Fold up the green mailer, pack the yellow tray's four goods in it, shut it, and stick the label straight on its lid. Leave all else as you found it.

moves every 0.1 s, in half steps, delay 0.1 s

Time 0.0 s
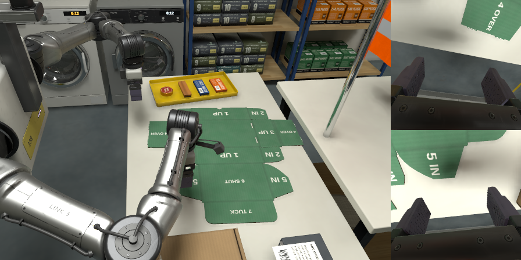C541 R497669393500600500518500402094e477633314 L451661483500600500518500402094e407627550

hold
R500494500 L500494500
R500482500e500482500 L500482500e500482500
R500464500e500464500 L500464500e500464500
R500450500e500452500 L500450500e500452500
R500446500e500450500 L500446500e500452500
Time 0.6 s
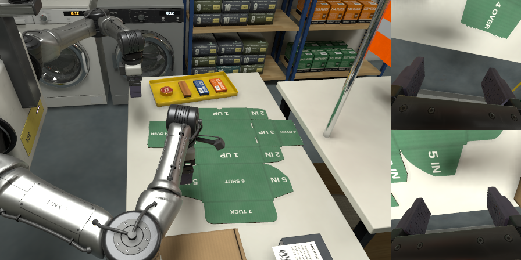C541 R497663393500600500518500402094e477627314 L451654483500600500518500402094e407621550

R500448500e500450500 L500448500e500452500
R500452500e500452500 L500452500e500452500
R500456500e500456500 L500458500e500454500
R500466500e500462500 L500466500e498460501
Re500476500 L500482500e498476501
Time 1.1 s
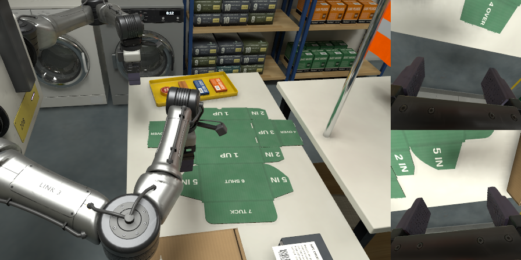C541 R497650393500600500518500402094e477615314 L451642483500600500518500402094e407609550

hold
hold
R500498500
hold
hold
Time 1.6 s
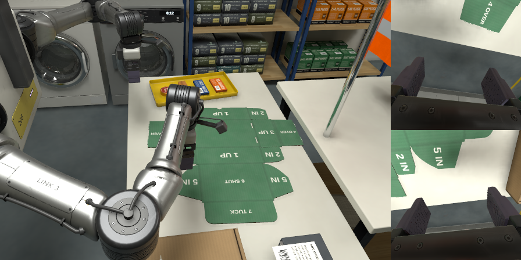C541 R497650393500600500518500402094e477614314 L451642483500600500518500402094e407608550

B500505493
B500514479
B501525462
B501534447
B499542436
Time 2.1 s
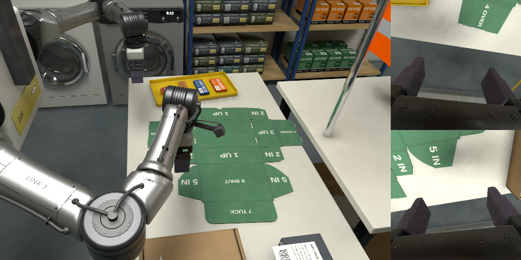C541 R495650389500600500509500400094e467614313 L457642483500600500509500400094e419608555

B496547429
B494549425
B492548426
B491543432
B490536442
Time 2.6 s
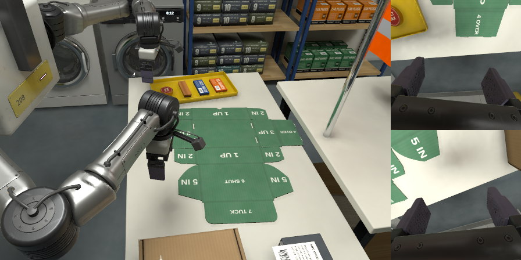C541 R481650383500600500483500401094e435614316 L468642483500600500483500401094e449608562

B491527455
B493518471
B497508487
hold
hold
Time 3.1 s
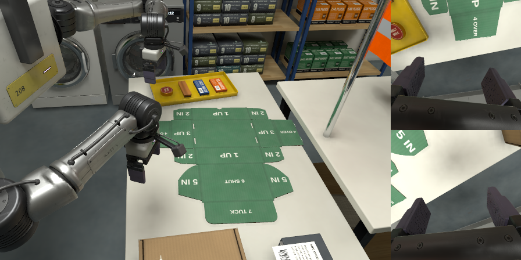C541 R474650381500600500474500403094e422614318 L471642482500600500474500403094e459608562

hold
hold
hold
hold
hold
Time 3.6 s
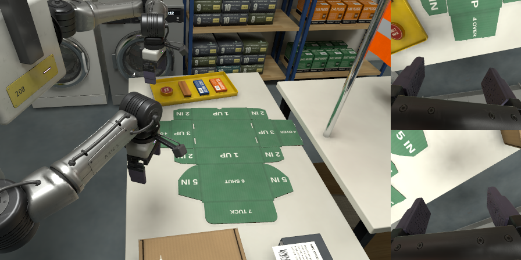C541 R474650381500600500474500403094e422614318 L471642482500600500474500403094e459608562

R505508515500506500460 L516510497500510500460
R511516532500514500460 L533520495500520500460
R518524545500520500460 L552530492500530500460
R520528550500524500500 L562536490500536500500
R523532556500528500500 L567540487500540500460
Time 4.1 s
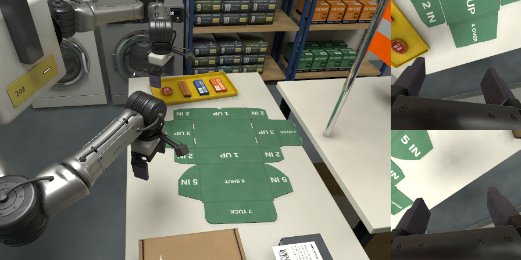C541 R477655389500600500462500407094e427617324 L480647480499600500456500410083e461611559

R524532562500528500500 L567542487499540498460
R525534564500528500500 L567542487499540498460
R525534564500530500500 L567540487499540498460
R525536564501530497460 L569540486499540498460
R525534564501530497460 L569540486500540500460
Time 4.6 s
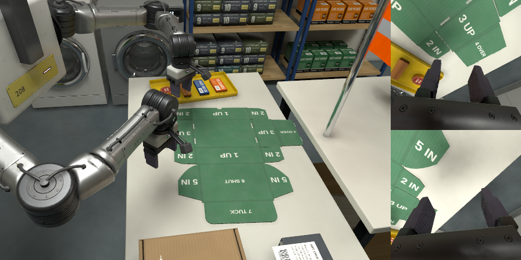C541 R483663404500600500439500420067e436623338 L497658477500600500428500431038e466616552

R525534564500530500460e529514559 L567542487502540499462
R525534564500530500460 L567540487499540498500e519510466
R524534562500528500460 L570540488499540498500e520506463
R524534562502528499460 L568540489499540498500
R525534564502530499462 L567540487499540498500
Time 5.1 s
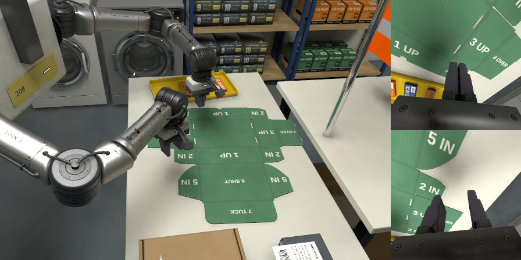C541 R490672421499600500421500439029e443628354 L514668474500600500408500461000e471618543

R524534562499530498500 L567542487499540498500
R524538562499528498500 L569542486500540500500
R525542559500526500500 L569542486502540499500
R520548550500524500500 L566548485499540498500
R515550539500520500500 L561558488499538498500
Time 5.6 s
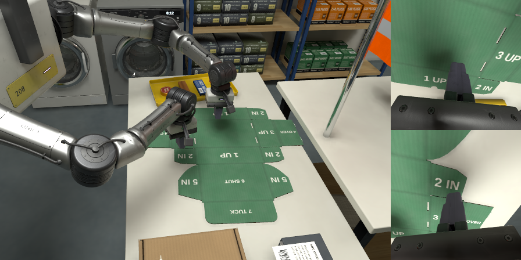C541 R496682436499600500408499460000e446634371 L531680470499600500400499495000e476623529

R508552525501512497500 L540566491499524498500
R503548512 L518564496501510497500
R501530502 L504544498
R500512500500500500500
hold
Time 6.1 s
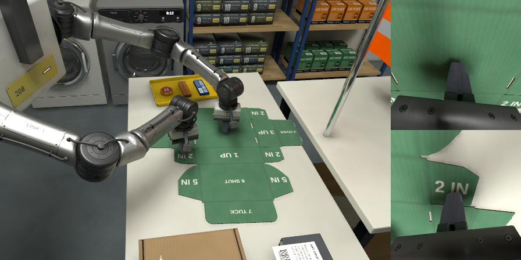C541 R497692439500600500406500465000e445638377 L537692469500600500400500506000e476628521

L502498499500500500500
hold
R500502500
R500514500 L500512500
R503526501 L503524501
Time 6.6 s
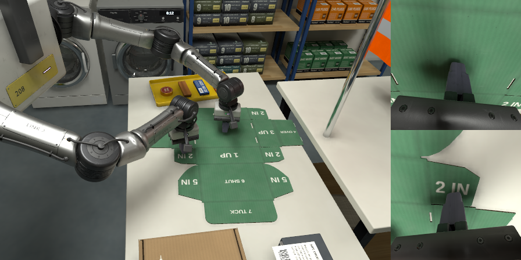C541 R497693439500600500406500465000e444638377 L537692469500600500400500506000e476629521

R501526502 L501528502
R498520501 L500520500
R500512500 L500512500
R501508497 L500508500
R497510486500492500500e500498487 L489508496500494500500e499498507
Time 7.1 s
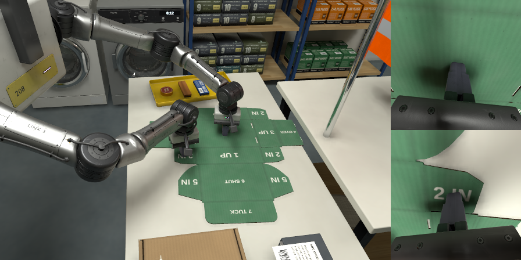C541 R497696439500600500406500465000e444640378 L537696469500600500400500506000e476631520

R496510469500484500500 L476508492500484500500
R494510443500474500500 L457508481498472501500
R491510422498466501500 L444508472499464503500
R493510412498460501500 L440508465499462503500
R500510413498460501500 L443508461501462502500
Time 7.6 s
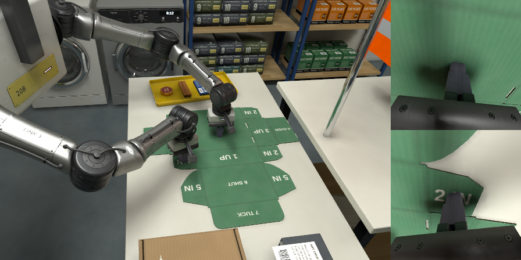C541 R497696427500600500417501444000e442639366 L528696465500600500401500483000e475631524

R504510413498460501500 L445508456500460500500
R509510413498460501500e489486445 L446508453498460501500
R513510413500460500500e491482449 L448508450498460501500
R516510414500462500500 L448508448499460503500
R518510420498462501500 L449508445499460503500
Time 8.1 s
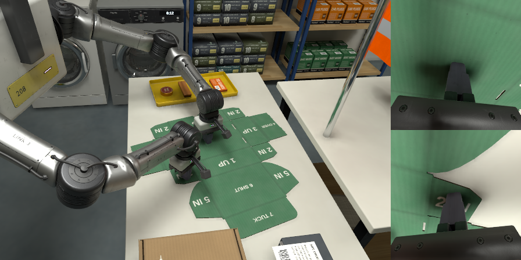C541 R500696408501600501441501419000e440635353 L517696454501600500413501450000e474634522

R518510424498460501500 L449508445499460503500e500512478
R521510429498460501500 L452508448498460501500e503510474
R523508433498460501500 L454508447500460500500e500514473
R522508440498460501500 L452508448500462500500
R524508448500460500500 L453508450498462501500
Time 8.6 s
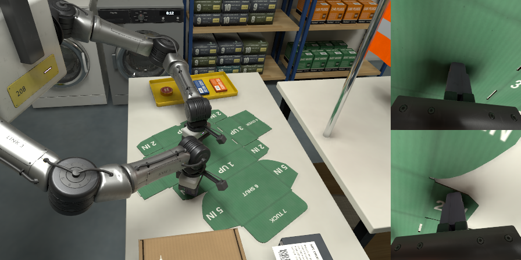C541 R506696392500600500472500404000e439632349 L506696442500600501435501424000e474637516

R524508457500462500500 L452508452498460501500
R522508467500462500500 L452508457498460501500
R520508477500460500500 L449508460498460501500
R519508484500460500500 L451506464498460501500
R515508495500460500500 L449506469500460500500
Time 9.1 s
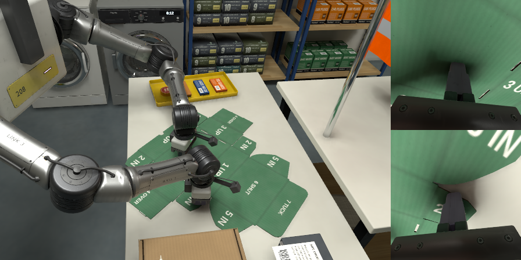C541 R512696385500600501506501400000e440631351 L495696432500600500465500406000e473642510

R513508505499460498500 L451506477500462500500
R511508522499460498500 L446506486500462500500
R505508533500462500500 L445506493498462501500e490518503
R501508538500468500500 L453506501498468501500
R496508533500476500500 L464506504501476502500
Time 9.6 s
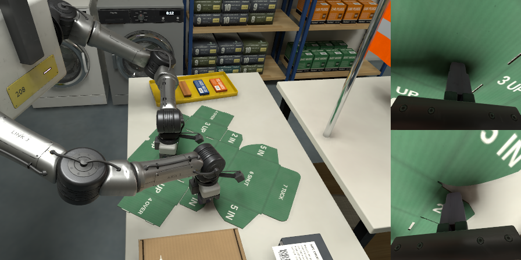C541 R515696389500600500537500407000e443631356 L484696428500600499497499400000e471646510

R494508521500486500500 L478506504
R495508512 L488506503500496500500
hold
hold
R491494504 L497482508500502500500
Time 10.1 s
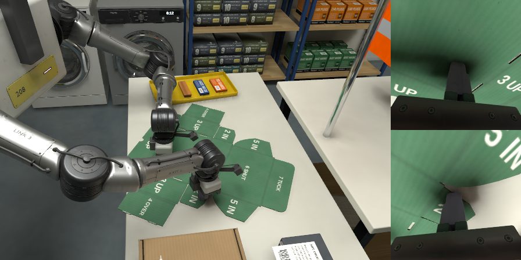C541 R515696391500600499543499410000e443631357 L481696429500600500503500400000e470647510

R488482503501504502500e499482485 L502462517500510500500
R486470498500508500500e496480473 L519462548500530500500
R486468494500512500500e490484467 L537480580500550500500
R467480487502522499500e482494451 L544494603500562500500
R448492485500530500500 L540500608500566500500
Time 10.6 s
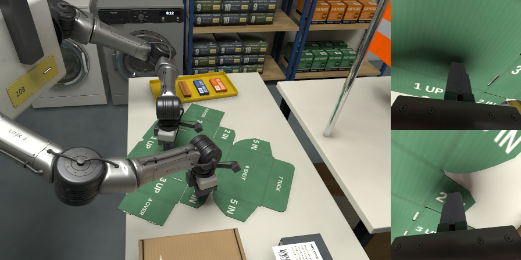C541 R511691391500600500534500406000e441628350 L487690443500600500472500404000e471640523

R438500477500534500500 L538500604500564500500
R439500476501536502500 L539500601500564500500
R440500478501538502500 L541500602502566499500
R439500481501536502500 L542502604502566499500
R441504480500534500500 L540502605500566500500
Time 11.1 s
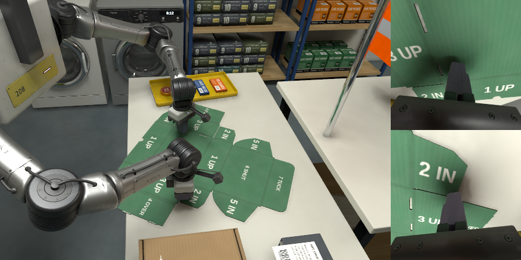C541 R495690385500600500503500400000e432629335 L497690469500600500425500434000e466632544

R443504479500534500500 L540502605500564500500
R446508482500532500500 L542500604500564500500e474466555
R452510484501530502500 L540502600502564499500e475470548
R465514488501522502500 L538506595502562499500e476476541
R480518492500512500500 L533516584500554500500
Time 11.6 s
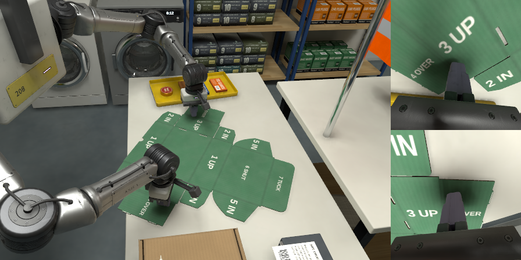C541 R482692381500600500477500403000e424632326 L507691495500600500401500484000e459624558

R491522495500504500500e496504497 L521526552500534500500
R496524497500502500500 L508536521
R499520498 L500530500
R501514497 L496520497
R507512488500494500500 L485512492500496500500
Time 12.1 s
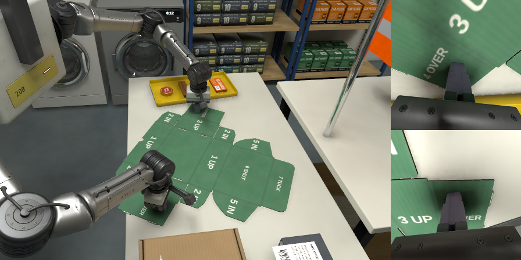C541 R481696380500600500475500403000e423633326 L510696502500600500400500499000e457625560

R517512476500488500500 L467512483500488500500
R527512460500482500500 L442512473498480501500
R533512453500476500500 L422512467499476503500
R533512455498472501500 L412512465499474503500
R534512461498472501500 L409512469499472503500
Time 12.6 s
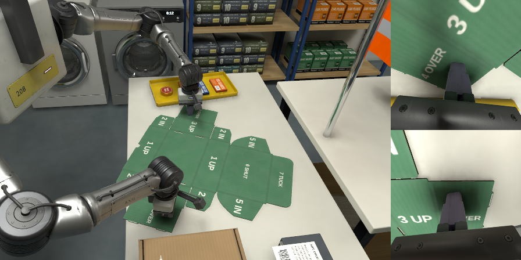C541 R489696373500600501491501400000e424631326 L498696497501600500401501483000e454626562

R535512472500472500500 L409512473499472503500
R534512479500474500500 L408512476499472503500e485504514
R534512488498472501500 L407512479499472503500
R533512495498472501500 L407512479499472503500
R530512501500472500500 L405512480499472503500
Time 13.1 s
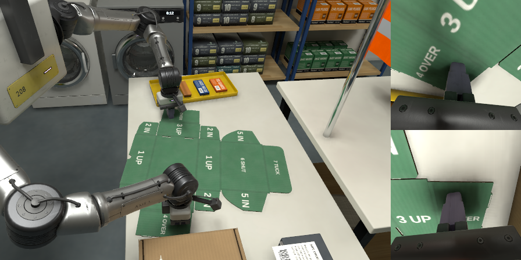C541 R498696368500600500515500401000e428630330 L478696492501600500408501461000e451627566

R528512506500474500500 L407512479499474503500
R522512509500478500500 L422512482499478503500
R516512510500484500500 L439512485499482503500
R505512506500490500500 L461512493
hold
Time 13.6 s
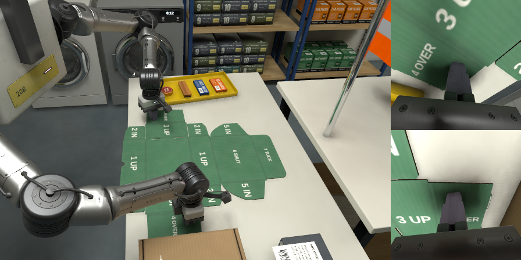C541 R504696370500600500531500405000e432630335 L463696488501600501416501446000e449630566

L486512498
hold
L486512498
R489512501 L477512498
R482512500 L466512494
R479512497 L462512494
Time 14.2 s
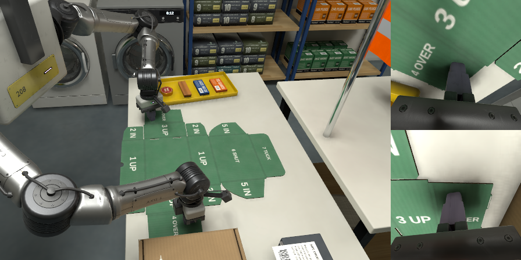C541 R504696370501600500531500405000e432630335 L462696488501600501416501446000e448631566

R477508498e495496489 L464508495
R480488496 L471486496
R479466497 L481464498498506501500
R460456500500504500500 L491456495498526501500
R431464500500510500500 L496468493500550500500
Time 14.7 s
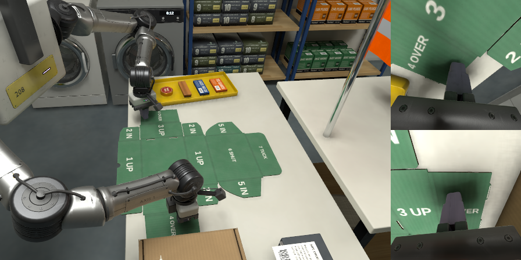C541 R498691370500600500530500405000e429627329 L456691487500600500412500452000e448629567

R402482499500512500500 L488486488500562500500e513488491
R390492498500512500500 L481496489500566500500
R389498501501512502500 L484498490500566500500
R398498501501514502500e442496450 L489498492500566500500
R413496500501512502500 L488498490500564500500
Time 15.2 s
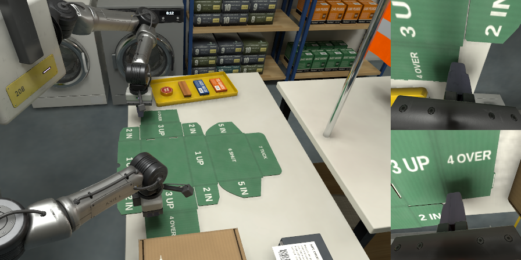C541 R472688370500600500520500402000e414626314 L453689485500600500400500507000e451628565

R433498500501508502500 L487500491500564500500
R462500501 L487500491500566500500
R487502500500502500500 L487498491500566500500
L487498491500566500500
R500500500 L487498491500564500500
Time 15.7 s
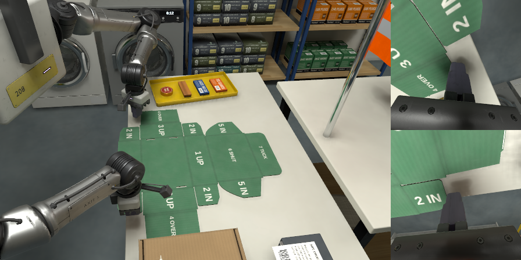C541 R463688370500600500516500401000e408625311 L450688482500600500420500560000e454627563

L487498491500564500500e514492488
L487498491500566500500e516490488
L488498490500566500500
L487498491500564500500
L489500492500554500500
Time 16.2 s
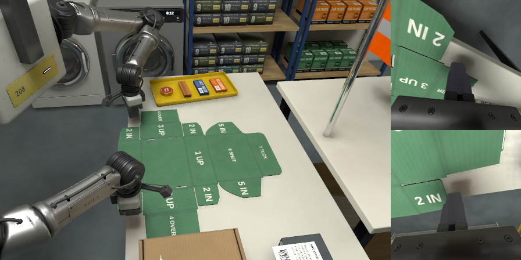C541 R463688370500600500516500401000e408625311 L446688480500600500466500594000e457626559

L491500495500540500500
L496500497500522500500
hold
L500500500
hold
R500504500 L500504500
R500524504 L499524498
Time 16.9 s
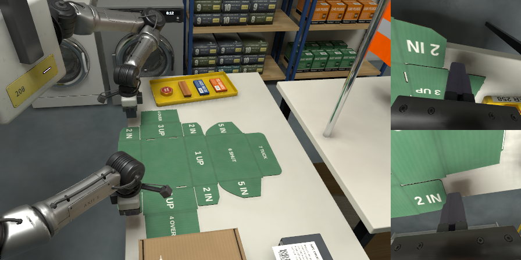C541 R463688370500600500516500401000e408626311 L445688479500600500485500599000e458626558

R497544508 L500544496
R496548511 L500548496
R495540509 L501538493
R499522512 L501522488
R498510514 L504510485
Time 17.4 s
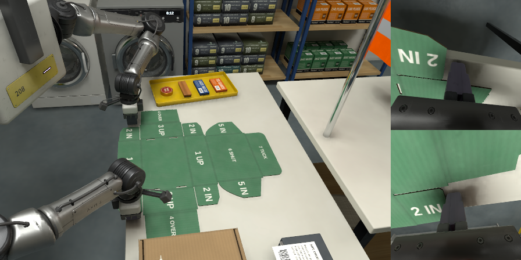C541 R462697372500600500516500401000e409631313 L445697478500600500484500599000e458631556

R499504516 L504502485
R498502510
R497492508 L501492493
R497482508 L501482493
R499466512 L502466490
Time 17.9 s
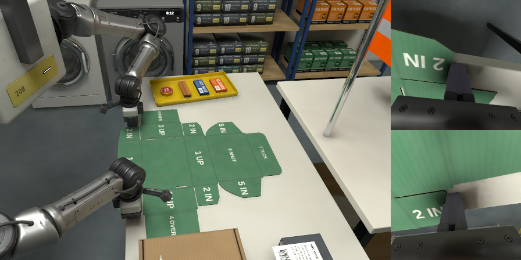C541 R462696373500600499515499401000e410630313 L445696476500600501484499599000e460631554

R499458516e511478499 L504456485
R496454524 L505452478
R494460525503498501500 L505460478
R497492508 L502492495496500500500
R502528486505500502500 L499528516495500498500
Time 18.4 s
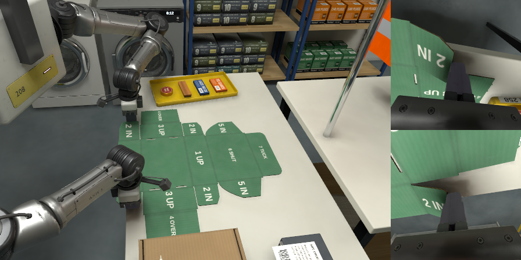C541 R462686376500600499516499401000e412626313 L446687473500600501484499599000e462628553

R502548477507500501500 L496546524495500498500
R500546482507500501500 L495544518493500499500
R501534493505500502500 L498532505493500499500
R500520504504500500500 L502520495495500498500
R499490516507500501500 L504490485493500499500e506494495
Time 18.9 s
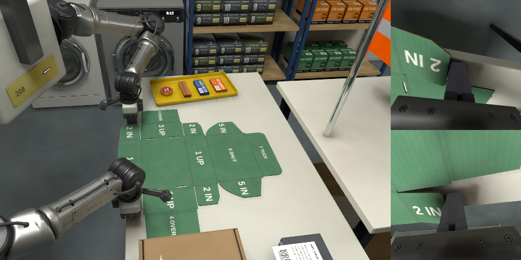C541 R462696373499600504516504401000e409631313 L445696477501600495484505599000e457631557

R495462522509500500500 L504462476493500499500
R496448533 L506448468495500498500
R493450544 L507450456
R491458554 L509458446
R490470561e534492523 L512468438
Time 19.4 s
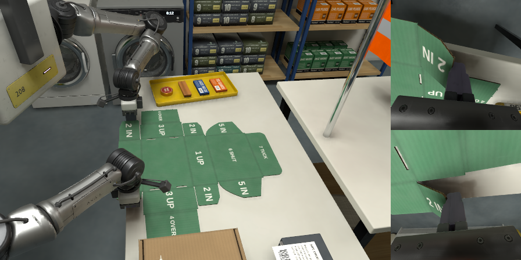C541 R461686380499600508516508402000e412628314 L446686470501600492484508598000e463628551

R489480563501500502500 L510480435
R491486563 L509486437
R491496558 L508496445
R492504551 L509504451
R491516545 L507516456
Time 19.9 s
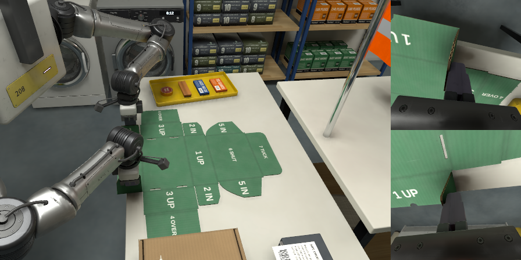C541 R459683395498600508516509402000e420629321 L449683455501600492484508598000e471630535

R492526542 L507526459
R493538535497500499500 L506538466500500500500
R494548525 L505548473503500501500
R496548515493500499500 L501548484505500502500
R497542508493500499500 L500540491507500501500
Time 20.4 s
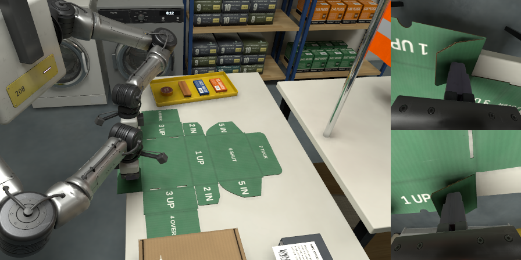C541 R457691404499600507516507402000e423636328 L451691446501600493484507599000e472636526

R499524503495500498500 L499524498
L500510500503500501500
hold
hold
R502480499501500502500 L501478502499500498500
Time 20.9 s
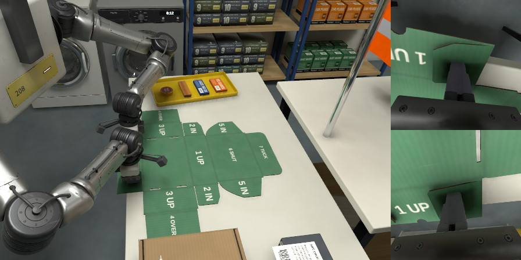C541 R457695405500600504516504401000e424637329 L451695445500600496484504599000e472637525

R502450499503500501500e509470491 L500448504497500499500
R503414501504500500500 L502414504495500498500
R510398497507500501500 L507402510493500499500
R538418486 L531420527
R568454475503500501500 L558454550
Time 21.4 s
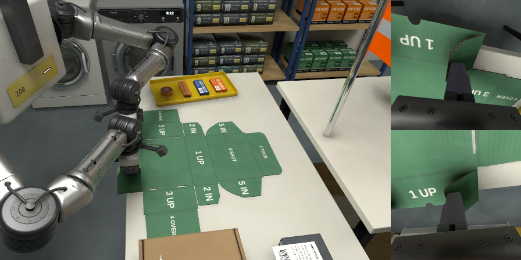C541 R458678404499600507516508402000e426627326 L451678446502600492484508598000e474627530

R593490468 L578488564498500501500
R603510465 L586510571
R605526460e521496525 L584528572502500499500e468480571
R602536459497500499500e524500531 L584536570504500500500
R602542459495500498500e528504540 L584540570505500502500
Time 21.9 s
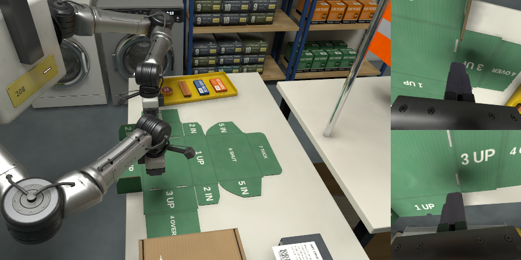C541 R482678395498600508516508402000e430625331 L471678463501600492485508598000e467621549

R600546460492500497500e530508548 L582544571505500502500
R599548460492500497500 L580546572506500499500
R598548459492500497500 L577546571506500499500
R596546460494500496500 L576544568506500499500
R589544463494500496500 L570542561507500501500
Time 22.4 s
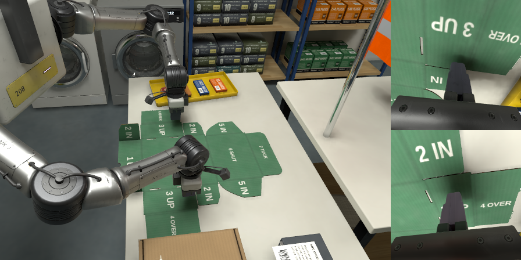C541 R507689385499600502516503401000e439628346 L492689481500600497485503599000e462621555

R558542478 L550540538
R527536496 L524534513
R504524507 L505522491
R498512514 L501510484
R499504512 L503502483
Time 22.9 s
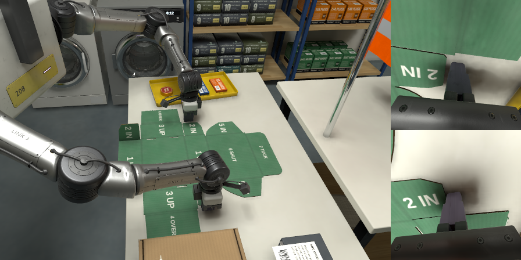C541 R517697382500600500516500401000e443631356 L501697487499600500485500599000e463623553

R499502512
R497494508500500500500 L499492494
R498482510 L499480494
R499466512 L501466488
R499456516 L503456483
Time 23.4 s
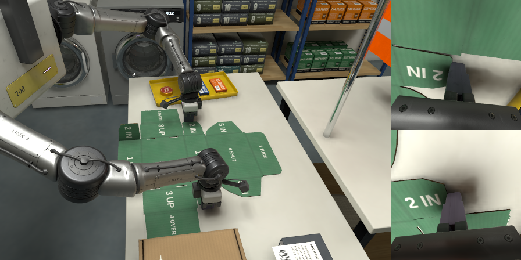C541 R517695383500600499516499401000e443629355 L501695486499600500485500599000e463622553

R498454523e506472490 L505452478
R497462526 L504460476
R498494510504500500500 L499492494497500499500
R500530487505500502500 L495526513495500498500e489502514
R500548478505500502500 L492546524493500499500
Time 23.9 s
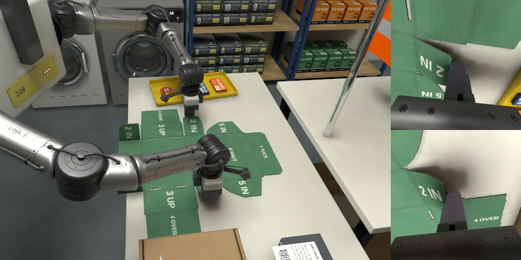C541 R518688385500600500515500401000e443626354 L502688483500600500484500599000e464621553

R499546485505500502500 L494542519
R500534496505500502500 L499532507495500498500
R500520504507500501500 L504520494495500498500
R498490514507500501500 L504490485493500499500
R497464521507500501500 L504462476493500499500
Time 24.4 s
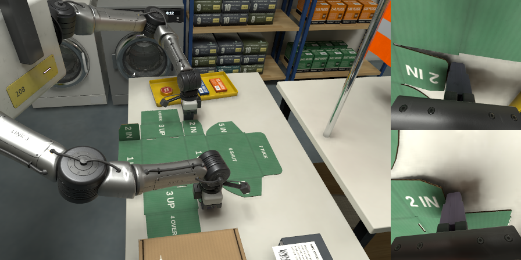C541 R517696383499600506516506401000e442630355 L501696485501600495484505599000e462623555

R497448535 L505448464493500499500
R494450547 L507450454
R491458558 L508458445
R490470565 L509468437
R488482566502500499500 L508480436
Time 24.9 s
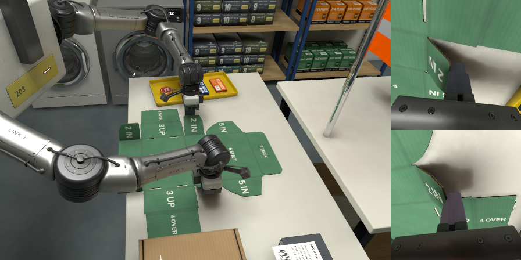C541 R516685392498600508516508402000e444626355 L503685476501600491484509598000e466620550

R488488562e510492520 L508488436
R490496556 L509496442
R492504551 L508504449
R493516546 L507514456
R493528541 L505526460
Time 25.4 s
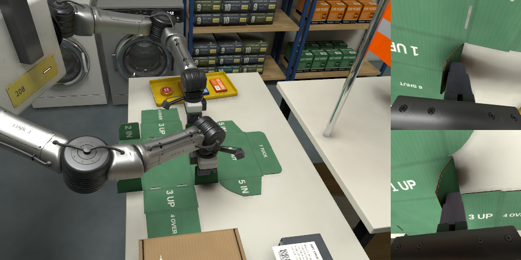C541 R514683407499600508516509402000e446626361 L505683461501600491484509598000e472622538

R494540532498500501500 L504540467502500499500
R494548525496500500500 L503548474504500500500e509520464
R496548515493500499500 L501548484507500501500e508516467
R497540508492500497500 L500540491507500501500e506512472
R499524503 L501524497
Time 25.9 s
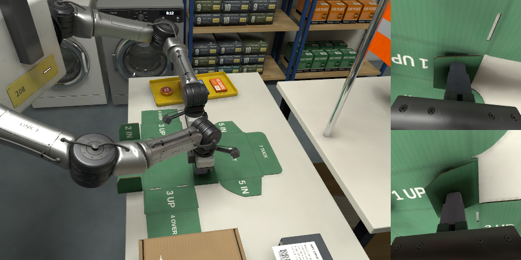C541 R512694414499600505516505401000e446631368 L506693454501600495484505599000e475627529

L500510500503500501500
hold
hold
R500482500501500502526 L501480502499500498526
R500454500503500501500 L499452503497500499500
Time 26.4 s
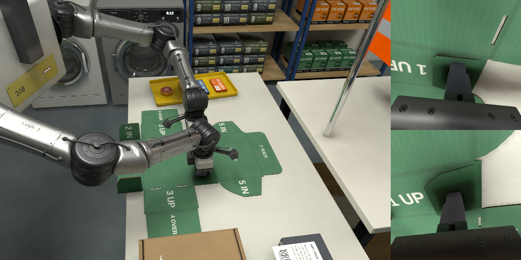C541 R512695414499600504516504401000e446631368 L506695454500600496484504599000e475626529

R503418501504500500500 L502418504495500498500
R505402496506500499500e508448467 L503404510493500499500
R506412471505500502500e502452459 L496412533
R506440439504500503500 L486440563496498500500
R507480414503502501500 L478480587498496501500
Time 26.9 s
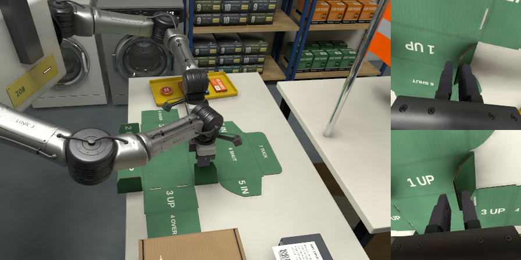C541 R513675410499600507516507402026e446621359 L506675459502600492484508598023e473617540

R509512404500506500500 L476514596501494502500
R511550410494514501500 L481548588506488504500
R513574422491520500500 L486574576508480503500e470514539
R512588438488524499500 L491588563510476502500
R509586446488524499500 L492586555511476504500
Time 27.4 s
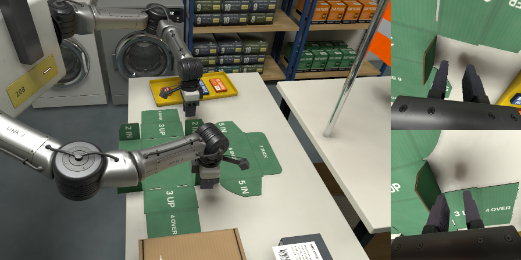C541 R516684389499600504505504400026e443626353 L501684480501600495473505596026e464619554

R505568469493516499500 L494568532508484503500
R499546485497508499500 L495546513504492500500
R492522497 L491522500
R487508500 L488508495
R487502504 L488502490
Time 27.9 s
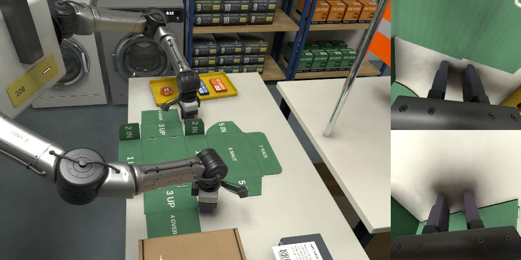C541 R516697383500600500495500400026e441631354 L499697486500600500464500593026e462624554

R489502510e498494492 L493502486
R493500512 L497500486
R494500514 L497500486
R495500512 L497500490
L498498492498500501500
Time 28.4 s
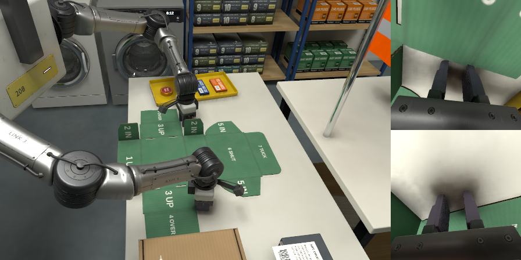C541 R514697385500600500495500400027e441631353 L498697483500600501464500593027e463624552

R497494508504500500500 L501492493495500498500
R498484510510500502500 L501484493490500498500
R497470513514500506500 L502470490486498503500
R499460516516502514500 L504458485479498508500
R500454522511502519500 L505452478482500513500
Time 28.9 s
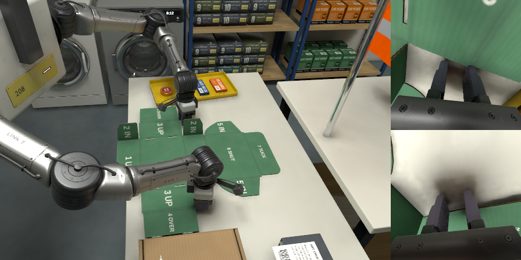C541 R513693385497600505495505400028e441629352 L497693483499600495464504593028e462623555

R498454532507500519500 L505452473486500516500
R494456538503500516500 L506456468491498513500
R493462541504500513500 L507462463494498510500
R493470544 L507468459
R493480539 L504478462496500502500
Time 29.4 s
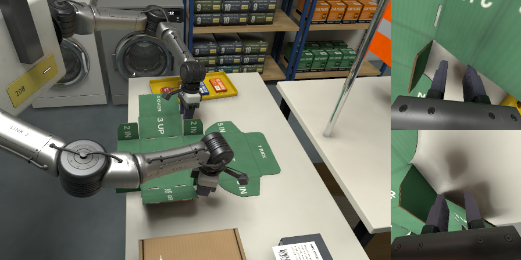C541 R512682391483598509494508400028e445625358 L499682477487598487463508593028e465620552

R497502513 L499502489
R502526481 L494526523
R503544465 L490544538e481506525
R504546467 L491546536
R514530475 L504528531
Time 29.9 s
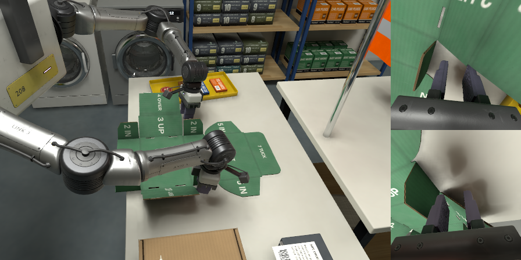C541 R513685389483598509494508401027e445627358 L498685479487598486463508593027e463621554

R522510482 L516508528
R522496489 L517496521
hold
hold
hold
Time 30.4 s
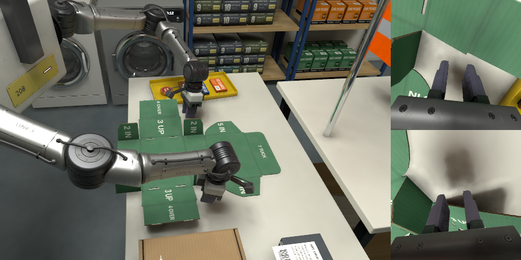C541 R516687386483598510494509401026e446626362 L500687484487598486463509592026e462621556

hold
hold
R502500499
R502500499498500501500
hold
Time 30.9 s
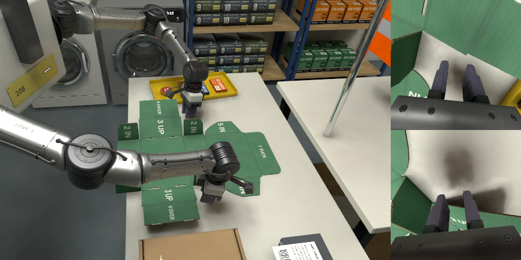C541 R516687385483598510494509401026e446626363 L500687484487598486463509592026e462621556

hold
hold
R499488503498492496500 L507492496499504507500
R496474506495484494500 L518484496499508516500
R495456509491476491500 L530476494498512523500
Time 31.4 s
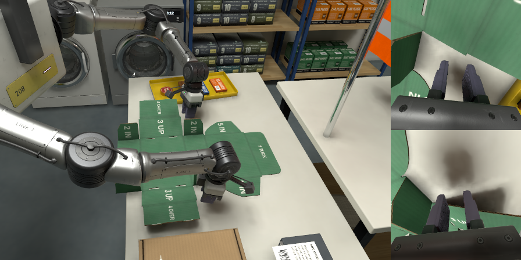C541 R516686386484598508497508400026e446625361 L501686484484598486464508593026e463621554

R491448509490472489500e496468460 L536472491497514530500
R466454508491478487500e482472431 L536470491497516530500
R438466501495486485500e465486406 L533470490498516528500
R414476498501494484500e449494391 L531470491498514528500
R401478498503498483500 L531470491497514530500
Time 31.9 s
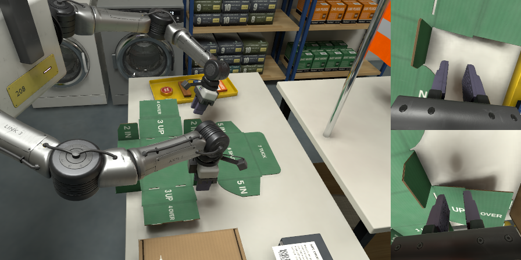C541 R508675388495600499516499401026e439620342 L510679482459590487475502597026e471620541

R395480496505500482500 L528470484496514533500
R394482498505500482500 L515474472494512534500
R393486499505500482500 L499480458493508535500
R392490506506500481500 L486486449491504536500
R394498512506502481500 L481498447491502531500
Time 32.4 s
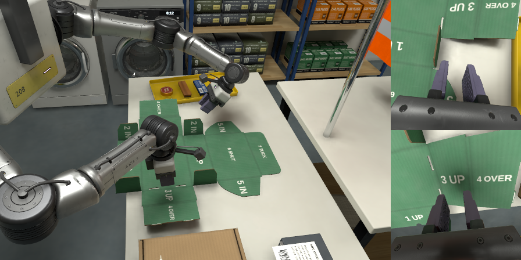C541 R481670387512599502516500401026e423621321 L514672475433573488484502599026e478623522

R395504518508502480500e445514456 L482514453493500526500e505522446
R395508523507500479500e450516462 L488534470495500518500e502524450
R398512523507500479500 L494552487498500510500e497526462
R424526522505500484500 L498560496
R462546519505500491500 L500558500
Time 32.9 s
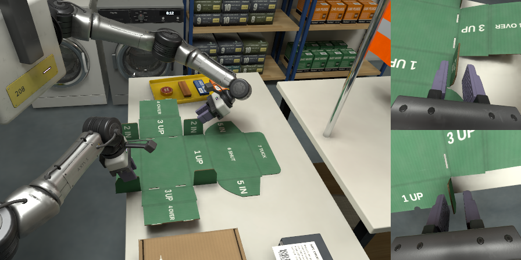C541 R455672392531595507516503401026e411626313 L510679466421560485484504599026e478629510

R497558513503500496500 L503540501
R514556506
R515540504
L500500500
hold
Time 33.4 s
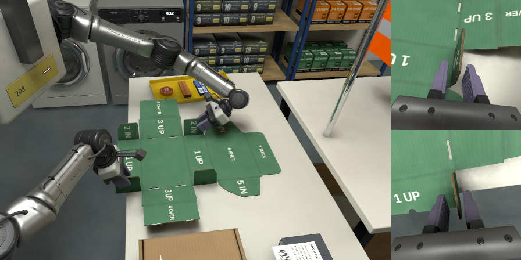C541 R454684395533594509516504401026e410633315 L511686467421560485484504599026e477632507

R500500500
R500500500500500500474 L500500500500500500474
hold
hold
hold
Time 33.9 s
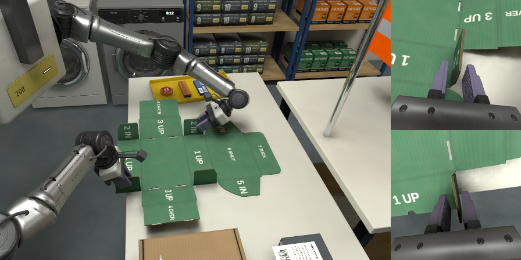C541 R454684395533594509516504401012e410633315 L510686467421560485484503599026e477632507

hold
hold
hold
hold
hold
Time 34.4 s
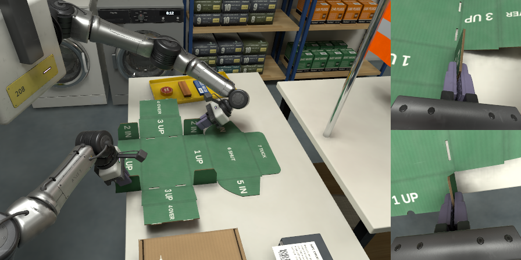C541 R454684395533594509516504401002e410633315 L510686467421560485484504599003e477632507

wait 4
R497500499
hold
hold
hold
R507496501496500515500 L495494498503500483500
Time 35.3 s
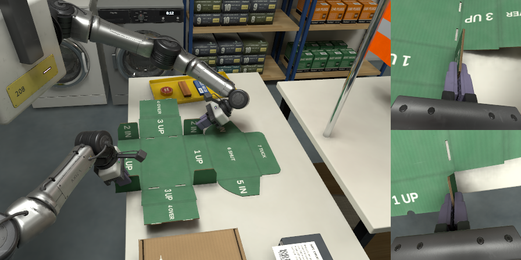C541 R454684395533594509516504401002e410633314 L510686467421560485484504599002e477632507

R516492501494500532500 L487488497506500468500
R522490505492500542500 L484484499508500458500
R523492506492500542500 L481484498508500458500
R521494506492500542500e553480539 L476486496507500459500e491468567
R523496506492500542500 L476488496507500461500e491466558
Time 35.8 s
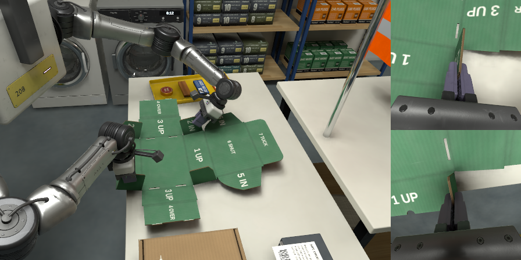C541 R459681395501600502516502401002e421628322 L507682466446583490485502599003e476625527

R523498506491500540500 L473490495507500461500
R523500506493502539500 L472490494507500461500
R523502506493502539500 L471494494507502461500
R523504506493502539500 L471496494507502461500
R523508506493500539500 L470498493507502461500
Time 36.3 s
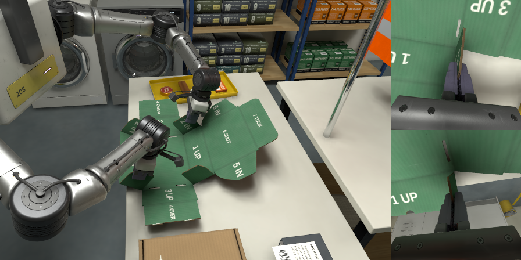C541 R465680397465593495516501401002e432626334 L501679465479598496484501599003e473618538

R523510506493500539500e542492562 L468502494506500462500
R523514506492500538500e543480566 L468504494507500463500
R521514506493502535500e540474563 L471506492507502465500
R509512505496510520500e524476535 L494506487505512478500
R495508504498522505500e504478498 L523506480501522493500
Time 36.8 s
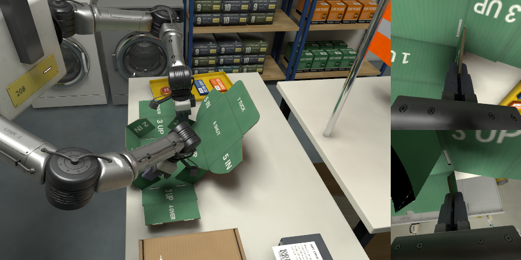C541 R470680398436577491515500401002e442622348 L496679464512599502485500599003e472616541

R483506506499536498500e492486475 L554506465499536503500
R480504510499548498500e481502462 L574504450498548501500
R483504515499554498500e475510459 L578504442500554500500
R485504519501552497500e477512462 L574506441500552500500
R490506521501544497500 L558506449500542500500
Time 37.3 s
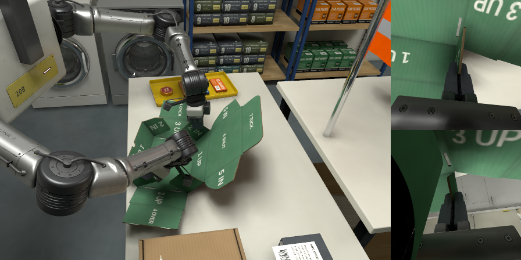C541 R466680400437576513479500402002e438621341 L514679453511599498521500598002e478615528

R495508516499534498500 L539508461500532500500
R496508511499520498500 L518510478500520500500
L504510489
hold
hold
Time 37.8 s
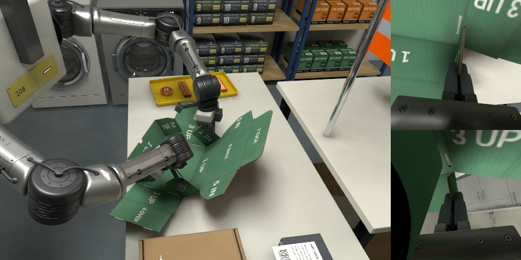C541 R465681402439576522466500406002e436622338 L520679448511599496534500594003e479616522

R499508503498504496524 L488510503497500488500
L482510509492496475500
L478512513489496468500
R499508503498504496500 L478514513489498470500
R497508504496502491500 L477516511490498471500
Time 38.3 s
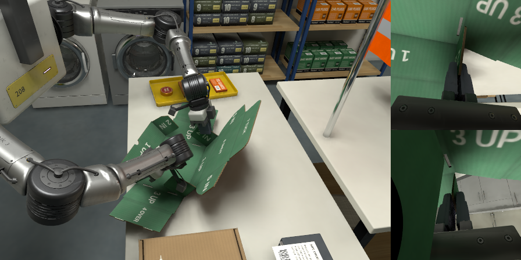C541 R465681402440577523465500406015e436623338 L516679449532594488533500594002e476617530

R495504503493502481500 L478516511490498471500
R489506501490500471500 L478518511491500473500
R487508502488500466500 L479518508493500477500
R487508502486498462500 L485516505497498488500
R487506502486498462500
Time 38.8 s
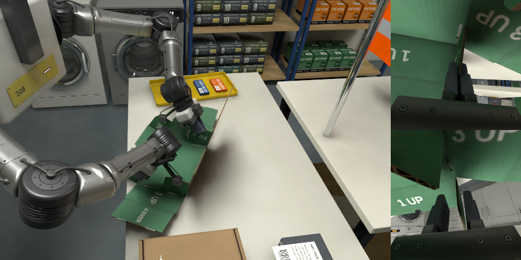C541 R463683403461591515465500406026e434619333 L512680451554582481532501595002e473621537

R487508502488500461500 L497512504502500504500
R486508503488500461500e497476488
R486506503486498462500 Le503496496
R486504503487498464500
R488504503487498464500
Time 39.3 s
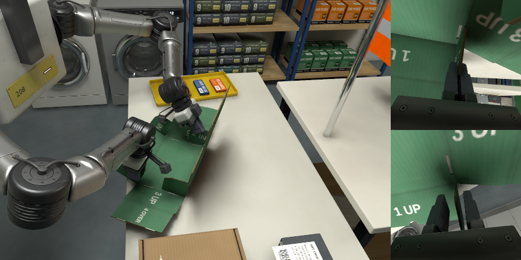C541 R461684404493600503467500406026e433613331 L512680451554582480533501594002e473620538

R487506502487498464500
R487506502487498464500
R489506501489500468500
R505514497493500481500
R525522492498500496500
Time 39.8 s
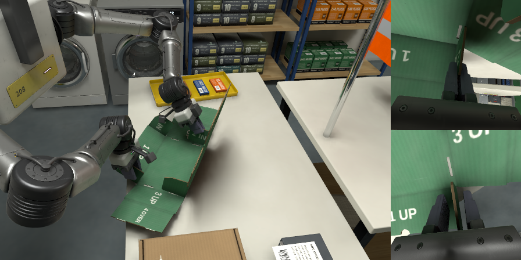C541 R459686404521598493467500405026e434614332 L512680451554582480533501594002e473620538

R542522486503500512500
R551522482507500519500
R554528482507500523500e503506505
R546534484507500523500e510508515
R539536488505500520500
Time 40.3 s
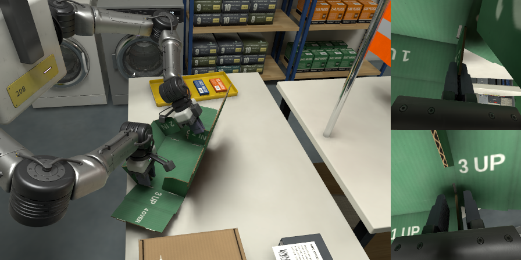C541 R472689400507600498468500405026e435613333 L512680451554582481533501594002e473620538

R533536490504500513500
R524526499504500507500 L493514504501500497500
R517516507 L489516505498500492500
R510512511 L484522508498500492500
R505514506 L479526508
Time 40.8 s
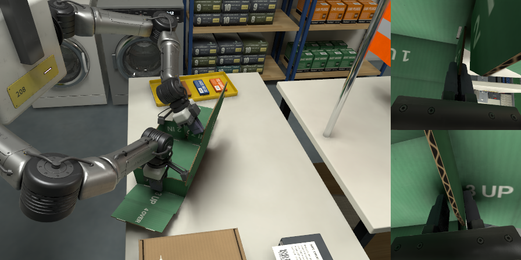C541 R479692400499600501468500405026e437616336 L511680451559578479533501594002e472622539

L481526507502498504500
R495510503
hold
hold
R492508497500500500474
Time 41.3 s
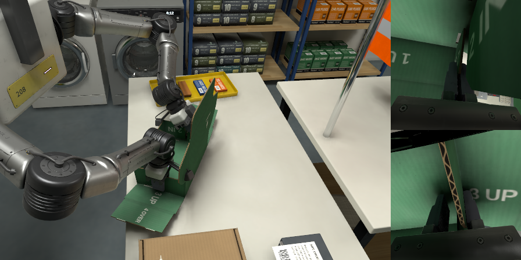C541 R480693400500600500468500405026e437616337 L509682452560577479532501595003e471624540

R491510491
R489510487
R489510487
hold
R492508497499500498500
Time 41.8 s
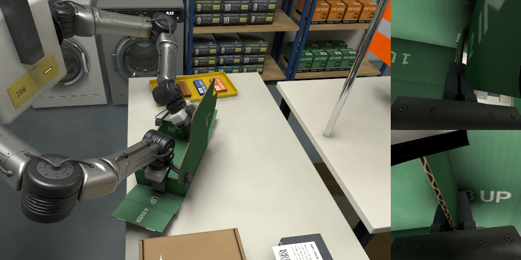C541 R480693397499600500468500405005e436616335 L509682452560577479532501595002e471623540

R492510502
hold
hold
hold
L495516504503500505520
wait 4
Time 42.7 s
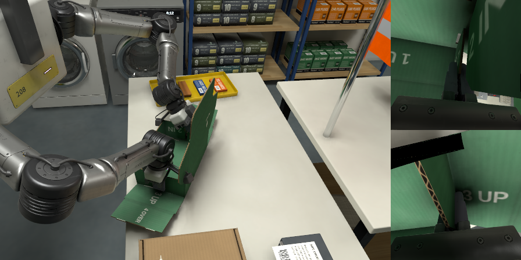C541 R480693397500600500468500405003e436616335 L509683452559578479533501595010e471623539

hold
hold
hold
hold
hold
L490494507
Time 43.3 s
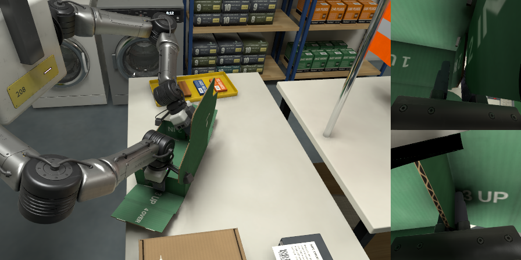C541 R480693397500600500468500405003e436616335 L509683452557579479533501594022e471623539

L477472511501498497500
L464450527501498502500
L461438548503500510500
L466446577503502521500
L478466600504502531500
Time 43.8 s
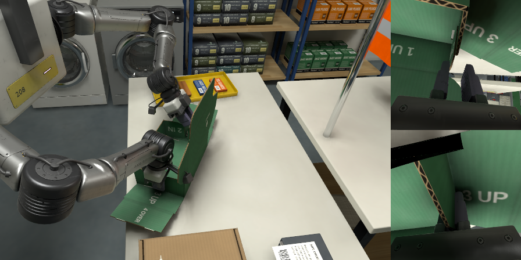C541 R479693397500600500468500405003e436616335 L501671461552583480533502594022e467616550

L492490615505504538500
L505506618504504540500
L510518615504502540500
R495510503 L513522612505502542500
L515526613505502542500
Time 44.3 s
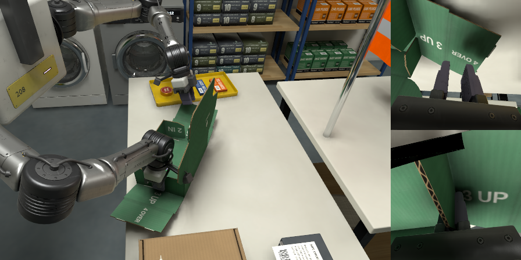C541 R479693397500600500468500405003e436616335 L502673489520596483533510594022e454609567

L517526612502502541500
L510544589502502535500e489500510
L501572548501502524500
L494578505500502513500
L486556476
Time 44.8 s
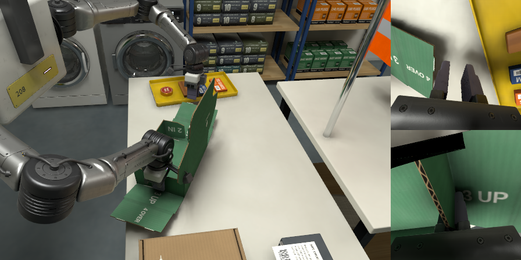C541 R479693397500600500468500405003e436616335 L504686506494598484531517593022e453611568

L484510463496500502500
L484466463488500503500
L487440464482500504500
L482434455480500505500
L485450461487500504500
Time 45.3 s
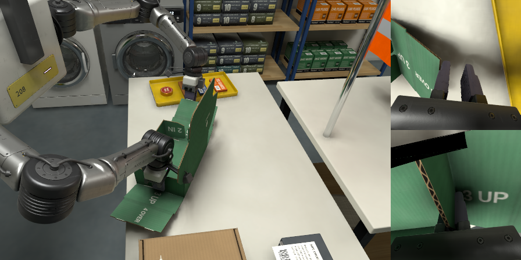C541 R479693397500600500468500405003e436616335 L501678497491596474530528591022e453610568

L489476478
L496494495498500501500
hold
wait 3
L496502502
hold
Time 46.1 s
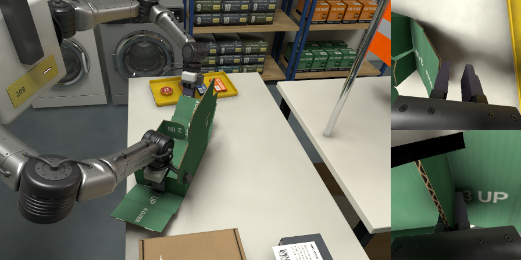C541 R479693397500600500468500405003e436616335 L500675495490595471530531590022e453610568

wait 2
L496498502500500500538
L496494502
L498490501
L496486497498500501500
L491478482491500504500
L486470462483500506500e502494499
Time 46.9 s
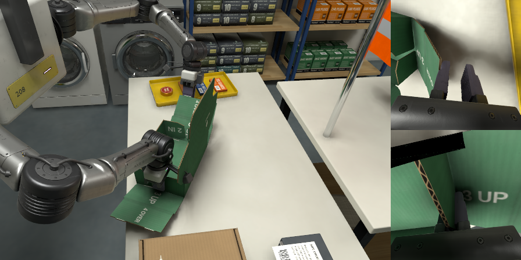C541 R479693397500600500468500405003e436616335 L500673494490595470530532590022e453609569

L477464435477500507500e511494490
L470464412475500508500e520498481
L464476400476500510500e528510471
L463492398478500509500e531514467
L466514408483500506500
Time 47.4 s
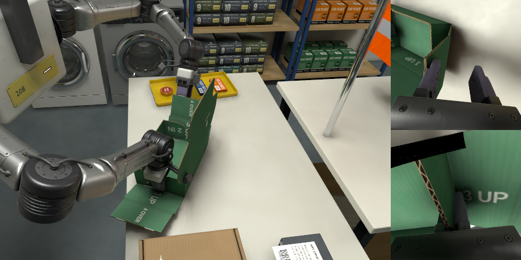C541 R479693397500600500468500405003e436616335 L493665475484586452527551582058e458610563

L473532422488500503500
L477544440494500501500
L482546455
L487542469512500497500
L490534480523500493500
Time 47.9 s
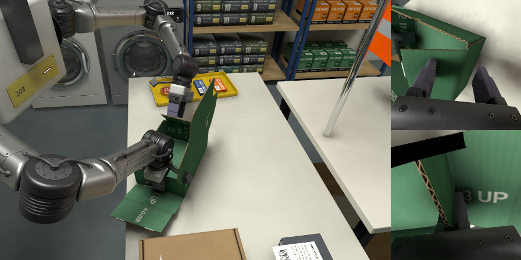C541 R479693397500600500468500405003e436616335 L488673457482582445526557578061e464616554

L491526487532500489500
L493522490537500489500e534478452
L495522494539500488500
L498522496537500489500
L497516499525500492500
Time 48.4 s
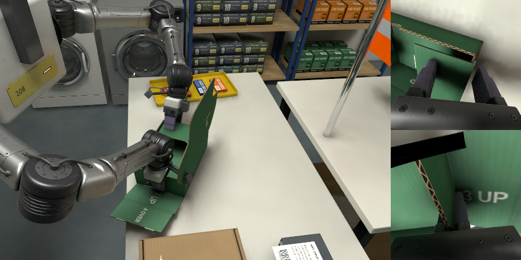C541 R479693397500600500468500405003e436616335 L487679454490595471530531590060e472612543

hold
hold
L499522507515500495460
L501542511529500490460
L503552516537500489460
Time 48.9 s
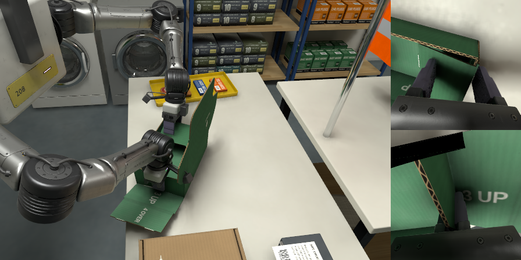C541 R479693397500600500468500405003e436616335 L487682454495599484531517594060e475612537

L504546522535500490500
L506530526533500490500
L506512526529500490460
L503500519519500493468
L501494515
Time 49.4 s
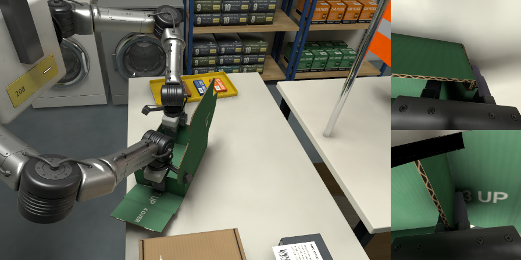C541 R479693397500600500468500405003e436616335 L488690459504599511531489594030e478612529

L503492514
L501494511
L500494504504500500500
hold
L500498504504500500496
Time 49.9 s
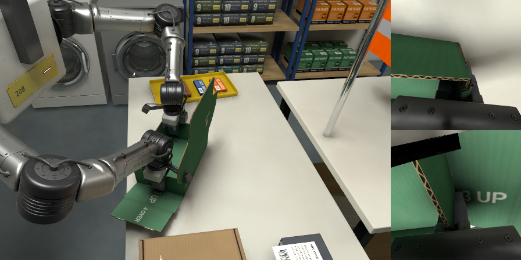C541 R479693398501600502468502405003e436616335 L489688460504599511532488594014e477611530

L500500504504500500505
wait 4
R496510500496500502515 L498510505e503500492
L498520505e503504492
L499526503e504506489
L498526501
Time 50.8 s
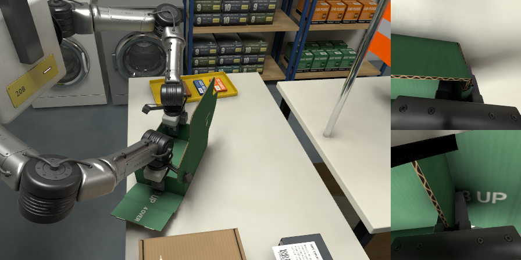C541 R479693398500600500468500405013e436616335 L489690460504599511532488594015e478612530

L496530502
L496530502
R495508498
hold
hold
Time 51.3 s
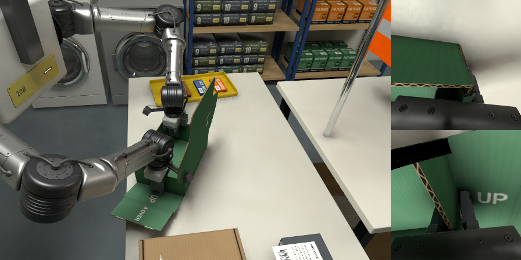C541 R479693398500600500468500405018e436616335 L489691460504599511532489594014e478612529

hold
L495528504508498498510
L495530504510498497500
L496530506512498497500
L496528506513498496500
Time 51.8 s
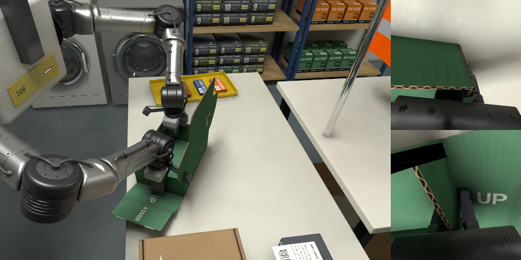C541 R480693398500600500468500405018e436616335 L489692460504599512532487594015e478612529

L497528508517498494500
L496528506515498495500
hold
hold
L493520495493498504500
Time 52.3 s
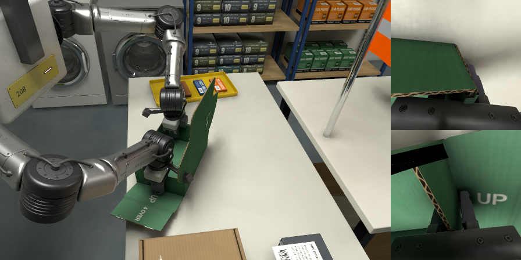C541 R480693398500600500468500405018e436616335 L489692461507598519531480593025e479612526

L491510491483498506500
L491500491481500507500
L492492493485500505500
L493492495485500505500
L496496497483500506500
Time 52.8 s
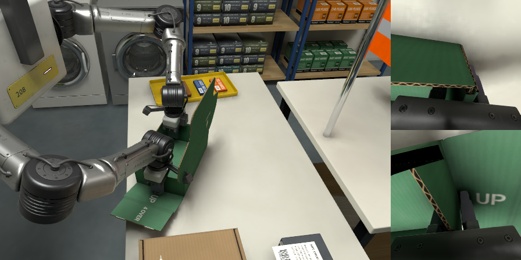C541 R479693397500600500468500405018e436616335 L488690459502600507532493594024e477613532

hold
L498502501494500501500
hold
hold
R496480502500500500540 L497500499500500500483
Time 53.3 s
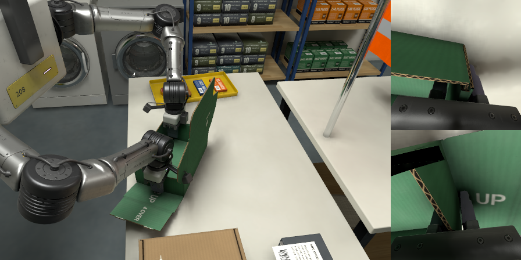C541 R479693397500600500468500405018e436616335 L488690459500600499532500595024e476613534

R497452499500500500540
R501416497500500500540e497448484
R500402491500498500540e491440478
R491418464504498498534e472452456
R477454431506500499500e449468433 L500502500
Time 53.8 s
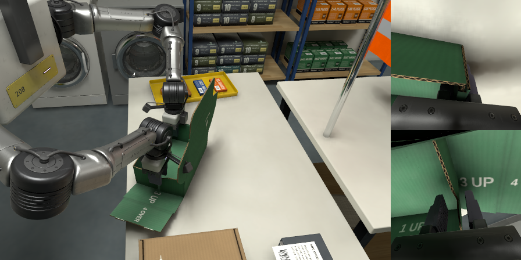C541 R479676396500600500469500405040e433605330 L488690459500600500532500595010e476613534

R464488404508500498500
R462506396508500498500 L499502498500500500497
R461514394508500498500
R461514394508500498500 L500502500500500500497
R460514395508500498500 L500502500500500500497
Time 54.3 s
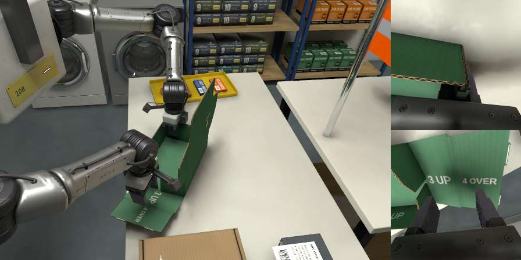C541 R470674372502600507469508405060e413605310 L488690459500600500532500595009e476613534

R461514394508500498500e408502445 L500502500500500500497
R462514396507500496500e406498450 L500502500500500500497
R465520401507500496500e416500461 L500502500500500500497
R476552438506500499500 L500502500500500500497
R493576481506500499500 L500502500500500500497
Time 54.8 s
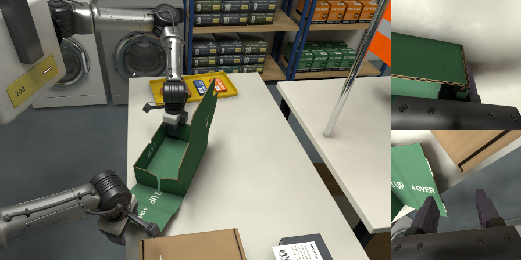C541 R460678346505599514469515406060e392607299 L488690459500600500532500595009e476613534

R505568520
R511532537504500498500 L501502502500500500497
R514480542509500496500
R514442542517500494500
R517426548521500492500
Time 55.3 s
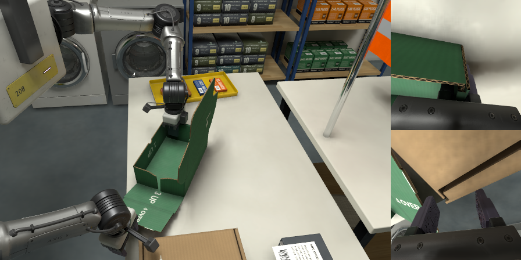C541 R462686352507598520469522407060e395610300 L488690459500600500532500595009e476613534

R518432556520500495500e510478502
R521438565520500495500
R525442573519500493500 L499502498500500500497
R526452585521500492500
R530460592523500493500
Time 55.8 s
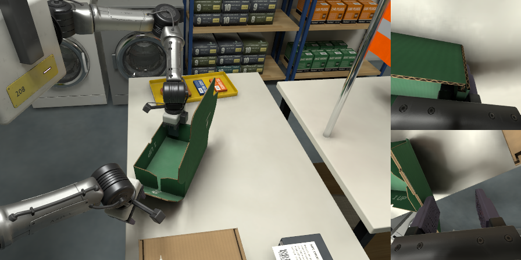C541 R467669367513592537471539413060e400607302 L488690459500600500532500595009e476613534

R532474600523500493500
R532492602523500493500e554518533
R531514594517500494500e557524539
R525530579512500497500e549526536
R518544560e541528533
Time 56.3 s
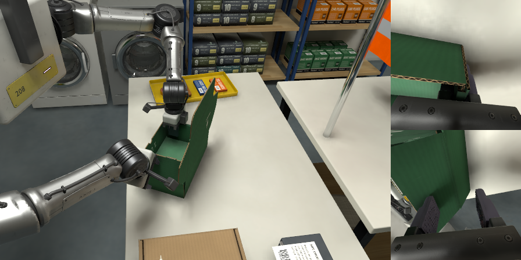C541 R476667392518583553474555421060e413612311 L488690459500600500532500595009e476613534

R513546545e536524532
R509542531490500503500
R506534522477500507500
R504526513468500511500
R503522510463498511500
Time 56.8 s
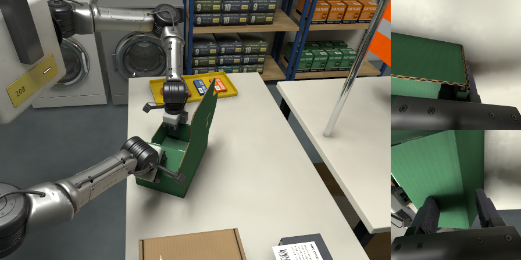C541 R479676401516587546472549417060e423614320 L488690459500600500532500595009e476613534

R502522508461498512500
R500522504461500512500
R501514502475500508500
hold
hold
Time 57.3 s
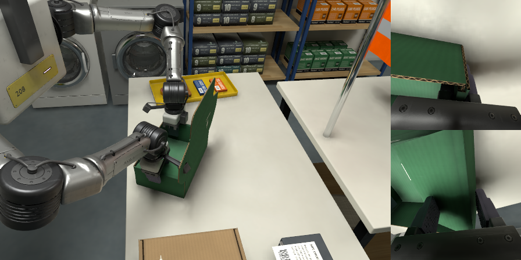C541 R479680403507597522470523408060e432610329 L488690459500600500532500595009e476613534

hold
hold
R497522495485500505460
R497542488470500511460e533492544
R495550485463500511460e536494551
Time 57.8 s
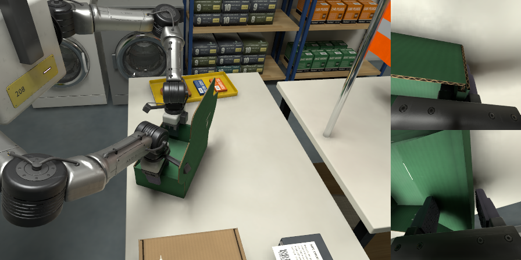C541 R479684402504599512469513406060e435610332 L488690459500600500532500595009e476613534

R493544481465500510500e527500542
R490530476467500510500
R490512476471500510460
R493498481483500506465
R496494487492500502500
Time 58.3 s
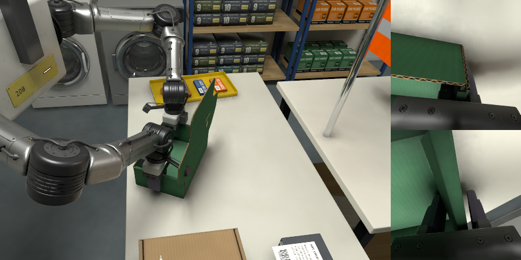C541 R477690398496599489469488406032e440609341 L488690458500600499532501595009e476613533

R497492486
R498494487
R498496496
hold
R498498496496500502496
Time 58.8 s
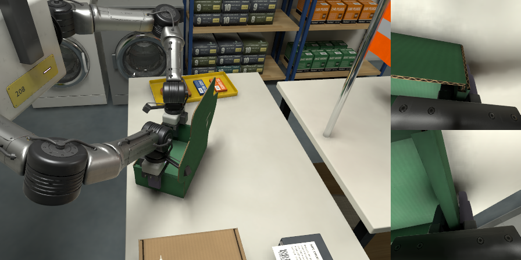C541 R477688397496599488469488406014e440608339 L488690458500600499532501595009e476613534

hold
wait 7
R500510496 L501502506503500501510
R500522496 L501502506503500501509
R499526498
R499526498
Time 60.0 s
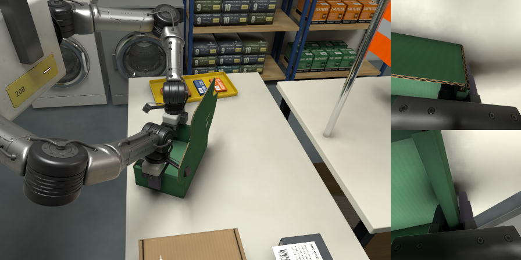C541 R477690397496599489469488406015e440609339 L488690459500600500532500595016e476613534

R497530499 L500500500500500500500
R497528499
R497526499
hold
R497524499
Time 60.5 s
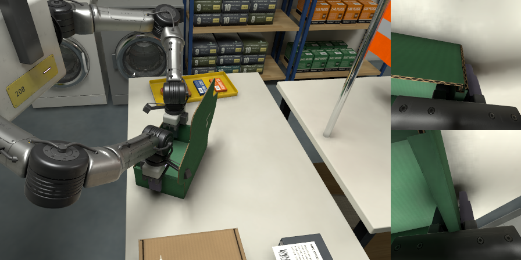C541 R477691397497599489469489406014e440610339 L488691459500600500532500595018e476613534

hold
R497524499495500503504
hold
L499498503
hold
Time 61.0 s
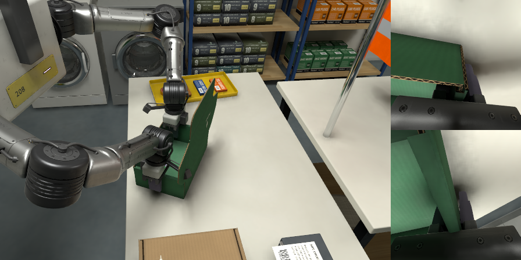C541 R477692397496599489469489406014e440610339 L488690459500600500532500595018e476613534

hold
hold
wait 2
R496526497492500502510
R496530497490500503500
R496530495487500504500
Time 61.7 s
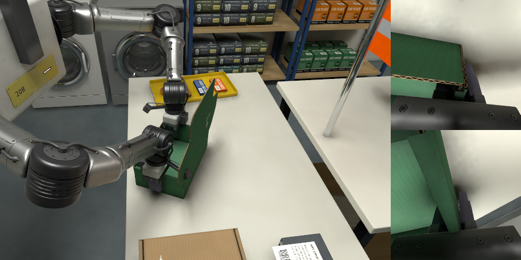C541 R477692396496599488469487406019e440610340 L488690459500600500532500595018e476613534

R496530495487500504500 L499500503
R496532497487500506500
R496530500489500505500
R498520505502500499500
R501510511515502495500e490506485
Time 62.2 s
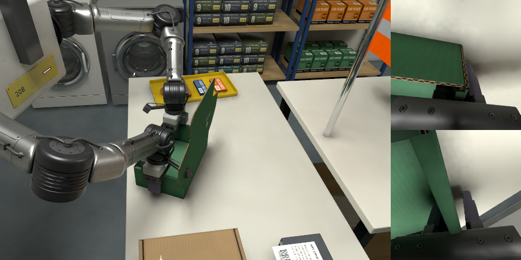C541 R477692396494598483470482406024e441610342 L488690459500600500532500595018e476613534

R499500512519502493500e487502478
R500492509515500495500e488498479
R499494507515500495500e487502478
R501496506517500494500
R501500502512500497500
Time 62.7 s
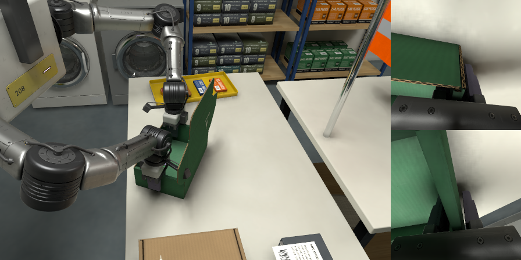C541 R477691398499600498469498405024e438610336 L488690459500600500532500595018e476613534

hold
hold
hold
R500502500500502500483 L498476501500500500540
L496448500500498500540
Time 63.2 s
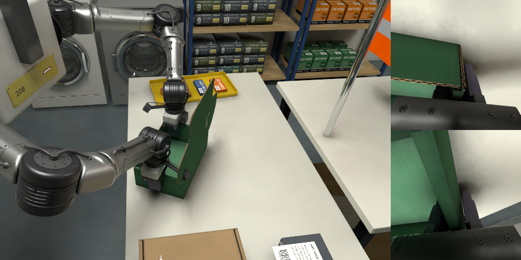C541 R477691398500600500468500405024e437611335 L488689459500600500532500595018e476612534

R500502500 L495416504500496500540
R500502500 L496408515500492500540
L513426545500474500540e481454547
R499502503 L532458574500452500540
R500498518 L546484593501438502540
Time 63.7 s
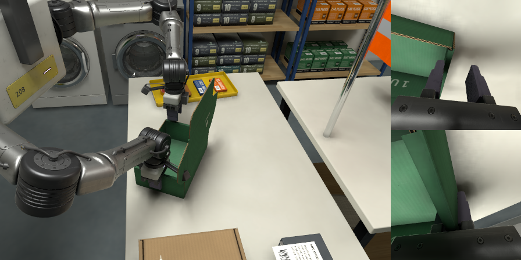C541 R477691398500600500468500405009e437611335 L490671467500600499514501599047e472602544

R502496535500500500497e514498524 L549494596501436502536
R505496555500500500497e526496543 L550502598500436500500
R507498572500500500497 L550502598502434499500
R506500580500500500497 L550504598502434499500
R503498579502498499497 L550500598500436500500
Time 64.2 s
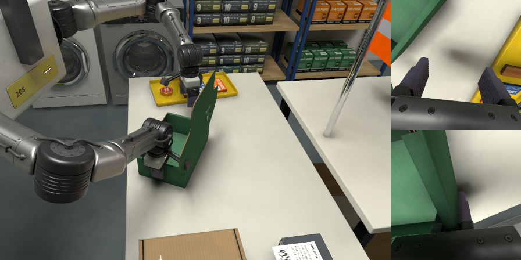C541 R478690412500600500468500405009e443612346 L503670492500600500457500590083e462602559

R505502564502498499497 L550502598500436500500
R503506547502500499497 L550502598500434500500e474498528
R502504526 L549502596500434500500e479498521
L551500595502436499500e482500518
L549502596502436499500e486502513
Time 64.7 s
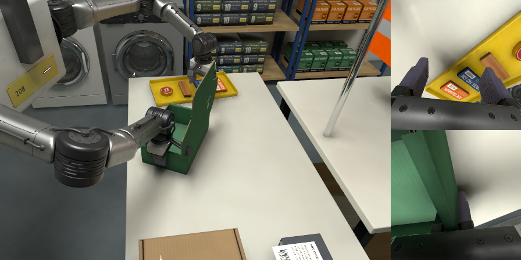C541 R479691423500600500468500405009e446614354 L516670517500600500415500552083e455603567

L550502598500436500500e491500509
L550500598500436500500
L552502597502434499500
L550508593502436499500
L547522591500438500500
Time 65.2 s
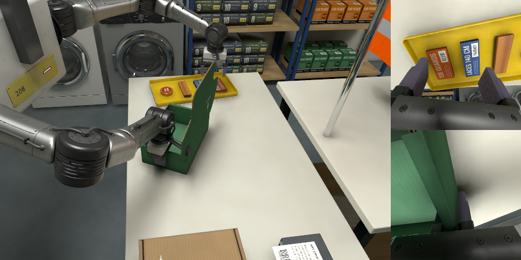C541 R479691422500600500468500405009e446614354 L529671542500600500400500497083e455604567

L535550572500452500500
L526576548502468499500
L512582521502486499500e521532474
L504570505e514526480
L501542497
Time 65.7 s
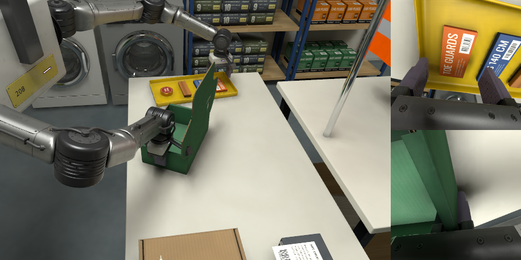C541 R479691422500600500468500405009e446614354 L535687553499600500404499472083e459611561

hold
hold
hold
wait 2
L501500497
hold
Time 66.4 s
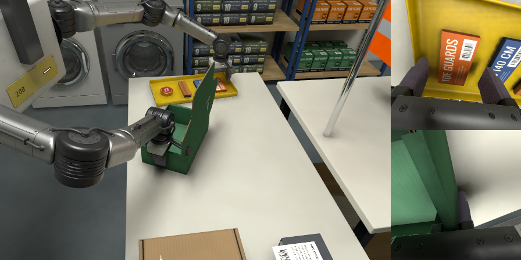C541 R479691422500600500468500405009e446614354 L535689553500600500404500472083e460612561

hold
hold
R500502500500500500521 L499518503500500500467
L499534503
L498538501
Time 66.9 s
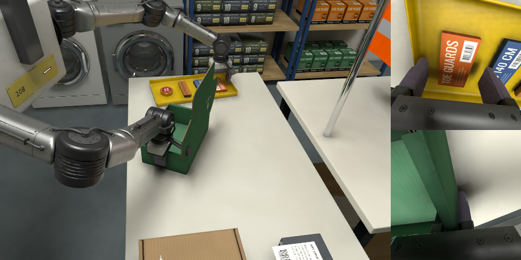C541 R479691422500600500468500405009e446614354 L535692553500600500404500472083e460614560

L500524500
L498512501
hold
hold
hold
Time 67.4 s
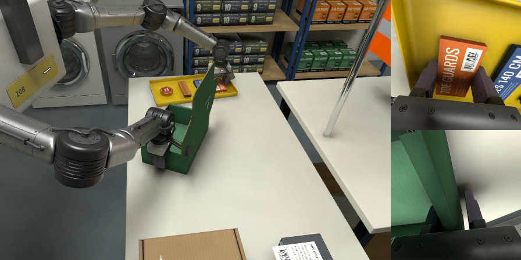C541 R479691422500600500468500405030e446614354 L535695553500600500404500472054e461616559

hold
L500500500500498500495
hold
hold
R500474500 L500474500
R500446500 L499446498
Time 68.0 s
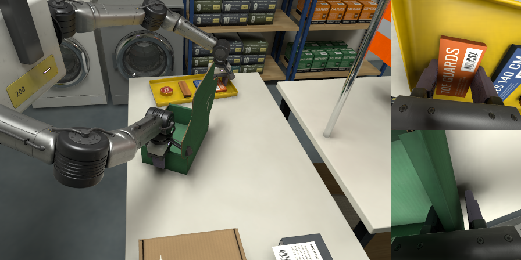C541 R479690422500600500468500405030e446613354 L534694552500600500404500471054e460615560

R502414499e502444490 L495416489499498498500
R499400494e497432481 L485408474500494500500
R495398471 L467422447500486500500e476458532
R486414444 L450450422498480501500e474466528
R480424423 L441472407498476501500
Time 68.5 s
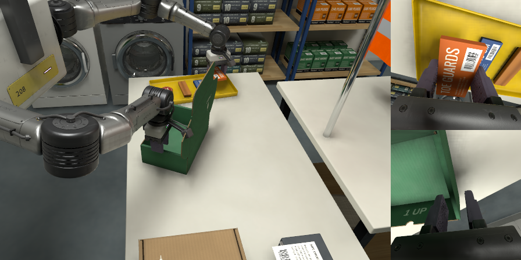C541 R478666417500600500468501405030e443598346 L529675543501600500407501463054e454605568

R477432413 L439482403499474503500
R478436410 L441486402501474502500
R480438414 L444486400500474500500
R484448426 L449490396498474501500
R485458443 L452492394498474501500e523492480
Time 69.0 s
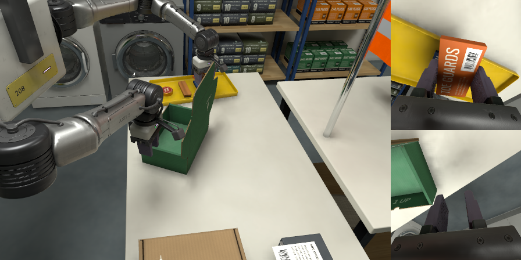C541 R472650396500600501468501405030e430589327 L514671518501600500418501443054e453603569

R493476468 L458496391498474501500
L462496392500474500500
L464498391499474503500
L465498392499474503500
L466500390498474501500e548498439
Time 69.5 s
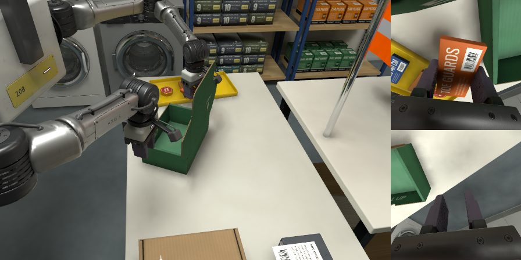C541 R471647392500600500468500405030e428588324 L504670491500600500433500426054e463603558

L466500390500474500500
L467500392500474500500
L467500392500474500500
L466500390500476500500
L466500390500476500500e539502416
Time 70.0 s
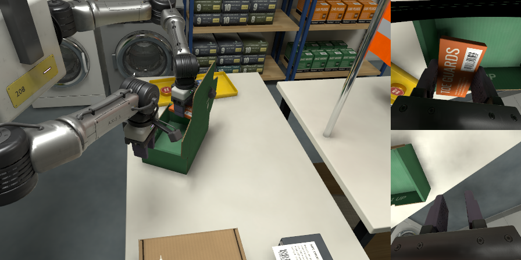C541 R471647392500600500468500405030e428588324 L495670463500600500451500413054e474604539

Re500494500 L467504392498474501500e538504410
L468512398498474501500e529508410
L475544423500482500500
L486580453500490500500
L494602483
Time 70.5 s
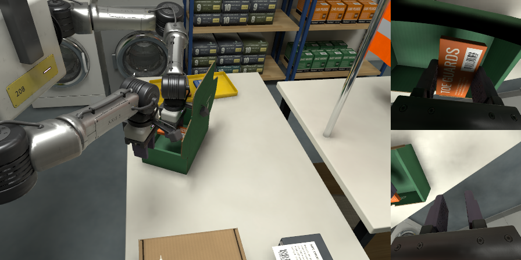C541 R472647391500600500468500405030e428587324 L488679440500600500468500405054e481609519

L496600497499498498500
L501576502
L501548502
R500500500 L503522501
hold
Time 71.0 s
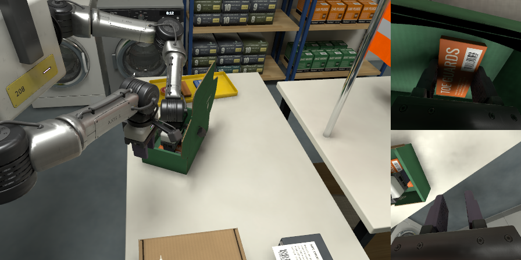C541 R471647392500600500468500405030e428587324 L488696440500600500468500405054e480620516

L500500500
hold
L500500500500500500519
hold
L500500500
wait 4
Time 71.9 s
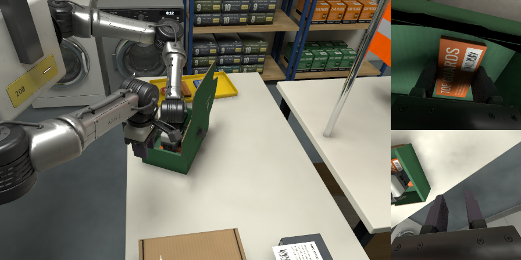C541 R471647392500600500468500405030e428587324 L488696440500600500468500405065e480620516

hold
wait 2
L500496500
L500472500e504478503
L500442500e505464506
L503412501e506446513
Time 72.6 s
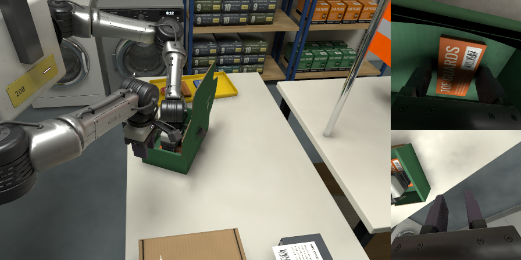C541 R471647392500600500468500405030e428587324 L488692440500600500468500405073e480616517

L503398505500502500500
L507406532500508500500
L516428564501516502500
L523462596501524502500
L526486608500528500500
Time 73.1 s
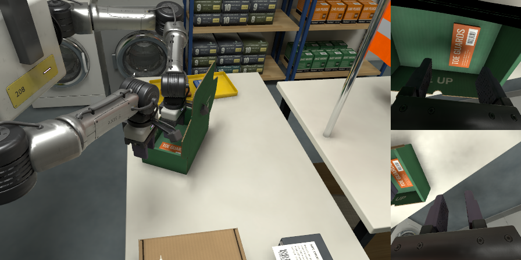C541 R471647392500600500468500405030e427587324 L490671448500600500461500408073e478604530

L527502614500530500500e460488595
L527502614500530500500
L530502615500530500500
L530502615502528499500
L528500616502528499500
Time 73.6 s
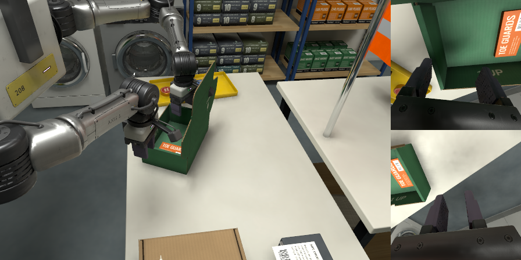C541 R471647392500600500468500405030e428587324 L497670477500600499438499421073e466603553

L527500614500530500500
L529500613500530500500e449492560
L529502613502530499500
L529500613502530499500
L527500614500530500500
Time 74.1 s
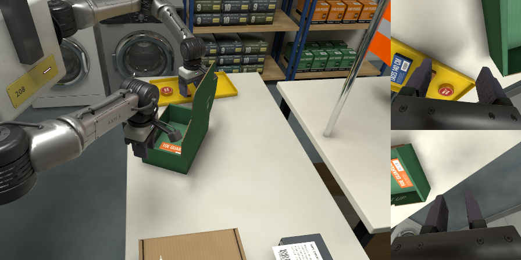C541 R471647392500600500468500405030e427587324 L505670507500600500420500440073e453602569

L527500614500530500500
L528502616500530500500
L530506615502530499500e469498524
L526518608502528499500e479496517
L523546587502522499500e491510504
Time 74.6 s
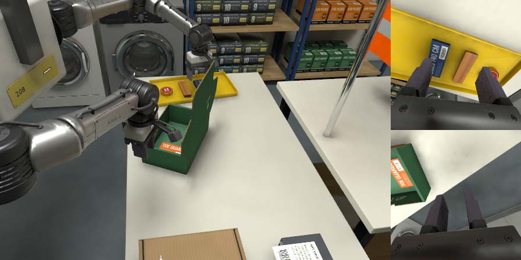C541 R471647392500600500468500405030e427587324 L512671536500600499407500462073e444602576

L515574562500516500500e503524496
L506584530500510500500e514524488
L502574508
L502544499
hold
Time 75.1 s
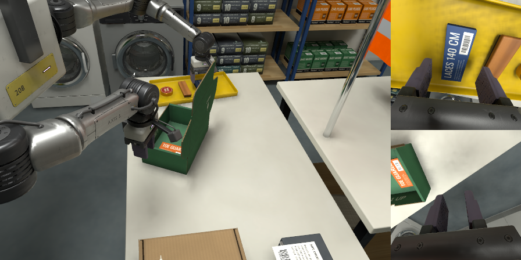C541 R471647392500600500468500405030e428587324 L515688547500600499404500472073e446607574

hold
hold
L497518499500498500467
L497534499
L496536500
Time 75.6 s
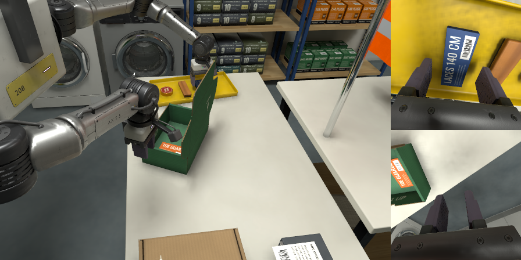C541 R471647392500600500468500405030e428587324 L514691547500600500404500471073e447609574

L497524499
L500512500
R500500500
hold
hold
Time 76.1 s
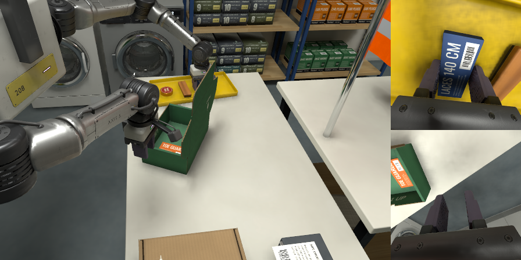C541 R471647392500600500468500405030e428587324 L514695547500600500404500471045e447610573

L500500500
L500500500500500500495
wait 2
L500474500
L499444498
L498416487500496500500
L495408471500490500500
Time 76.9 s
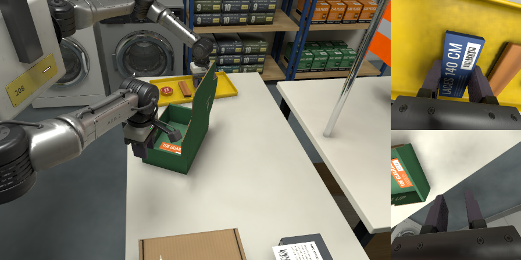C541 R471647392500600500468500405030e428587324 L514688546500600500404500471044e445607575

Re501500502 L487426437500480500500e499474503
L480454410501470502500
L478474391501466502500
L476482387500464500500
L476486387498464501500
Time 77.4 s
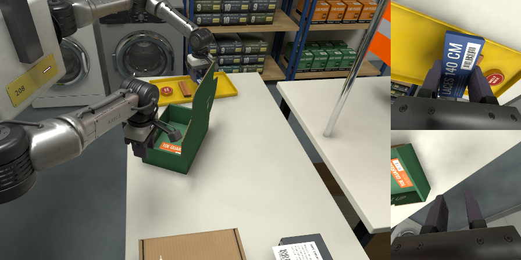C541 R471647392500600500468500405030e428586324 L510674527500600501413500451044e448603573

L475488390498464501500e541492466
L475486390498464501500
L477486389500464500500
L477490389500464500500
L477496389500464500500
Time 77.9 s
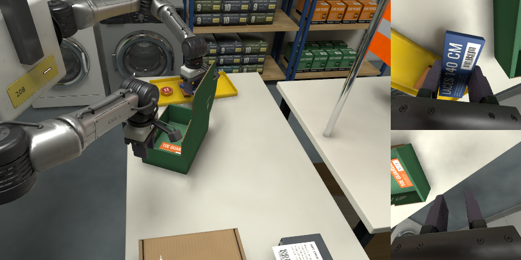C541 R471647392500600500468500405030e427587324 L503671499500600500433500426044e460602562

L476498387498464501500e552500434
L474500388498464501500e551500428
L477502389500464500500e551500422
L477512395500466500500e545512420
L482546422500476500500e534528432
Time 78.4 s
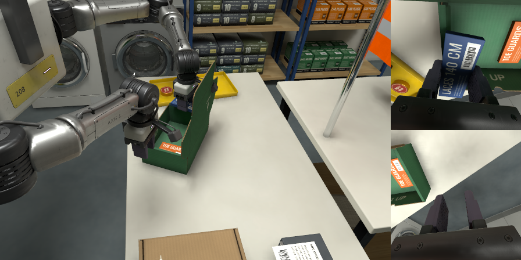C541 R471647392500600500468500405030e428587324 L497670470500600501459501409044e473603543

L489582454498484501500e520540455
L494604483
L498598496
L501574502
L501550502
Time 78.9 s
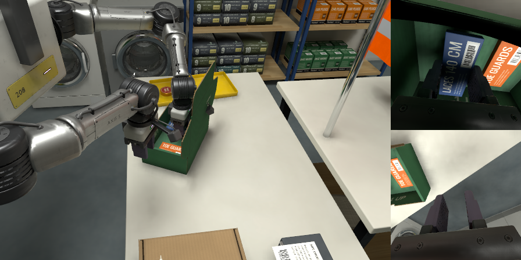C541 R471647392500600500468500405030e427587324 L495691461499600500468500405044e476615534

L501522502
L500508500
hold
hold
L500506500500500500520
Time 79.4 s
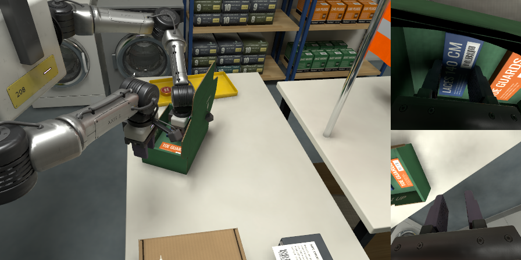C541 R471647392500600500468500405030e427587324 L495695461500600500468500405044e475616534

hold
hold
hold
hold
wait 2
L501498502
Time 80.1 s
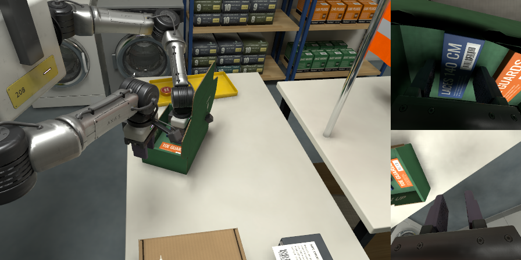C541 R471647392500600500468500405030e427587324 L495696461500600500468500405064e475617534

hold
hold
L500494500
L500474500
L500448500
L500418500e500454513
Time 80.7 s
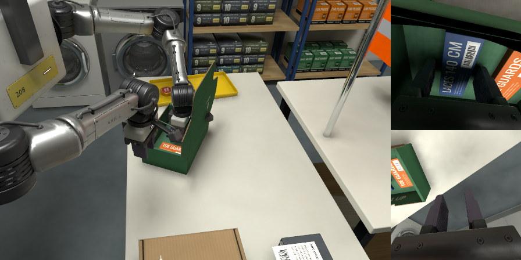C541 R471647392500600500468500405030e427587324 L495692461500600500468500405064e475614535

L500400504500502500500e498442519
L502404526500510500500
L501424555500518500500
L499456585500528500500
L499484603500536500500
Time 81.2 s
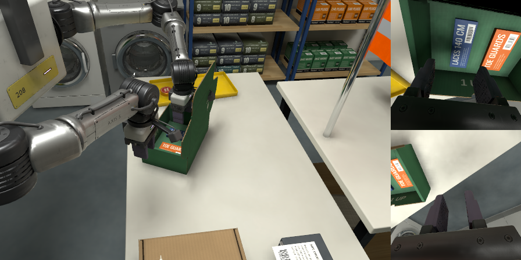C541 R471647392500600500468500405030e427587324 L495671469501600499460500408064e471603547

L500502609503538501500
L500502609503538501500e442490577
L500502609500538500500
L500500609500538500500
L499504612500538500500
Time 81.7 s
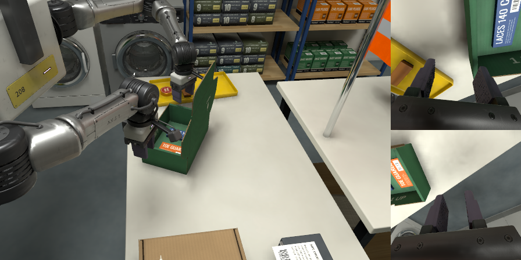C541 R471647392500600500468500405030e427587324 L495670496500600499432500427064e455602567

L500502609502540499500
L500500609502540499500
L500500609500540500500
L501508611501538502500
L500520605500536500500
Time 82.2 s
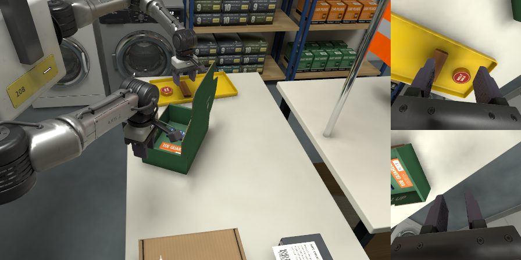C541 R471647392500600500468500405030e427587324 L495670525500600499411500454064e437603580

L500548582502530499500
L501576555502520499500
L502582526500510500500e513508494
L502568508500504500500
L502538499
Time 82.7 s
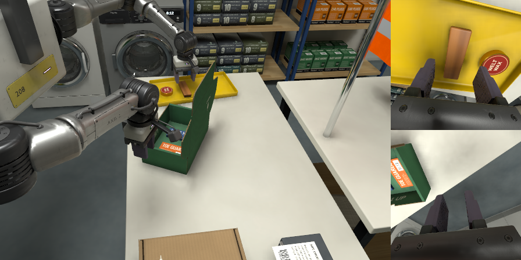C541 R471647392500600500468500405030e427587324 L496685540500600499404500472064e435605582

hold
hold
L500500500
L500504500500500500467
L496518506500498500500
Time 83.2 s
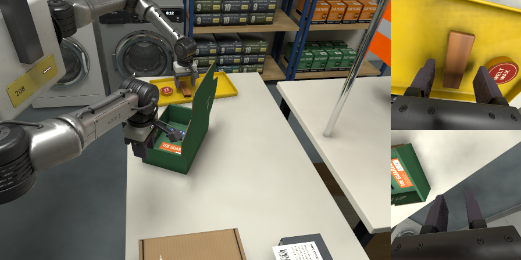C541 R471647392500600500468500405030e428587324 L496689540500600500404500472064e436606581

L494532510500496500500
L495534509
L499526503
L500514500
hold
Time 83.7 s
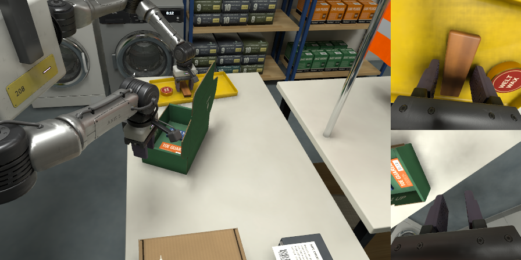C541 R471647392500600500468500405030e428587324 L495695542500600500405500470043e437607581

hold
hold
hold
L500498500500500500494
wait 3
L502474499
L501444497
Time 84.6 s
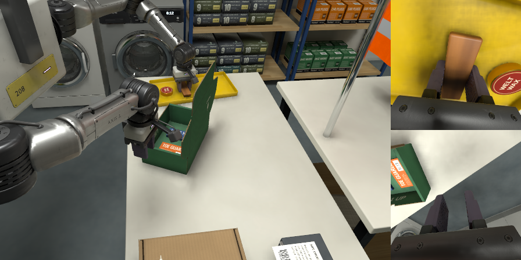C541 R471647392500600500468500405030e428587324 L495695542500600500405500470035e436607581

L500416487500494500500
L500408469500488500500
L501424435500478500500
L501452406500470500500e542488477
L501472388500464500500e559490466
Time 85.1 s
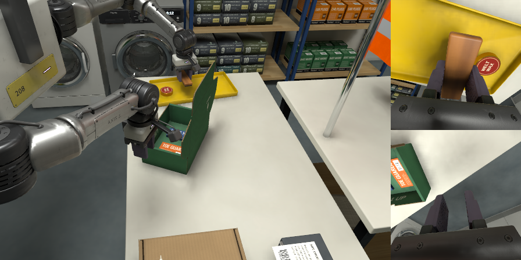C541 R471647392500600500468500405030e428587324 L495676533500600500409500460035e436603581

L502480386498462501500e567494456
L502482386498460501500e571496450
L501482384500460500500e574492441
L501488384500460500500
L501492384498462501500
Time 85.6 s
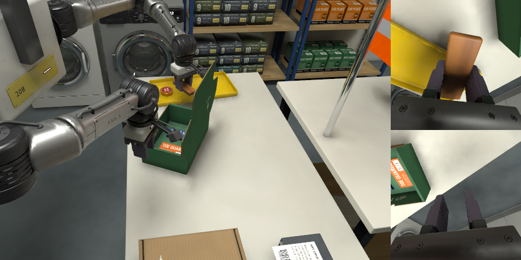C541 R471647392500600500468500405030e428587324 L495671503500600501427501431035e454602567

L499496385498462501500
L500498386500460500500
L501500384500460500500e564500413
L503506387500462500500e558504409
L502530405500468500500e546518417
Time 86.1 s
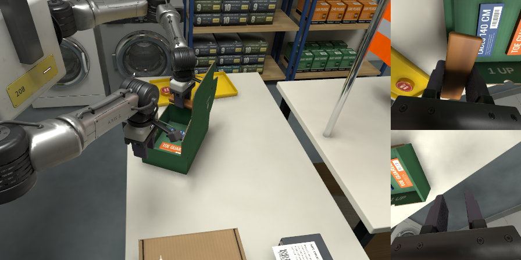C541 R471647392500600500468500405030e428587324 L495670474500600500455500411035e471603546

L499562429500476500500e533532435
L498588463497486499500e518544455
L499594489
L501574502
L501552502
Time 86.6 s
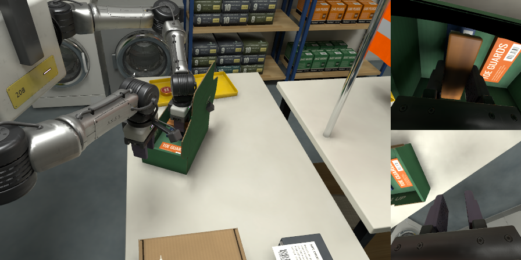C541 R471647392500600500468500405030e427587324 L495688461500600500469500405035e475613535

L500524500
hold
hold
hold
hold
hold
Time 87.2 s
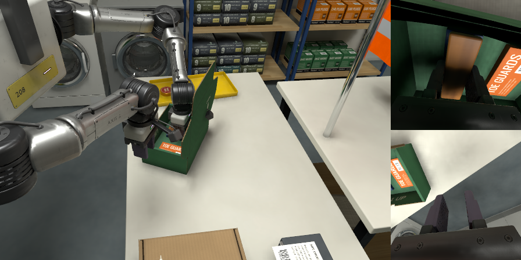C541 R471647392500600500468500405030e427587324 L495693461500600500468500405035e475615534

L500500500500500500540
L500500500500500500540
L500500500500500500540
L500500500500500500540
hold
hold
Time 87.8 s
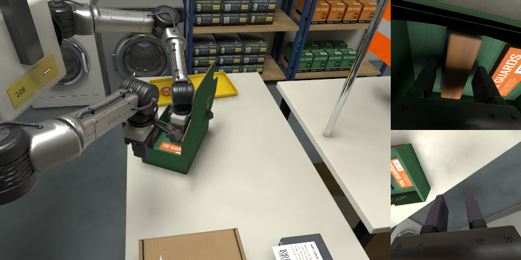C541 R471647392500600500468500405030e427587324 L495693462500600500468500405068e475615534

hold
hold
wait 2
L500486500
L500460500
L501426502
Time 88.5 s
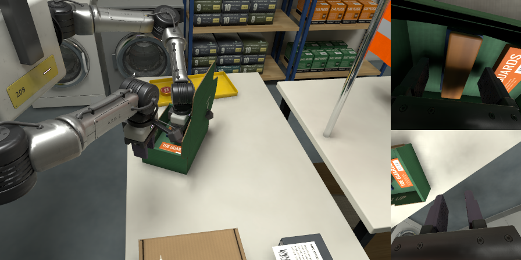C541 R471647392500600500468500405030e427587324 L495691462500600500468500405081e475613535

L500402504
L494406525e488444535
L483434562501502502500
L474464593
L469488609500504500500
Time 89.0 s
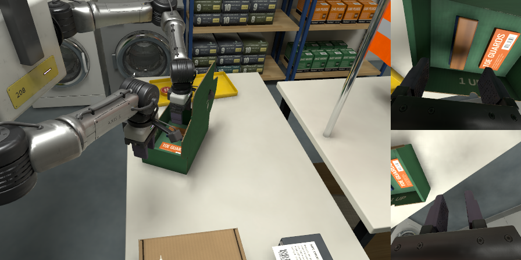C541 R471647391500600500468500405030e427587324 L493671469500600500468500405081e470603548

L469498613502504499500
L469502613
L470500611501502502500e418496587
L470502611500504500500e410494584
L471502612500504500500
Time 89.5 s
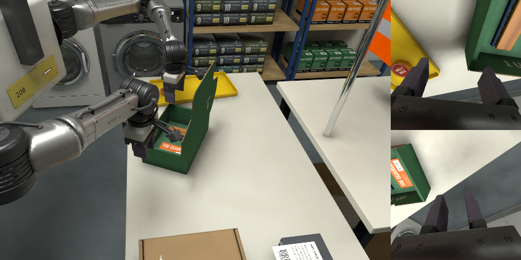C541 R471647392500600500468500405030e427587324 L485670498500600500465500406081e449602572

L469502613
L468504612501502502500
L470510611500504500500
L474532597
L481562574502502499500
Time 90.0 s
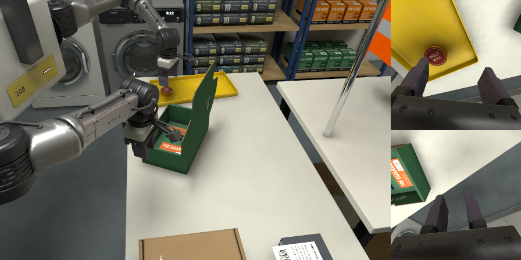C541 R471647392500600500468500405030e427587324 L478672527500600499462500407081e424603587

L488580544
L495580518
L500556504500500500500
L500528500
hold
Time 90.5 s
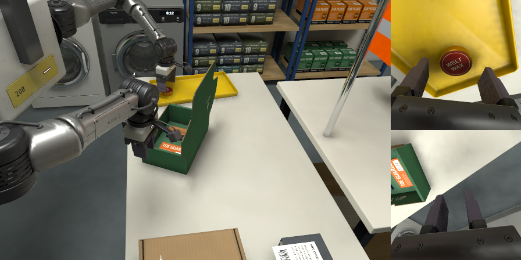C541 R471647392500600500468500405030e427587324 L475688535500600500461500408081e424605587

hold
hold
L499518498500500500472
L497534499
L496536500
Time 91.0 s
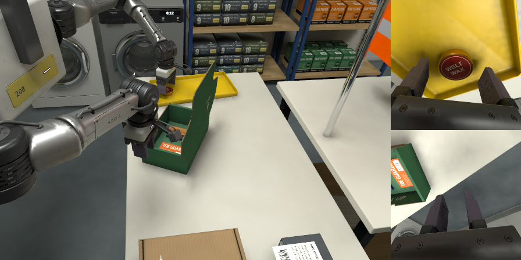C541 R471647392500600500468500405030e427587324 L475692535500600500462500408081e426606586

L497524499
L500512500
hold
hold
hold
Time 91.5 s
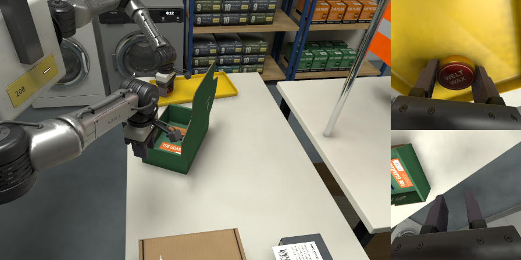C541 R471647392500600500468500405030e427587324 L475695535500600500462500408057e427607586

hold
L500500500500500500495
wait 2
L500472500
L501442497
L504412485
L506406466
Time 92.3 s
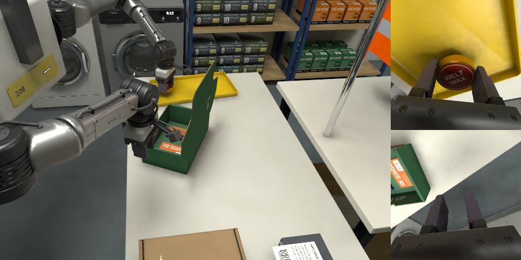C541 R471647392500600500468500405030e427587324 L475685534500600500462500408056e424605587

L509420433
L513446404500498500500e570490470
L516466387e595490453
L519474384500496500500e601488443
L516484383
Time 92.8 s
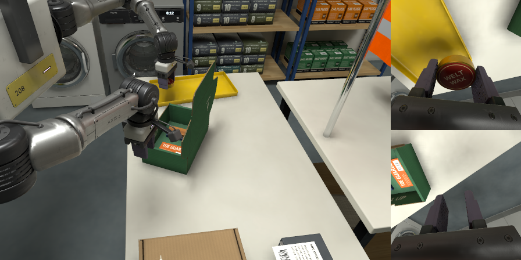C541 R471647392500600500468500405030e428587324 L478672511500600501463501407056e440603579

L516488383498498501500
L516496383498498501500
L518498382
L518500382500498500500e586500402
L516500383500496500500e578496399
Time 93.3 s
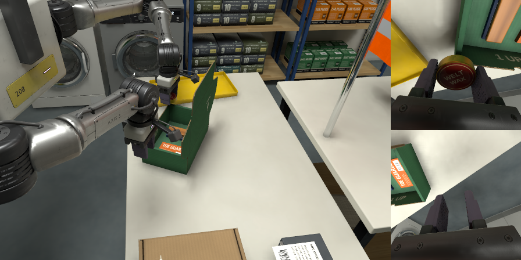C541 R471647392500600500468500405030e428587324 L482670481500600501465500406056e464603557

L516500383
L516500383
L517498380497498499500
L517504385
L514528402500498500500e531518405
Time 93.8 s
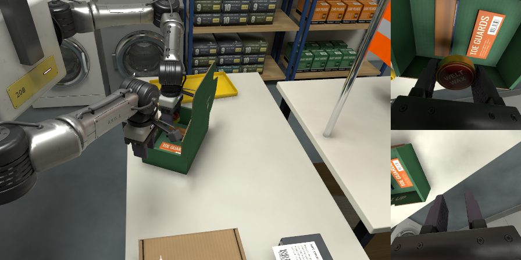C541 R471647392500600500468500405030e427587324 L486670450500600500467500405056e478604529

L510558426500498500500e521528416
L507586459
L502598486
L499582503
L500556504
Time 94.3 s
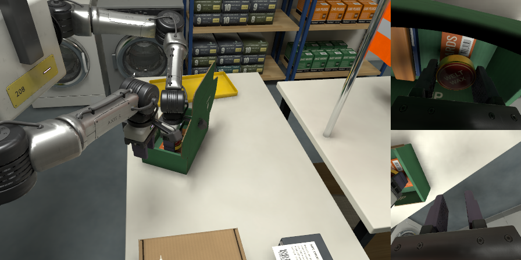C541 R471647392500600500468500405030e428587324 L488689440499600500468500405056e481615516

L502526504
hold
hold
hold
hold
R506476504500500500540 L500500500500500500524
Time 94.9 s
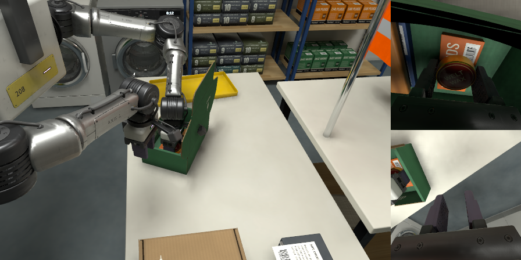C541 R471647392500600500468500405030e427587324 L488693440500600500468500405056e480617516

R513448509500500500540
R521420516500500500540
R525404519500500500540 L502496499
R528396522500500500540 L502474499
R534398523500500500540e511446537 L500448500
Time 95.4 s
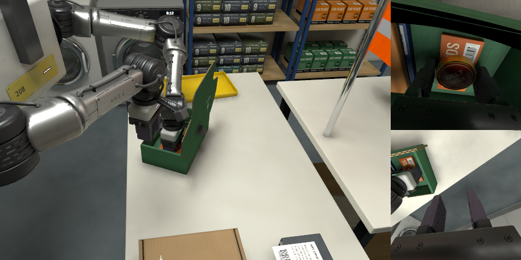C541 R476627395500600501468500405047e429578329 L488691440500600500468500405072e480616516

R546412535500500500533 L500418500
R561432548 L504404507e503440519
R576458559 L510406529
R585480565 L517420556
R587492569 L523446582
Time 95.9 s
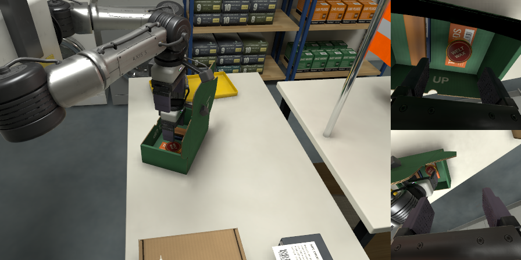C541 R493612407499600501468500405080e438571347 L490669445500600500468500405080e480603524

R586496571499500498500 L528464598
R576502578e539506617 L531476603
R566510588 L531476603
R551514595 L531476603
R537520593 L535476603e456482573
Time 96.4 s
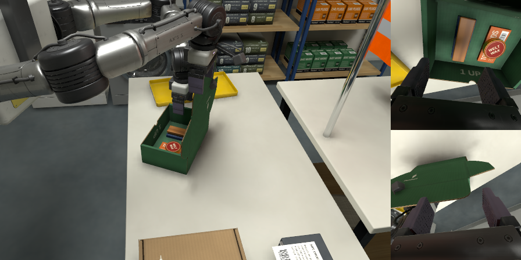C541 R511612428499600500468500405080e448574376 L497661471500600500468500405080e470600547

R517524570 L542478600
R501526542 L547476595501500502500
R486520518 L551478591
R476512510 L555476589502500504500
R465510510 L563478587
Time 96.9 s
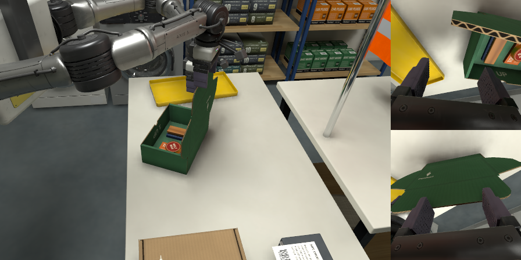C541 R511617439500600500468500405080e450577385 L510655495498600500468499405080e461598560

R453514514 L568480576e495488504
R444524518e496492469 L581488538
R442538517 L593496503503500501500
R448554517 L585502478
R453572514 L566502476
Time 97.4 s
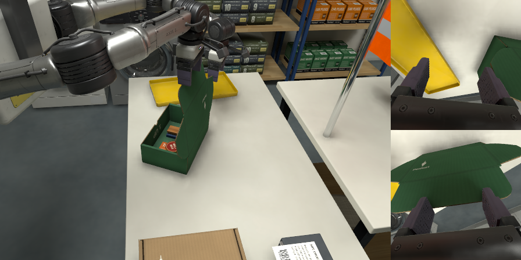C541 R499620443501600500468500405080e449575378 L531653503497600501468500405080e467596552

R461580512 L532502484
R475576508 L512502492
R488568503
R496560500
R507554496e505524502
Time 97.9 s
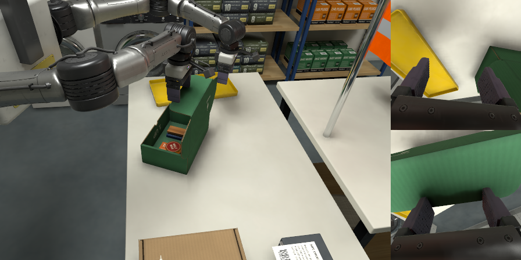C541 R493637445500600500468500405080e451583376 L535653502497600501468500405080e470597547

R517552494
R526546489
R526538489
R497524499
R460510509 L500500500
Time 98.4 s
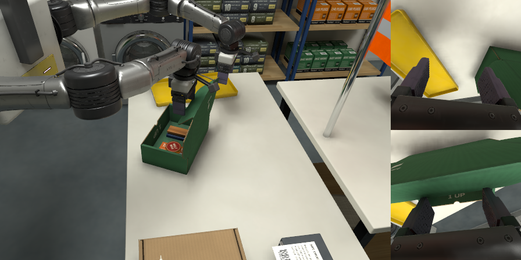C541 R497647444500600500468500405080e452589377 L535653502497600501468500405080e470597547

R427502509
R413500496e491480460
R427506456e485480434
R450508416e478486410
R467508392e471494396
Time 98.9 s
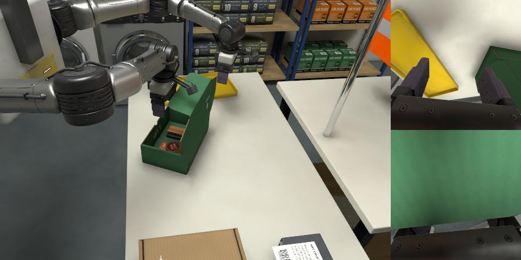C541 R479648437501600500468500405080e448585363 L535653502497600501468500405080e470597547

R467510387e464496395
R469512391
R473512391
R488510390499500503500
R504510391500500504500
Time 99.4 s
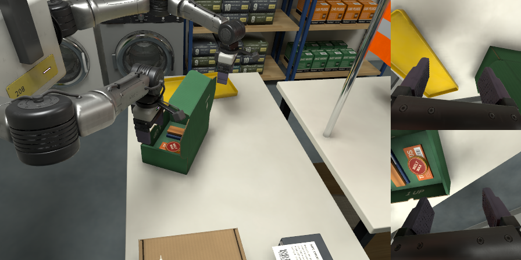C541 R473651409500600500468500405080e438585338 L535653502497600501468500405080e470597547

R528508395e458506438
R548508403500500504500
R574506424
R589506445
R586502467500500500500
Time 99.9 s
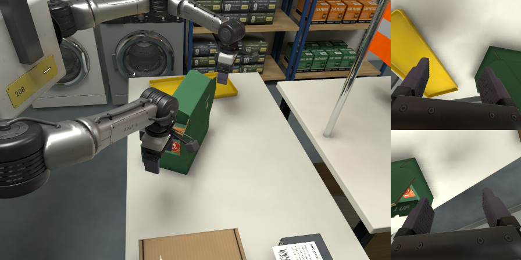C541 R486653387497600501468500405080e432589329 L535653501497600501468500405080e470597547

R570502479
R539502490
hold
hold
hold
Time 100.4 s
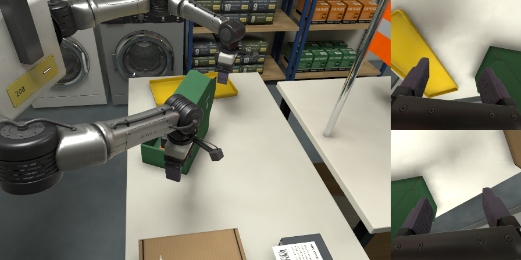C541 R495653384497600501468500405080e435591332 L535653502497600501468500405080e470597547

hold
R491500518497500495500e498488501 L481500494497500495500
R478498533498500492500e498484501 L462500490496498491500
R461500539499500494500e497484499 L445500498
R451500537 L440500500499500498500
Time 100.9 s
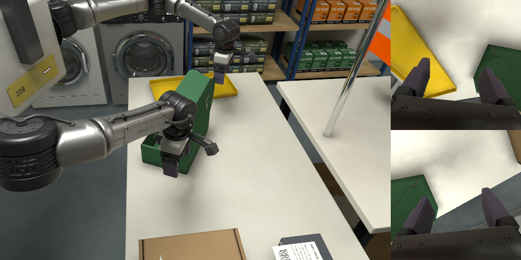C541 R491653388501600500468500405078e434589332 L529653501501600500469500405078e466596553

R453500541 L438500492
R459500544500500500500 L442500486
R467500550 L446500480
R474500555 L447500473
R485500556 L454500465
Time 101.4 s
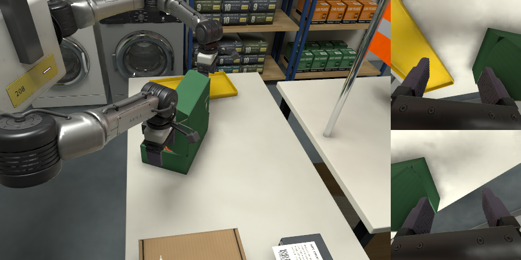C541 R482653399501600499468500405080e436587334 L514653498501600500469500405080e461597560

R494500556 L462500459
R504500558 L469500451e514492482
R508498547e521496539 L479500457
R502494495504500498500e494492492 L506494504496500502500
R498486436509500496500e464496440 L535488554490500503500
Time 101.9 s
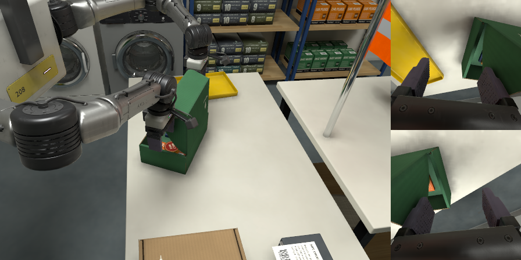C541 R482653410501600500468501405080e440587341 L508653490501600499468500405080e463595558

R512482407515500495500e449506418 L563482565485500505500
R533478417520500495500e453506432 L576478545481500507500
R533484450513500496500e473508462 L556484519487500504500
R517492480 L526492507
hold
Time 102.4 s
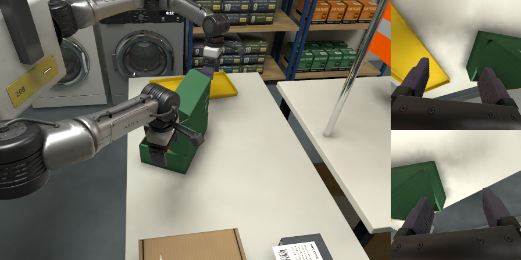C541 R486649394505599511469512406080e431588328 L522649500497599488469488406080e462596559

hold
hold
hold
hold
L500500500
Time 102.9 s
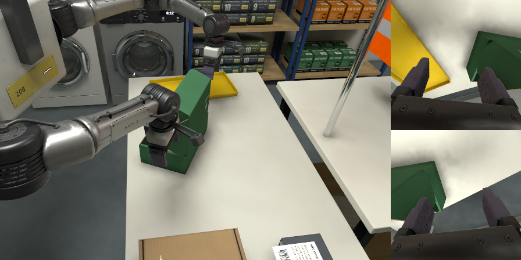C541 R486649394505599511469512406080e431588328 L521649500497599488469488406080e462596559

hold
hold
hold
hold
R533488513509500500500 L520488468493500504500
R563478529515500499500 L534478437486500507500
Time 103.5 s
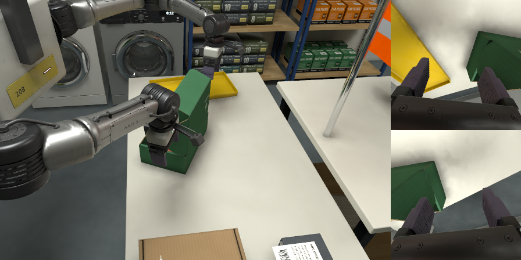C541 R486649394505599511469512406080e432589329 L522649500497599488469488406080e463596558

R561476548516508497500 L520476423486494507500
R533486557511514495500 L492486435488486503500
R504496554505512497500 L473498455494488501500
R494502538 L473502473
R492504524502500499500e504492509 L480506486
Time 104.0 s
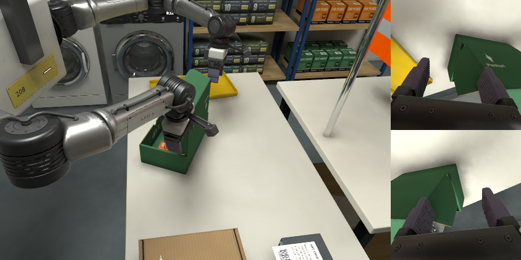C541 R496645405508598520462522410079e438590336 L522645485495597478476478406079e467596552

R481510516e500496500 L476510496
R457514521 L454516507
R435520527 L434522515
R428530531 L426530516
R430536530 L427536514
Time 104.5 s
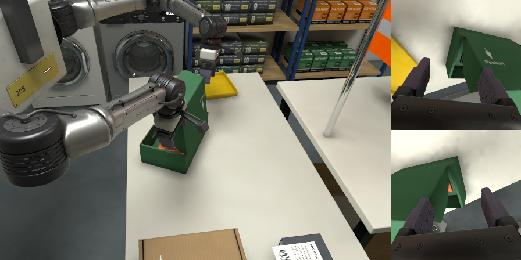C541 R487647409509597521463523410077e436589334 L513647487495597478476477406078e461597560

R434544528e500510500 L431542514e471510536
R438550528 L435550512e472508529
R443556526 L441556511e477516525
R452560524 L446560509e480518523
R459566520 L453564505
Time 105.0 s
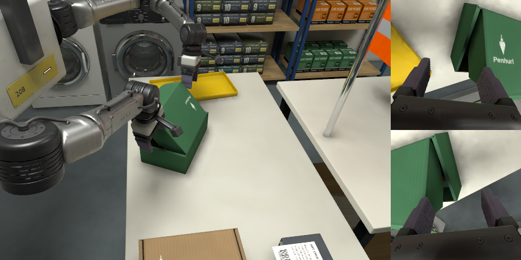C541 R472658414509597521462523410077e435593333 L498658492495598478476478405078e453601568

R465566519 L462564503
R478546513 L475544499
R489520510 L487520495
hold
hold
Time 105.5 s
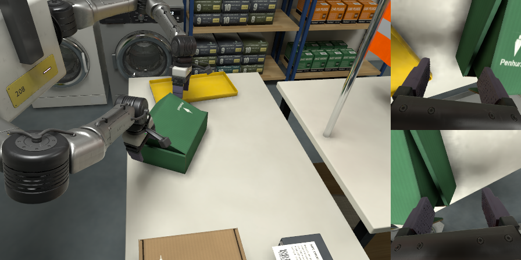C541 R467668416509597521462522410078e436599333 L492668493495598478476478405078e452603570

R494488487501492502460 L505492515499508503460
R487472473501488502460 L519482529500514504460
R480446477502488499460 L552474519500510509460
R472428494504494498460e480454481 L581472493501506515460
R472412511504498498460e486446489 L597472475503502519460e569490428
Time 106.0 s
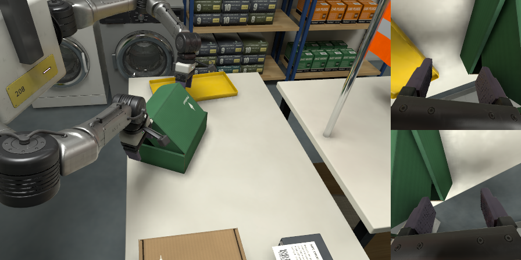C541 R463661413508597522469523408066e432593328 L499664497489597478471476407063e455603566

R473410522504500500460e491448495 L597472466503500519460
R479420539506498499460e503454516 L586476453501500520460
R490438556506498499460 L570482439501500520460
R505458573506500499466 L535492418498500514500
R518472587505500497500 L502500403497498508500
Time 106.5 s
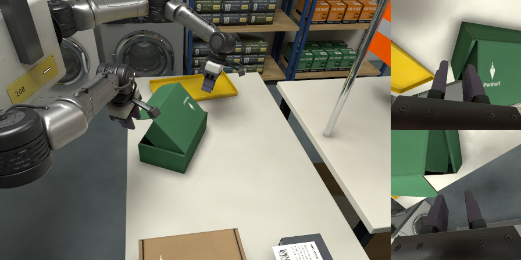C541 R459641422509596527470528409021e435582334 L520658484472594479475472407018e472602544

R526488594505500497500 L477512398496498506500
R530496597506500499500 L470512394496498506500e525506443
R532502591506500499500 L470510394496498506500e523506442
R530506583505500497500 L471510401497498504500e521506443
R521520561 L466516434497498504500
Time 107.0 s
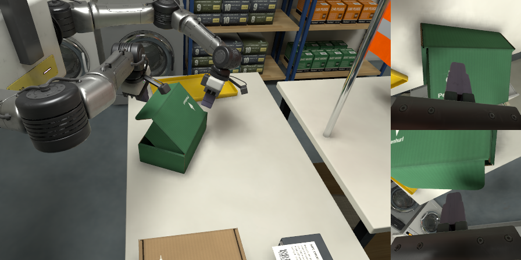C541 R466639446510595531470532410000e445584354 L515660458467591476478468408000e478604529

R510542535504500498500 L460522473
R495574518e511538519 L464522500498500501500
R488596508 L472518507
R494596501 L481518507
R506584495 L485518505
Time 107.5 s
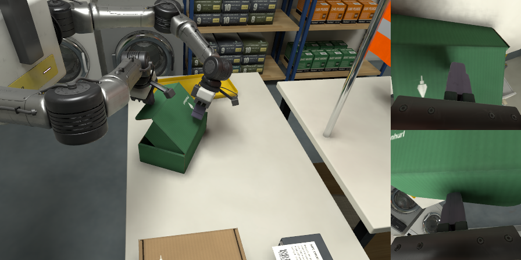C541 R467655453511594533470535411000e449594360 L507665453466591475479467408000e478606531

R516564492 L487518504
R517550494 L488516503
R508538498 L490518503
R496534502e503512510 L490518503
R488526503e502508508 L490522503
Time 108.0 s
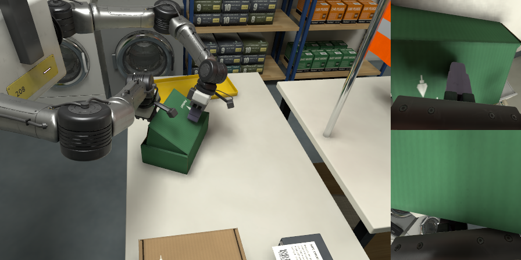C541 R469669452511594533470534411000e449602361 L504669453466591475479467408000e477608532

R483518502 L490522503
R467502492494500501500 L491526504
R449488474488500503500 L493526504
R448474443483500506500 L495526503
R455470413481500507500e481450447 L496526502
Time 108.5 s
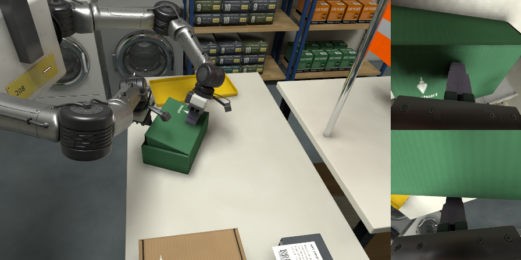C541 R461671449510596528470530409000e448599358 L502673454466591475479466408000e476610533

R469468392481500507500e470446426 L498528501
R477470384481500507500e463452420 L498526501
R482470382481500507500e457456421
R482470386481500507500e454458425 L496520502
R483476401485500505500e456464437 L496498502
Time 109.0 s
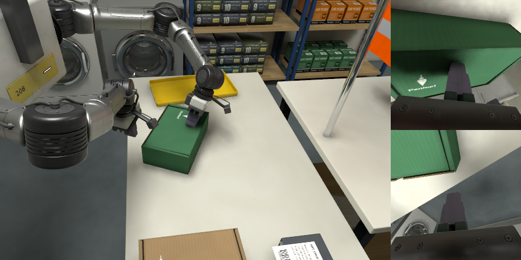C541 R454663422505599512468513406000e439587339 L502674454467591474478466408000e476611533

R486480422487500504500e463474451 L496474511504500500500e496478506
R492488457e479484475 L499458543506500495500e487462533
R497494486 L506454580509502487500
L508466607511502481500
L506474613512502479500
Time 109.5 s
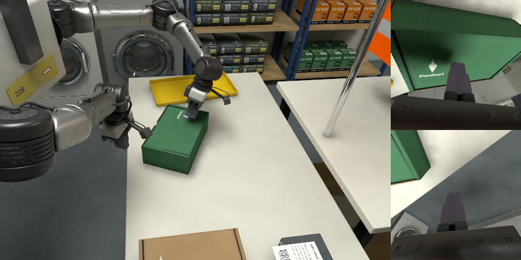C541 R452660409502600505468506405000e434584332 L503667464472594479476472407000e472604544

L505482611514502478500
L508482612514504480500e449476572
L507480615514504480500e444478572
L507480610513502480500e445484565
L504486594512502483500e450490553
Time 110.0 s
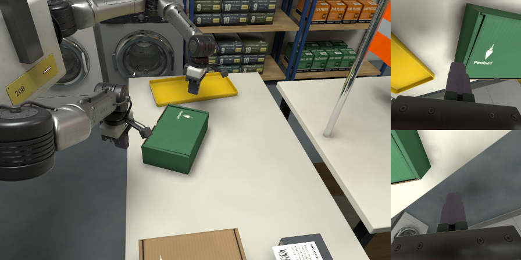C541 R452660409502600505468505405000e434584333 L505662493491599490470488405000e459599563

L504488572509502487500
L503492538
hold
hold
hold
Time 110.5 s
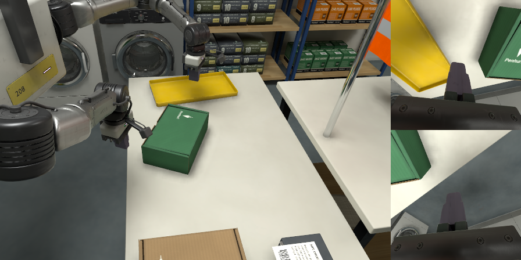C541 R452660409502600505468505405000e434584333 L505660506498600495468495405000e453598568

hold
hold
L499502503
hold
hold
hold
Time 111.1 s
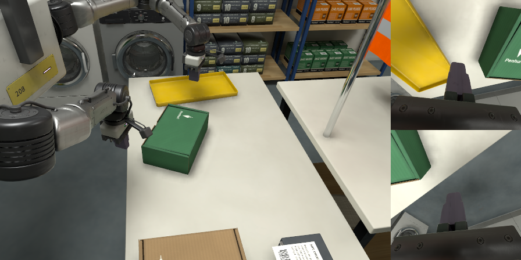C541 R452660409502600505468505405000e434584333 L505660506498600495468495405000e453598569

B500499501
B502495508
L499500498 B506486522
B511476539
B514466554
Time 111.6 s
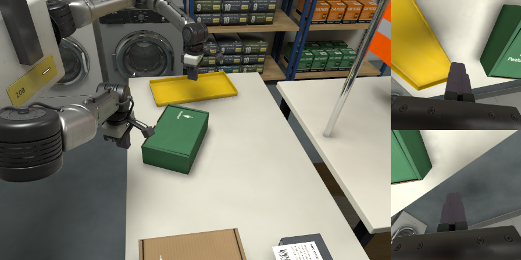C541 R454660409502600505474505404000e441584331 L502660509498600495474495404000e447598568

B515459565
B515454572
B513451575
B510452573
B508456567
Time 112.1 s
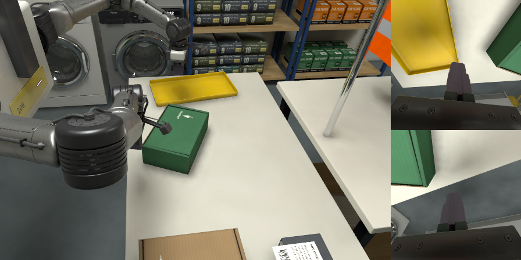C541 R463660408500600505498505400000e469584330 L485660516500600495498495400000e416598560

B505462558
B501470545
B500481529
B500492513
hold
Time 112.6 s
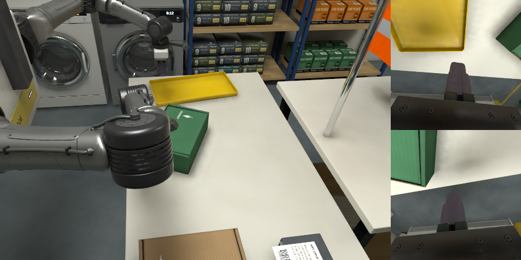C541 R465660407500600505512505401000e482584331 L472660518500600494512494401000e398598552

hold
hold
hold
hold
hold
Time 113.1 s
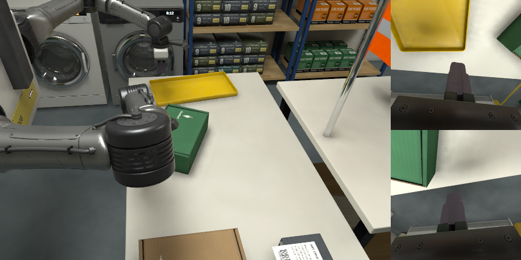C541 R466660408500600505512505401000e482584331 L472660518500600495512495401000e398598553

hold
hold
R520500481496490495540
R541502462491480491540
R567504441486470485540
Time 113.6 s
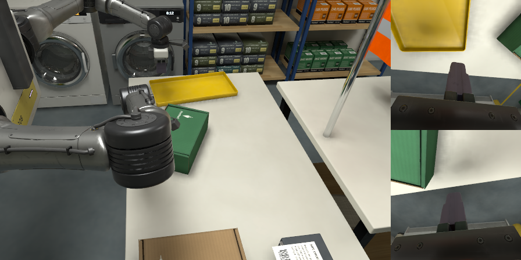C541 R469660405503600502519502402001e482583329 L472660519500600495512495401000e398598552

R579504430484464481540
R587504424481458480540e483482452
R587504424480458478540e482480455
R587502424480458478536e482486453
R587502424480458478500e481490452
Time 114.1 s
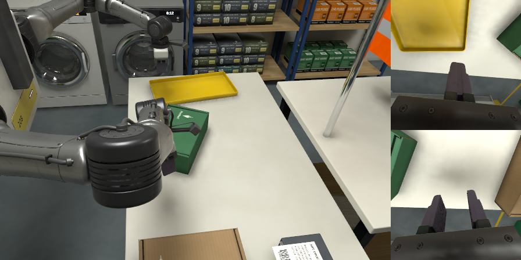C541 R491661386521597491550482415046e477580317 L472660518500600495512495401000e398598552

R589502423480458478500e480508445
R589502423480458478500e479522439
R587504424481458480500e477534435
R588504425482458478500e474532439
R587504428482458478500e473536440
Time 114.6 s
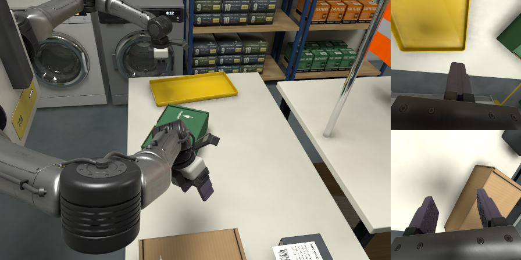C541 R513662366542590487571459443064e472585302 L472660518500600495512495401000e398598552

R586502426480460478500e471532445
R588502425480460478500e471524450
R589502427482458478500e470532452
R587504428483458479500e472528456
R585510429485458478500
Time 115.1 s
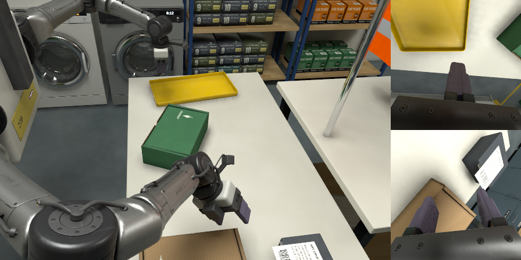C541 R535663347561579492576439479064e464592289 L472660518500600495512495401000e398598552

R585512434486456476500
R583520437490456476500
R567526447494464478500e486542480
R549526460498472483500
R528518480502484490500
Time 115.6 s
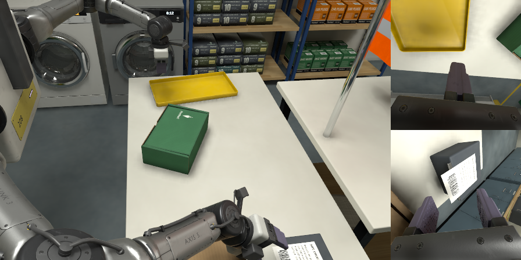C541 R554668332575566509565425509064e461600284 L472660518500600495512495401000e398598552

hold
hold
hold
R498502501500500500500
hold
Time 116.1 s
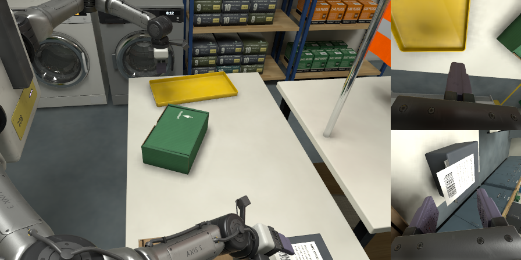C541 R555668331575565512564424510064e461601284 L472660518500600495512495401000e398598552

R510508502
R529522504500502500500
R540532505
R540532505
R529522504
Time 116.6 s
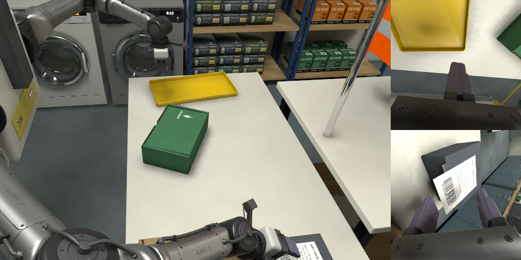C541 R562674332576565511564424510064e465604290 L472660518500600495512495401000e398598552

R512512501
hold
R499500498
hold
R500498500502500499460
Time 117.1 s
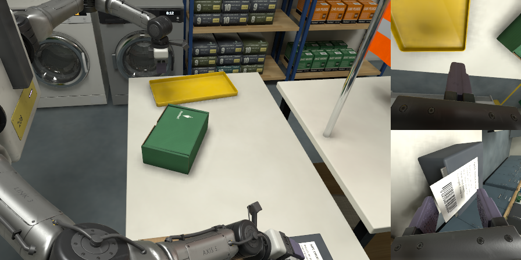C541 R563675332576565511564424510064e467605292 L472660518500600495512495401000e398598552

R500498500502500499460
R500500500500500500460
R500500500500500500460
R500500500500500500460
R500500500500500500460
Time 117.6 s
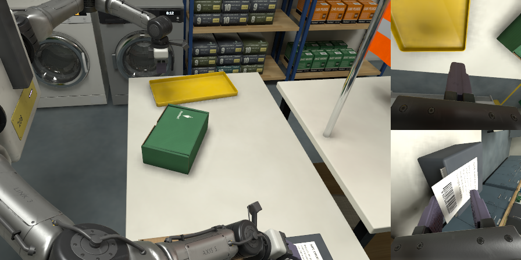C541 R563675332576564512564423509036e466605291 L472660518500600495512495401000e398598552

R500500500500500500464
hold
hold
hold
hold
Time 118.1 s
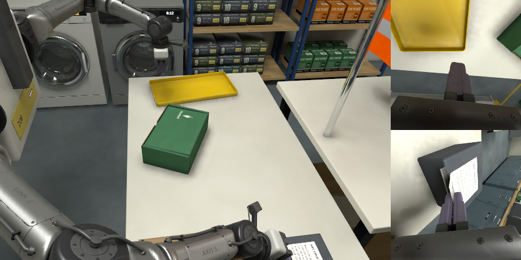C541 R563675332576564512564423509000e466605291 L472660518500600495512495401000e398598552

hold
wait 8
R503482501
R504462500
R507446501
R505446502
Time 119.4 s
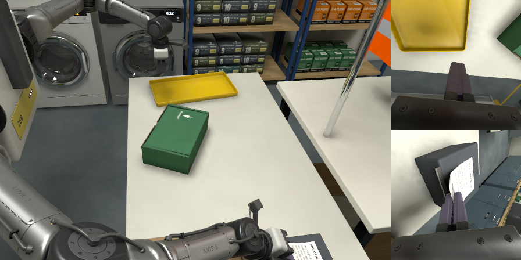C541 R564670332576564511564423509000e466601291 L472660518500600495512495401000e398598552

R505436502
R505428502e490470489
R501420506e488464488
R491424518500502500500
R472444547500506500500
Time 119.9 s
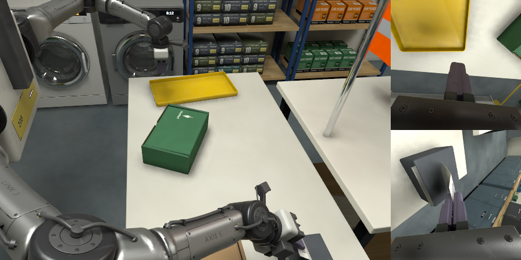C541 R564653333576564511564423509000e464592289 L472660518500600495512495401000e398598552

R452476579500510500500
R439498599500510500500
R436504601500510500500e519498526
R437502598500510500500
R439500599500510500500
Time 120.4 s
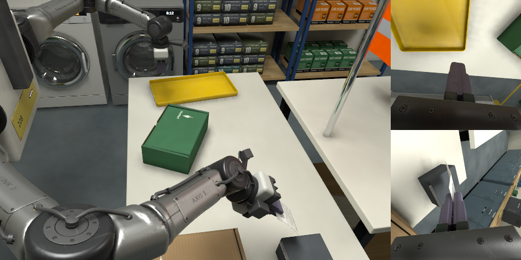C541 R551648354577564505564423504000e467591293 L472660518500600495512495401000e398598552

R438504600500510500500
R438506600500510500500e538498564
R438504600500510500500e539494575
R438502600500510500500
R438502600500510500500
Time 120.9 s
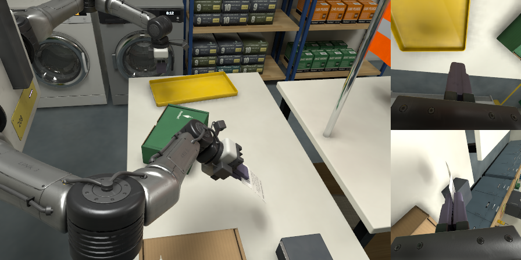C541 R536648379577564498564423498000e476591309 L472660518500600495512495401000e398599552

R437502598501512502500
R436504601499510503500e532500600
R438504600498510501500
R438502600500510500500
R437504598500512500500e514502614
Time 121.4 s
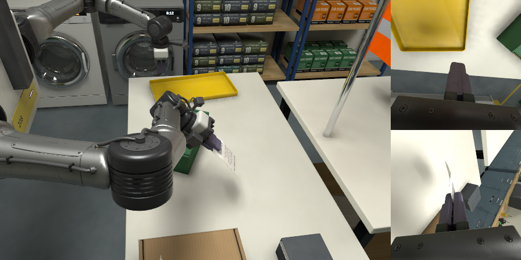C541 R520649405576564491564423492000e484593335 L472660518500600495512495401000e398598552

R435502599500510500500e506496617
R438502600500510500500e499504621
R438504600500510500500e493516617
R437504598500510500500e486518612
R435502599500510500500e477514616
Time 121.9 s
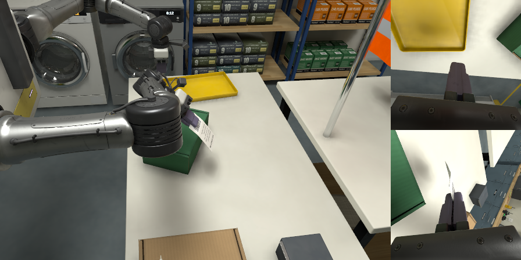C541 R503650430575564483563423486000e484594365 L472660518500600495512495401000e398598552

R438502595500510500500e469500613
R446500585500508500500e463478605
R458502565500506500500e466482581
R477500536500504500500e481494543
Re494500514
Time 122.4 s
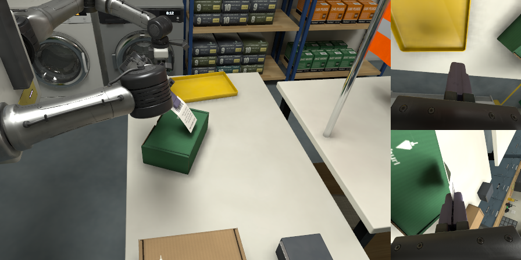C541 R490650451574564478561423482000e476593388 L472660519500600495512495401000e398598552

hold
hold
R502514495
R503530492
R500540491
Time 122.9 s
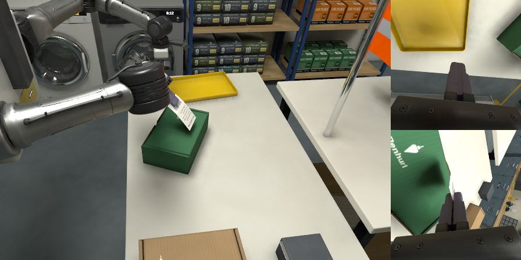C541 R490652451573564478561423482000e476594387 L472660518500600495512495401000e398598552

R496542497
R487542504
R477544507
R473546509
R475548508e488528521
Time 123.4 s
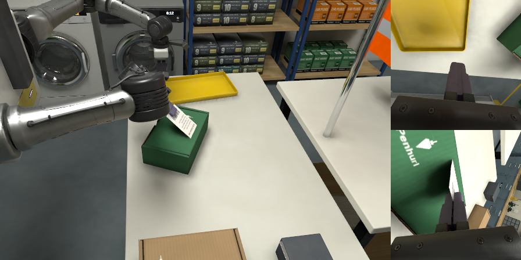C541 R487663451573564478561423482000e475602390 L472660518500600495512495401000e398598552

R482544504
R488538503
R492528502
R496520502
R498510501
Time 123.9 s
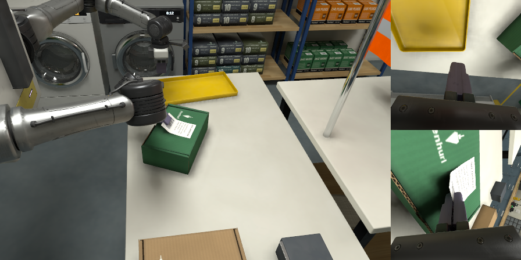C541 R483672452574564478561423482000e473607393 L472660518500600495512495401000e398598552

hold
hold
R498500501503500501520 L500500500500500500520
hold
hold
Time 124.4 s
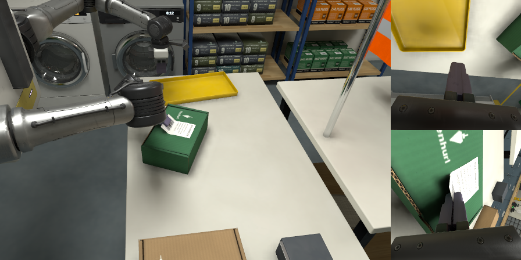C541 R483673452573564478562423481003e473608393 L472660518500600495512495401000e398598552

R500500500500500500500
hold
hold
hold
hold
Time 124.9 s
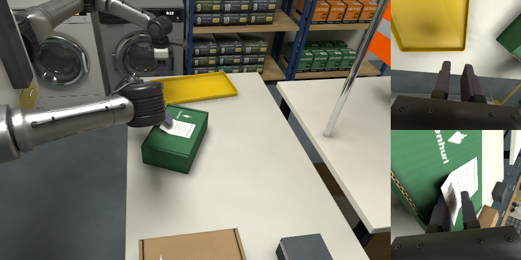C541 R483673452574564478561423481020e473608393 L472660518500600495512495401020e398598552

hold
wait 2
R498500501
R496496502
R492492502
R487488504
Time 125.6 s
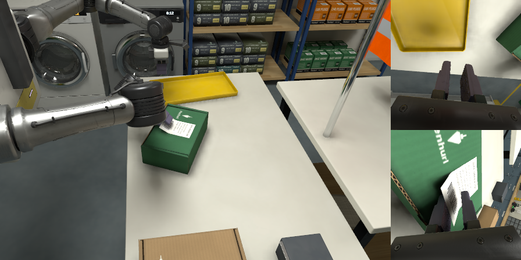C541 R483672452573564478561423481020e473607393 L472660518500600495512495401020e398598552

R471482510
R458480514502500504500
R475478512506500522500
R509480505510500539500
R545496491509500531500
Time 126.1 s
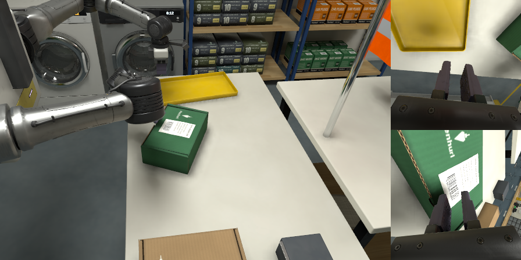C541 R476668455567572480568430479020e475606391 L472660519500600495512495401020e398598552

R557516485504500513500e518502464
R540530487
R520530495
R506528499500500500500
R504522500
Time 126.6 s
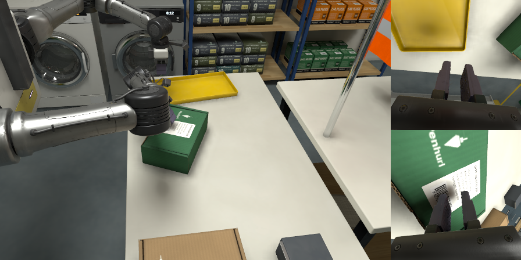C541 R486672453559579482575438477020e477608386 L472660518500600495512495401020e398598552

R502512499
hold
R504498498
R509488496
R525484492
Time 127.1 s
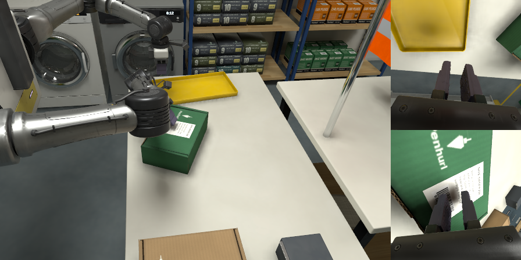C541 R487672452559579482575438477020e477608386 L472660518500600495512495401020e398598552

R537486489
R541498489
R535510490
R520518495
R508518498
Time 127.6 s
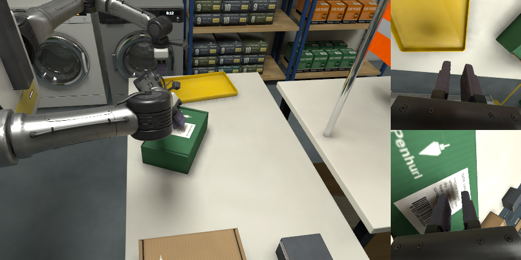C541 R495673450559579482575438477020e478608382 L472660518500600495512495401020e398598552

R502512499
R502508499
R505500497
R512490497
R525486492e505482491
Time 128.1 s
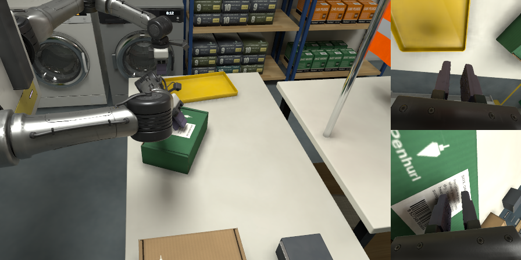C541 R496672450559579482576438477020e479608382 L472660518500600495512495401020e398598552

R537486489
R541498489
R533512490
R519518493
R510516497
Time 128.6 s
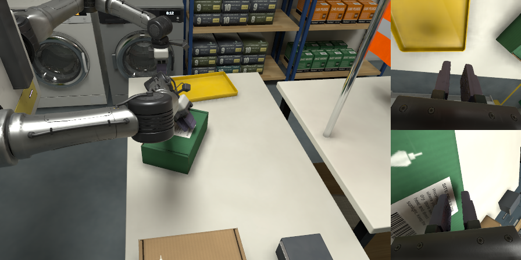C541 R504673447559579482575438477020e480607379 L472660518500600495512495401020e398598552

R504512498
R504510498
R505502497
R507488496
R502466499
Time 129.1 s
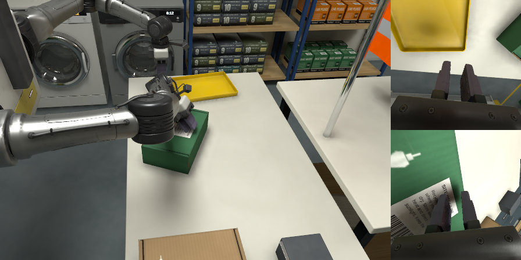C541 R505672447559579482576439477020e480607379 L472660518500600495512495401020e398598552

R487442504
R454432516
R426430523e493454521 Le502500499
R409438527e486458536
R407444528
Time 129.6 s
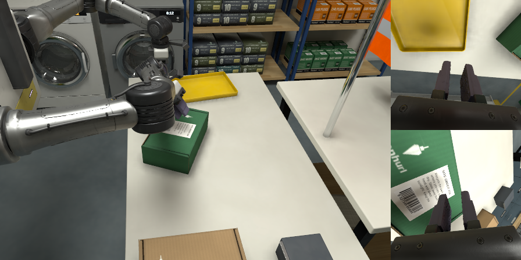C541 R492656451559579482575438477020e479597382 L472660518500600495512495401020e398598552

R417458525
R435468518
R464482509
hold
R500498500
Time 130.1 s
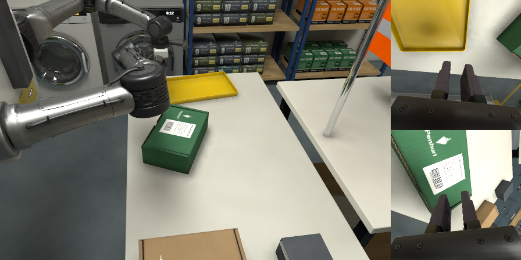C541 R478649455559579482575438477020e476594387 L472660518500600495512495401020e398598552

hold
hold
hold
hold
hold
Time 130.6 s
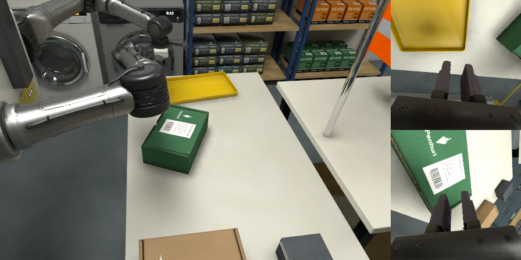C541 R478649455559579482575438477020e476594387 L472660518500600495512495401020e398598552

hold
hold
hold
hold
hold
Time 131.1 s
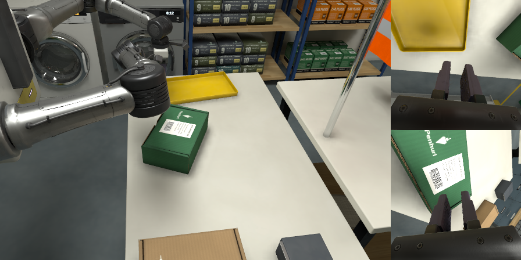C541 R478649455559579482575438477020e476594387 L472660518500600495512495401020e398598552

done
